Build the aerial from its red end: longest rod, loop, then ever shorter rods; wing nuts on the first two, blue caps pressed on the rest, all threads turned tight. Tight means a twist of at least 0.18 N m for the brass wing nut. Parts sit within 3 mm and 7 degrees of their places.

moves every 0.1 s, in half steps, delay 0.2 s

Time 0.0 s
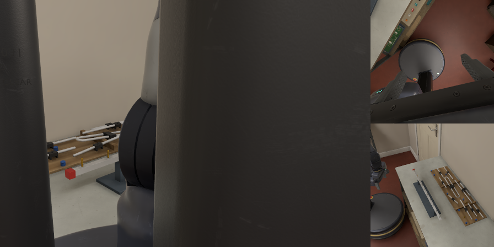C518 R540545420500600501596500528110e507445353

hold
B500498501
B502493504
B504485509
B505478513
B507471517
B509465521
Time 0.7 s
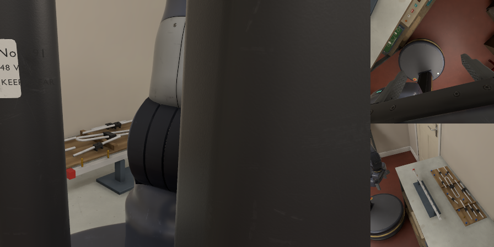C518 R541545422500600501596500529110e510445354

B511457525
B512452528
B513447531
B514443534
B516439536
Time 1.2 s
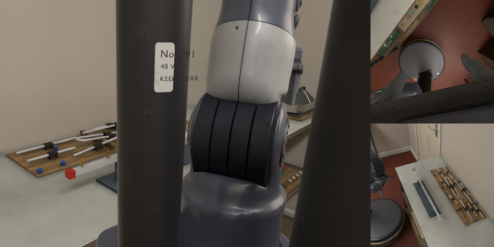C518 R552545437500600501593500538110e525445365

B517436537
B518432540
B518432540
B518431541
B518431541
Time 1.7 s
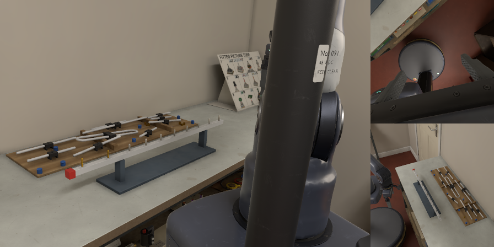C518 R566545462500600501586500551110e549445387

B518432541
B518433540
B517435538
B516438536
B515442534
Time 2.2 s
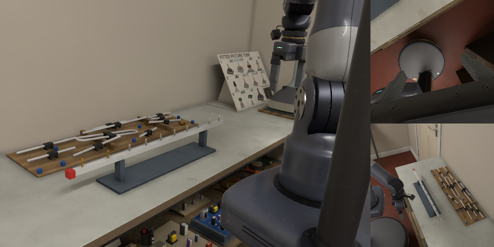C518 R576545491500600501577500563110e571445414

B514446532
B512451529
B511457526
B509463522
B507470518
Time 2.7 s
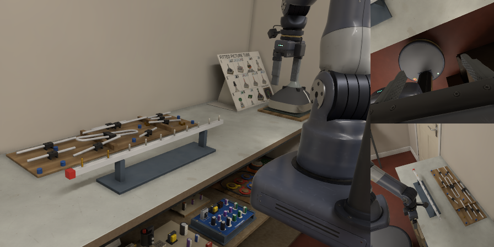C518 R582545515499600500569500572110e586445439

B506476514
B504483509
B502491505
hold
hold
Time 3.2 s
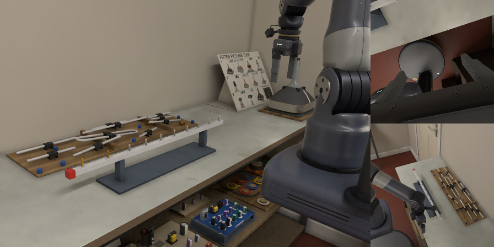C518 R583545526499600500565500576110e592445452

hold
hold
R465504503499510502500
R431506504500522504500
R415508505500528504500
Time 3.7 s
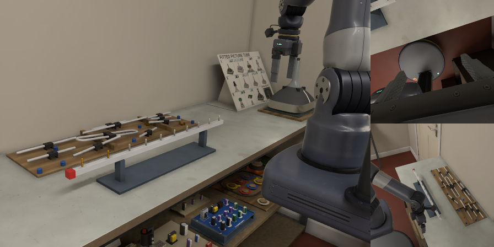C518 R582545526499600500566500575110e593445452

R412508506499532506500
R410508506498534508500
R410508506498536508500
R412508506498536508500
R412508506498534508500
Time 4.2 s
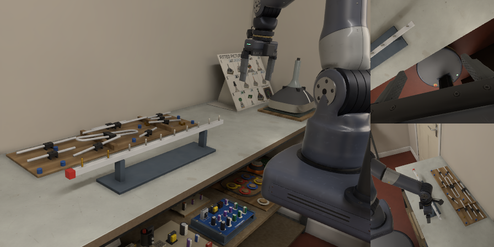C518 R561547528495600500582504556110e588446458

R411506505498534508500
R417506506496532507500
R450504502497520505500
R484502501
hold
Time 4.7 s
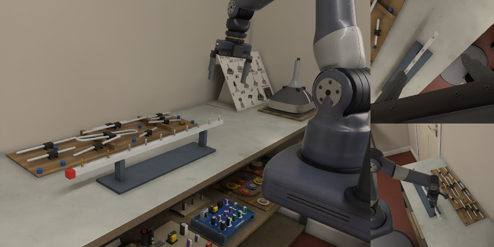C518 R535550529489599500596511525110e580449464

hold
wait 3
R503498499
hold
hold
hold
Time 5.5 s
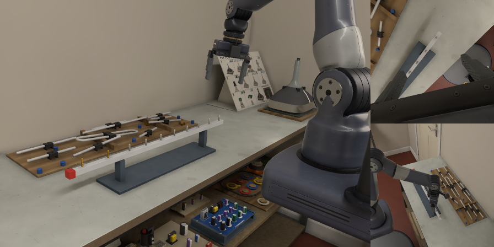C518 R535550529488599500596512524110e579449465

B504501500
B515504501
B525507502
B526508502
B516505501
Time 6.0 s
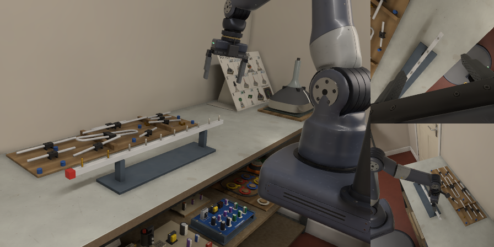C518 R531549531487599501596512524110e577449466

hold
hold
hold
hold
hold
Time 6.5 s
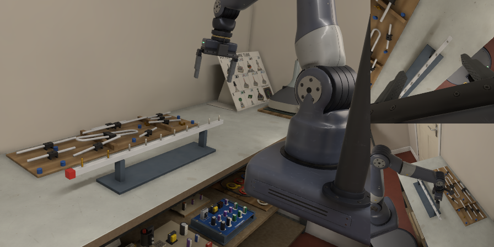C518 R525550533488599500596512524110e570449469

hold
R477494506499506502460
R448492514498514504460
R425500521498522504460
R410510524496528504460
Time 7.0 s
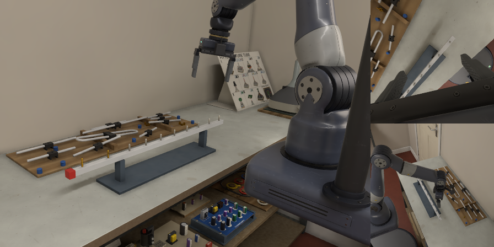C518 R521549534487599500597513521105e569449470

R403516525495532506460
R403520525496532509460
R403526525496532509460
R403530525494532508463
R403534525494534508500
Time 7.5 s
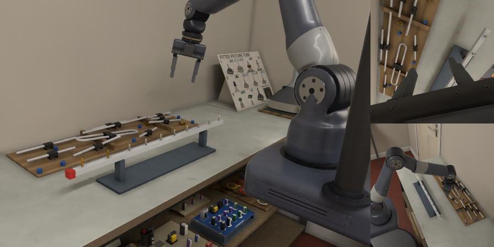C518 R496553541482598500598518494060e556457479

R405538524494534508500
R411542523494532508500
R411546521494532508500
R414552520494532508500
R417558519492532507500
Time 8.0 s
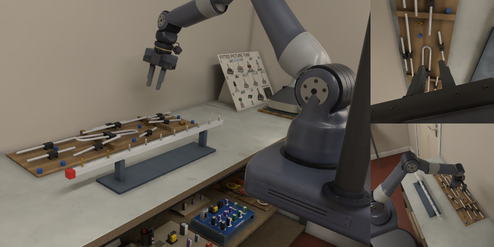C518 R471564547476597500590522463027e540471490

R422564517492530507500
R428570515494528508500
R438572512496520507500
R451574509498510504500
R464564505
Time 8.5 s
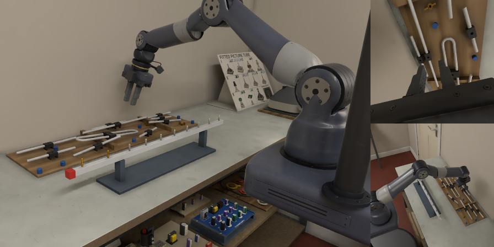C518 R449581552471596500575523438027e526492497

R479548503
R490524502
hold
hold
hold
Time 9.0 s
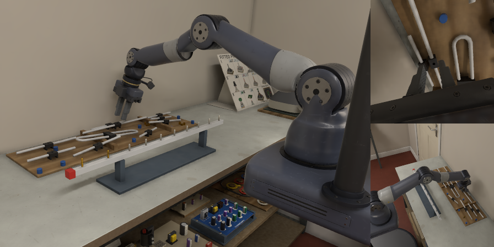C518 R442594552470595500574523437027e519509500

R499518497504500506500
R496534496508498511500
R493532496
R494520499
R496514500502500501500
R498506499
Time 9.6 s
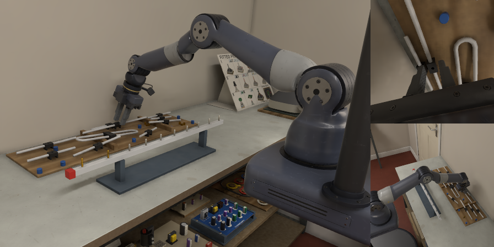C518 R441600552466594503573529438027e519509499

hold
hold
R503498499500500500473
hold
hold
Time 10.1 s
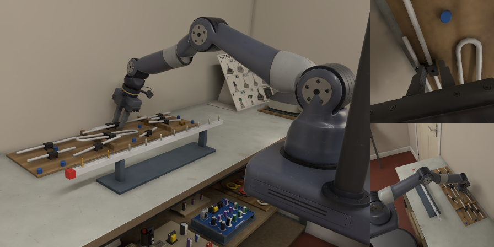C518 R440602552465594504573529438027e518510499

hold
hold
hold
R504484497
R505458494500498500500
R508438475502488496500
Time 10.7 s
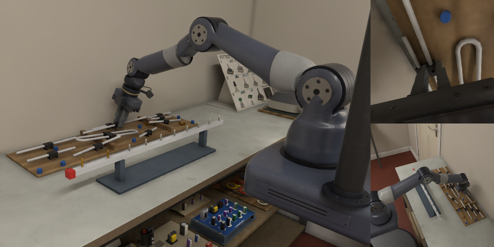C518 R440602552466594504573529438017e518510499

R510434445504476491500
R511440419506468487500
R511452410506466487500
R509462406506466487500
R506466402506466487500
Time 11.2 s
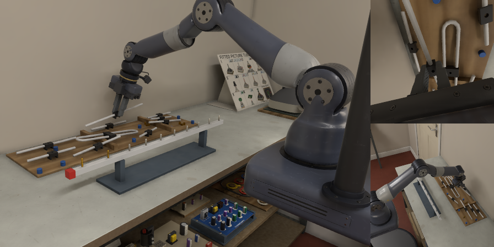C518 R442587539471596502585526454017e520496493

R507470401504466488500
R507474401502464487500
R506476402501466489500
R503478399501466489500
R503480399501464489500
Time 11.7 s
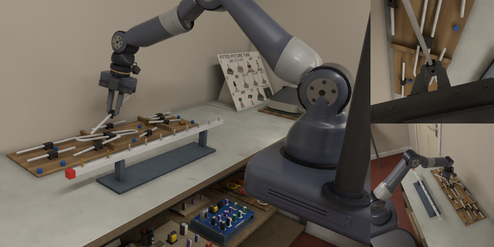C518 R443580515481598499597519482017e520482479

R503482399501464489500
R505484400498464490500
R505484400498464490500
R506488398498466490500
R503490399496466491500
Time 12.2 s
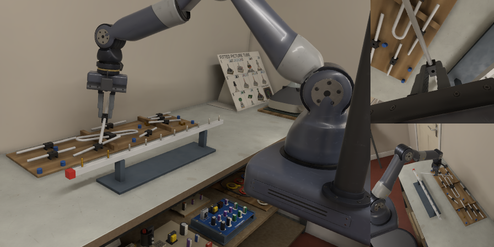C518 R443575487492600495598509515017e519476465

R502490401496466491500
R503492399496464491500
R503496399495464493500
R503500399493464492500
R504504402493466492500
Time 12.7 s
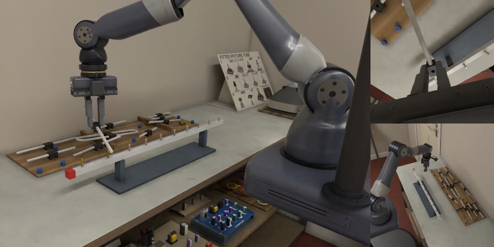C518 R443572460503600492588501547017e517475453

R503508403492468494500
R503516419492472494500
R502524443494476495500
R502524470495484497500
R502510487
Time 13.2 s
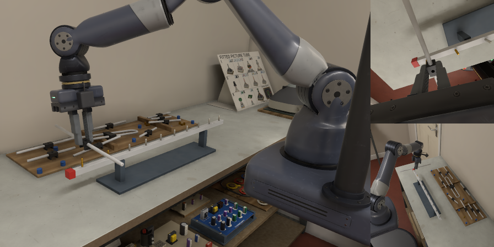C518 R443576432513598488568500573017e513479441

hold
hold
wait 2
R500508500
R498518499500498500500
R498526499
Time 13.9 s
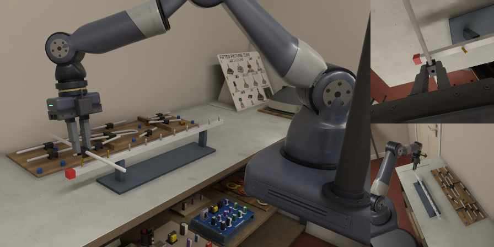C518 R443578429515598487564501576017e511482440

R500528500
R500528500
R503522499
R503514499
hold
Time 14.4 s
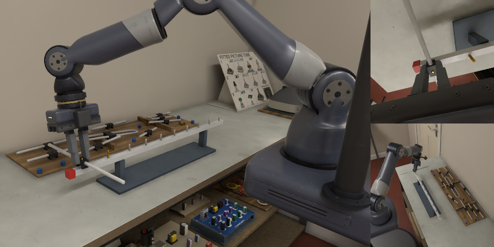C518 R442586429515598487564500577017e508486439

hold
R504500502500500500510
hold
R502498501
hold
R502494501
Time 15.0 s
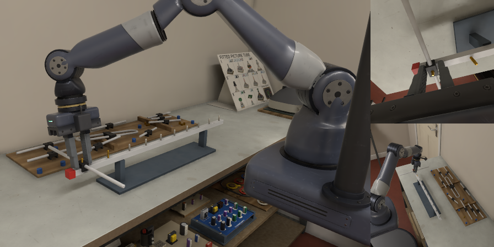C518 R443587429515598487564500577025e508486439

R503476508500502500500
R501458521500506500500
R500466545502516501500
R500482567504528502526
R499492578504534502500
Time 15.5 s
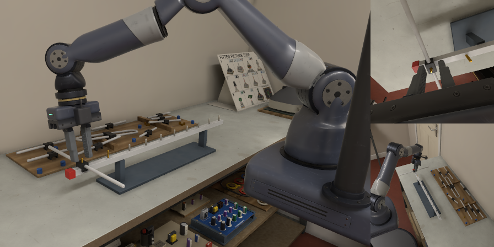C518 R442582431515598487565500576027e509484441

R501496579504536502500
R500498576504536502500
R500498576504536502500
R500500576504534502500
R501500579503534504500
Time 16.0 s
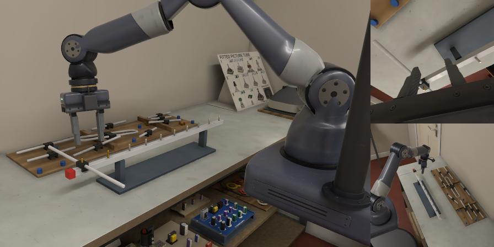C518 R442580451509599486585499552053e511482451

R499502578501534503500
R499502578501536503500
R500504576502536501500
R502504577502536501500
R501506579499536502500
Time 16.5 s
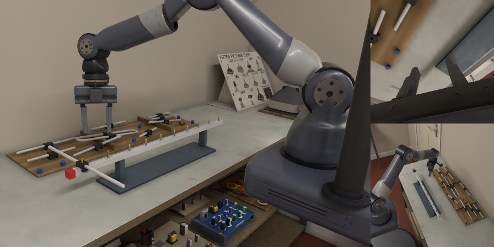C518 R441581472503599485598500522053e513483461

R499506578499536502500
R499508578499534502500
R500510576499534502500
R498510575499536502500
R499512573499536502500
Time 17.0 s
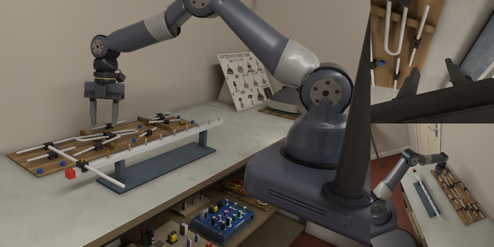C518 R441583491498599485600501491053e513488472

R498514575497536501500
R498518575497534501500
R497524572497534501500
R497530565496534503500
R496534549496530503500
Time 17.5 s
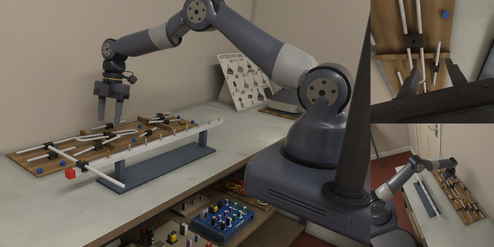C518 R440587514492598484590501456053e513497484

R496536531497524501500
R498522513
R501506503500504500500
hold
hold
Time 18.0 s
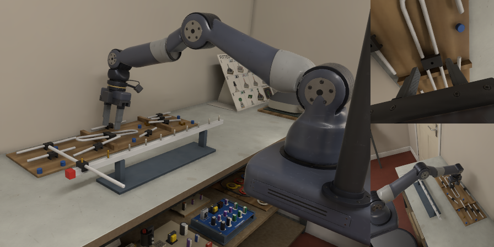C518 R439596525487598484577499436053e513508491

R501516498501500503500
R497530496501502503500
R498530495
R498522495
R500514496
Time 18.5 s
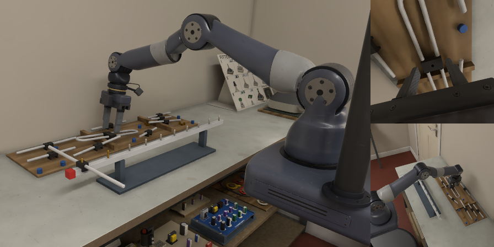C518 R439599525486598484576500435053e512509491

R501506498
hold
R502500501500500500460
R502498501500500500460
R503498499500500500460
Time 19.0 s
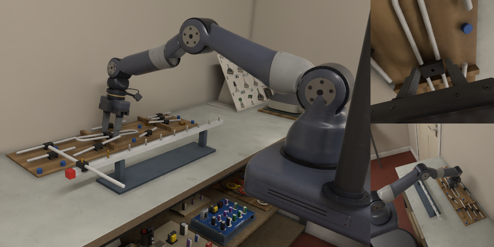C518 R438603524486598484576501435053e512511491

R503498499499500502490
R503494499499500502490
R504470497500496500490
R505444494502490501500
R509434478504480500500
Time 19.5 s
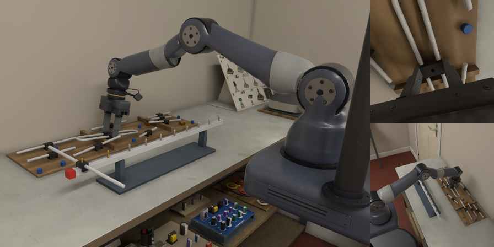C518 R438603525486598484576501435043e512511491

R514442458504470500500
R516450445506464501500
R519460440507462499500
R517468435505462498500
R518472433504462500500
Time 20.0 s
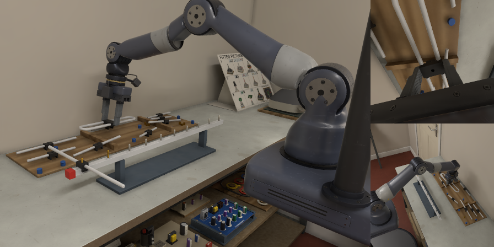C518 R440588517488598485588504453043e514496485

R519474431504462500500
R518478428504462500500
R518482428503464499500
R518482428503464499500
R515484429503462499500
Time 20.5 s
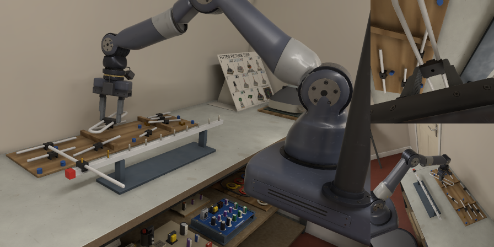C518 R444581498493599488599505487043e517483474

R516486428503462499500
R518488428503462499500
R518488428503462499500
R516490428503462499500
R516492428501462498500
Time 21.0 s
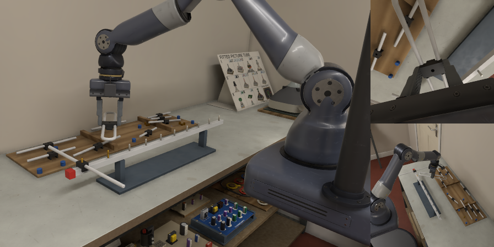C518 R448578480498599489598504519043e519475463

R516494428501464498500
R518496428501464498500
R518496428499462497500
R515498429499464497500
R514506436499466497500
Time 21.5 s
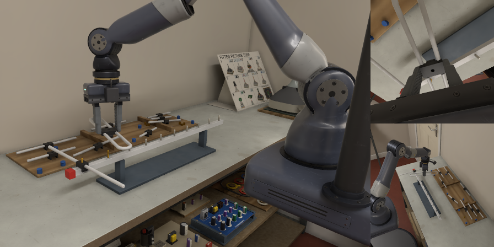C518 R451576460503600492585502553043e521471452

R513510451499472497500
R509506473500484500500
hold
R503498499
hold
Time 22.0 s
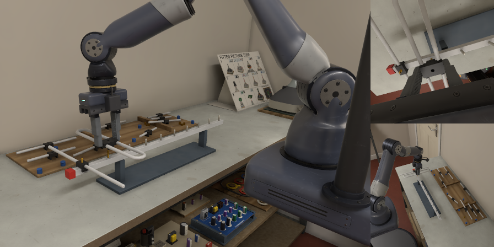C518 R455578444507600493565500576043e521470445

R502500501
R502508501
R502518501
R502526501
R500528500
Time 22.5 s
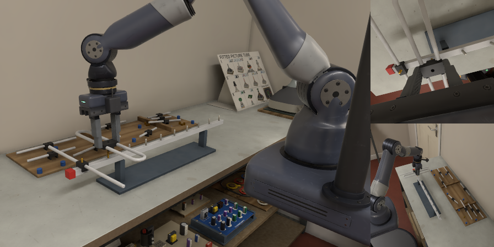C518 R455579443507600493565501576043e520471445

R502528501
R502524501
hold
R503502499
hold
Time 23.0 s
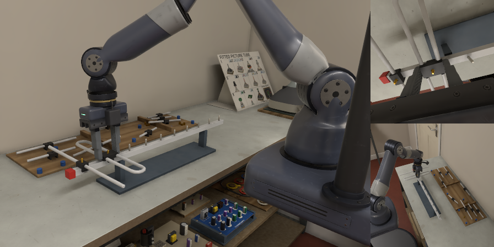C518 R455587443507600493565501576043e517474445

hold
R502500501500500500510
hold
hold
hold
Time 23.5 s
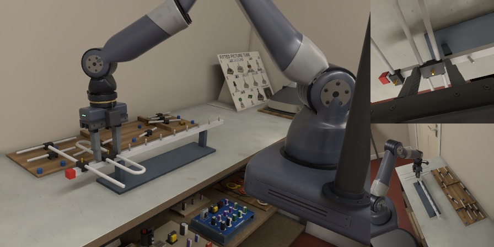C518 R455587443507600493565500576053e517474445

R500486504
R495464511500502500500
R485458521503510504500
R473474536504522509500
R464490545505532512463
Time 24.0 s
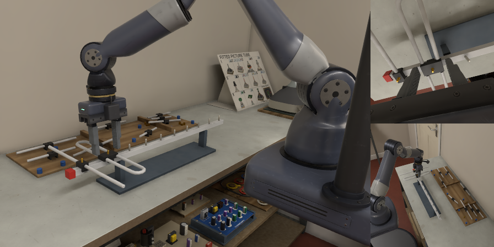C518 R453582445506600494566501575053e518473445

R463498548505534512500
R463500548505534512500
R465500547503534513500
R463502547502532514500
R463502547502532514500
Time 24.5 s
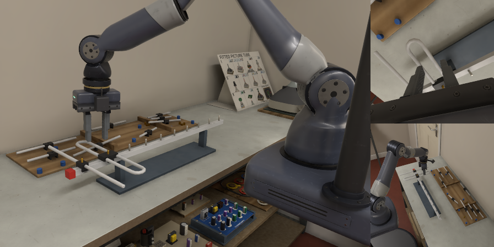C518 R443581457495600498585505553030e517474450

R461504547502534514500
R462506546502534514500
R463506547500532513500
R463506547499532515500
R463506547499534515500
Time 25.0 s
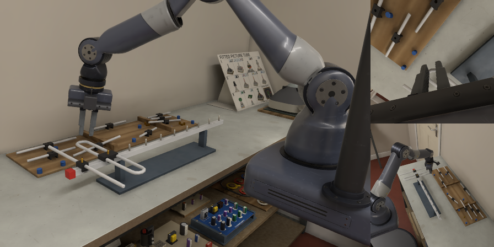C518 R433582470483598502596516524016e514478455

R463508544499532515500
R463508544496532516500
R463510547496532516500
R463510544496532516500
R463514544494532517500
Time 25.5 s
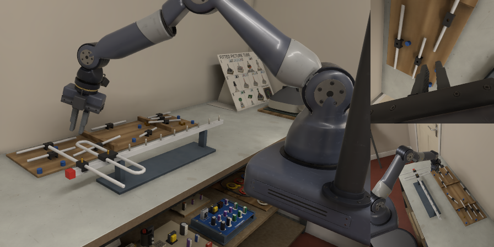C518 R422585483471596507595529493016e511485460

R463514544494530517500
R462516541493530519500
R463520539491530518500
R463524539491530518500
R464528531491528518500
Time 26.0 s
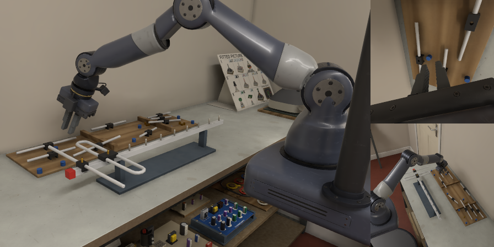C518 R412589493461591511585541467016e507494465

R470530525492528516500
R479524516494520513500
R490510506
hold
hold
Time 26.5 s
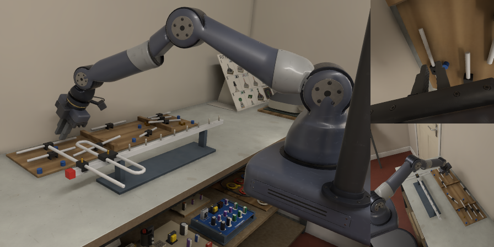C518 R403597501451586515567548444016e503505469

hold
R509500513493502492500
R514502525486502484500
R512502521
hold
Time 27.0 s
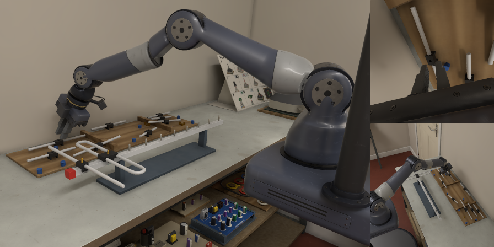C518 R404597503455588512569543442016e503507470

R503496499498500499500
hold
R504498502500500500500
hold
R503498499
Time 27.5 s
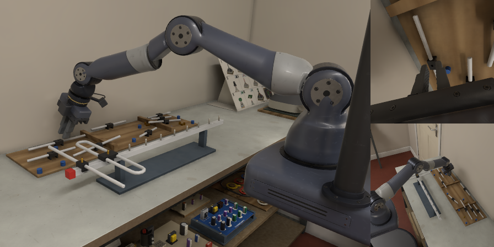C518 R404598505458590509570539440016e503510472

R503498499497500501513
R504496502487496503500
R504496506478494505500
R503496508474492507500
R502498505475492505500
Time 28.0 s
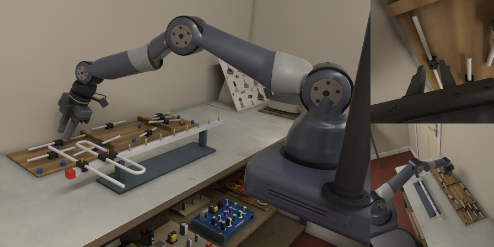C518 R405597505457590505571537440029e503511473

R503498504484494505500
hold
hold
R503498499
R501500498
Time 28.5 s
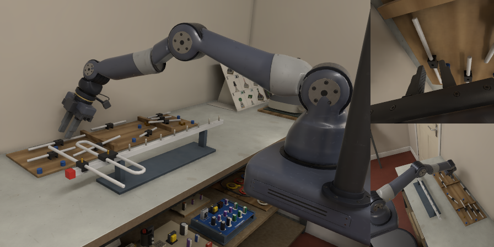C518 R405597506453588488572530438029e504515479

R496514496
R487528494
R487528496
R491518496500500500500
R495510497
R498504499
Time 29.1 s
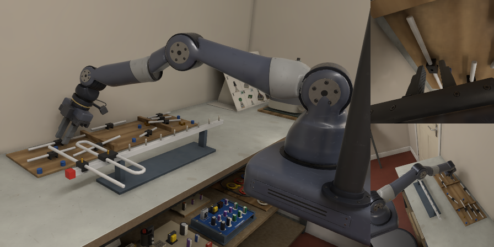C518 R402603505454588488572530438029e503521479

hold
hold
R502498501500500500471
hold
hold
R503498499
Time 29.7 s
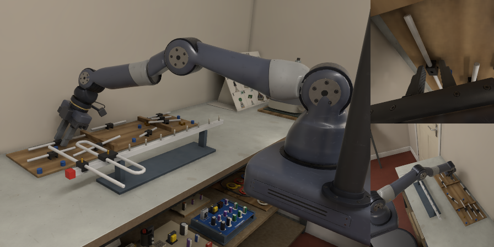C518 R401604505454588488572530438028e502525479

hold
hold
R504484500500498500500
R509458500501496498500
R515436501504490496500
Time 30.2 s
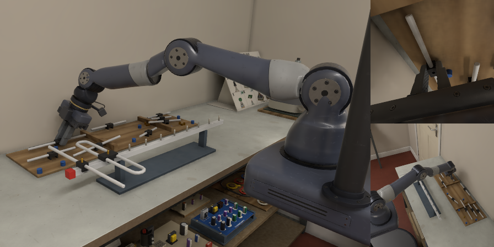C518 R401604505454588488573530438017e502525479

R524432496509478491500
R533434492510470489500
R540438487509468487500
R546444480509468487500
R548452475507466486500
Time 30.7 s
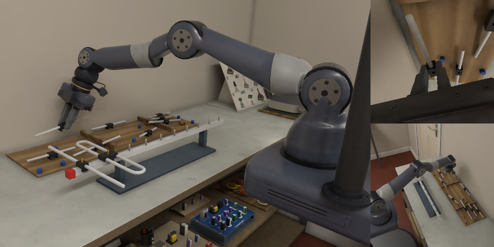C518 R407588503462591486584528454017e504513478

R553458470506466487500
R554464467505466489500
R556466463504466488500
R557474461503466486500
R558478460502466487500
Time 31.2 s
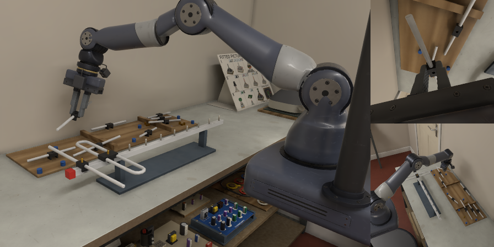C518 R420576496477596483597520485017e508498474

R559482458501466489500
R559486458501466489500
R558490455499466488500
R556494454497466487500
R556496454496466489500
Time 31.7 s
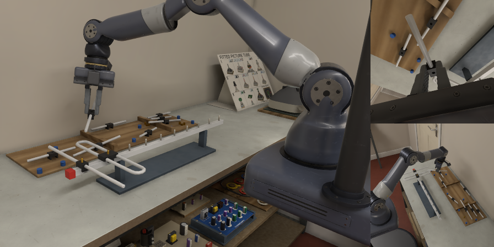C518 R433572486492598481598511514017e513485469

R558498455496464489500
R556500454495466488500
R556504454492466489500
R556506454492466489500
R554508453491466491500
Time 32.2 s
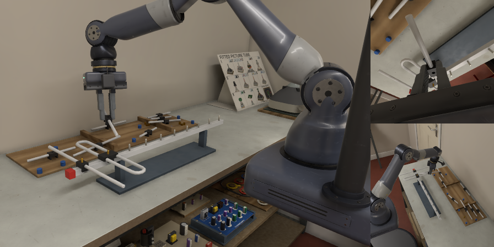C518 R448572473509597478590502545017e517478463

R554512453491466491500
R550516458491470491500
R543520463491474491500
R530516475492480494500
R514506489
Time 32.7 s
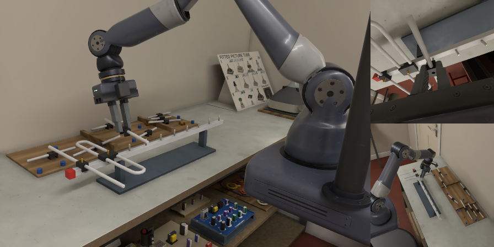C518 R463576459526593476570499572017e518475458

hold
hold
R501512503499500497500
R502526501500500496500
R502532501502500496500
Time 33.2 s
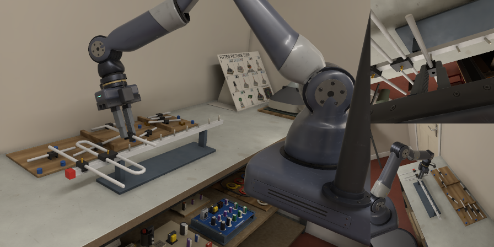C518 R466578457530592475565500576017e518475457

R502528501
R504526502
R504522500
R503512499
R503504499
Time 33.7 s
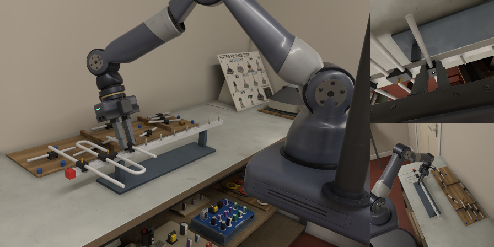C518 R466586457532592475565498576017e514480457

hold
hold
R503500499500500500510
hold
R503500499
hold
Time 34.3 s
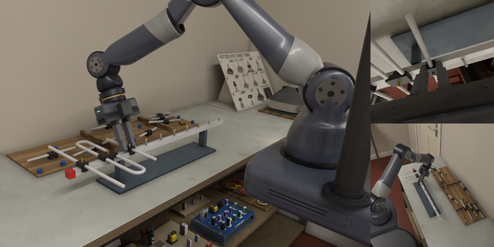C518 R466587457532592476565498576018e513481457

R503488504
R504466515499498502500
R507458539499490506500
R513472569496478512500
R517488587494470513500
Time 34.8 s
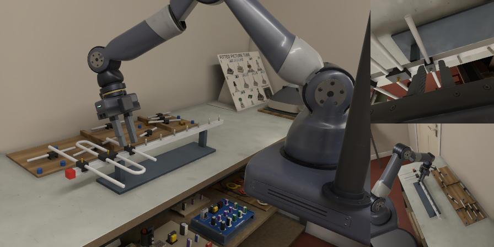C518 R466583460531592476563499577027e514479458

R517494596495468515500
R516498593496466516500
R518498594496466516500
R517500591497466514500
R516500593497466514500
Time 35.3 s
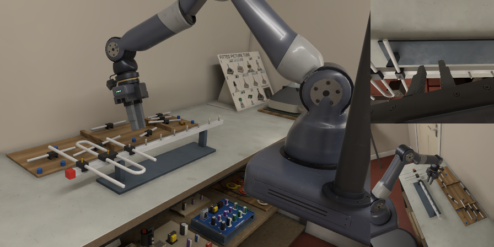C518 R470580484525595480538510592027e520476468

R516502593497466514500
R516502593497466514500
R516504593499466515500
R516504593500466513500
R517506591500466513500
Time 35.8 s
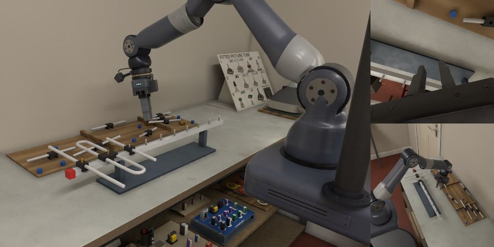C518 R474581509517597484506515599027e524478479

R517506591500466513500
R516506593501464512500
R516508593503464513500
R517512591503466513500
R516512589503466513500
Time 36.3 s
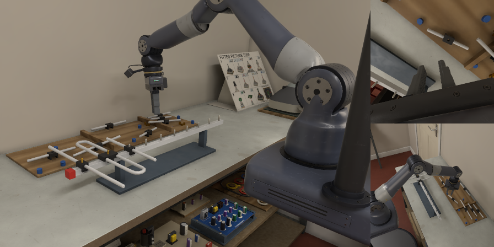C518 R478583535510599488472514595027e528483491

R515514590504464511500
R516516593504464511500
R514522588505466512500
R514528583505466512500
R512532571504470509500
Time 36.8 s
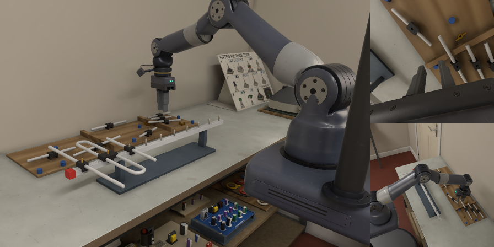C518 R482587560503600493441507581027e531494503

R509536549505476507500
R505530527504482504500
hold
R502502501
hold
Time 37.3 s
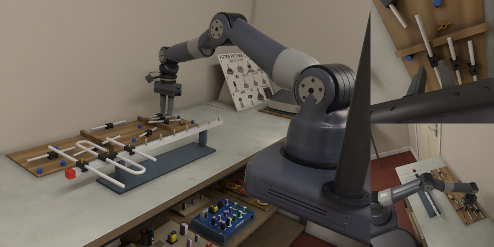C518 R485596574498600496424501565027e533506512

hold
R496498496506500492500
R492496494511498483500
R494496495507498486500
R501498498503500495500
hold
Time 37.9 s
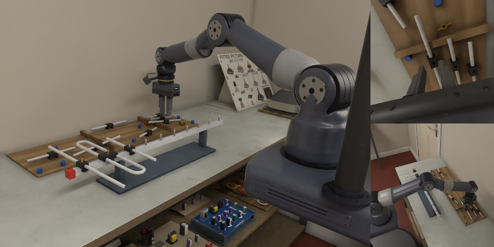C518 R484596573504600500424503564027e531508510

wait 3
R501498498
hold
hold
R501516498498500499500
R503532499497500496500
R504534497
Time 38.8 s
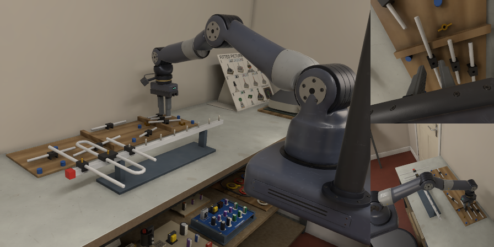C518 R483596573506600502424504565027e530508510

R503524499
R503514499
R503506499
hold
hold
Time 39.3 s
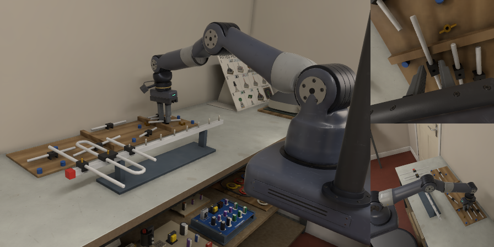C518 R484603573508600500424506564027e529514511

R500498500499500502473
hold
R503498499500500500500
hold
R501494498
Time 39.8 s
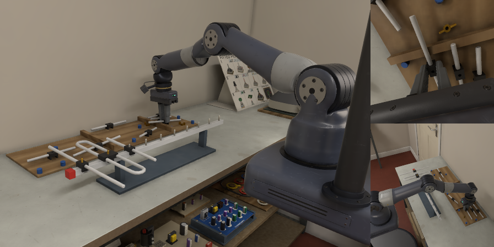C518 R484603573507600500424506564018e529514511

R501470494500504500500
R498442486500508500500
R496432462501520498500
R495440437501532498500
R494450421499538497500
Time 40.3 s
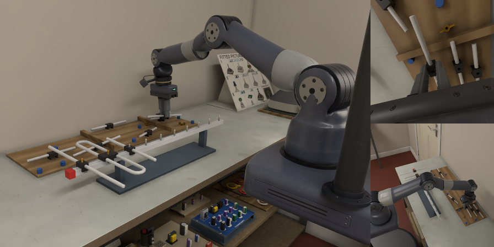C518 R483595571507600500427506568017e530509510

R495460415499538497500
R494468412499538497500
R495472411499538497500
R496476409500538496500
R496480409500538496500
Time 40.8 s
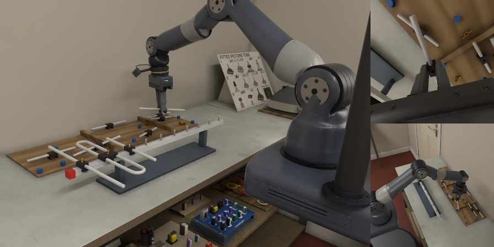C518 R481585551509600497452507587017e530489498

R494482408500538496500
R496484409500538496500
R496486409502538496500
R494486408502538496500
R494488408500538496500
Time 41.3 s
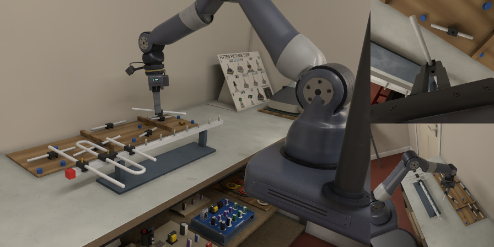C518 R479579524511599494490507599017e530476485

R494490408500538496500
R497492407500538496500
R497492407500538496500
R495494406500538496500
R495496406503538495500
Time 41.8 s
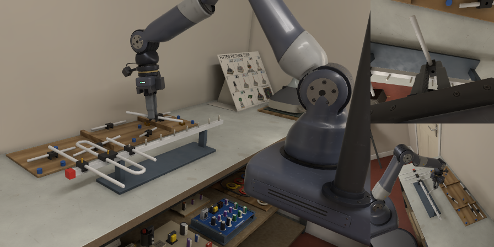C518 R477577499513599491526506596017e530469473

R497498407503538495500
R497500411501536494500
R497506425500532496500
R499510444500524496500
R501506471501514498500
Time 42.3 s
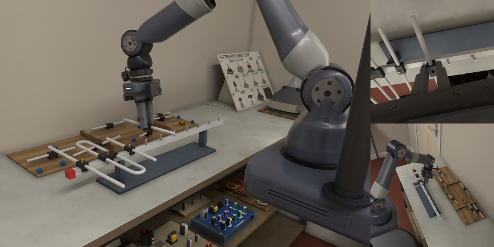C518 R476577474515598488558501582017e530465461

hold
hold
hold
hold
hold
hold
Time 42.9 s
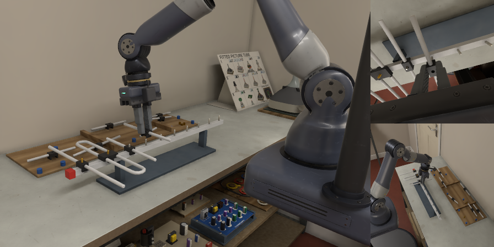C518 R475578468515598487565500576017e529465458

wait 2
R503508504
R503520504499500502500
R501526503
R502526501
R502526501
R502524501
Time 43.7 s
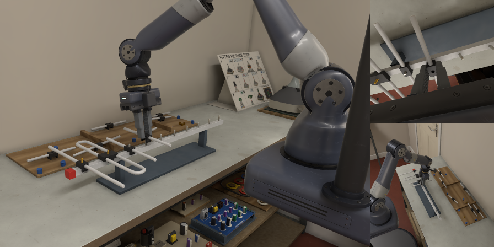C518 R475583469514598487565501576017e527466459

R502514501
R503504499
hold
hold
R502500501500500500510
hold
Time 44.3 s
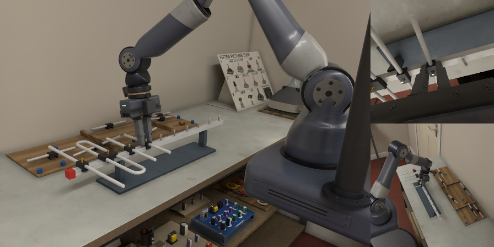C518 R475587469514598487565501576017e525469460

hold
hold
R499484502
R492462507500498500500
R482458513499490502500
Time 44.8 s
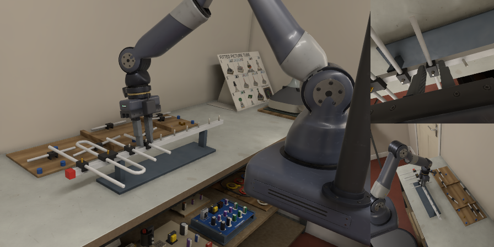C518 R475587469514598487565501576027e525469460

R472476520500476504500
R466490523502466505500
R465496525502464505500
R462500526500464504500
R462500526501464503500
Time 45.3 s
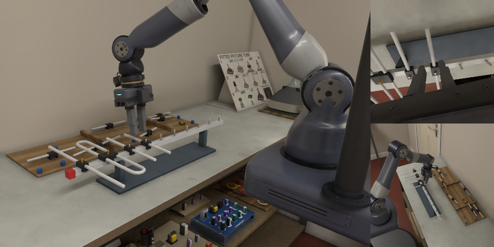C518 R469580473514599489552502585027e525469460

R462502526503464504500
R463502524502464505500
R463504524501464503500
R465506525501464503500
R464506527503464504500
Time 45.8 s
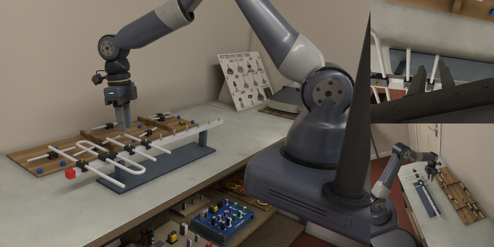C518 R458581480513599495520502598027e519475462

R464506527503464504500
R465508525502464501500
R465510525502464501500
R465512525502464501500
R465514525502464501500
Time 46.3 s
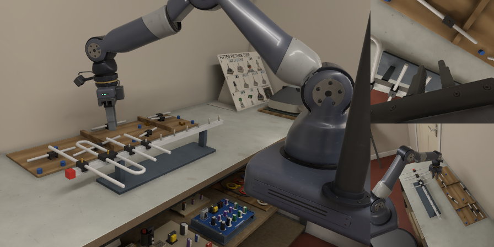C518 R448583487512599501486501599027e513484464

R467516526502464501500
R470518525503464499500
R471522523503464499500
R473526522503464499500
R480532522503464499500
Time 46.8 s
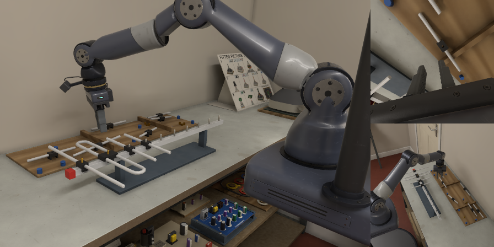C518 R439588494511599506453499588027e507495467

R488536516503464499500
R495528511503472499500
R500512504
R502500501
hold
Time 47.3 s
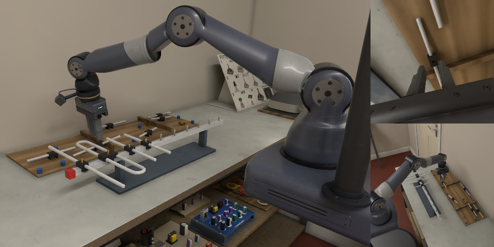C518 R434596498510599512429499570027e503505468

hold
R501516503489504490500
R500530504482506482500
R504534504487504487500
R508524502
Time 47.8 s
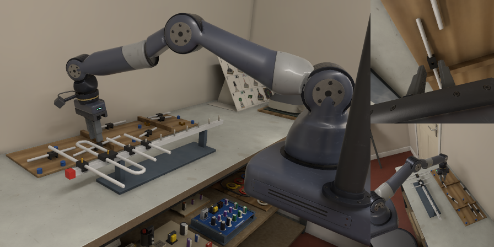C518 R433599499515599507428505570027e502509469

R507512499
R504506500
hold
R502500501
R503500499500500500473
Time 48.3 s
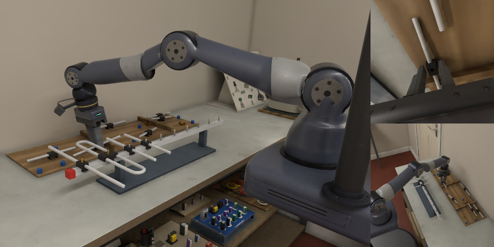C518 R434604499518598503429511570027e500520471

hold
hold
hold
R502492501
R502470501500502500500
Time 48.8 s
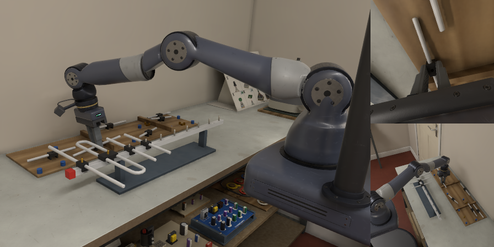C518 R434604499519598503429511570017e500520471

R504448500499508502500
R512442495503520504500
R518446491504530504500
R526454488504534504500
R535458488504534504500
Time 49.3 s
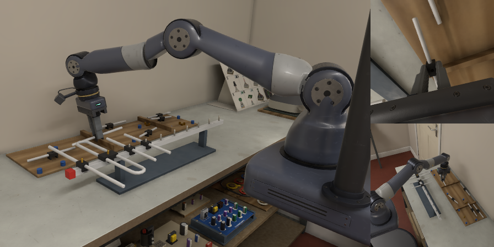C518 R435594498517598503437509577017e501512471

R540464487506534505500
R544466484505536507500
R546472483504536506500
R548476484503536504500
R549478482503534504500
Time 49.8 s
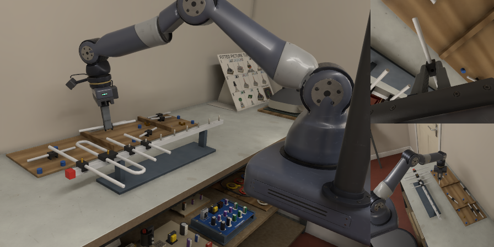C518 R444584495512599502465502594017e509492468

R549480482502534505500
R549482482502536505500
R551484483502536505500
R550486485503534504500
R551486483503536504500
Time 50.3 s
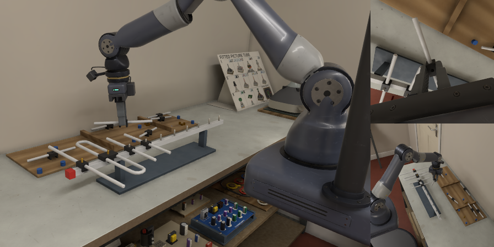C518 R457580490509600501499499600017e519476465

R551488483502536505500
R551490483502534505500
R553494484500534504500
R552496481500536504500
R552496481500536504500
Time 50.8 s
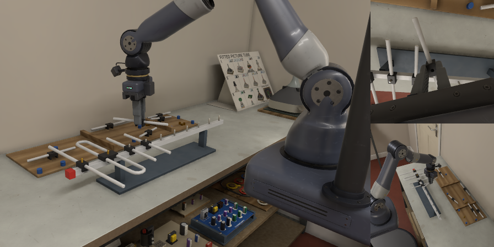C518 R470577485504600501531498595017e530465462

R551498483500534504500
R547506486500534504500
R540510487500530504500
R524506492499518502500
hold
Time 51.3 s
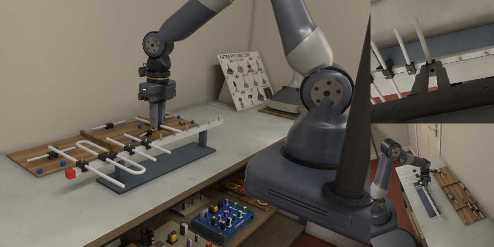C518 R483577481500600500561500579017e539458460

hold
hold
R502510501
R504522502
R504528502
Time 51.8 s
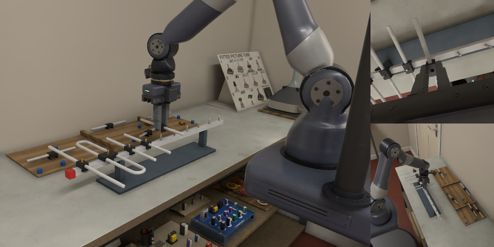C518 R485578480500600500565500576017e540457459

R502528501
R503528499
R503526499
R502514501
hold
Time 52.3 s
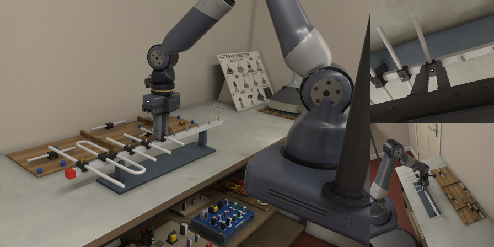C518 R485586480500600500565500576017e536460461

hold
R502500501500500500510
hold
hold
hold
R498486504
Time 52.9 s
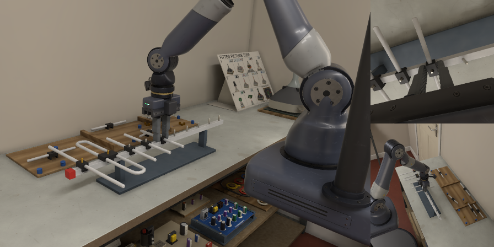C518 R486587480500600499565500576027e535461461

R495464511500502500500
R486460524502510501500
R472474542504524504500
R462490555505532507503
R459496560505536507500
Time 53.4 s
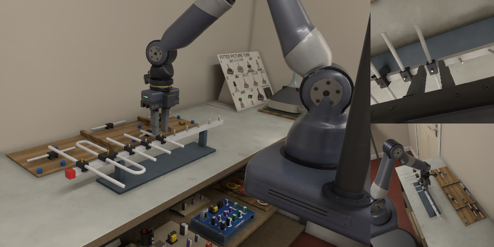C518 R484582483500600500567500574027e537460461

R462498559503536508500
R460500558503534508500
R461502556504534509500
R461502556504534509500
R460502558504534511500
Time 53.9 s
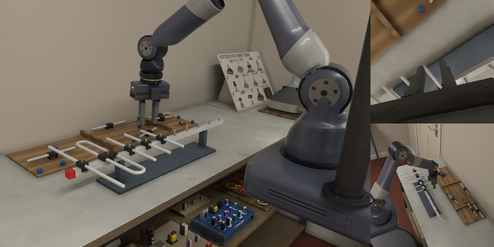C518 R473581498494600504587503549030e533464468

R460504558502534510500
R461506556502534510500
R461506556502534510500
R461506556501534512500
R460508558501536512500
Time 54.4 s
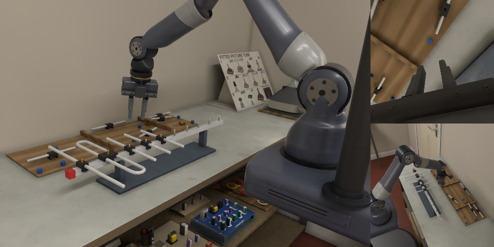C518 R462582514488599509598510519030e527472475

R460508558501536512500
R461510556501534512500
R461510556500532513500
R461512556500532513500
R462514555500534513500
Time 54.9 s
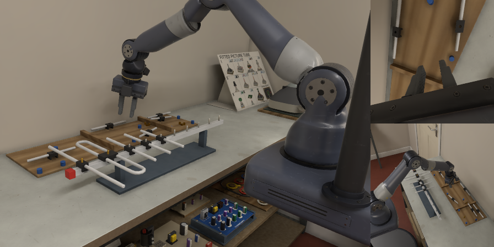C518 R450585530483597514597519486030e522483482

R461518552500534513500
R463522553498532513500
R463526551497532514500
R466530546497532514500
R472534533498528513500
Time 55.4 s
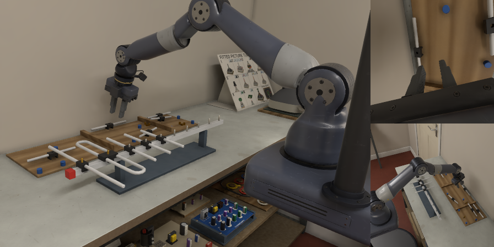C518 R440589543477596519587529459030e517498489

R483528521500518509500
R494512508500508504500
hold
hold
hold
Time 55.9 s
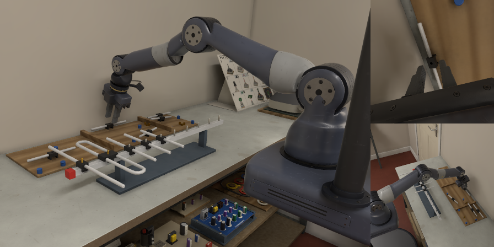C518 R433597553473594523571535439030e513511493

hold
hold
R501496498
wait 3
R498516504
R495532506
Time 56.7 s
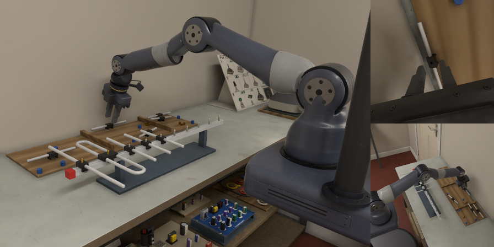C518 R433597552473594523571535440030e513510493

R495534506
R497520505
R498512504
R499506502
R500502500
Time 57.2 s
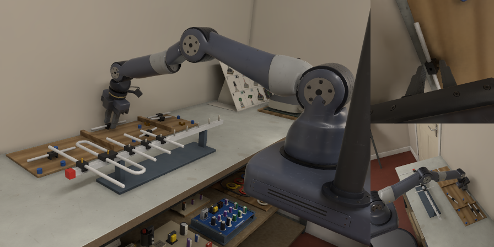C518 R432604554473594523571535440030e512517494

hold
R503498499500500500470
hold
hold
hold
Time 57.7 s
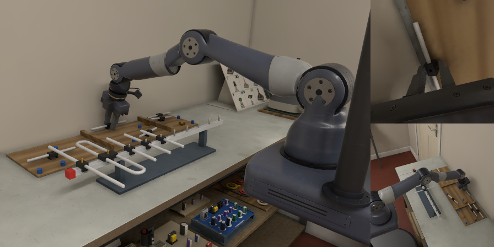C518 R431604554473594523571535440023e512519494

hold
hold
R502496501
R504474497500498500500
R510450494501494498500
R523438480501484494500
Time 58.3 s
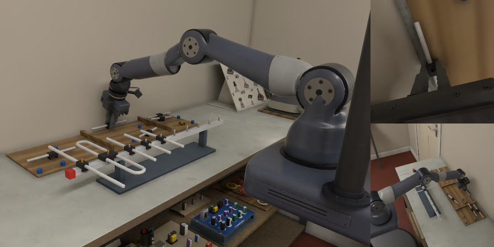C518 R432604554473594523572535440017e512519494

R534444468504472488500
R542452461504468487500
R546460456502468487500
R550466453500466487500
R550470453500466487500
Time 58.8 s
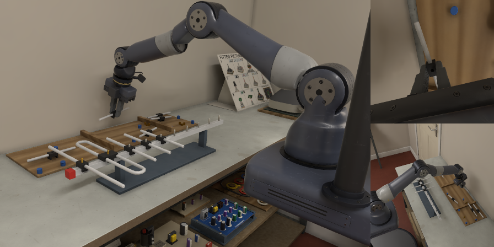C518 R439590547476595520585530457017e516501491

R551474452502466487500
R554476451502466487500
R554480451500466487500
R554482451499466488500
R554484449499466488500
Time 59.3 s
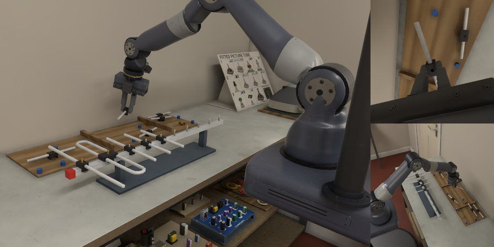C518 R452582534482597515597520487017e523483484

R554484449501466489500
R554486449499466488500
R554486451498466490500
R554488451498466490500
R554490449498466490500
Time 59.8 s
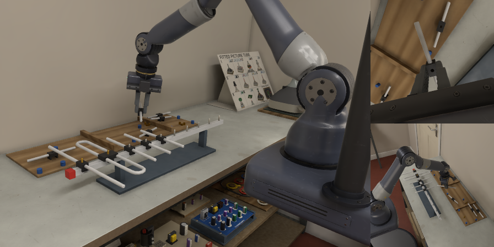C518 R466579520488599510598510520017e531471477

R554492449497466492500
R553492448496468491500
R554494449496466491500
R554496449497466492500
R554498449497466492500
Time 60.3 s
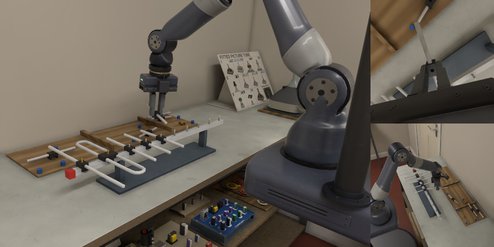C518 R480576506493600505587503549017e538462471

R554500451496466491500
R546506456495470493500
R538510463496474496500
R523506480496484498500
hold
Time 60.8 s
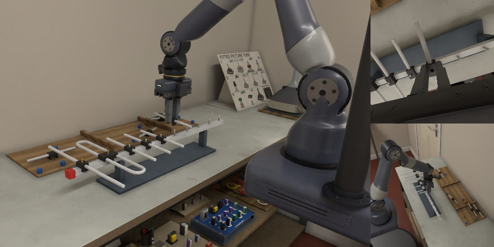C518 R494577493499600501568500573017e545456465

R502500501
hold
hold
hold
R500510500
R500524500500502500500
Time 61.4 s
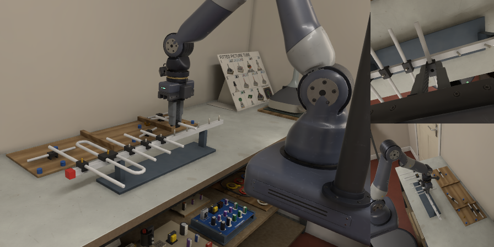C518 R495578491499600500564501576017e545456464

R500530500
R500528500
R503528499
R503526499
R503516499
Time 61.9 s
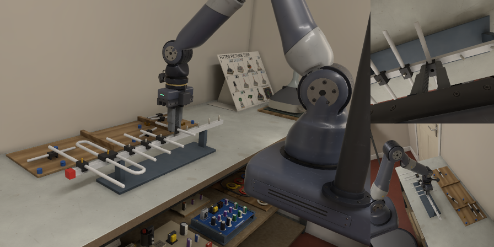C518 R495584491500600500565501576017e542458466

hold
hold
R502500501500500500510
hold
hold
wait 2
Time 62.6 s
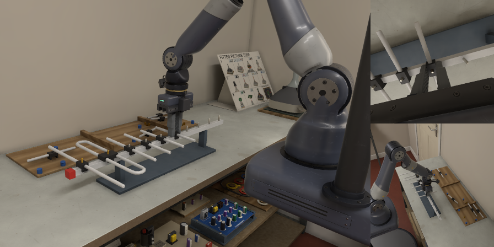C518 R495587491499600500565501576017e540460467

hold
R496486498
R487462498500504500500
R468456497499512502500
R445470495497526505500
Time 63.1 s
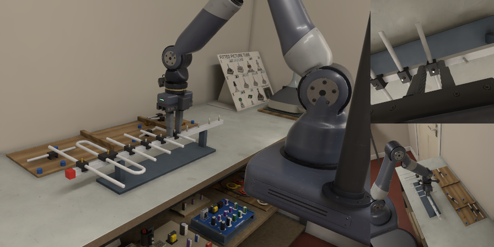C518 R494585491499600500565501576027e540459467

R428486491496534507500
R424492491496538509500
R423496493496538509500
R426496492495536506500
R426498492494536508500
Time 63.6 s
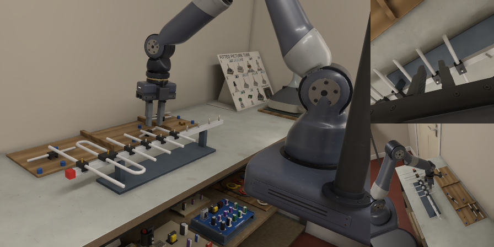C518 R477579490494600498583507555027e537461465

R423500493494538508500
R426502492492536507500
R424502491492536507500
R426504492492536507500
R424506491492538507500
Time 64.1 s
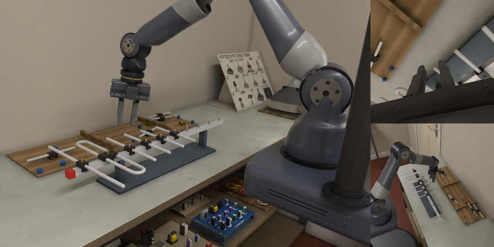C518 R456580487487599495596514523027e527468465

R426508492492538507500
R426508492490536506500
R428510493490536506500
R427514490489536508500
R428518489489536508500
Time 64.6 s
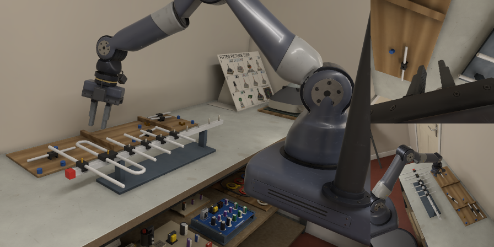C518 R435582485480598492597519487027e517479466

R429522489488536505500
R433528491488536505500
R436536493487534507500
R445540490487532507500
R458542490488530505500
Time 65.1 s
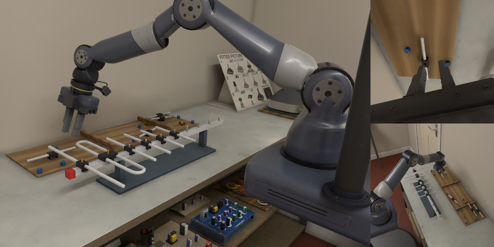C518 R416589483472595490586520453027e507494466

R476532495492520503500
R491516500496510503500
hold
hold
hold
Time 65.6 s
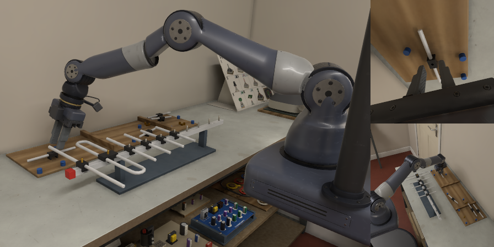C518 R407597481467594489575518436027e502507466

R498514499
R495530497
R495532497498500499500
R495522497
R498512499
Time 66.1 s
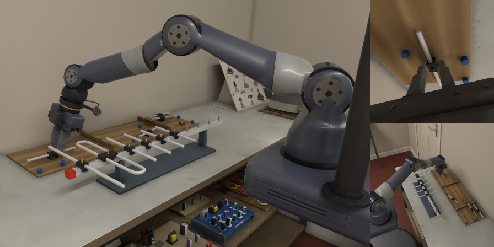C518 R407602481467594488575518436027e501510466

R501504498
hold
hold
R502498501500500500473
hold
hold
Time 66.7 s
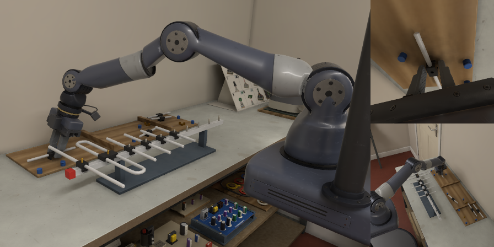C518 R406604480467594488575518436027e500514466

hold
R503494499
R506472501502496501500
R512446504503492499500
R530430508504482496500
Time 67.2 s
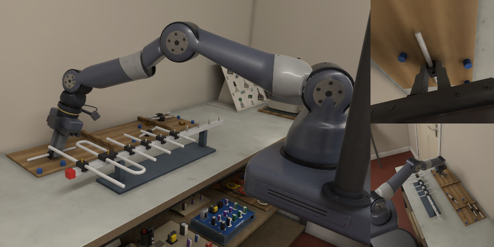C518 R406604480468594488575518436017e500514466

R546432512506472492500
R559438516508468493500
R570448517506466492500
R577458516506466492500
R578464519505466489500
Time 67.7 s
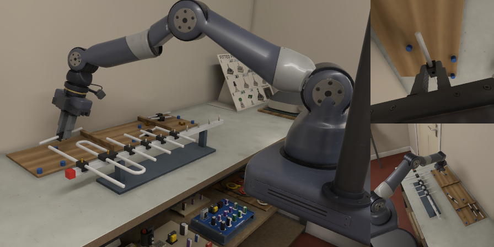C518 R414588483473596487586518452017e505499467

R581470518504464491500
R582476519504464491500
R584478520504466493500
R582480519502466492500
R584484520500464491500
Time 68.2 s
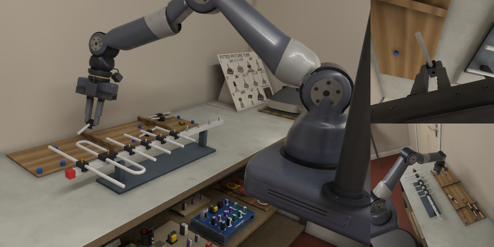C518 R435580488485598486598512484017e515483469

R584486520500464491500
R584488520500466491500
R587490519499464493500
R584492520499464493500
R584494520497464492500
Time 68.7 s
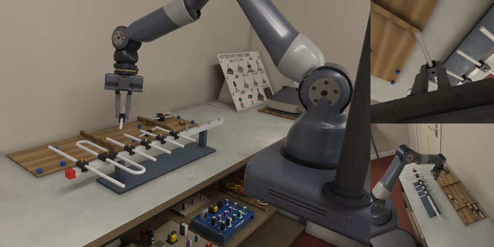C518 R457576493497599484598506517017e525473471

R585496518497466492500
R585498518495466493500
R585498518495466493500
R584500520495466493500
R582504519494466495500
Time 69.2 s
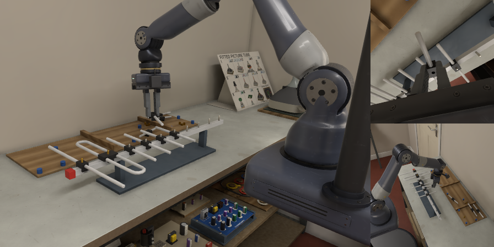C518 R478575497508598483589501545017e533466473

R581508518492468494500
R569512514494472495500
R550512512496478496500
R528508507497486496500
hold
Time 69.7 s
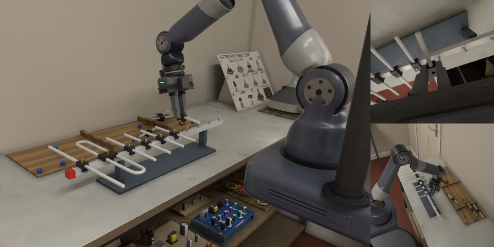C518 R500576502519596481571500571017e540463476

hold
hold
R503512499
R502526501
R502532501
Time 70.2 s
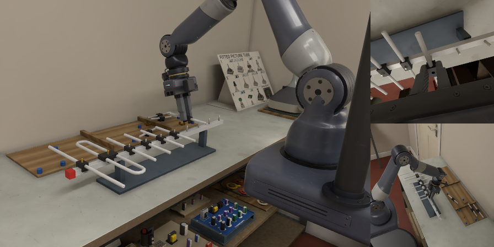C518 R504578504522596481564500576017e540463477

R502530501
R503526499
R503522499
R502512501
R503504499
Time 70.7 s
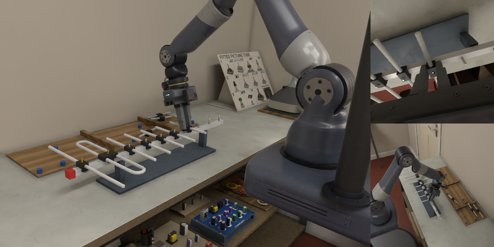C518 R504586504522596481565500576017e537467479

hold
hold
R503500499500500500510
hold
hold
hold
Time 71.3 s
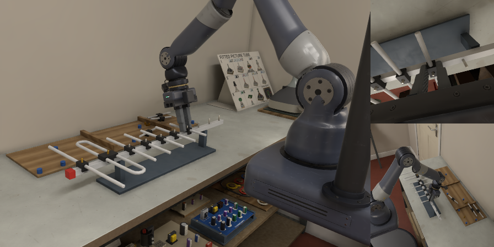C518 R505587504522596481565500576022e537467480

R500488504
R497466514500502500500
R492458534506512501500
R488474555512524504500
R484490568515530505500
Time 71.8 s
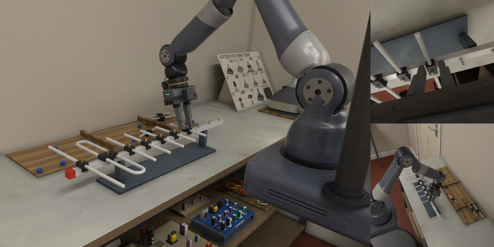C518 R504584505522596481565500576027e538466480

R481498573515534505500
R481500573514534507500
R482500572516534508500
R482500572515534510500
R481502573513534509500
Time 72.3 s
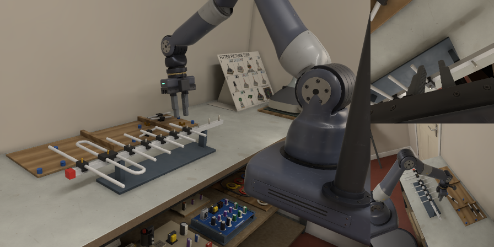C518 R500581523514598488583495555027e540468485

R482504572512534508500
R480504571513536511500
R482506572512536512500
R482506572510534512500
R481508573510534512500
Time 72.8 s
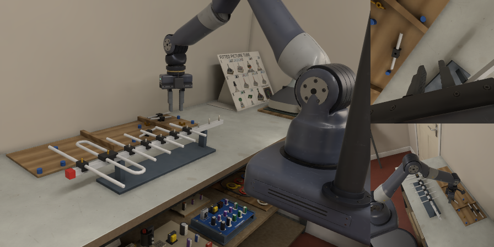C518 R494582543503600497597498524027e540474493

R480508571509534513500
R480508571509534513500
R480510571509534513500
R481512569508534515500
R481512569505534516500
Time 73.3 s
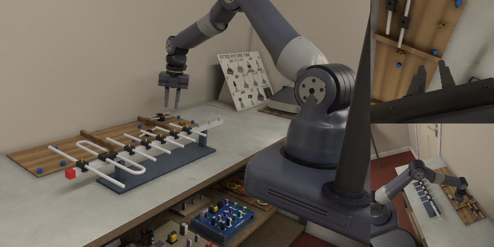C518 R489584563492600506599508492027e539483501

R480514568505534516500
R479518570505534516500
R478522567505534518500
R479526565503534517500
R481532555503530517500
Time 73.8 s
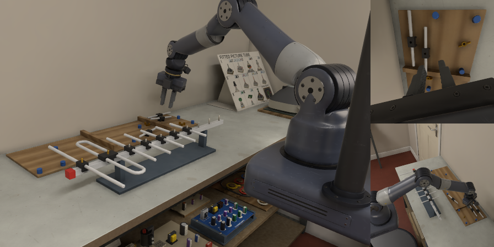C518 R483588582482597515590523462027e538495510

R481536542503528517500
R488528525503520513500
R496512509
R499500502
R501498498500500500500
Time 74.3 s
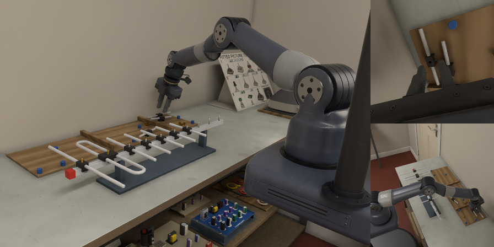C518 R478597595473594522572535440027e537510516

hold
R497508501
R495522506
R494530508
R495526506
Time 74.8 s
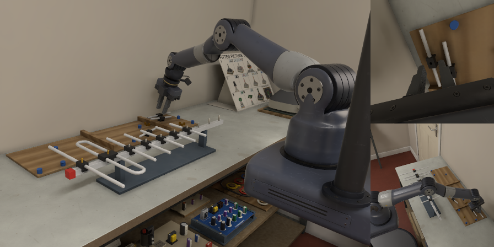C518 R478598596473593523571536440027e537511516

R496516503
R497508501
hold
R500500500
R501498498500500500473
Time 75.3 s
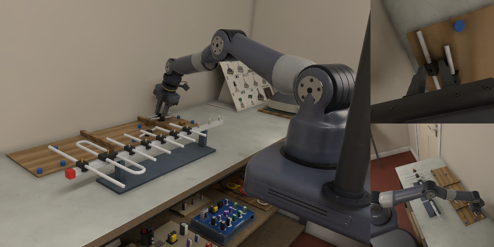C518 R476604597473594523572535440027e536519517

hold
R501498498
hold
R500500500
R502478496502498501500
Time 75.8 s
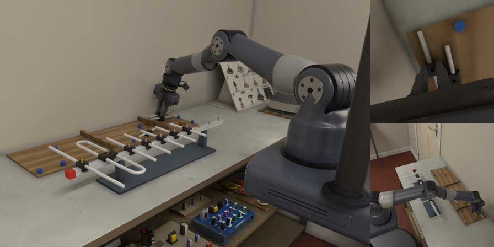C518 R476604597473594523572535440017e536519517

R507452490503494499500
R517438475503482495500
R525444459502472487500
R528452449503468486500
R529458441503466486500
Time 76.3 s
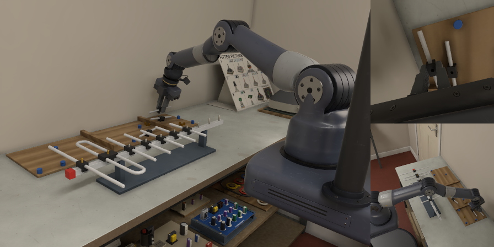C518 R477597596473594523574535443017e537509515

R531466437502466487500
R531470437502468487500
R534474436502468487500
R533478434500466487500
R533480434499466488500
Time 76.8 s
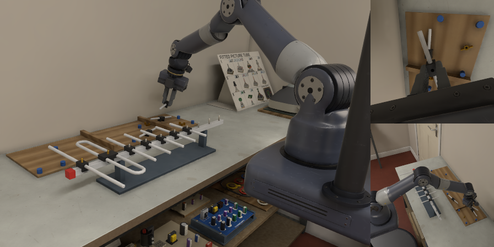C518 R485585579479596518593526472017e540489507

R532482436499466488500
R533484434501466489500
R532486431499466488500
R532486431499466488500
R531486433498466490500
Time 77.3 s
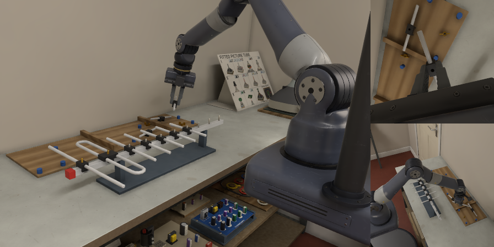C518 R494581562484598513599515504017e545475497

R534488432498466490500
R534490432498466490500
R531492433497466492500
R531492433496466491500
R532494431496466491500
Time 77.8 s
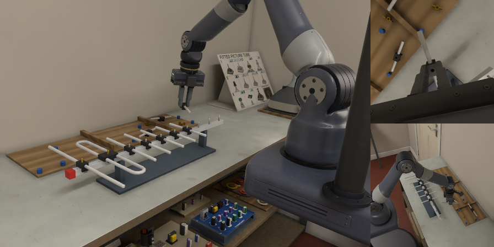C518 R501578545490599509594507532017e549464487

R535496430496466491500
R532498431496466494500
R530502435496466494500
R529506443496470494500
R523510453496476496500
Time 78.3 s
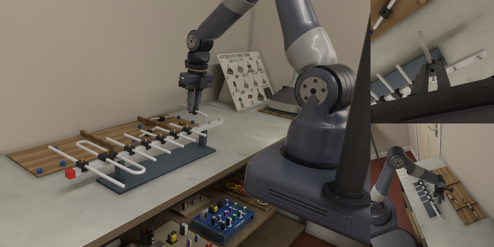C518 R510576525496600503577501563017e553457478

R513506473497486496500
hold
R500500500498500499500
hold
hold
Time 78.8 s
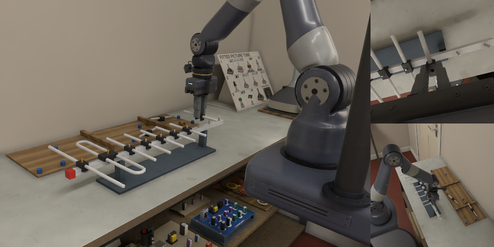C518 R515578515500600501564500576017e554455474

R500510500
R500520500
R500526500
R500528500
R500528500
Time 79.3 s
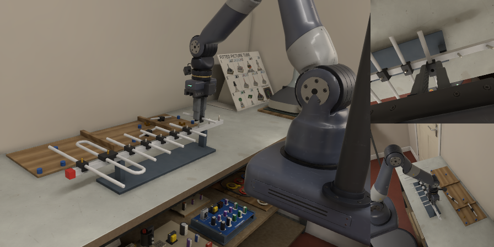C518 R515580515500600500565500576017e553456476

R501526498
R503516499
hold
hold
R502502501501500498510
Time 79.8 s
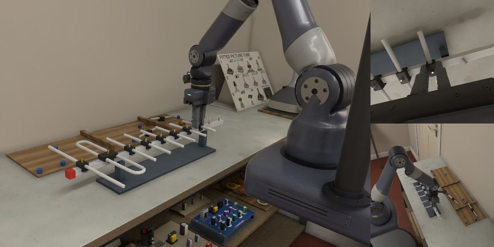C518 R514587515500600500565500576017e549459479

hold
hold
hold
R498486504499502502500
R495462511499504502500
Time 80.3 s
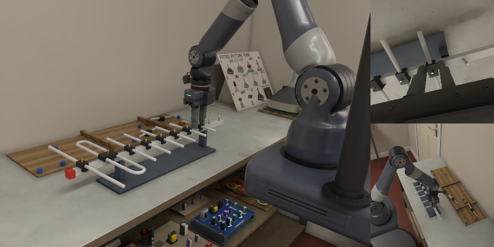C518 R514587515500600500565500576027e549459479

R488458528501512503500
R481474547503526504500
R475490559503534504500
R471496562502538505500
R472500560502538505500
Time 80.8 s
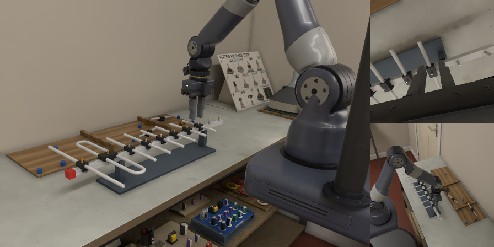C518 R512581521498600501572501569027e551458479

R472502560504538506500
R472502560503538508500
R471502562501538507500
R472504560501536507500
R472506560501536507500
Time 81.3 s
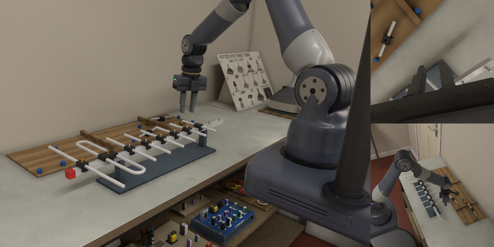C518 R504581538494600504592504539027e548465487

R472506560501536507500
R472506560501538507500
R473508558501538507500
R473510558500536509500
R471512557500536509500
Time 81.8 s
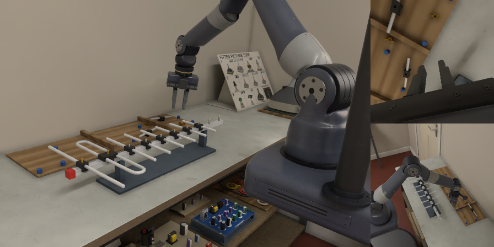C518 R496583554490599506599510505027e544474496

R471512557500536509500
R471514557500538509500
R474518556497536510500
R472522556497536510500
R473526554497536510500
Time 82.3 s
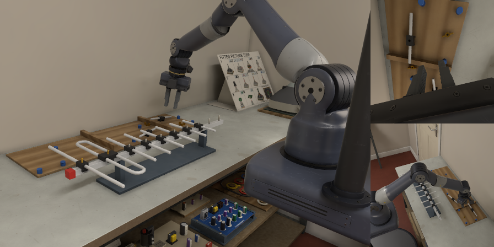C518 R489586569485598509595517474027e540486505

R475532546498536508500
R479538534498532508500
R485532521498524508500
R496514509
R501500503502502501500
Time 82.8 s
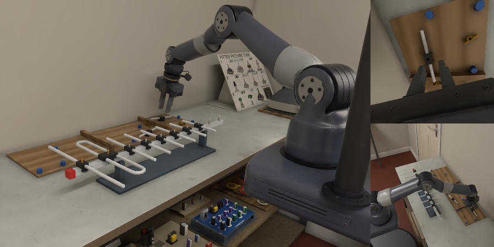C518 R481595584481597512578522441027e537503512

hold
R501498498
hold
R501500498
R498514499
R496530503501500503500
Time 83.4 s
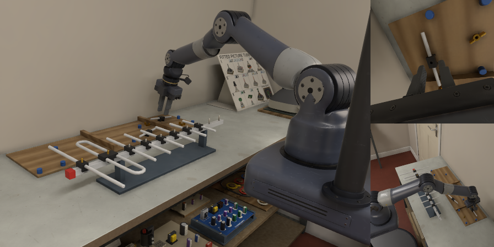C518 R480597585480597513574524437027e536505513

R496532503
R496524503
R497512501
R500506500
hold
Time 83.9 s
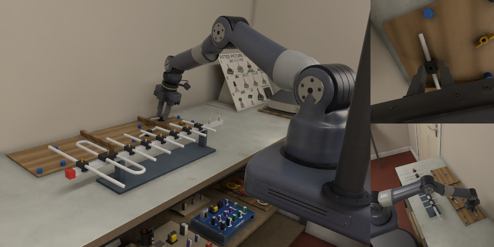C518 R479603586479597513574525438027e535509514

R501500498
R501498498500500500473
R501498498
hold
hold
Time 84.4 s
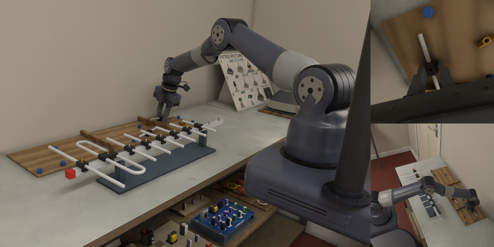C518 R479604586479597513574525438022e535510514

R501496498
R504472496500496500500
R508446493501492498500
R518438482504480496500
R526444470505470494500
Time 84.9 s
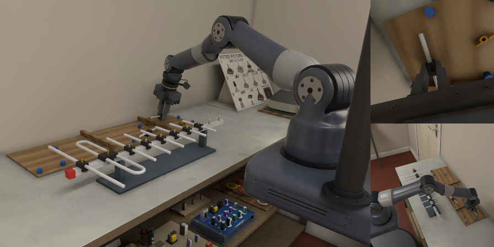C518 R479600585479597513575525439017e536509514

R533452461506464492500
R536460455504464491500
R537466452504464491500
R540470451504464493500
R540474451504464493500
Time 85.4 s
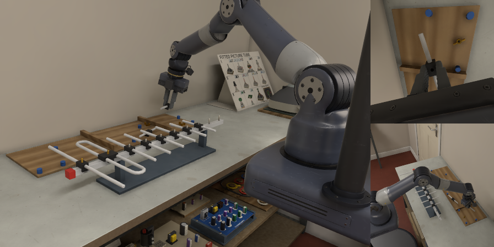C518 R487587576481597512591522465017e540491508

R541476449504462493500
R540478446504462493500
R543482445504464493500
R542484447504464493500
R543486445502464492500
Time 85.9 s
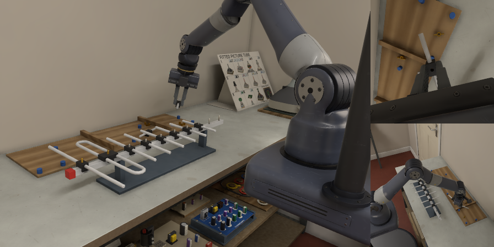C518 R497581562484598511599516499017e546475499

R542486447502464492500
R543488445504462493500
R540490446504464493500
R540492446502464492500
R542494447501464494500
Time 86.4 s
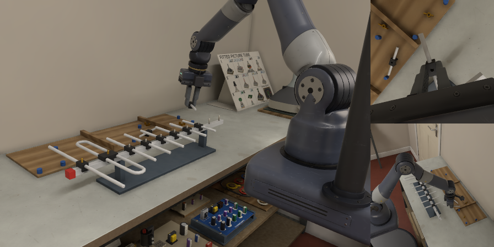C518 R509578548487599509594509534017e552465490

R544494444501462494500
R544496444503464495500
R540500446503464495500
R537506452501466494500
R531510460501470494500
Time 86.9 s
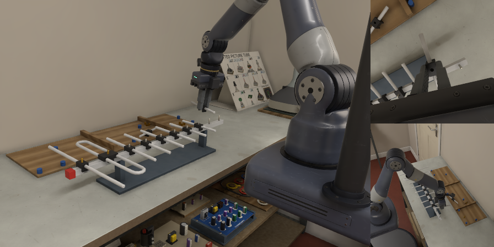C518 R520576533490599508577503564017e558457481

R519508476500482496500
hold
hold
hold
hold
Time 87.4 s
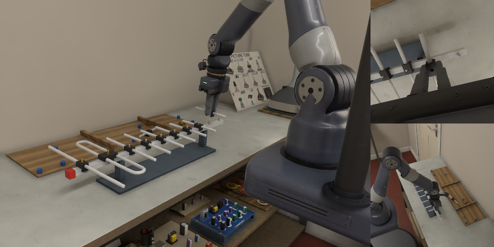C518 R525578526493599507565500576017e560454477

hold
hold
R500500500
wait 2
R503500499
hold
R501506498
R501516498498502499500
R501526498496502498500
R500528500
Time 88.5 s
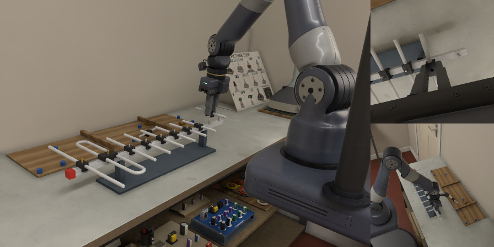C518 R525579526492599507565500576017e560455478

R502528501
R502526501
R501520498
R501508498
hold
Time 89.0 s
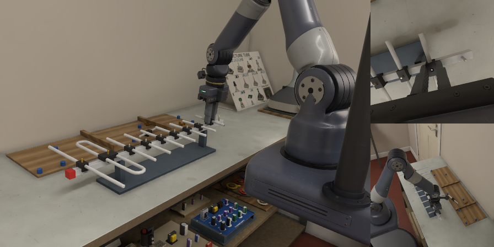C518 R525586526493600505565500576017e557458483

hold
R501502498500500500510
hold
hold
hold
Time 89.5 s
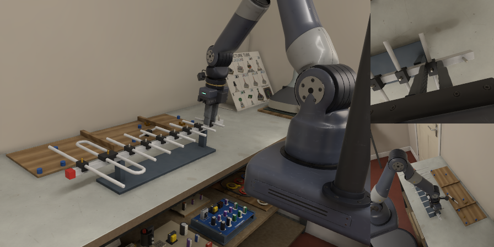C518 R525587526493600506565500576025e556459483

R496490500
R487466503500504500500
R472458506500514500500
R454472511497526501500
R444490514496534500500
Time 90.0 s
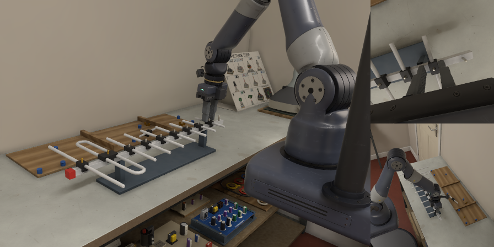C518 R523583527493600506567500574027e557458482

R441498515496538500500
R441500515497538501500
R443502516497538501500
R443504516497538501500
R443506516498538499500
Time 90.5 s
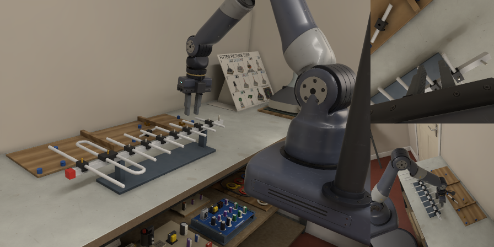C518 R507581531495600504588502548027e550461483

R441508515498538499500
R442508514497538501500
R444510514497538501500
R445514515497538501500
R444518514498538499500
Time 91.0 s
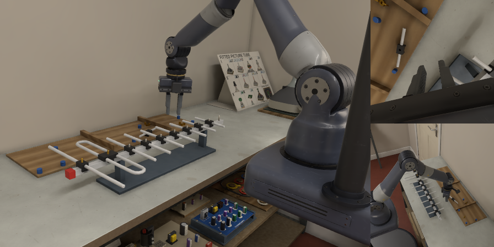C518 R491583535497600503599503514027e540469487

R446520514498536499500
R448524514498538499500
R451528514497538501500
R460536509500536500500
R472542506500534500500
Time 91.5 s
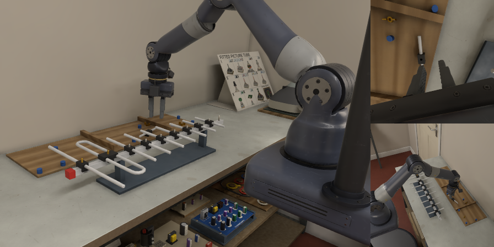C518 R476589539499600501598501478027e530481491

R485534504500526500500
R495516502
hold
hold
R503498499
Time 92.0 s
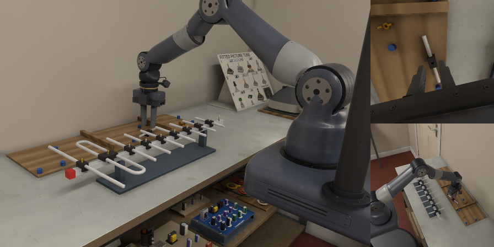C518 R470597540500600500590500457027e524491494

hold
hold
R503496499
hold
R503498499
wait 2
R502516501
R502534501
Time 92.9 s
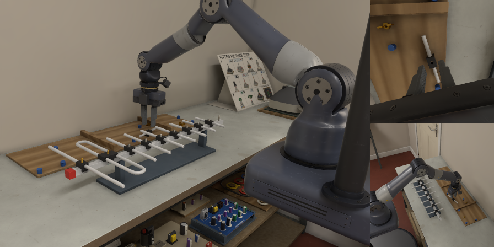C518 R470597540499600500590501457027e525490494

R502534501498500499500
R502522501
R503512499
R503506499
hold
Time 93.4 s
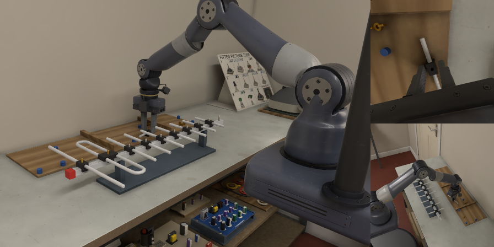C518 R471604540500600500590500457027e523495496

hold
R500498500500500500473
hold
hold
R503500499
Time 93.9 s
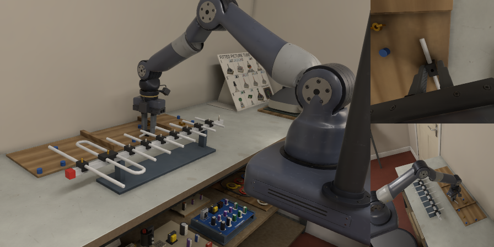C518 R471605541500600500590500457023e523495496

R503494499
R505470498500498500500
R507444499500492500500
R521434499500478500500
R537438498500468500500
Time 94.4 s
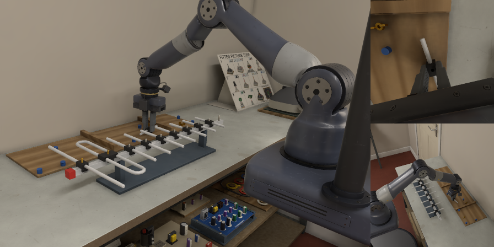C518 R471600540500600500591500459017e523494495

R552446499500462500500
R560454496500462500500
R564462496500462500500
R566468497500462500500
R571472497498462499500
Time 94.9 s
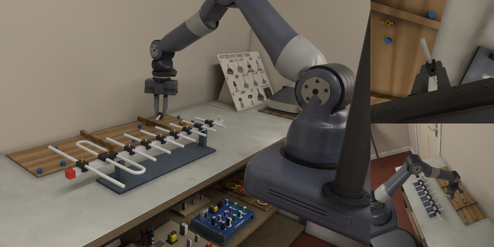C518 R483586540499600500599501489017e532479492

R573474496498462499500
R572478495500462500500
R572482495500462500500
R573484496501462498500
R573486496501462498500
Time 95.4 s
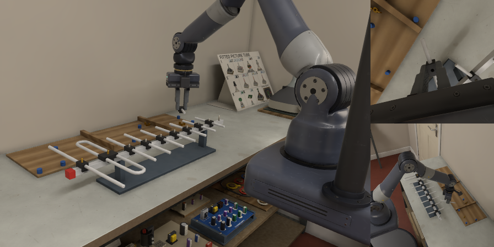C518 R501579539499600500597501525017e544468489

R573490496500462500500
R575492497500462500500
R575494497498462499500
R573498496500462500500
R564506496500464500500
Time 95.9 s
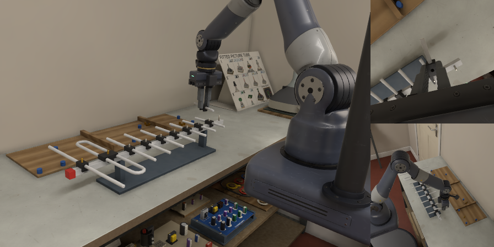C518 R521576539499600500582500558017e555460486

R554510495501470498500
R530508497501484498500
hold
hold
hold
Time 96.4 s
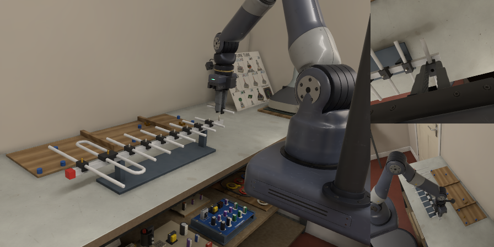C518 R535578538499600501565500576017e562458485

hold
hold
R500500500
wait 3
R500510500
R500522500
R501528498
R501528498
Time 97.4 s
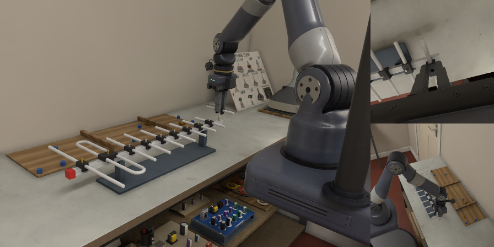C518 R534579538500600501565500576017e562458486

R501528498
R500524500
R500514500
hold
hold
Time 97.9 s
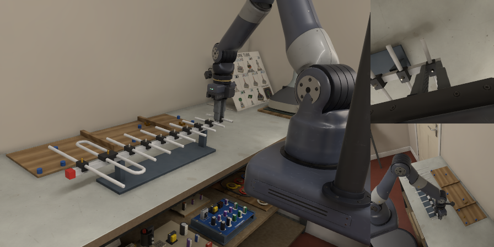C518 R534586538500600500565500576017e559462490

R501502498500498500510
hold
R500502500500500500500
hold
R496486503500502500500
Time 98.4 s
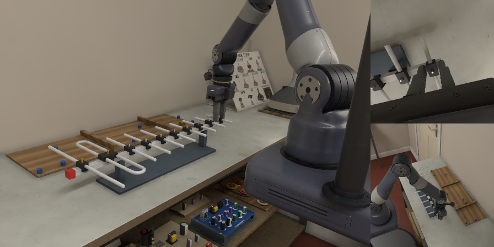C518 R534587538500600500565500576027e559462491

R488464505500504500500
R471458510503512499500
R451474518503526499500
R436490526503534499510
R433498527505536498500
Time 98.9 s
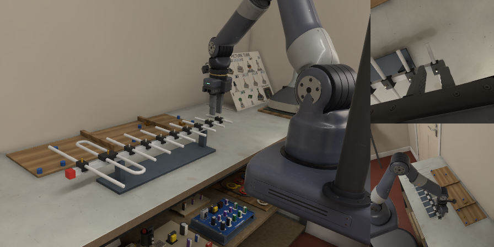C518 R529581540500600501570499571027e559460488

R431500526505538498500
R433502527504538500500
R435504528504536500500
R433504527506536501500
R433506527506538501500
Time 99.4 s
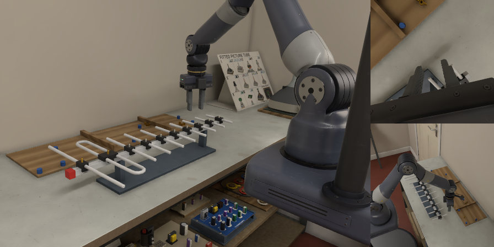C518 R512581547502600504589496546037e549467491

R435508528506536501500
R435508528506536501500
R435510528505538503500
R436512526505536503500
R437514527508536502500
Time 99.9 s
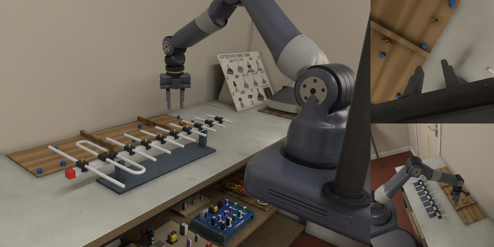C518 R492583555505600508599495509037e538478496

R437518529508536502500
R438520530507536504500
R439526528507536504500
R442532527507536504500
R454540526507534504500
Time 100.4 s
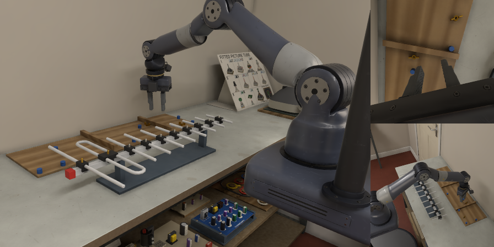C518 R475588563506599512597497475037e527494500

R470544521507530504500
R485534513505522503500
hold
R502502501
hold
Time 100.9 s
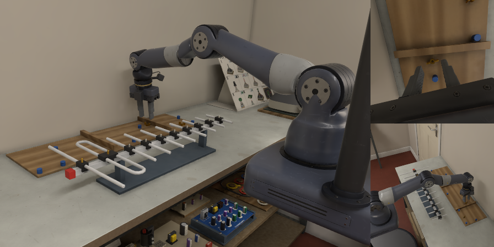C518 R465599568508599514587500450037e520516503

hold
hold
hold
R503496499
hold
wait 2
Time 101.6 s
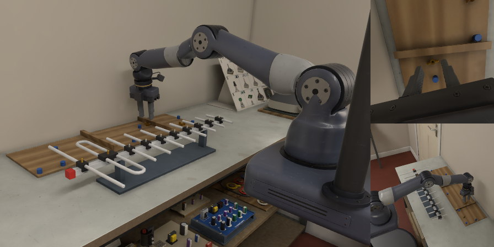C518 R466599568508599515587500450037e520516503

R503516504
R506534505
R506534505500498500500
R505522503
R504512502
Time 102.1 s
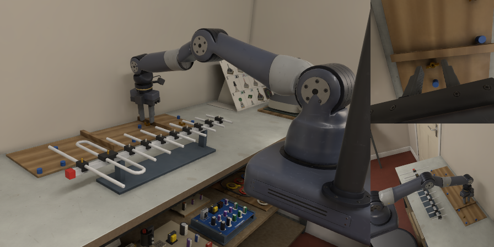C518 R466603569508599515587500450037e520518504

R502508501
hold
hold
hold
R503498499500500500463
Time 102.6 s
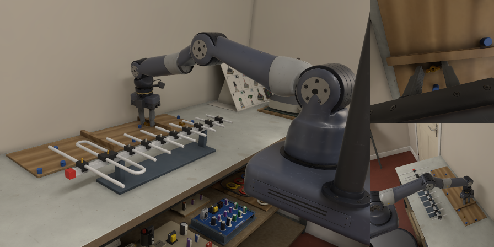C518 R467606569508599515587500451037e520521505

hold
hold
hold
R500482496
R500456491
R496438471
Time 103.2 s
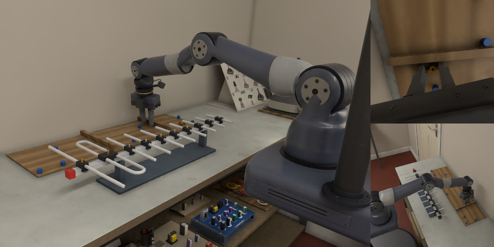C518 R467606569508599515587500451027e520521505

R492438440
R486444417
R485454405
R485464399497496501500
R485470399497486501500
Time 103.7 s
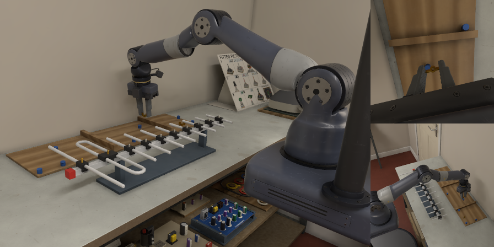C518 R464592558508599515587501451027e520503498

R486474397497476501500
R486478397498474499500
R485480396498474499500
R485482396497474501500
R486484397497474501500
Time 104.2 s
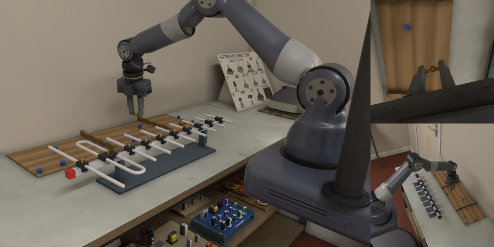C518 R460585533505599515592501462027e520485482

R485484394497474501500
R485486394498474499500
R486488397498474499500
R485488396499474502500
R485488394499474502500
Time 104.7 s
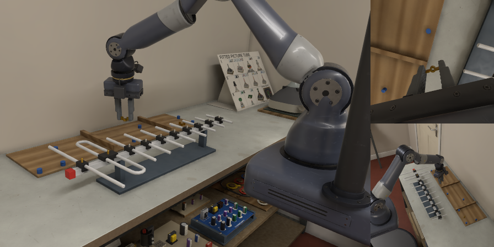C518 R455581502502599515599500488027e520476467

R485490394500474500500
R485492396500474500500
R486494397500474500500
R487494395499472502500
R485494394499472502500
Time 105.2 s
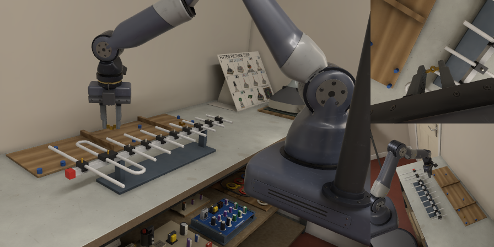C518 R450578473498599515599500513027e520471453

R485496396500474500500
R485498399500476500500
R486500402500476500500
R489504414502478501500
R493508434502482501500
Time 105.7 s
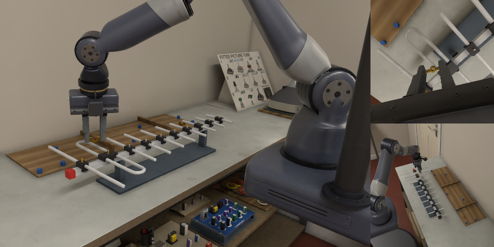C518 R445578444494599514593501537027e520471439

R495508460499488502500
R499504484
hold
R502498501
hold
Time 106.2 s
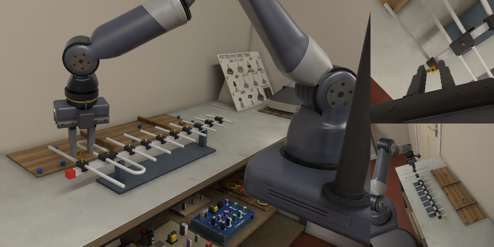C518 R443579429491599514587501550027e518473432

R502500501
R499502502
R499506502
R502510501
R502512501
R502512501
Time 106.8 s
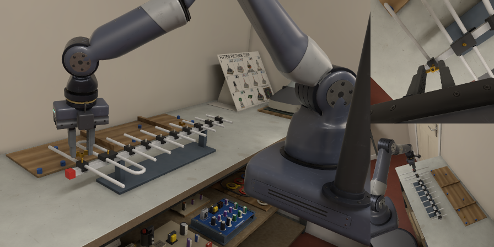C518 R442580429491599514587501550027e518474432

R502510501
R503502499
hold
hold
R503500499500500500510
R503500499500500500506
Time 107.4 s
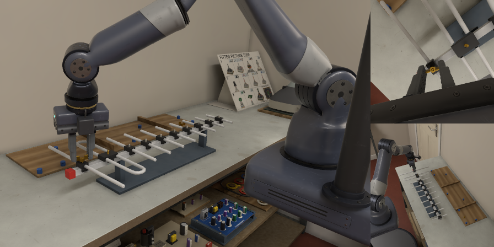C518 R443583429491599514587501550027e517475432

hold
hold
R502498501495500497500
R503500499487500494500
R503504499483500489500
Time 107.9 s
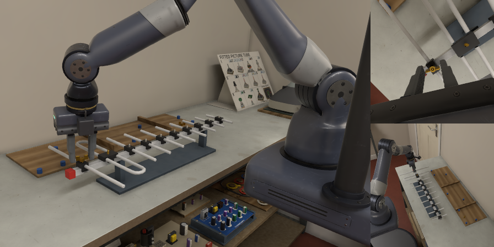C518 R443583429491599514587501550033e517475431

R504504497481500488500
R503504499484500492500
hold
R502498501498500499500
hold
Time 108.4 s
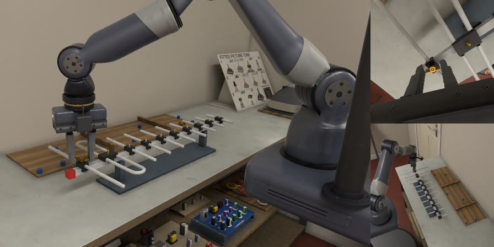C518 R443584429499600500587501550033e514478435

hold
R509498482
R512498463
R499498462
R479498470
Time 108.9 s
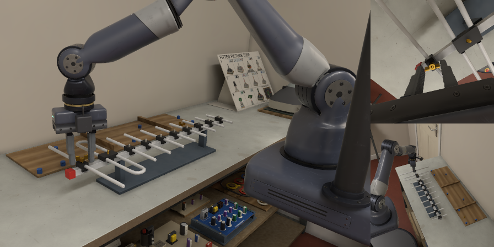C518 R444584426500600500587501550033e514478435

R466498483
R463498497
R466498514
R471498526
R478498536
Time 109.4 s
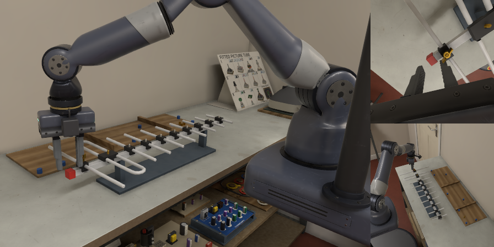C518 R438584421500600499587500549033e511482431

R488498538
R504498538
R516498530
R526498520
R534498508
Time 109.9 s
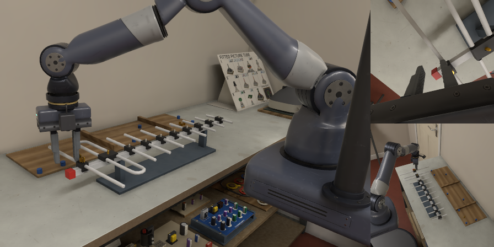C518 R434584430499600499587501549033e509484436

R536498491
R534498477
R526498466
R515498461
R500498464
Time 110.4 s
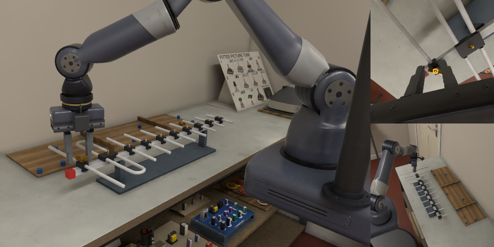C518 R442584428499600500587501550033e513479436

R487498471
R476498481
R470498494
R469498509
R472498524
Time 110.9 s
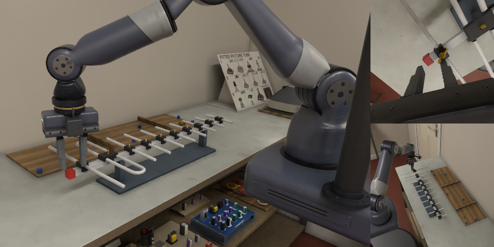C518 R439584421500600500587500549033e512481432

R479498534
R488498538
R505498536
R518498531
R528498521
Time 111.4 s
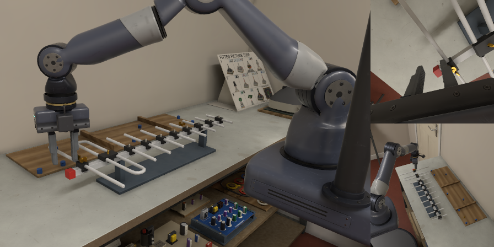C518 R434584428499600499587501550033e509485435

R534498508
R534498490
R532498476
R526498466
R514498462
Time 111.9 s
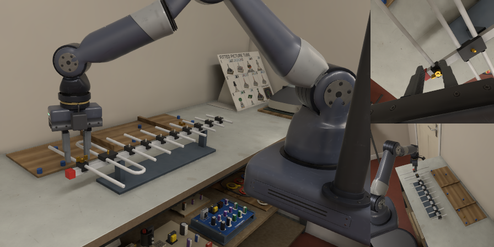C518 R440584431499600499587501550033e513480436

R499498466
R488498470
R478498482
R470498494
R468498511
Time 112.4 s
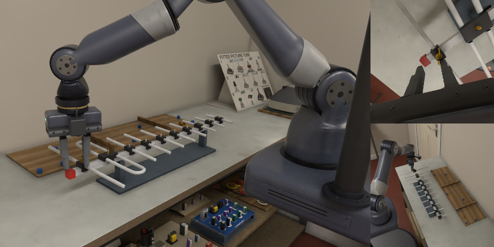C518 R441584421500600500587500550033e513479432

R472498524
R479498534
R489498539
R505498536
R516498530
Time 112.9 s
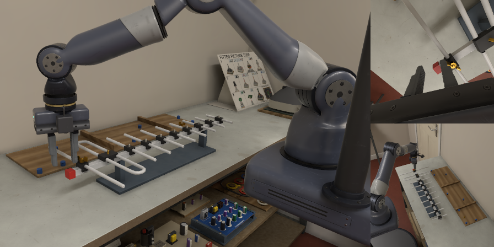C518 R434584426500600499587501550033e509485434

R526498520
R534498508
R536498491
R534498477
R525498468
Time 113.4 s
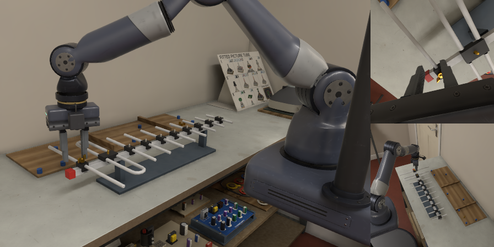C518 R439584431499600499587501550033e512481437

R514498462
R500498464
R488498470
R476498481
R470498494
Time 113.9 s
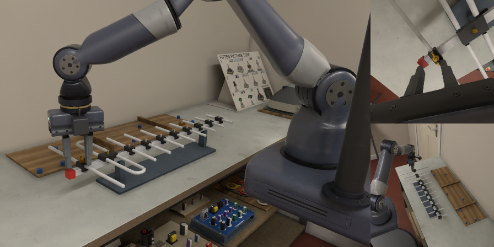C518 R442584422499600500587501550033e514478433

R469498509
R472498524
R479498534
R489498539
R504498538
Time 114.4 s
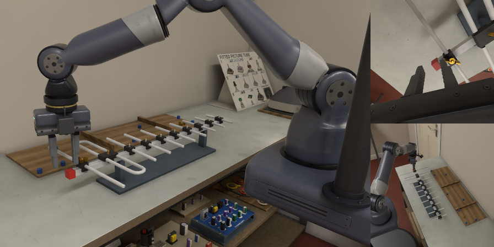C518 R435584424500600499587500549033e510484433

R515498532
R527498518
R535498506
R536498491
R532498480500498500500
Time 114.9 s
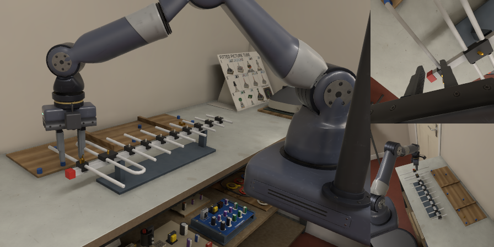C518 R437584431499600499587501550033e511482437

R526498484501484498500
R521498490499468497500
R512500495499462497500
R505500498498464499500
R502498501500478500500
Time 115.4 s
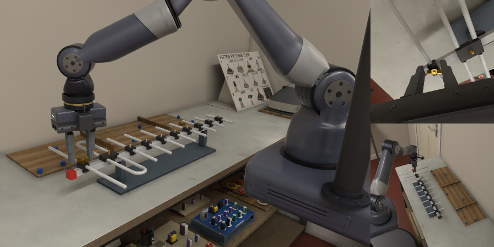C518 R443584429499600500578501563033e514478436

R502498501500492500500
hold
R502498501
hold
hold
R505498498
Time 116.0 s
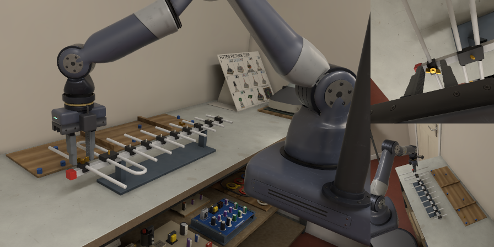C518 R443584429500600499568501573033e514478435

R506498496500492500500
R506498496500454500500
R503500499500412500500
R502500501500394500500
R502498501498392499500
R502498501498390499500
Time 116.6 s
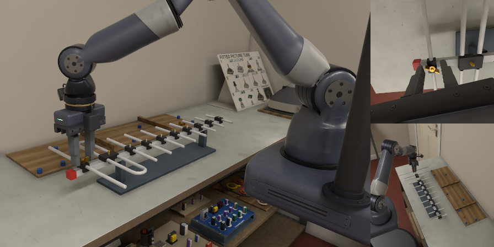C518 R443584428500600500540501592033e514478435

R502498501500390500500
R502498501499388502500
R503498499499390502500
R502498501500390500500
R502498501500390500500
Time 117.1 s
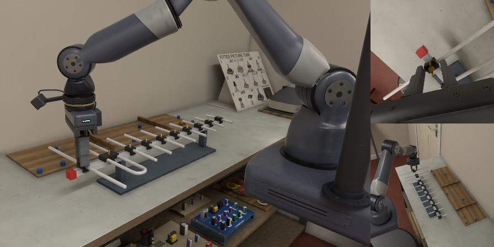C518 R443584428500600499442501581033e514478435

R502498501499392502500
R502498501499390502500
R502498501500388500500
R503498499500388500500
R503498499499390502500
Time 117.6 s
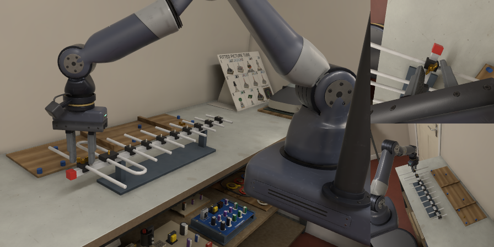C518 R443584428500600499400500492033e514478435

R502498501499390502500
R502498501500392500500
R502498501500396500500
R502498501500436500500
hold
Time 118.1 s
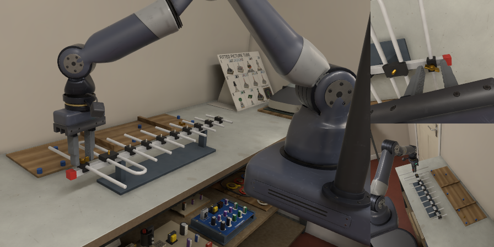C518 R443584428500600499457499410033e514478435

hold
R503500499499500502467
hold
hold
hold
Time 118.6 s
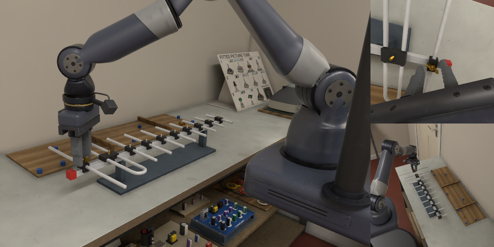C518 R443584428500600499484499401030e514478435

hold
hold
R502498501500508500500
R502498501500544500500
R502498501500582500500
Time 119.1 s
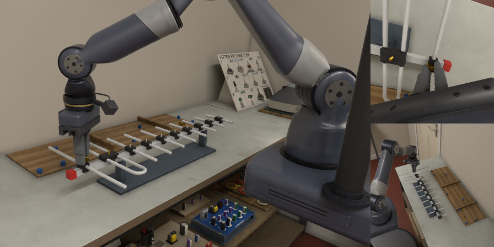C518 R443584428500600499485499401011e514478435

R502498501500600500500
R502498501500602500500
R502498501500604500500
R502498501500606500500
R502498501500606500500
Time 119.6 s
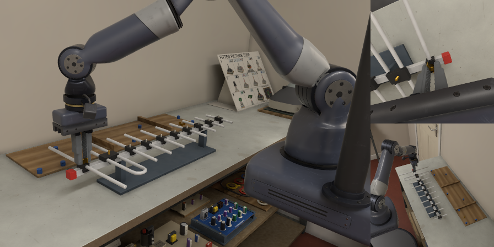C518 R444584428500600500426500433011e514478435

R502498501500608500500
R502498501500608500500
R500498500500608500500
R500498500500610500500
R500498500500610500500
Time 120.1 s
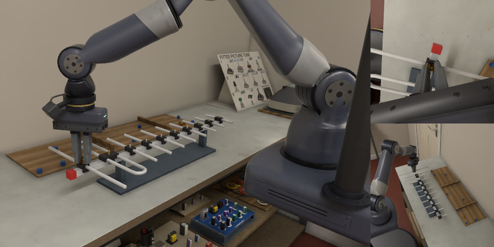C518 R444584428500600500401500511012e514478435

R500498500500610500500
R500498500502610501500
R499498502502614501500
R499498502500612500500
R499498502500614500500
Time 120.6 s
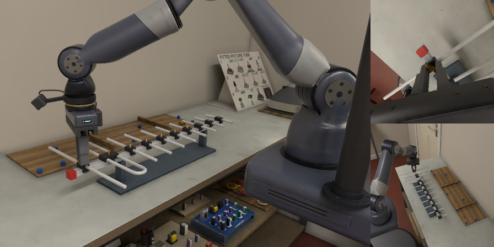C518 R444584428500600500459500591016e514478435

R501498503500614500500
R513498504501612498500
R516500504500600496500
R514500503500562496500
R511500501501524498500
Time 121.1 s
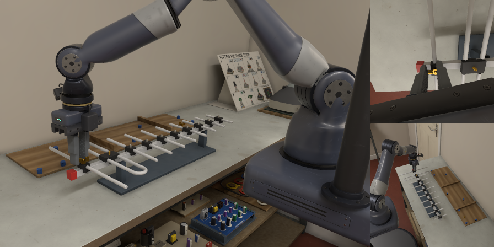C518 R442584428498600499554502584019e514478435

R505498494
hold
R505498494498504499500
R505498494498532499500
R505498494498556499500
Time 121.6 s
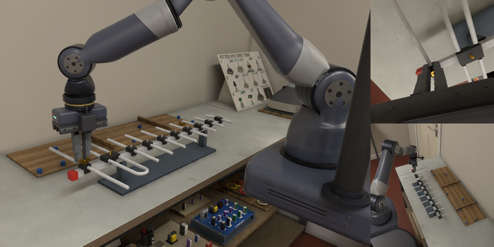C518 R443584429499600500575500566010e514478435

R504498491498544499500
hold
hold
hold
hold
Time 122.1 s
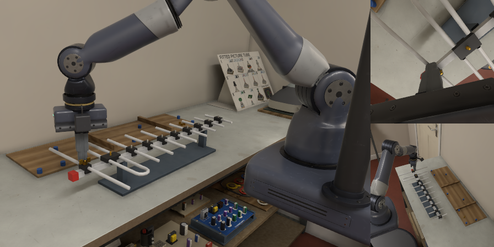C518 R443584430500600501591500541000e514478435

hold
R503498499500500500500
hold
R503498499
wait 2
R503488499
R502478501
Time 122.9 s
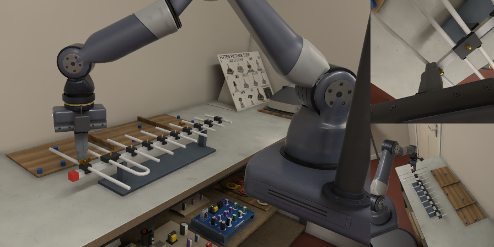C518 R443584429500600501592500540000e514478435

R502474501
R504476500500500500526
R512486488497500501500
R520494478497492501500
R515498483497454501500
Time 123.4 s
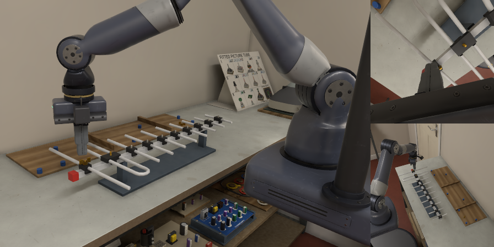C518 R443579429500600500591500540004e516476436

R508498493498412499500
R504500500500394500500
R502500501500392500500
R502498501500390500500
R502498501500392500500
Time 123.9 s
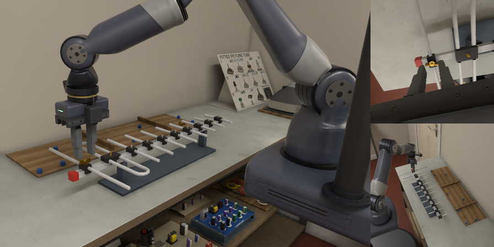C518 R446579426500600499549501587026e517474435

R502498501500392500500
R502500501500398500500
R502510501500434500500
R504520500
R503522499
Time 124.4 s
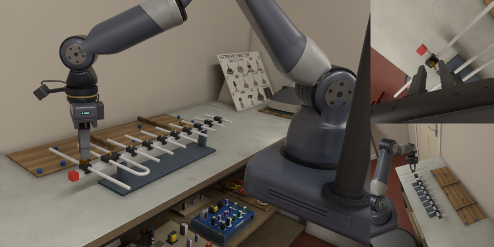C518 R445579426500600499456501590026e517474435

R502516501
R502508501
hold
hold
R502498501500500500474
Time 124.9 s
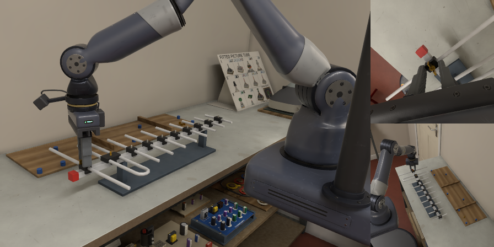C518 R446584426500600499453501588026e515476434

hold
hold
hold
hold
hold
R502498501499504502500
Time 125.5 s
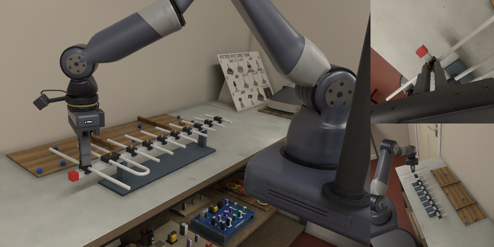C518 R446584426500600499452501588011e515476434

R502498501499524502500
R502498501500542500500
R502498501500532500500
R502498501500516500500
hold
hold
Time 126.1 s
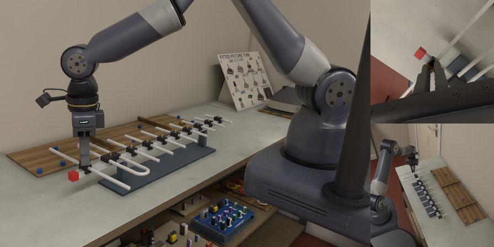C518 R446584426500600499468501595011e515476434

R502498501500506500512
hold
hold
hold
R504496502
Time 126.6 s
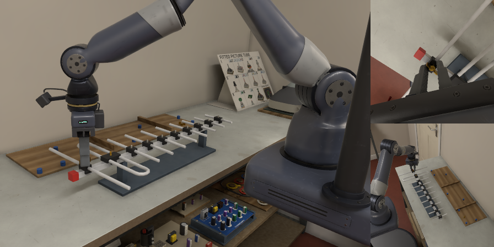C518 R445584426500600499471501596024e515476434

R508478511500498500500
R513460527500496500500
R524464559500500500500
R532482588500506500497
R538494604500510500500
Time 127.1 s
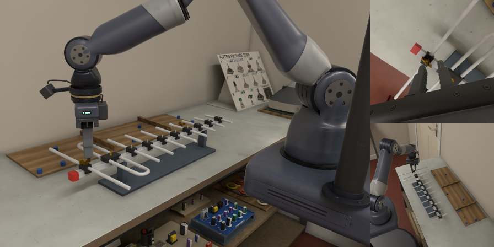C518 R447579430500600499471501596023e518473436

R540496605500512500500
R540498605500512500500
R541500605501512498500
R541502605501512498500
R540500603502512501500
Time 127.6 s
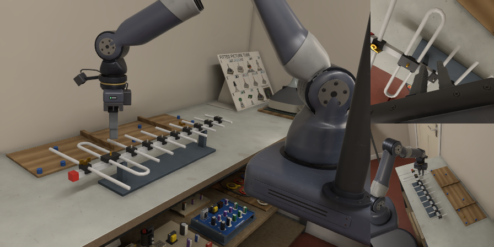C518 R457578458500600498480501598020e524467449

R540502605502512501500
R539504602500510500500
R540504605500510500500
R540504603503512499500
R540506603503512499500
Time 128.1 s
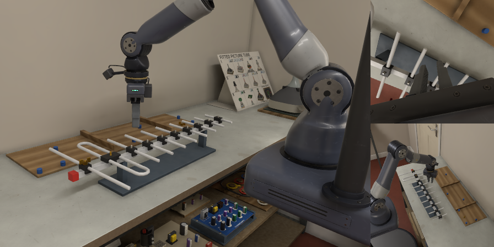C518 R468579486500600498491502600020e529466462

R539506602500512500500
R540508605500512500500
R540508605502512501500
R540510603502512501500
R539510602500510500500
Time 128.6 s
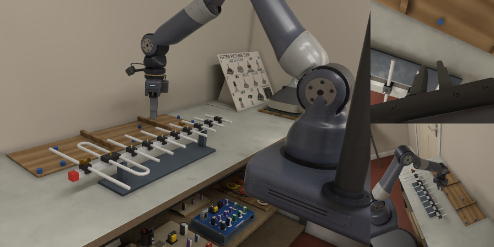C518 R478581515500600499502501600020e533468476

R540512600501510498500
R539514602503512499500
R539516602502512501500
R539518602502512501500
R539520597500512500500
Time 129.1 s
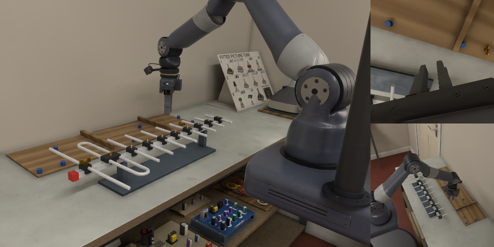C518 R489585543500600499513501599020e536475491

R539524597500510500500
R536532594502506501500
R533538586503504499500
R524540559
R515538537
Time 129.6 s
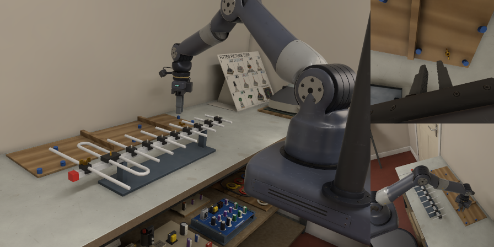C518 R499592570500600499521501598020e540489507

R507524517
hold
hold
hold
hold
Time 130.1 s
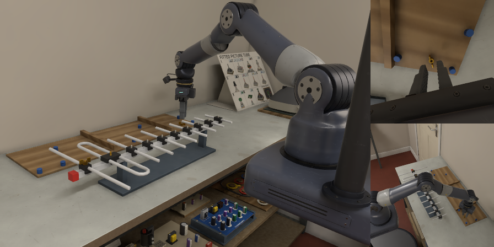C518 R502599577500600500522500598020e541499513

hold
hold
R499500497
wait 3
R500516500
R500532500499498502500
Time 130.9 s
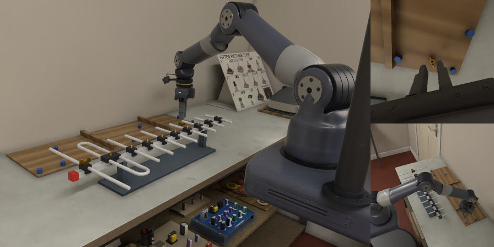C518 R501599576500600500521500598020e541499513

R501532498
R501522498
R501514498
R501508498
R501502498
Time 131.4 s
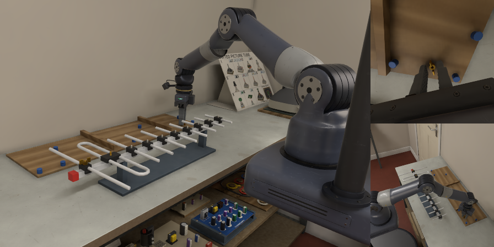C518 R501606576499600499521501598020e540503515

hold
R501498498500500500480
hold
hold
hold
R501494498
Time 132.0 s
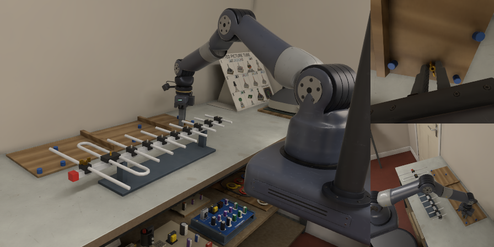C518 R501607576499600499521501598012e540503515

R500470496
R496444487500498500500
R487434458500494500500
R479440429500488500500
R473448411500486500500
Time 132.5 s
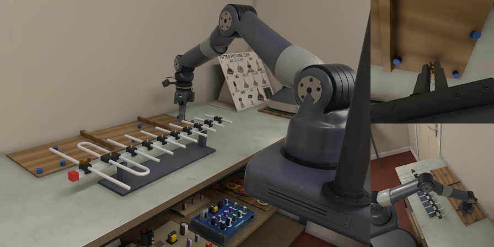C518 R501601575499600499520501598011e540499513

R471458405500486500500
R470468403498486499500
R469472400498486499500
R469476400500488500500
R471478401500488500500
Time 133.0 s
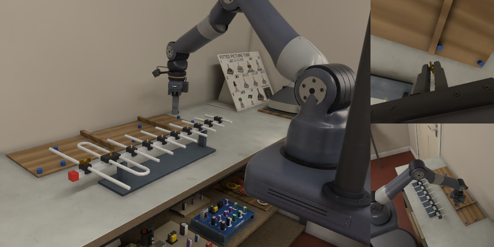C518 R494589555499600500509500600011e538481498

R470482398497486501500
R469484400497486501500
R470484398500486500500
R469486400500486500500
R470488398500486500500
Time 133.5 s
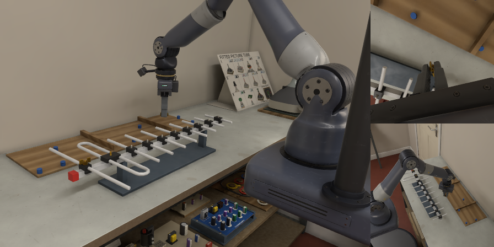C518 R485583528500600499497501600011e535470483

R470488398497486501500
R470488398499486502500
R469492400500488500500
R469492400498486499500
R469492400497486501500
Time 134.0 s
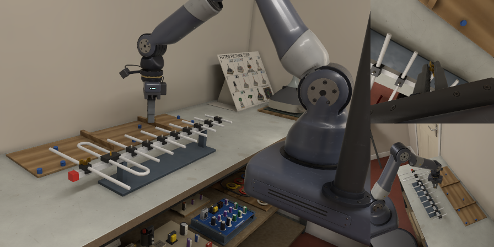C518 R475580497500600500482500598011e533465468

R470494398499486502500
R470496398500486500500
R469496400500486500500
R469496400499488502500
R470500403497488501500
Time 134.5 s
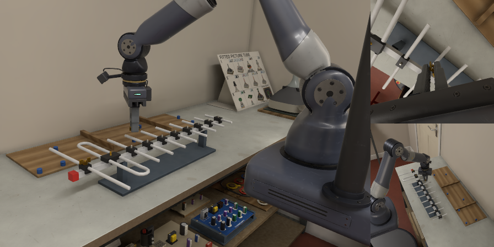C518 R467578472500600500471500596011e529464455

R473502411498488499500
R478506427500490500500
R486508448499492502500
R494506472
hold
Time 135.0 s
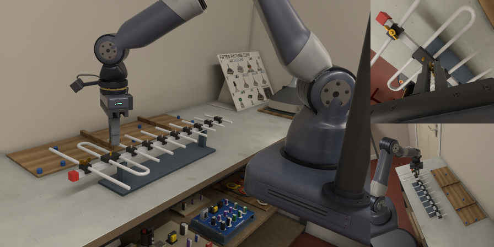C518 R458579444500600500459500591011e525467443

hold
hold
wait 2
R504498502
hold
hold
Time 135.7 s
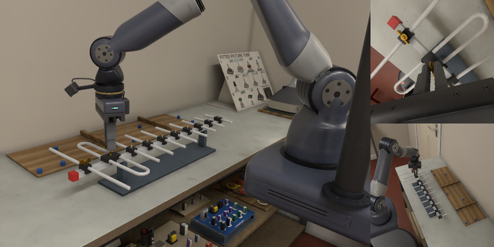C518 R457580441500600499458501591011e524467442

hold
R501502503
R501506503498498499500
R502510501
R502512501
R504514502
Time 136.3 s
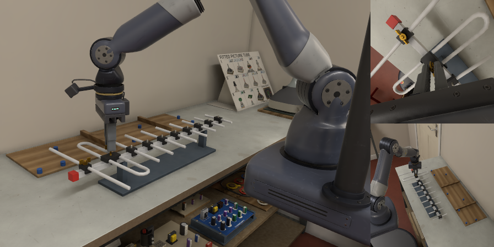C518 R457581441500600499457501590011e523468442

R504510502
R504504502
hold
hold
R504502502503500499522
hold
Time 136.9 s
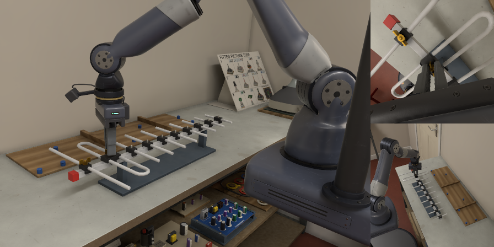C518 R457583441500600498457502590011e522469442

R502500501500500500500
hold
hold
hold
R493498501
R475500501
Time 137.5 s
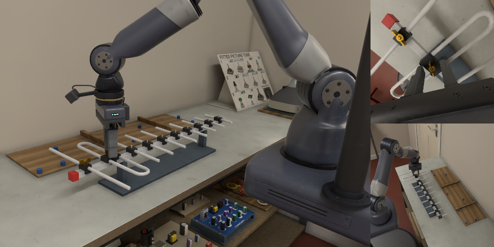C518 R457584441501600499457501590033e522469442

R466502505
R469500513
R479498523
R491498531501500503500
R506498532
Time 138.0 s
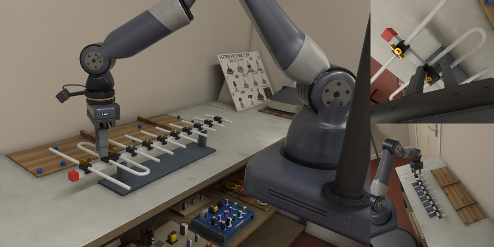C518 R451584442501600499457501590033e518473443

R521498530
R532498525
R539498515
R539498502
R535498488
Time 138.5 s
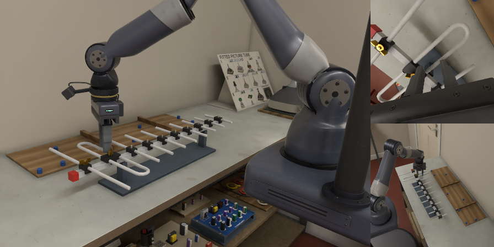C518 R452584449500600499457501590033e520471446

R527498478
R514498471
R498498468
R482498469
R472498475
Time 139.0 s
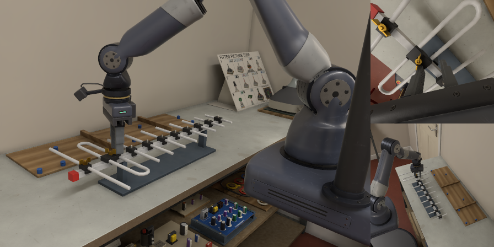C518 R460584447500600500457500590033e523468444

R465498485
R462498499
R469500513
R479498523
R492498530
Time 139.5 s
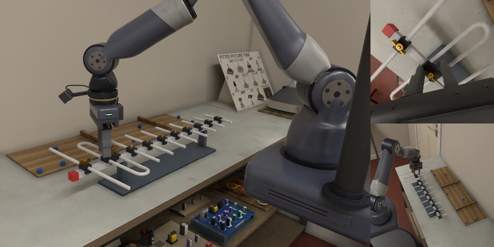C518 R453584441500600499457501590033e519472442

R506498532
R522498533
R532498525
R539498515
R539498502
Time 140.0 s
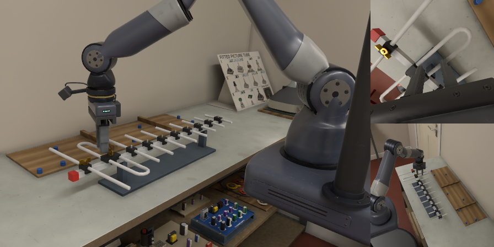C518 R451584449500600499457501590033e519472446

R537498489
R527498478
R512498470
R498500468
R482498469
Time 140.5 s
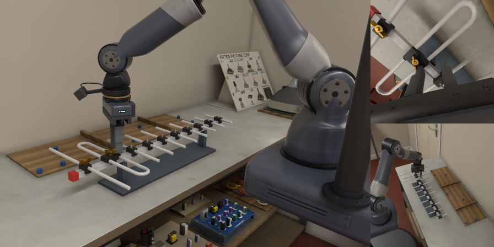C518 R460584448499600499457500590032e523468445

R471498477
R465498485
R465498498
R470500512
R479498523
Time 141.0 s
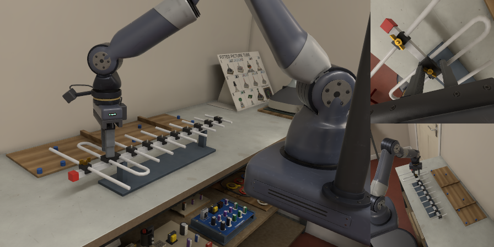C518 R454584441500600499457501590033e520471442

R491498531
R505498534
R520498532
R532498525
R539498515
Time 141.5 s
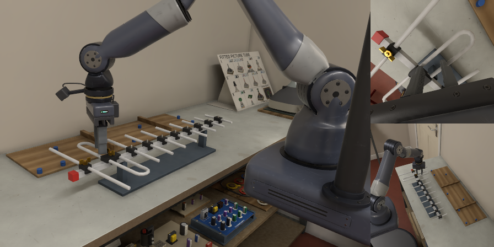C518 R450584447500600499457501590033e518473445

R539498502
R535498488
R527498478
R514498471
R498498468
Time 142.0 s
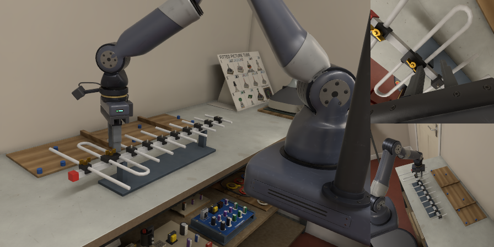C518 R458584450499600499457500590033e523468446

R482498469
R471498477
R465498485
R463498497
R470500512
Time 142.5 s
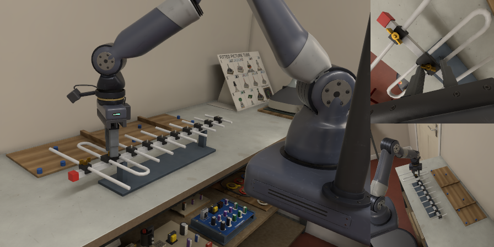C518 R457584442500600500457500590033e521470442

R479498523
R491498531
R505498534
R520498532
R532498525
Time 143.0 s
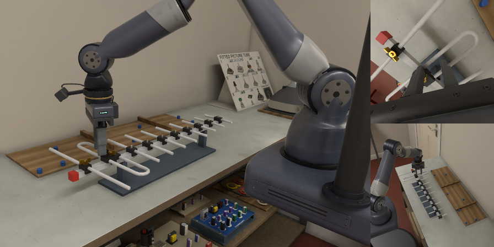C518 R450584445500600499457501590033e518473444

R541498516
R541498503
R535498488
R525498477
R514498471
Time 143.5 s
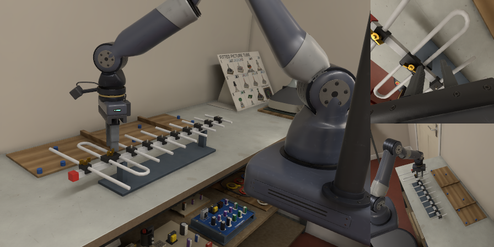C518 R457584451500600499457501590033e522469446

R500498469
R484498470
R481500475500492500500
R490498484500476500500
R501498494498464499500
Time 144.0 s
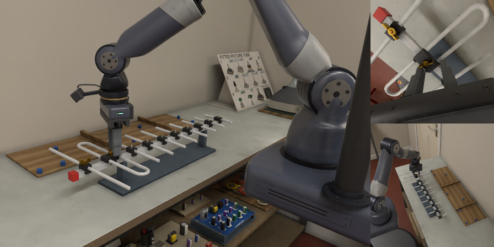C518 R458584444500600500457500590033e522469443

R503498499497462501500
R502498501499470502500
hold
hold
R502498501500500500500
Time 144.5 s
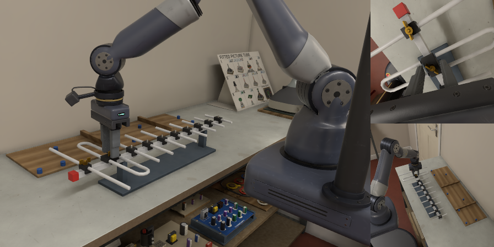C518 R457584441500600499434501575033e522469442

hold
R502500501500500500467
hold
hold
hold
hold
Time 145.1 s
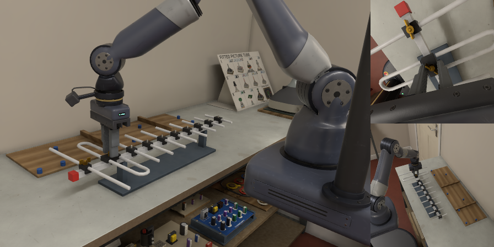C518 R457584441500600499433501574018e521469442

hold
R502498501500520500500
R502498501500556500500
R502498501500582500500
R502498501500590500500
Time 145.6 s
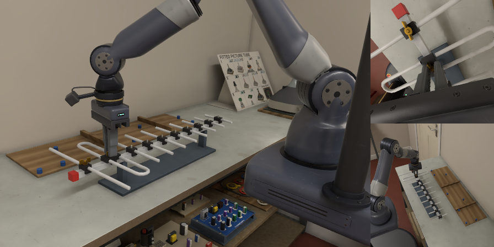C518 R457584441500600499442501581011e522469442

R502498501500592500500
R501498503500590500500
R501498503500590500500
R501498503501592498500
R501498503501592498500
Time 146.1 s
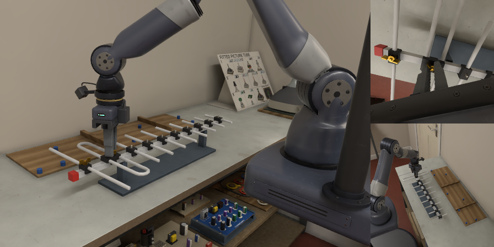C518 R457584441500600498521502598011e522469442

R502498501502592501500
R502498501502572501500
R502498501500538500500
hold
hold
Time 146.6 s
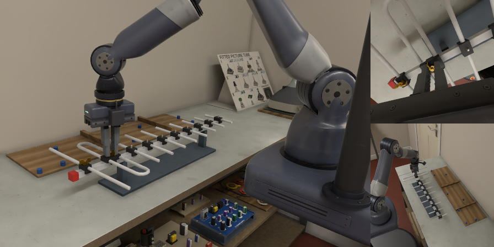C518 R457584441500600499581501559011e522469442

R501498503500504500512
hold
R502498501
hold
R503494499
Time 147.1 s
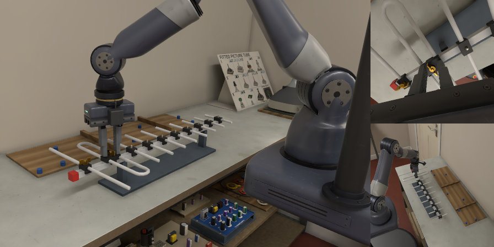C518 R457584441500600499582501557023e522469442

R497474501499496502500
R489452504499492502500
R461444512501484503500
R433448518504474506500
R415460523504470509500
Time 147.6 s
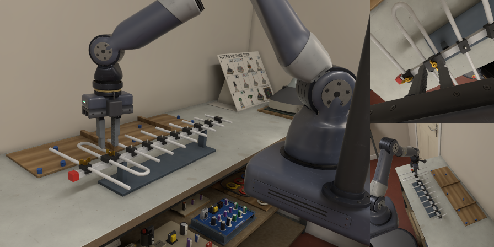C518 R455577442499600499580502560023e524467442

R408470523504468509500
R405486524505468507500
R404500526505468507500
R410522524504470509500
R414542524506470510500
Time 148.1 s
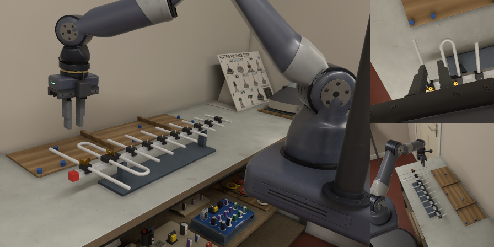C518 R430570448492600502559503581023e515476444

R428562520507470508500
R443574516507472508500
R456582512504482506500
R469578509
R481568506
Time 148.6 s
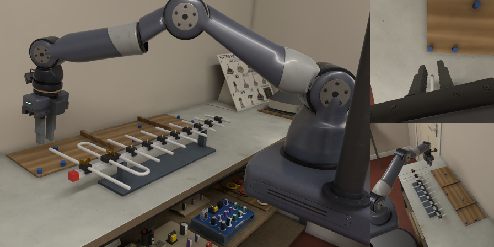C518 R410585453485599504535501594023e501499446

R491550504
R496524503
hold
R502498501
hold
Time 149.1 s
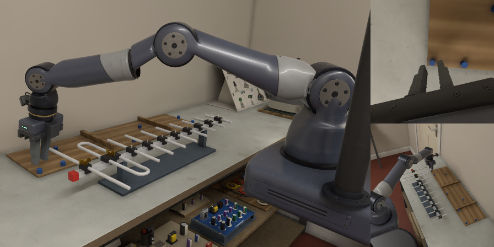C518 R406598455484599504534501594023e496514447

R503502499
R500514500502500501500
R497528501
R499530502
R499520502
R499512502
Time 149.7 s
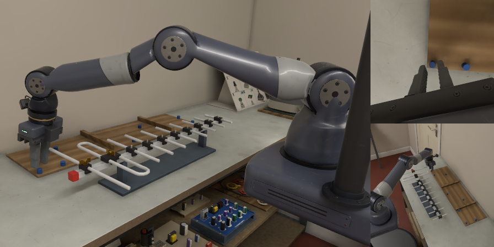C518 R406602455484599505534501594023e496517447

R500506500
R502502501
hold
R502498501500500500477
hold
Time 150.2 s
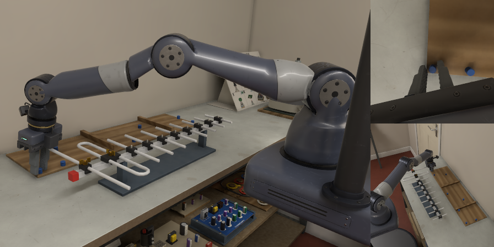C518 R405606455484599505534501594023e495521447

hold
hold
R504492500
R504470500
R507444499
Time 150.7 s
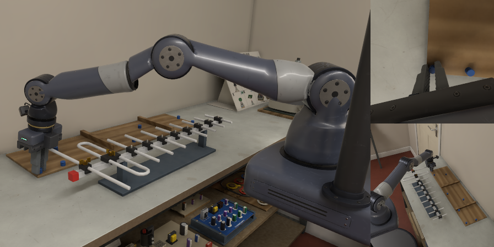C518 R405606455484599505534501594013e495521447

R516422499
R526412497
R539410497
R555416498
R570428499500504500500
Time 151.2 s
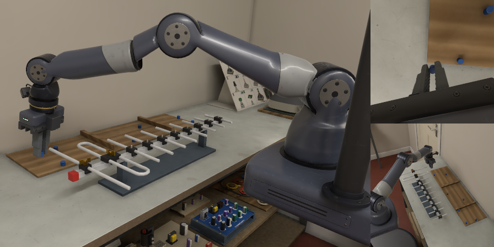C518 R408591455484599505534501594013e498507447

R579440499500508500500
R588456499499510497500
R596470501499514497500
R601484503500514500500
R601494503500514500500
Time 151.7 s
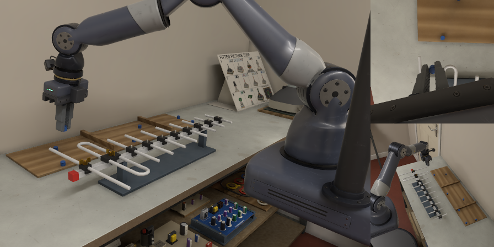C518 R426573454484599506538501592013e513479446

R602504502501514498500
R597512502501512498500
R593520502498512499500
R583526503498512499500
R564528503501510498500
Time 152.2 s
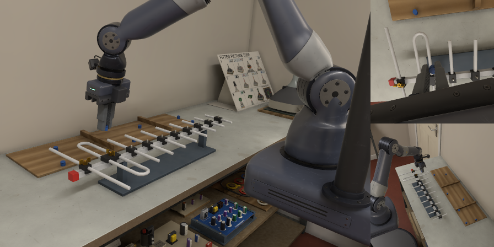C518 R452572455485599508550501587013e529463446

R544526502501508498500
R524514501500504500500
hold
hold
hold
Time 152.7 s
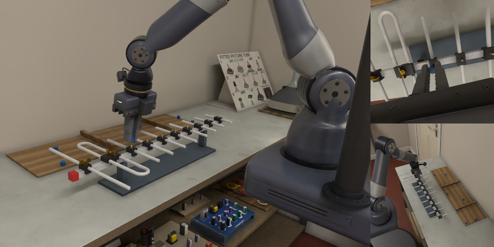C518 R467579455486599509557501582013e534459446

R502504501
R502508501500498500500
R502510501
R502512501
R502512501
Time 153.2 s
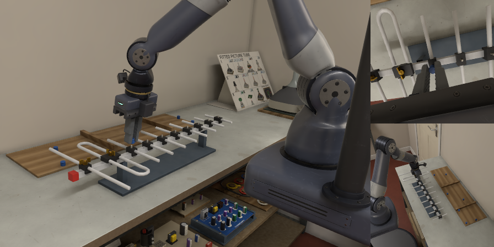C518 R467580455486599509556501583013e534459446

R502512501
hold
R503502499
hold
hold
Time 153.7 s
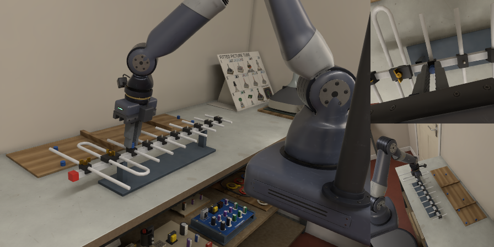C518 R467583455486599509556501583013e532461446

R504506500498500499500
R504512500
R504514500
R504510500
R504502500
R504494500
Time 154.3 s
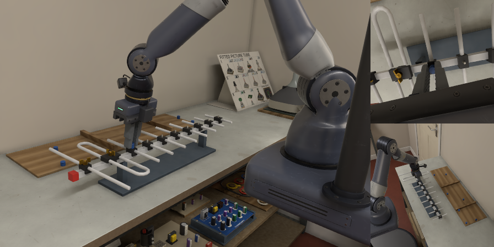C518 R467583455485599509556501583013e531461446

R504492500
hold
hold
R504492500500500500510
hold
R503492499
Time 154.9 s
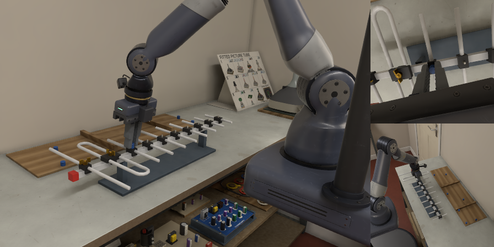C518 R467583455486599508556501583013e532461446

hold
R497488501
R489468504
R465460512498498499500
R430470519
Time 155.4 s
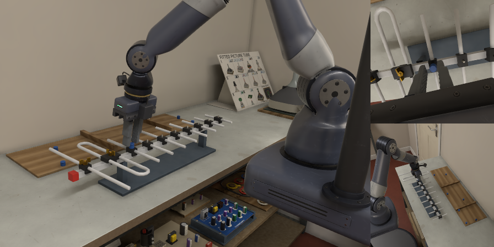C518 R467582455486599508556501583023e533460446

R408486523
R401496524
R401506524500502500500
R403516525500504500500
R408528523498506499500
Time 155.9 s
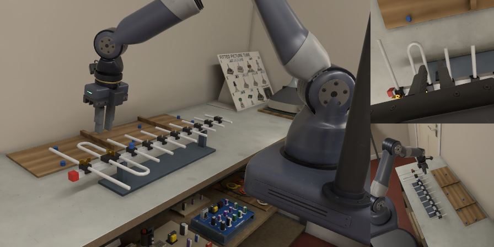C518 R445576460487599507556501583023e524467448

R412540523496508498500
R422554522496508498500
R439566519498508499500
R460566513499508497500
R478558509
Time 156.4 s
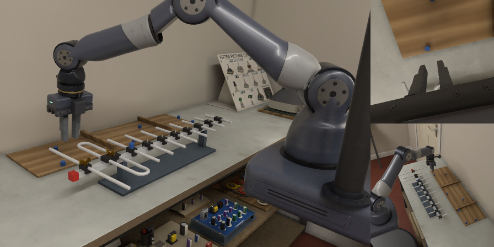C518 R422587467490599506561501579023e506491452

R491538504499504502500
R499516502499502502500
hold
hold
R500516500
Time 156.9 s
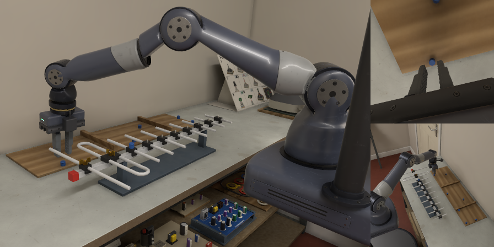C518 R417598468492600505564501577023e499506454

R497532501
R499532502
R501522503
R501512503
R500506500
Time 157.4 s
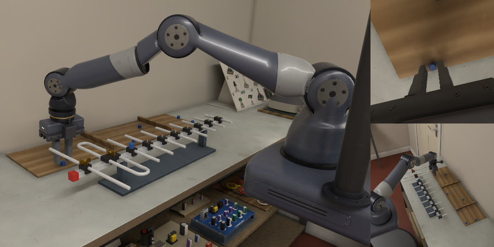C518 R416604469492600505564501577023e498510454

hold
hold
R504498502500500500477
hold
hold
R503498499
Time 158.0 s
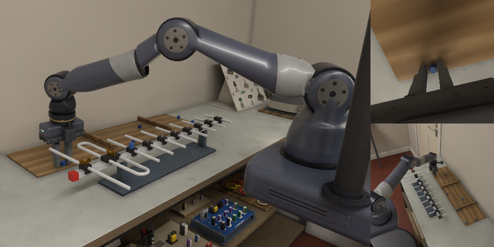C518 R416606469492600505564501577023e498512455

R503492499
R503470499
R507444499
R523422498
R542414496
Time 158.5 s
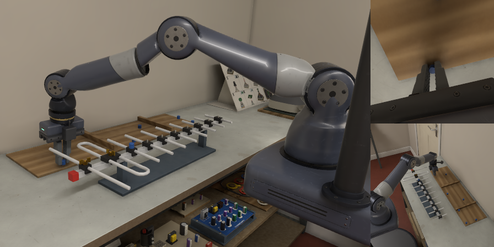C518 R416604469492600505564501577013e498510454

R562418497
R577432498
R589448497
R596458496
R601470499
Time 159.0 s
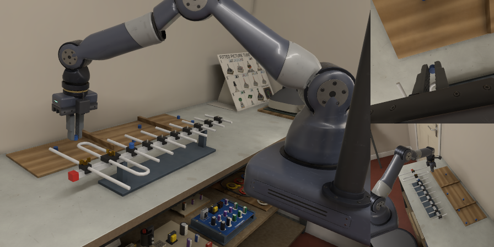C518 R428584468491599505564502577013e509486453

R603478500
R606486499
R604494498
R598502500
R591506501
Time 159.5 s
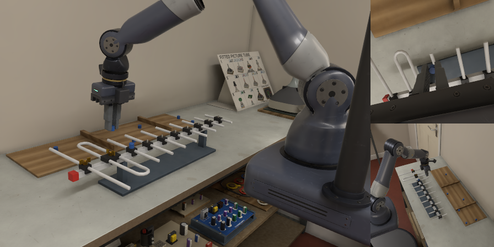C518 R452576467491599505564502577013e527465452

R573512501
R552516499
R525510499
R509504500
R502500501
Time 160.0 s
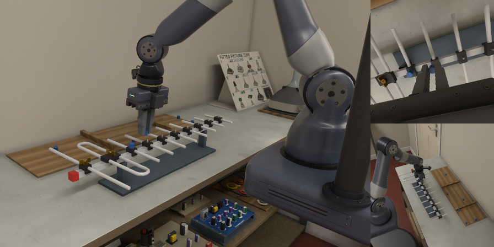C518 R476579467491599505564501577013e538457452

hold
hold
R502502501
R502506501498498499500
R502510501
R502512501
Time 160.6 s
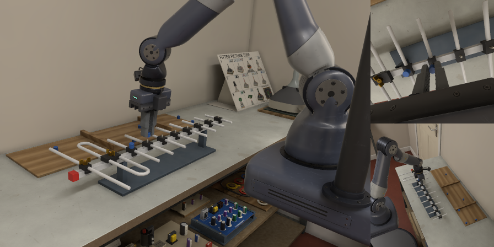C518 R477579467492600505564501577013e538458452

R502514501
R502514501
hold
hold
hold
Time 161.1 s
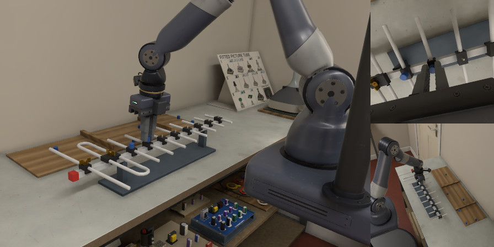C518 R477583467492600505563501577013e535459453

R503500499
R503500499
R503506499
R503512499
R503514499
R503512499
R503504499
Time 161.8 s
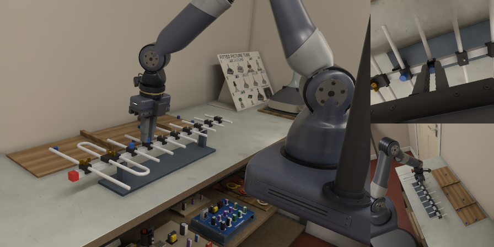C518 R477583467492600505563501577013e535459453

R503496499
R503494499
hold
hold
R503494499500500500510
hold
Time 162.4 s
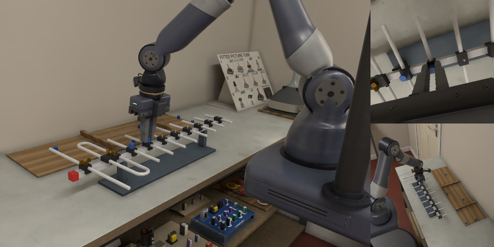C518 R477583467492600505563501577013e535459453

hold
hold
R496488503
R490470506499498502500
R469466513500494504500
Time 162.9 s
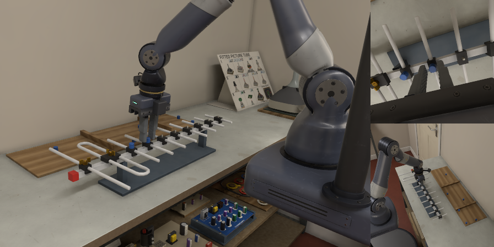C518 R477583467492600505563501577023e535459453

R437478524503490508500
R412494532504488511500
R404502535505486512500
R406508536506484514500
R407510534508484515500
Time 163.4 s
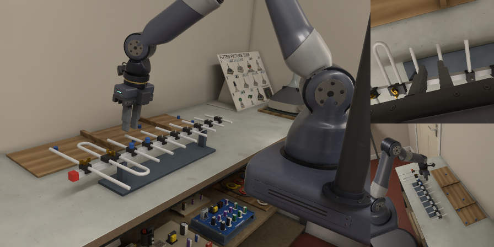C518 R461578473486599506557503582023e533461454

R407512534508486515500
R404516535508486515500
R409520535509486513500
R409524535509486513500
R412526534509486513500
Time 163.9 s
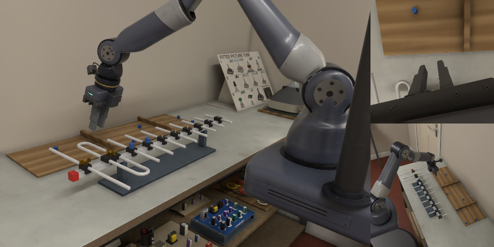C518 R435581482472596510544504590023e520473459

R412532532509486513500
R416538530508490511500
R426542528504496506500
R442542522
R462540514
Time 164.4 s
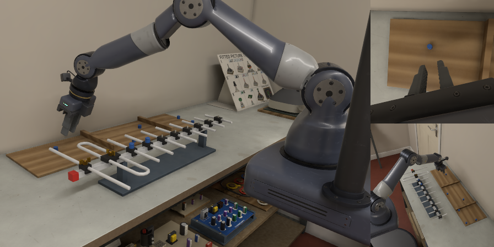C518 R411591491463592513534500594023e507493463

R479528507
R492512503
hold
hold
hold
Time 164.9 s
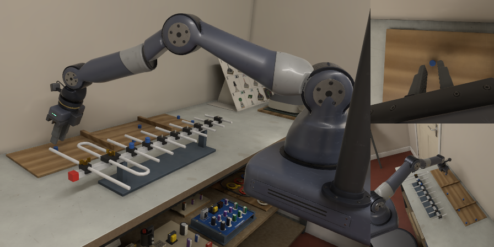C518 R403598494462592513534501594023e501509465

hold
R496514503
R488528505
R488528505
R494518504
R497510501
R499504502
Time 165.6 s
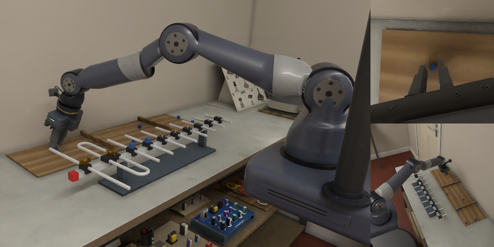C518 R401603495462592513534501594023e499516466

hold
R502498501
R503498499500500500477
R503498499
hold
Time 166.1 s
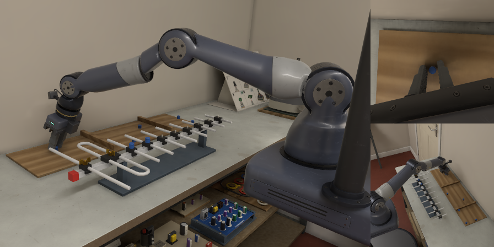C518 R401605495462591513534501594023e499518466

hold
R502492501
R507468499
R520442496
R547430490
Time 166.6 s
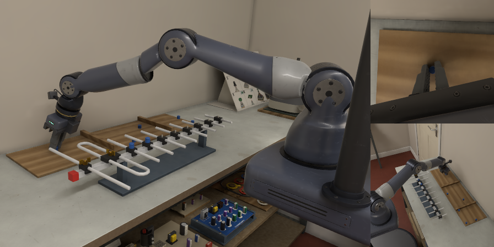C518 R401605495462592513534501594013e499518466

R574430486
R591438483
R600450483500504500500
R605462483499516497500
R609468483497528496500
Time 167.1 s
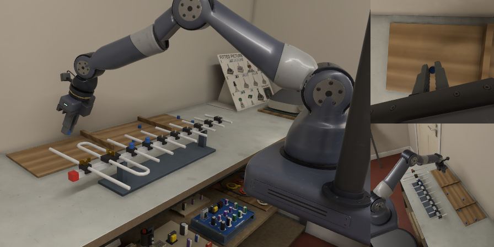C518 R414588492461591513534501594013e508491464

R610472481497532496500
R612476482499534497500
R612480482499534497500
R612484482499534497500
R610486481501534498500
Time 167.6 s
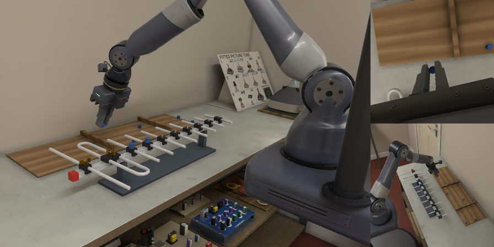C518 R443580487466592521555501584013e524469458

R612490482501534498500
R609494483503534499500
R602500484502532501500
R584506488502526501500
R562510493502520501500
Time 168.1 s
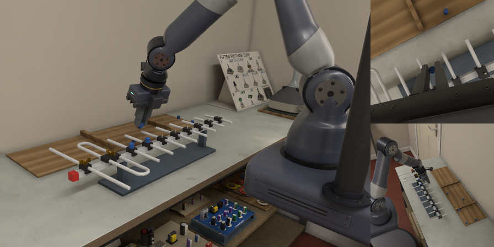C518 R473577481475592530578501563013e540456452

R533508496
R510502498500504500500
hold
hold
hold
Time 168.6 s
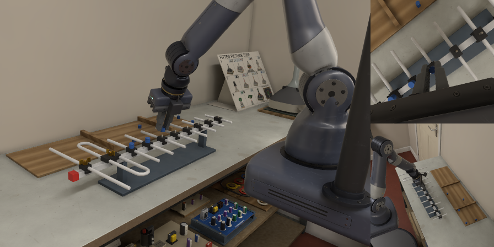C518 R486578479479592534586501550013e545453450

hold
R502504501
R502508501500498500500
R502512501
R502514501
R502514501
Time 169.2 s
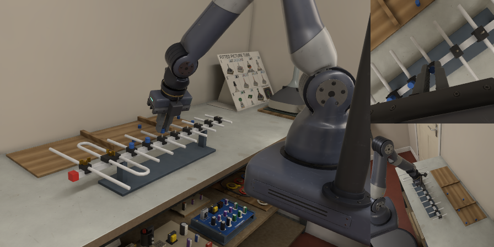C518 R486580479479592534586501551013e544454450

R503512499
R503508499
hold
R503502499498500499500
hold
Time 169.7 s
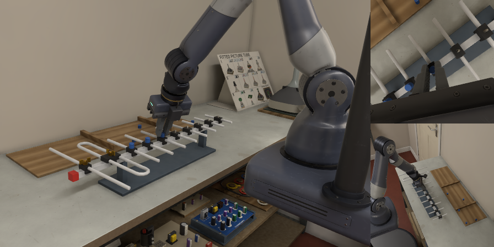C518 R486582479479591534586501551013e541455451

hold
R503508499
R503514499
R503514499
R503512499
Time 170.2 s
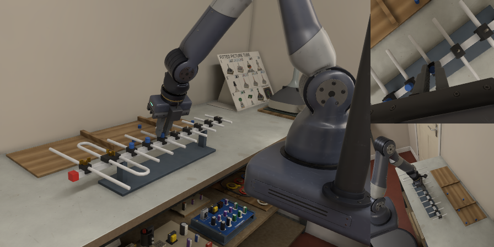C518 R486583479479592534586501551013e541455451

R503504499
R503496499
R503494499
hold
hold
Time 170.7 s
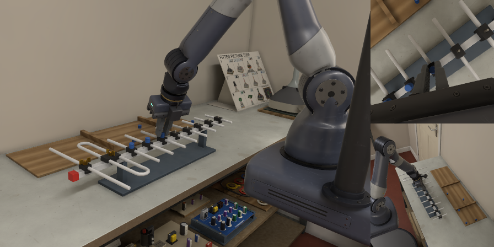C518 R486583479479592534586501551013e541455451

R504492497500500500510
hold
hold
hold
R497490505
R494472513
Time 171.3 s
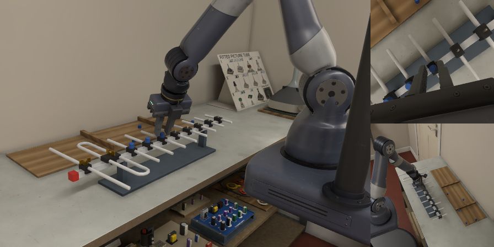C518 R486582479479592534586501551023e542455451

R481466533498498499500
R463480562
R451498581494498495500
R449510584487494489500
R449516584482492487500
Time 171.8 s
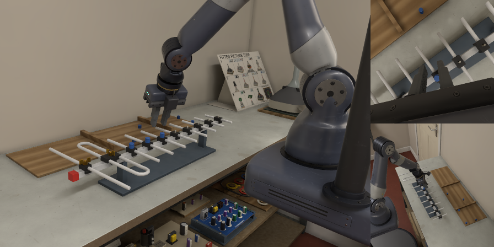C518 R481577486479592533586501552023e543455454

R453520581482490487500
R455528578482490487500
R456536574482490487500
R459548569481490488500
R465556556481490488500
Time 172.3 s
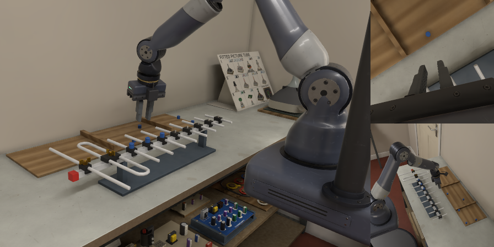C518 R468582509489598517582499558023e531467470

R476558539485492490500
R487552522487494494500
R497536510493496496500
R501516503496498498500
hold
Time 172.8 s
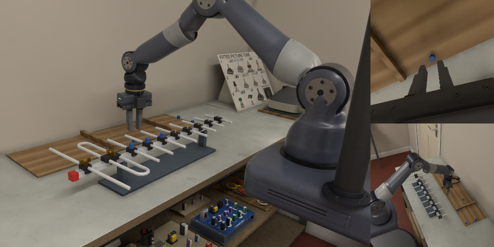C518 R460597522499600501577501564023e519488484

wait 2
R502498501
R502500501
R502514501
R502528501
R502530501
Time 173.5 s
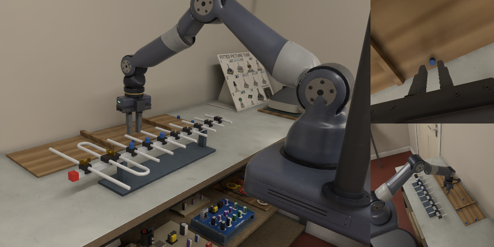C518 R459599523499600499576501565023e518491485

R502522501
R503514499
R503506499
hold
R500500500
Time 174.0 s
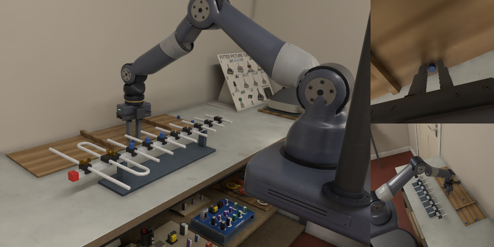C518 R459605523500600499576501565023e516495487

R500500500502500501477
hold
R503496499500500500500
hold
R502494501
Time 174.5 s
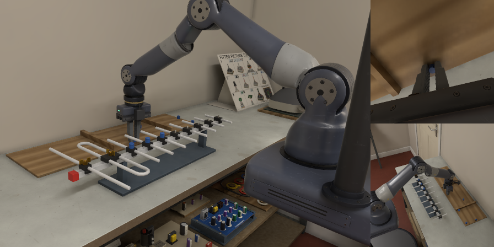C518 R459606523499600500576501565013e516495486

R503472499
R506446496
R519428485500496500500
R531422473500492500500
R547428459500492500500
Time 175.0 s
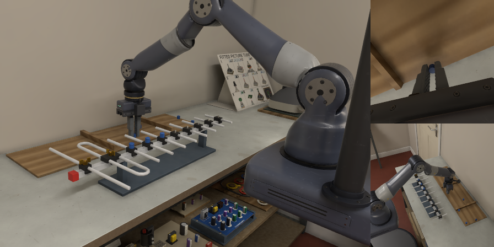C518 R460600523499600500576501565013e518491485

R559440449498492499500
R565452445498492499500
R570462441500492500500
R574470436500492500500
R574478436499492497500
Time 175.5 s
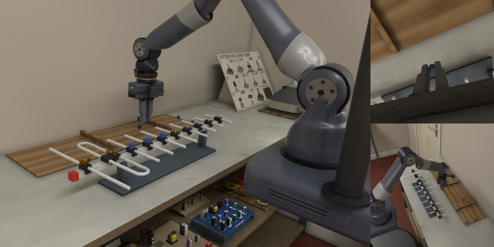C518 R472583511499600499571501570013e530471476

R571486439499492497500
R565494445498492499500
R553504457500494500500
R538510470500496500500
R520508483
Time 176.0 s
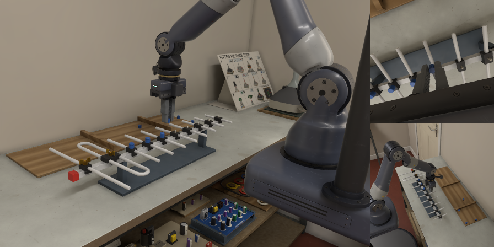C518 R491578495499600499566501575013e543458466

hold
hold
hold
R502502501
R502508501498498499500
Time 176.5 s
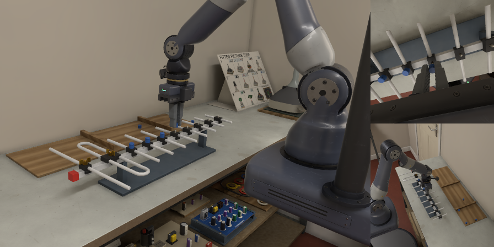C518 R496579490500600499564501577013e545456464

R502512501
R502512501
R502512501
R502514501
hold
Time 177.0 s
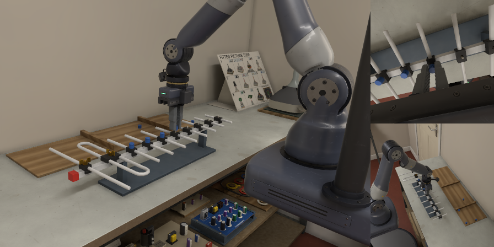C518 R496582491500600499564501577013e543457465

R501502498
hold
hold
R502508501
R502514501
hold
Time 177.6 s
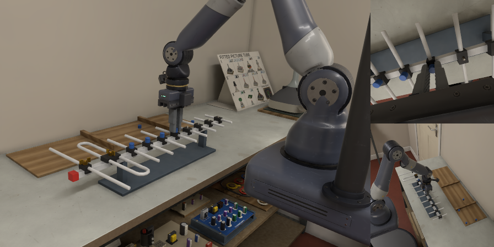C518 R496583491500600499564501577013e542458466

hold
R503502499
R503494499
R503492499
hold
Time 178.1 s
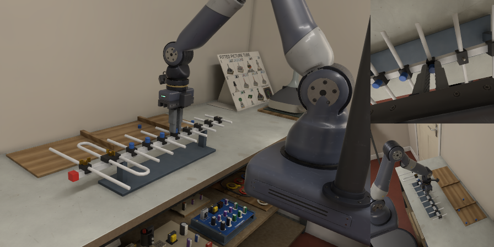C518 R496584491500600499564501577013e542458466

hold
R503492499500500500510
hold
hold
hold
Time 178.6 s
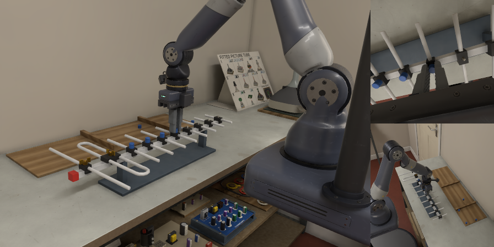C518 R496584491500600499564501577013e542458466

R498490504
R496472512
R486466533499498502500
R468478564501498503500
R458494584503500504500
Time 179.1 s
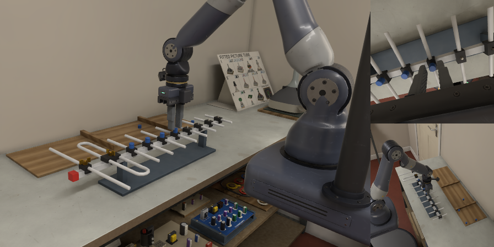C518 R495580492500600499564501577023e544457465

R455500591
R454504593503502504500
R455508591504502504500
R455510591504500504500
R453514590504500504500
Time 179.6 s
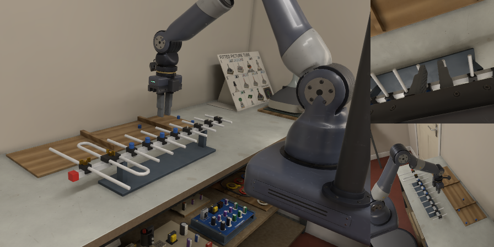C518 R486578511498600500563501577023e539464475

R455518587504500504500
R456520588504500504500
R456524588504502504500
R455530585504502504500
R458538580504500504500
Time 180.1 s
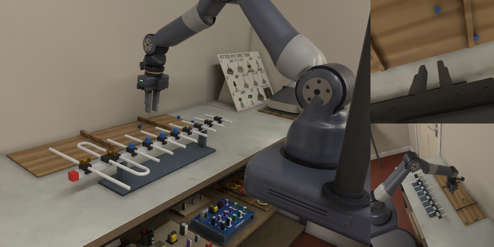C518 R473582535494600503563501577023e530479489

R463546571
R472548551
R482548531
R492534516
R497514505
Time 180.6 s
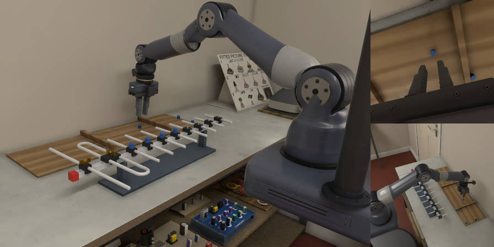C518 R461594558492600505564501577023e523502501

hold
R501498498
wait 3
R501498498
hold
hold
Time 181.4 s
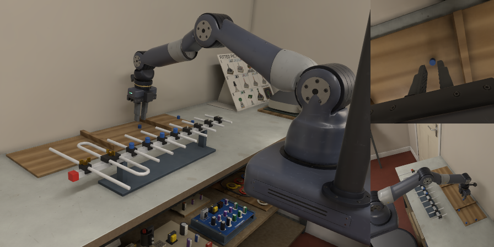C518 R460599560492599506564501577023e522508502

hold
R502516501
R499532502
R498532504
R499522502500500500500
R502512501
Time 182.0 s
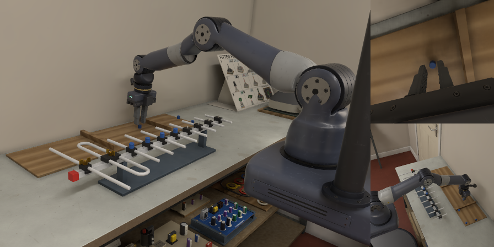C518 R459603560492599506564501577023e521510503

R503508499
R500502500
hold
hold
R503498499500500500477
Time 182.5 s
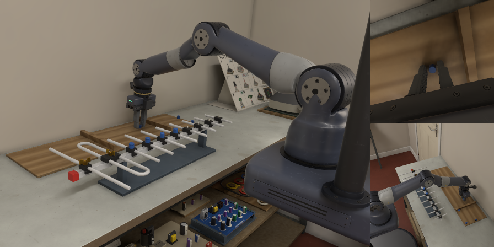C518 R459606560492599506564501577023e521514503

hold
hold
hold
R501494498
R504472497
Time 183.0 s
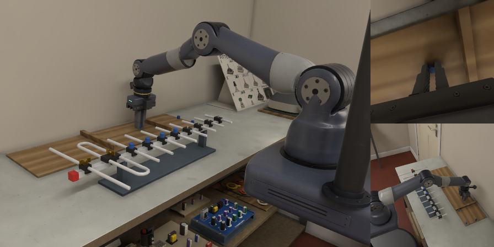C518 R459606560492600506564501577013e521514503

R508446493
R521430477
R534428459
R546436443
R555448434
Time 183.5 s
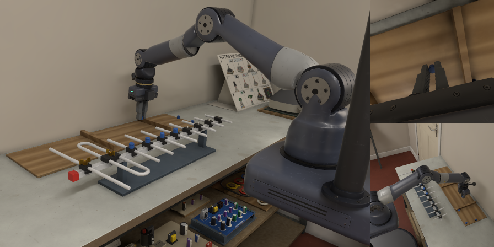C518 R461597558492599506564501577013e523504501

R560458429
R562464426
R561472423
R561476423
R563480422
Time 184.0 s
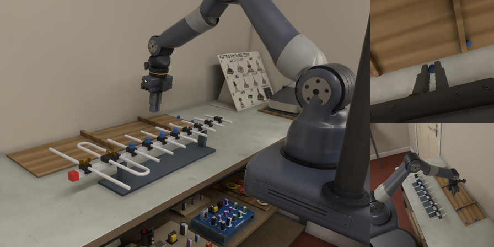C518 R477582539491599506564501577013e533477489

R563484422
R564486420
R563490422
R562494426
R556500432
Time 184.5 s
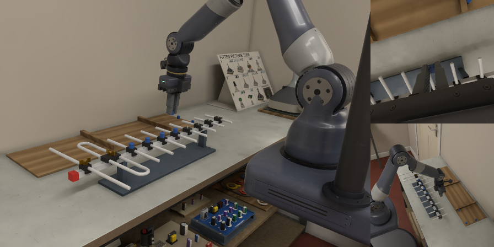C518 R493578517492599506564501577013e544461476

R545506446
R532510462
R517508479
hold
hold
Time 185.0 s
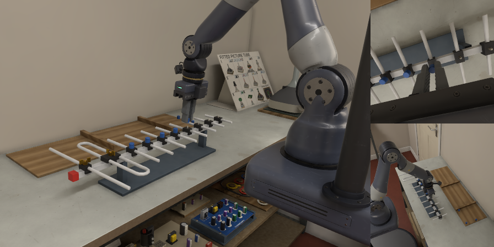C518 R505579503492599506564501577013e552454468

R502498501
hold
R503504499
R500508500500498500500
R500512500
R500512500
R503514499
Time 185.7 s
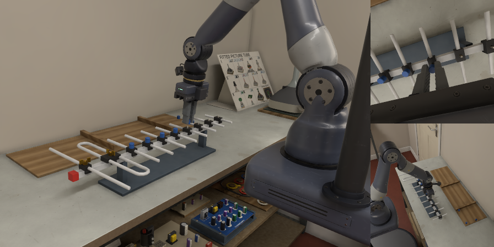C518 R505580502492600506564501577013e551454468

R502514501
hold
hold
hold
hold
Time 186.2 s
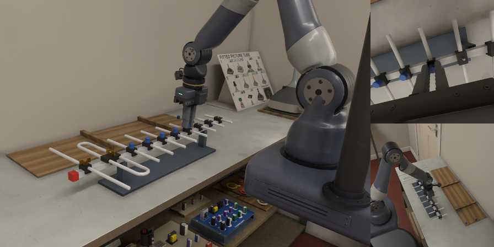C518 R505583503492600506563501577013e549455469

R501508498
R501512498
R501512498
R503510499498500499500
R503502499
R503494499
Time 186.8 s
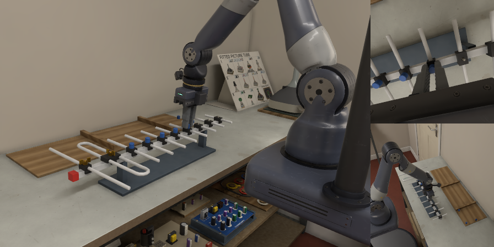C518 R505583503492599506563500577013e549456469

R503492499
hold
hold
R503492499500500500510
hold
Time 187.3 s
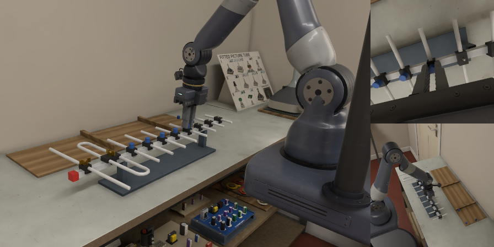C518 R505583503492600505563501577013e549456469

hold
hold
R500488504
R498470513500502500500
R495466529498512499500
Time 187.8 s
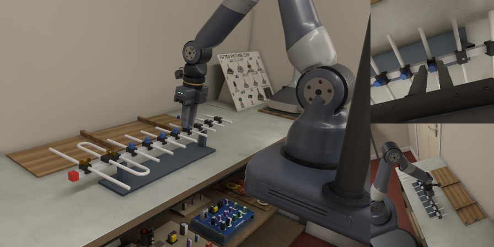C518 R505582503492600505563501577023e550455469

R492480543496526500500
R488494552496534500500
R488500555497536501500
R488500555497538501500
R488502555497538501500
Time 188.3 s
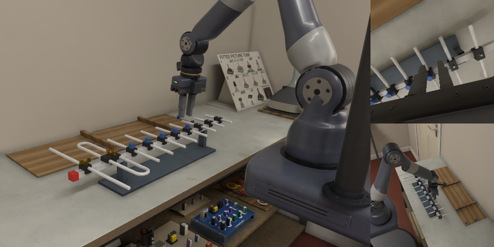C518 R502577513493600504577503563023e551455471

R488504555496538498500
R488506555496538498500
R488508555497538501500
R488508555499538502500
R489508553498536499500
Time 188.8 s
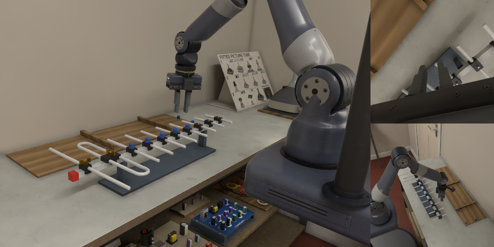C518 R499578526495600503594504535023e547461480

R489510553498536499500
R489514553498538499500
R488514552498538499500
R488516550498538499500
R490518551498538499500
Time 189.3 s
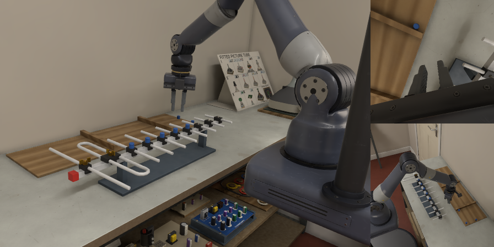C518 R496581541496600502600504500023e543470490

R489522548500536500500
R490526547500536500500
R492530543498538499500
R491536540498538499500
R493540532500536500500
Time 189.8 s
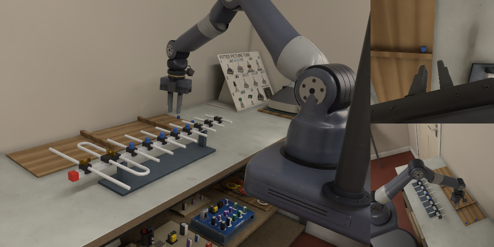C518 R493588556498600501592502462023e539481499

R496544522500536500500
R499534511500528500500
R500518504
hold
R503498499500500500500
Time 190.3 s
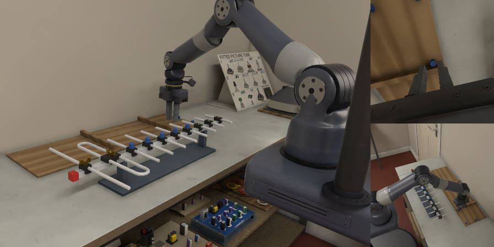C518 R491599563499600500577501436023e536492506

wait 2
R503516499
R504532497
R504532497
R503522499
R503514499
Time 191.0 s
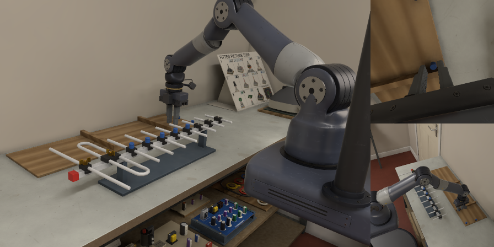C518 R492602563499600500577501436023e535495507

R501506498
R501500498
hold
R502498501500500500477
hold
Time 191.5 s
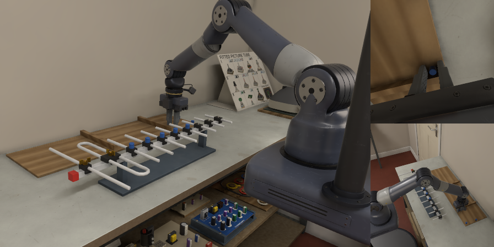C518 R492606562499600500577501436023e535497508

hold
R501498498
hold
hold
R501494498
R502472496500498500500
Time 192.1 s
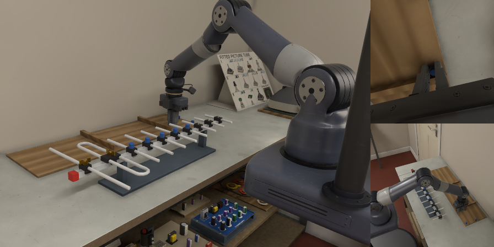C518 R492606563499600500577501436013e535497508

R503448495500494500500
R509436487500482500500
R515438474500470500500
R520444461500466500500
R523450453500466500500
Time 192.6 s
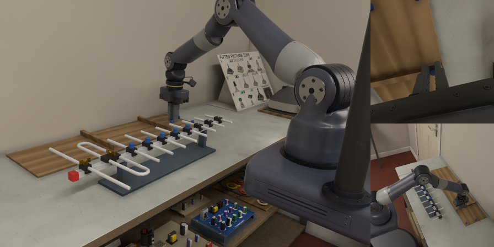C518 R492597561499600500581501441013e536490505

R527456446500464500500
R529462443498464499500
R529470441498466499500
R530474439500466500500
R531478437500464500500
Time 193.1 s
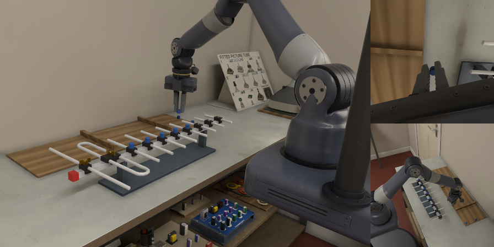C518 R498584548499600500596501471013e542474495

R531482437500464500500
R532486436498466499500
R532488436498466499500
R532492436500466500500
R531496437500466500500
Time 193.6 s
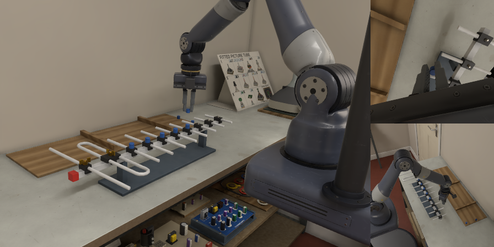C518 R506579532499600500600501503013e549462484

R528504444498468499500
R521510457498476499500
R513508478500488500500
R505502494500496500500
hold
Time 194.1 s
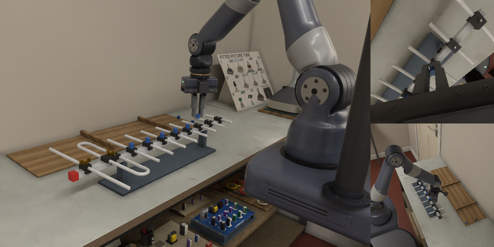C518 R514579516499600500595501532013e553456476

hold
hold
hold
R502502501
R502508501500498500500
R502512501
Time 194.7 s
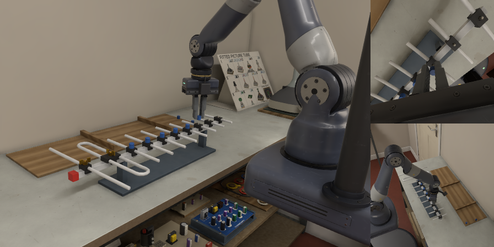C518 R514579516499600499594501534013e553456476

R500512500
R501512498
R501514498
hold
hold
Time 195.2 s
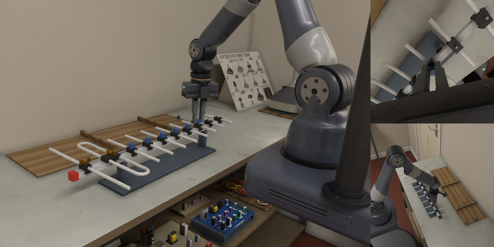C518 R514583516500600500594501535013e552457477

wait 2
R501506498
R501512498
R501514498
R501512498
R501504498
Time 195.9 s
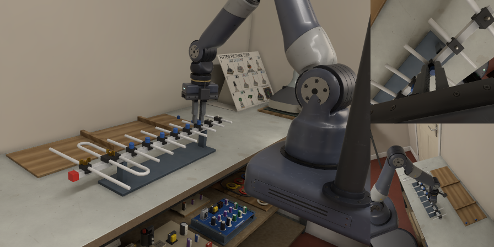C518 R514584516499600500594501535013e551458478

R501496498
R501494498
hold
hold
R501494498497500501510
hold
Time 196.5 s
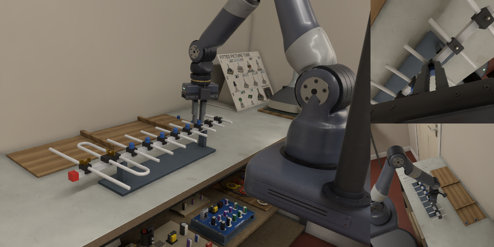C518 R514583516500600500594500535013e551458477

R503494499500500500500
R502498501
R502488505
R500470513
R500466540
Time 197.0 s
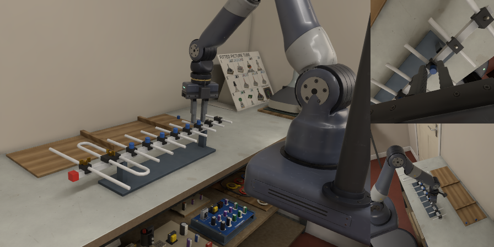C518 R514583516499600499594501535023e551458477

R498478575
R498494599
R498504606
R498508606
R498512604502500501500
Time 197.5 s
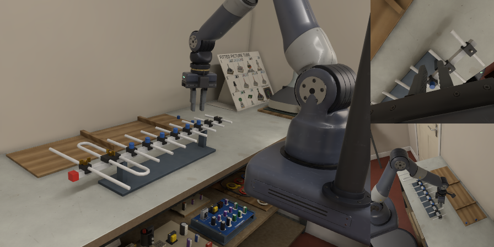C518 R514577533499600499594501535023e553460483

R498516604
R498520602
R498526602
R498532599
R498542593502502501500
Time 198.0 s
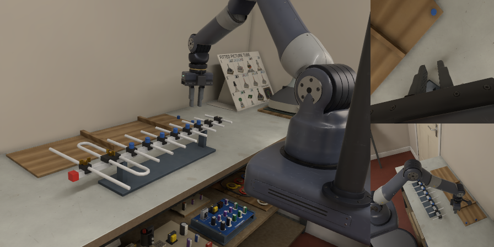C518 R513582562499600499594501535023e550474500

R498552580
R499554560
R498552535
R499536515
R500516504
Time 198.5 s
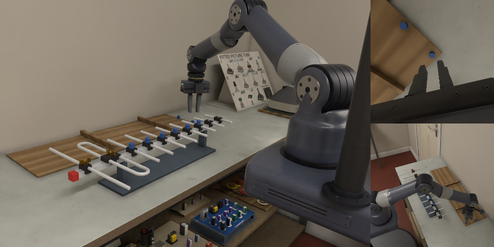C518 R513594582499600499594501534023e548495515

hold
hold
hold
R501516498
R501532498
R501532498
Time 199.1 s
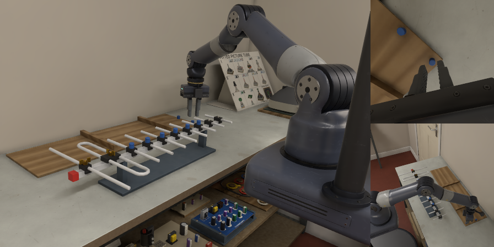C518 R512599584499600500594501534023e547500517

R501520498
R501512498
R501508498
hold
hold
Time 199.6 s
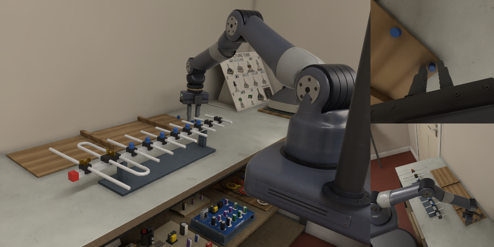C518 R512606584499600500594501534023e546504519

R503498499500500500477
hold
hold
hold
R501494498
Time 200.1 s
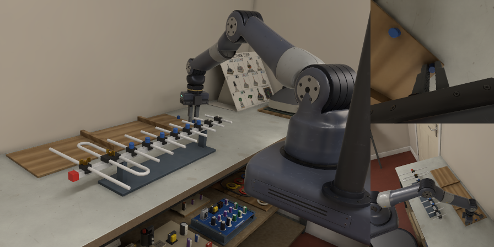C518 R513606584499600500594501534013e546504519

R499472497500498500500
R501448494500496500500
R505432476500490500500
R511426456500484500500
R514430436500480500500
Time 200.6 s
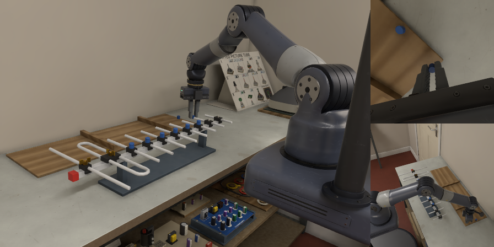C518 R513599583499600500593501536013e547500517

R516444423500478500500
R519454413498478499500
R519462409498478499500
R519470407498478499500
R520474405500478500500
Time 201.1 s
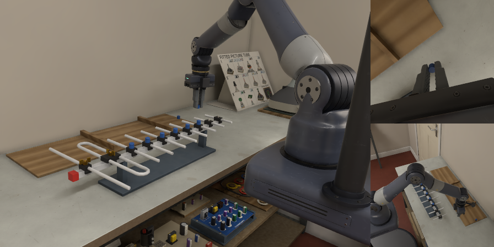C518 R516583564499600500584501554013e551478505

R520480405500480500500
R522486406498480499500
R520492410498480499500
R519498418500480500500
R513506433500484500500
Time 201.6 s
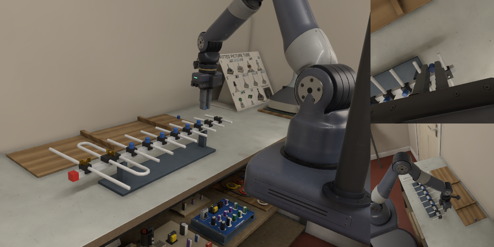C518 R521578539500600500572501569013e555462488

R510510453498490499500
R505508476497494501500
hold
R503498499500500500500
hold
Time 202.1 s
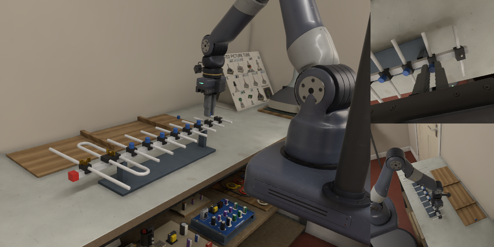C518 R524580526499600499564501577013e557457481

hold
R503504499
R503508499500498500500
R503510499
R500512500
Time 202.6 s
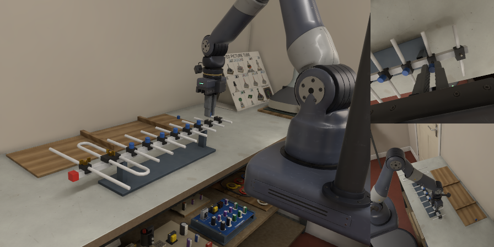C518 R524580526499600499564501577013e557457481

R500514500
R500514500
hold
hold
hold
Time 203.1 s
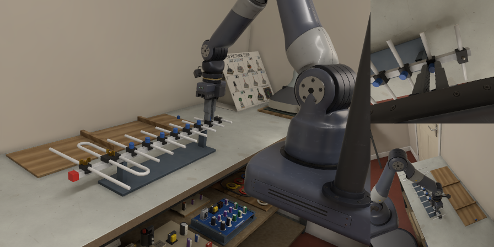C518 R524583526500600499563501577013e556458483

R501508498
R501512498
R501512498
hold
R501502498
R501494498
R501492498
hold
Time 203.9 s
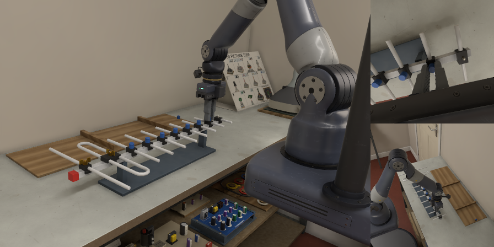C518 R524584526500600500563501577013e556459483

hold
R501492498498500499510
hold
hold
hold
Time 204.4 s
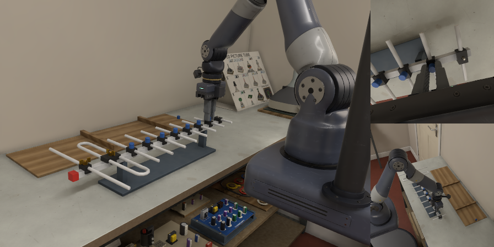C518 R524583526500600499563501577019e556459483

R500490504
R497472510
R488466532503502504500
R477478564506508505500
R470494588509514504500
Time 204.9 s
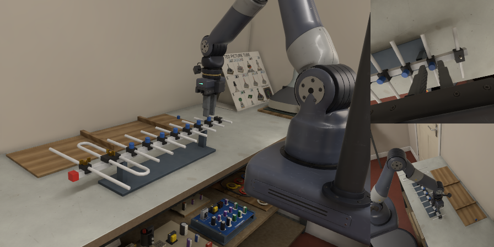C518 R523579528500600499563501577023e557458482

R467502598509516504500
R465506597510516507500
R466508595510516507500
R466510595510518507500
R467514593510516507500
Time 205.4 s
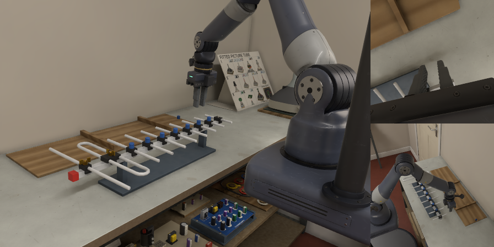C518 R515578552495600507573499568023e554464491

R467518593509516509500
R465522592509516509500
R466526590509516509500
R466532590509516509500
R470538583508512506500
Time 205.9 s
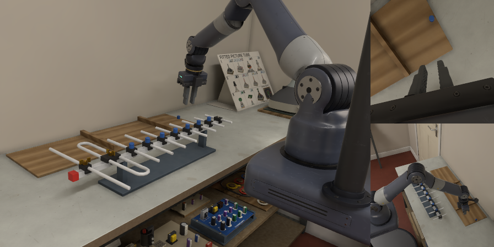C518 R507583575490598514582499557023e549479504

R473544572
R479546556
R484544537
R491532518
R497514505
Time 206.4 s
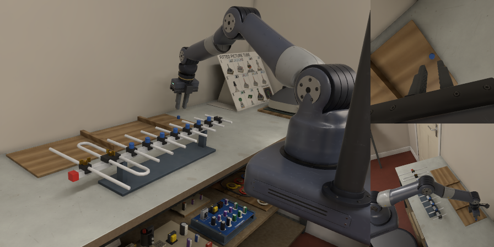C518 R498595597488597520586500551023e544502516

hold
hold
R498514504
R496530507
R496534507
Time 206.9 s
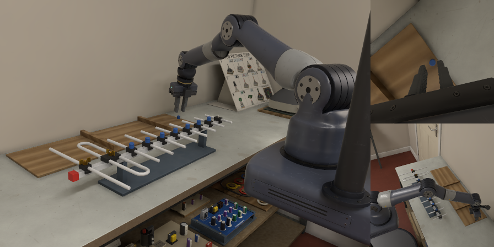C518 R498598598488597520586500551023e543507518

R497522505
R499514502
R500506500
hold
hold
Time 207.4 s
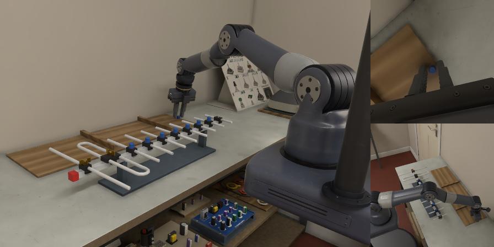C518 R497605600488597520586500551023e542515520

R501498498500500500477
hold
hold
hold
R503494499
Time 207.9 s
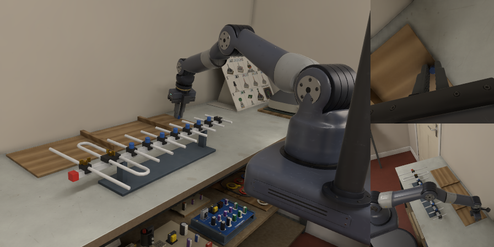C518 R497606600488597520586500551013e542515520

R504468496
R509440487
R520426465
R533426443
R544432426
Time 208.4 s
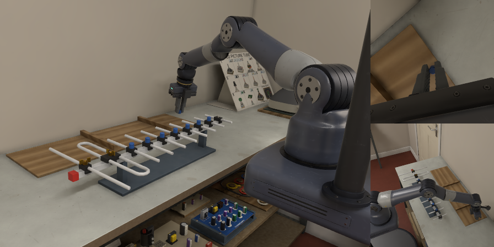C518 R497599599488597520586500551013e543509518

R550446418
R554460413500496500500
R556466410500492500500
R556472405498490499500
R555476407498490499500
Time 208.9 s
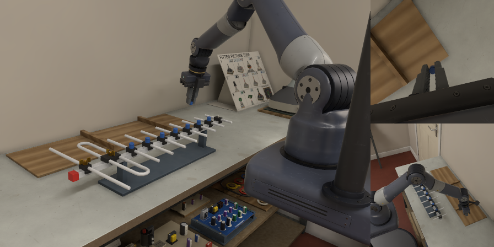C518 R510583577487597521585500552013e550479505

R556482405498490499500
R555486407498490499500
R556492410498490499500
R553498415500490500500
R541506431500492500500
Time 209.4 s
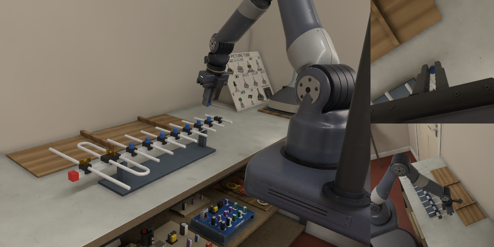C518 R525577552486597519580500560013e560461489

R529510450498494499500
R516508472
R506502492
hold
hold
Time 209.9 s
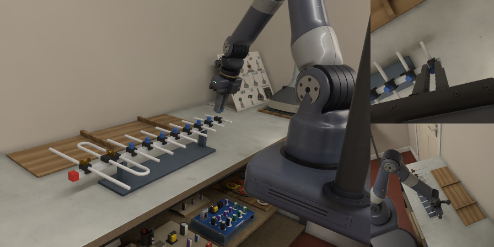C518 R533579538485597518577500564013e566454481

hold
hold
R500500500
hold
R500500500
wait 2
R500504500
R500508500500498500500
R500510500
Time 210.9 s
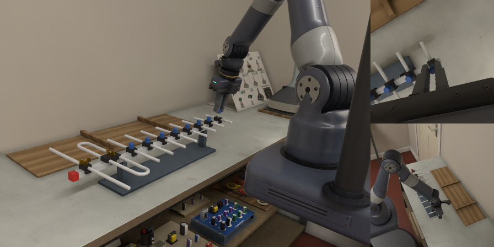C518 R533579539485597518577500564013e566455481

R500512500
R500514500
R500514500
hold
hold
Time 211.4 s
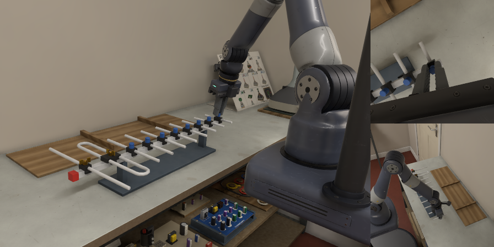C518 R533582539485597518576500565013e564456483

hold
R501500498
R501502498
R501508498
R501514498
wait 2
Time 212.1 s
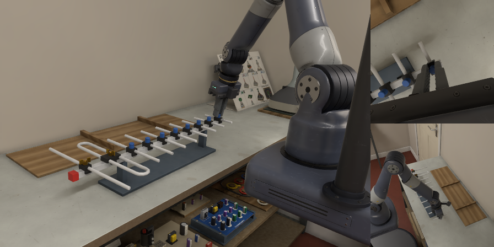C518 R533583539485597518576500565013e564457484

R501504498
R501496498
R501494498
hold
hold
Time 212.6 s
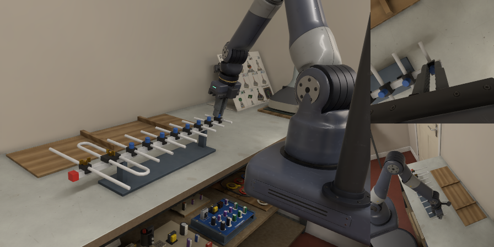C518 R533583539485597518576500565013e564457484

R501494498500500500510
hold
hold
hold
R502492501
R500476500
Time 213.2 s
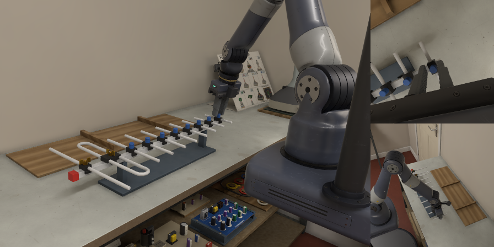C518 R533582539485597518576500565023e564456484

R504450496500498500540
R514422489500498500540
R526412479500500500540
R535416470500500500540
R535434470500500500540
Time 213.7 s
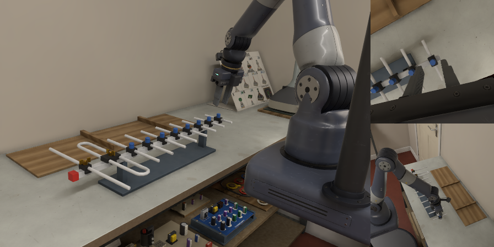C518 R535569537485597518575500566041e568452476

R527458478498500499540
R515478487498500499540
R507492495498500499538
hold
hold
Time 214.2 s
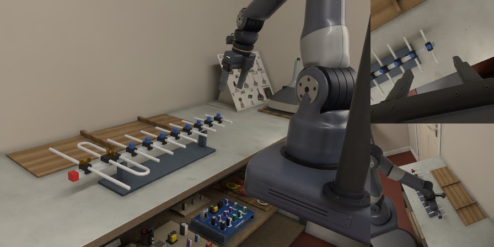C518 R541556532485597517575500566086e577446461

hold
hold
hold
hold
hold
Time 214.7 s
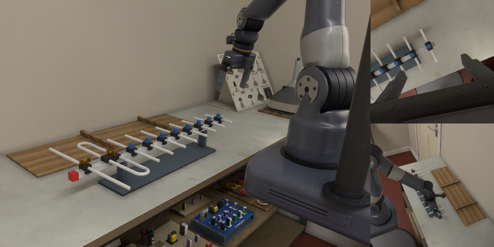C518 R541556532485597517575500566110e577446461

hold
hold
hold
hold
hold
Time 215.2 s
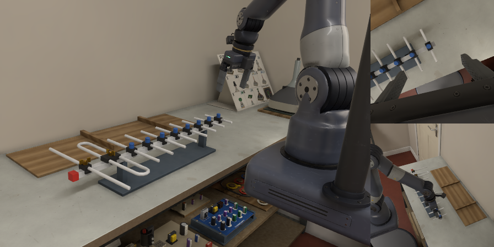C518 R541556532485597517575500566110e577446461

done
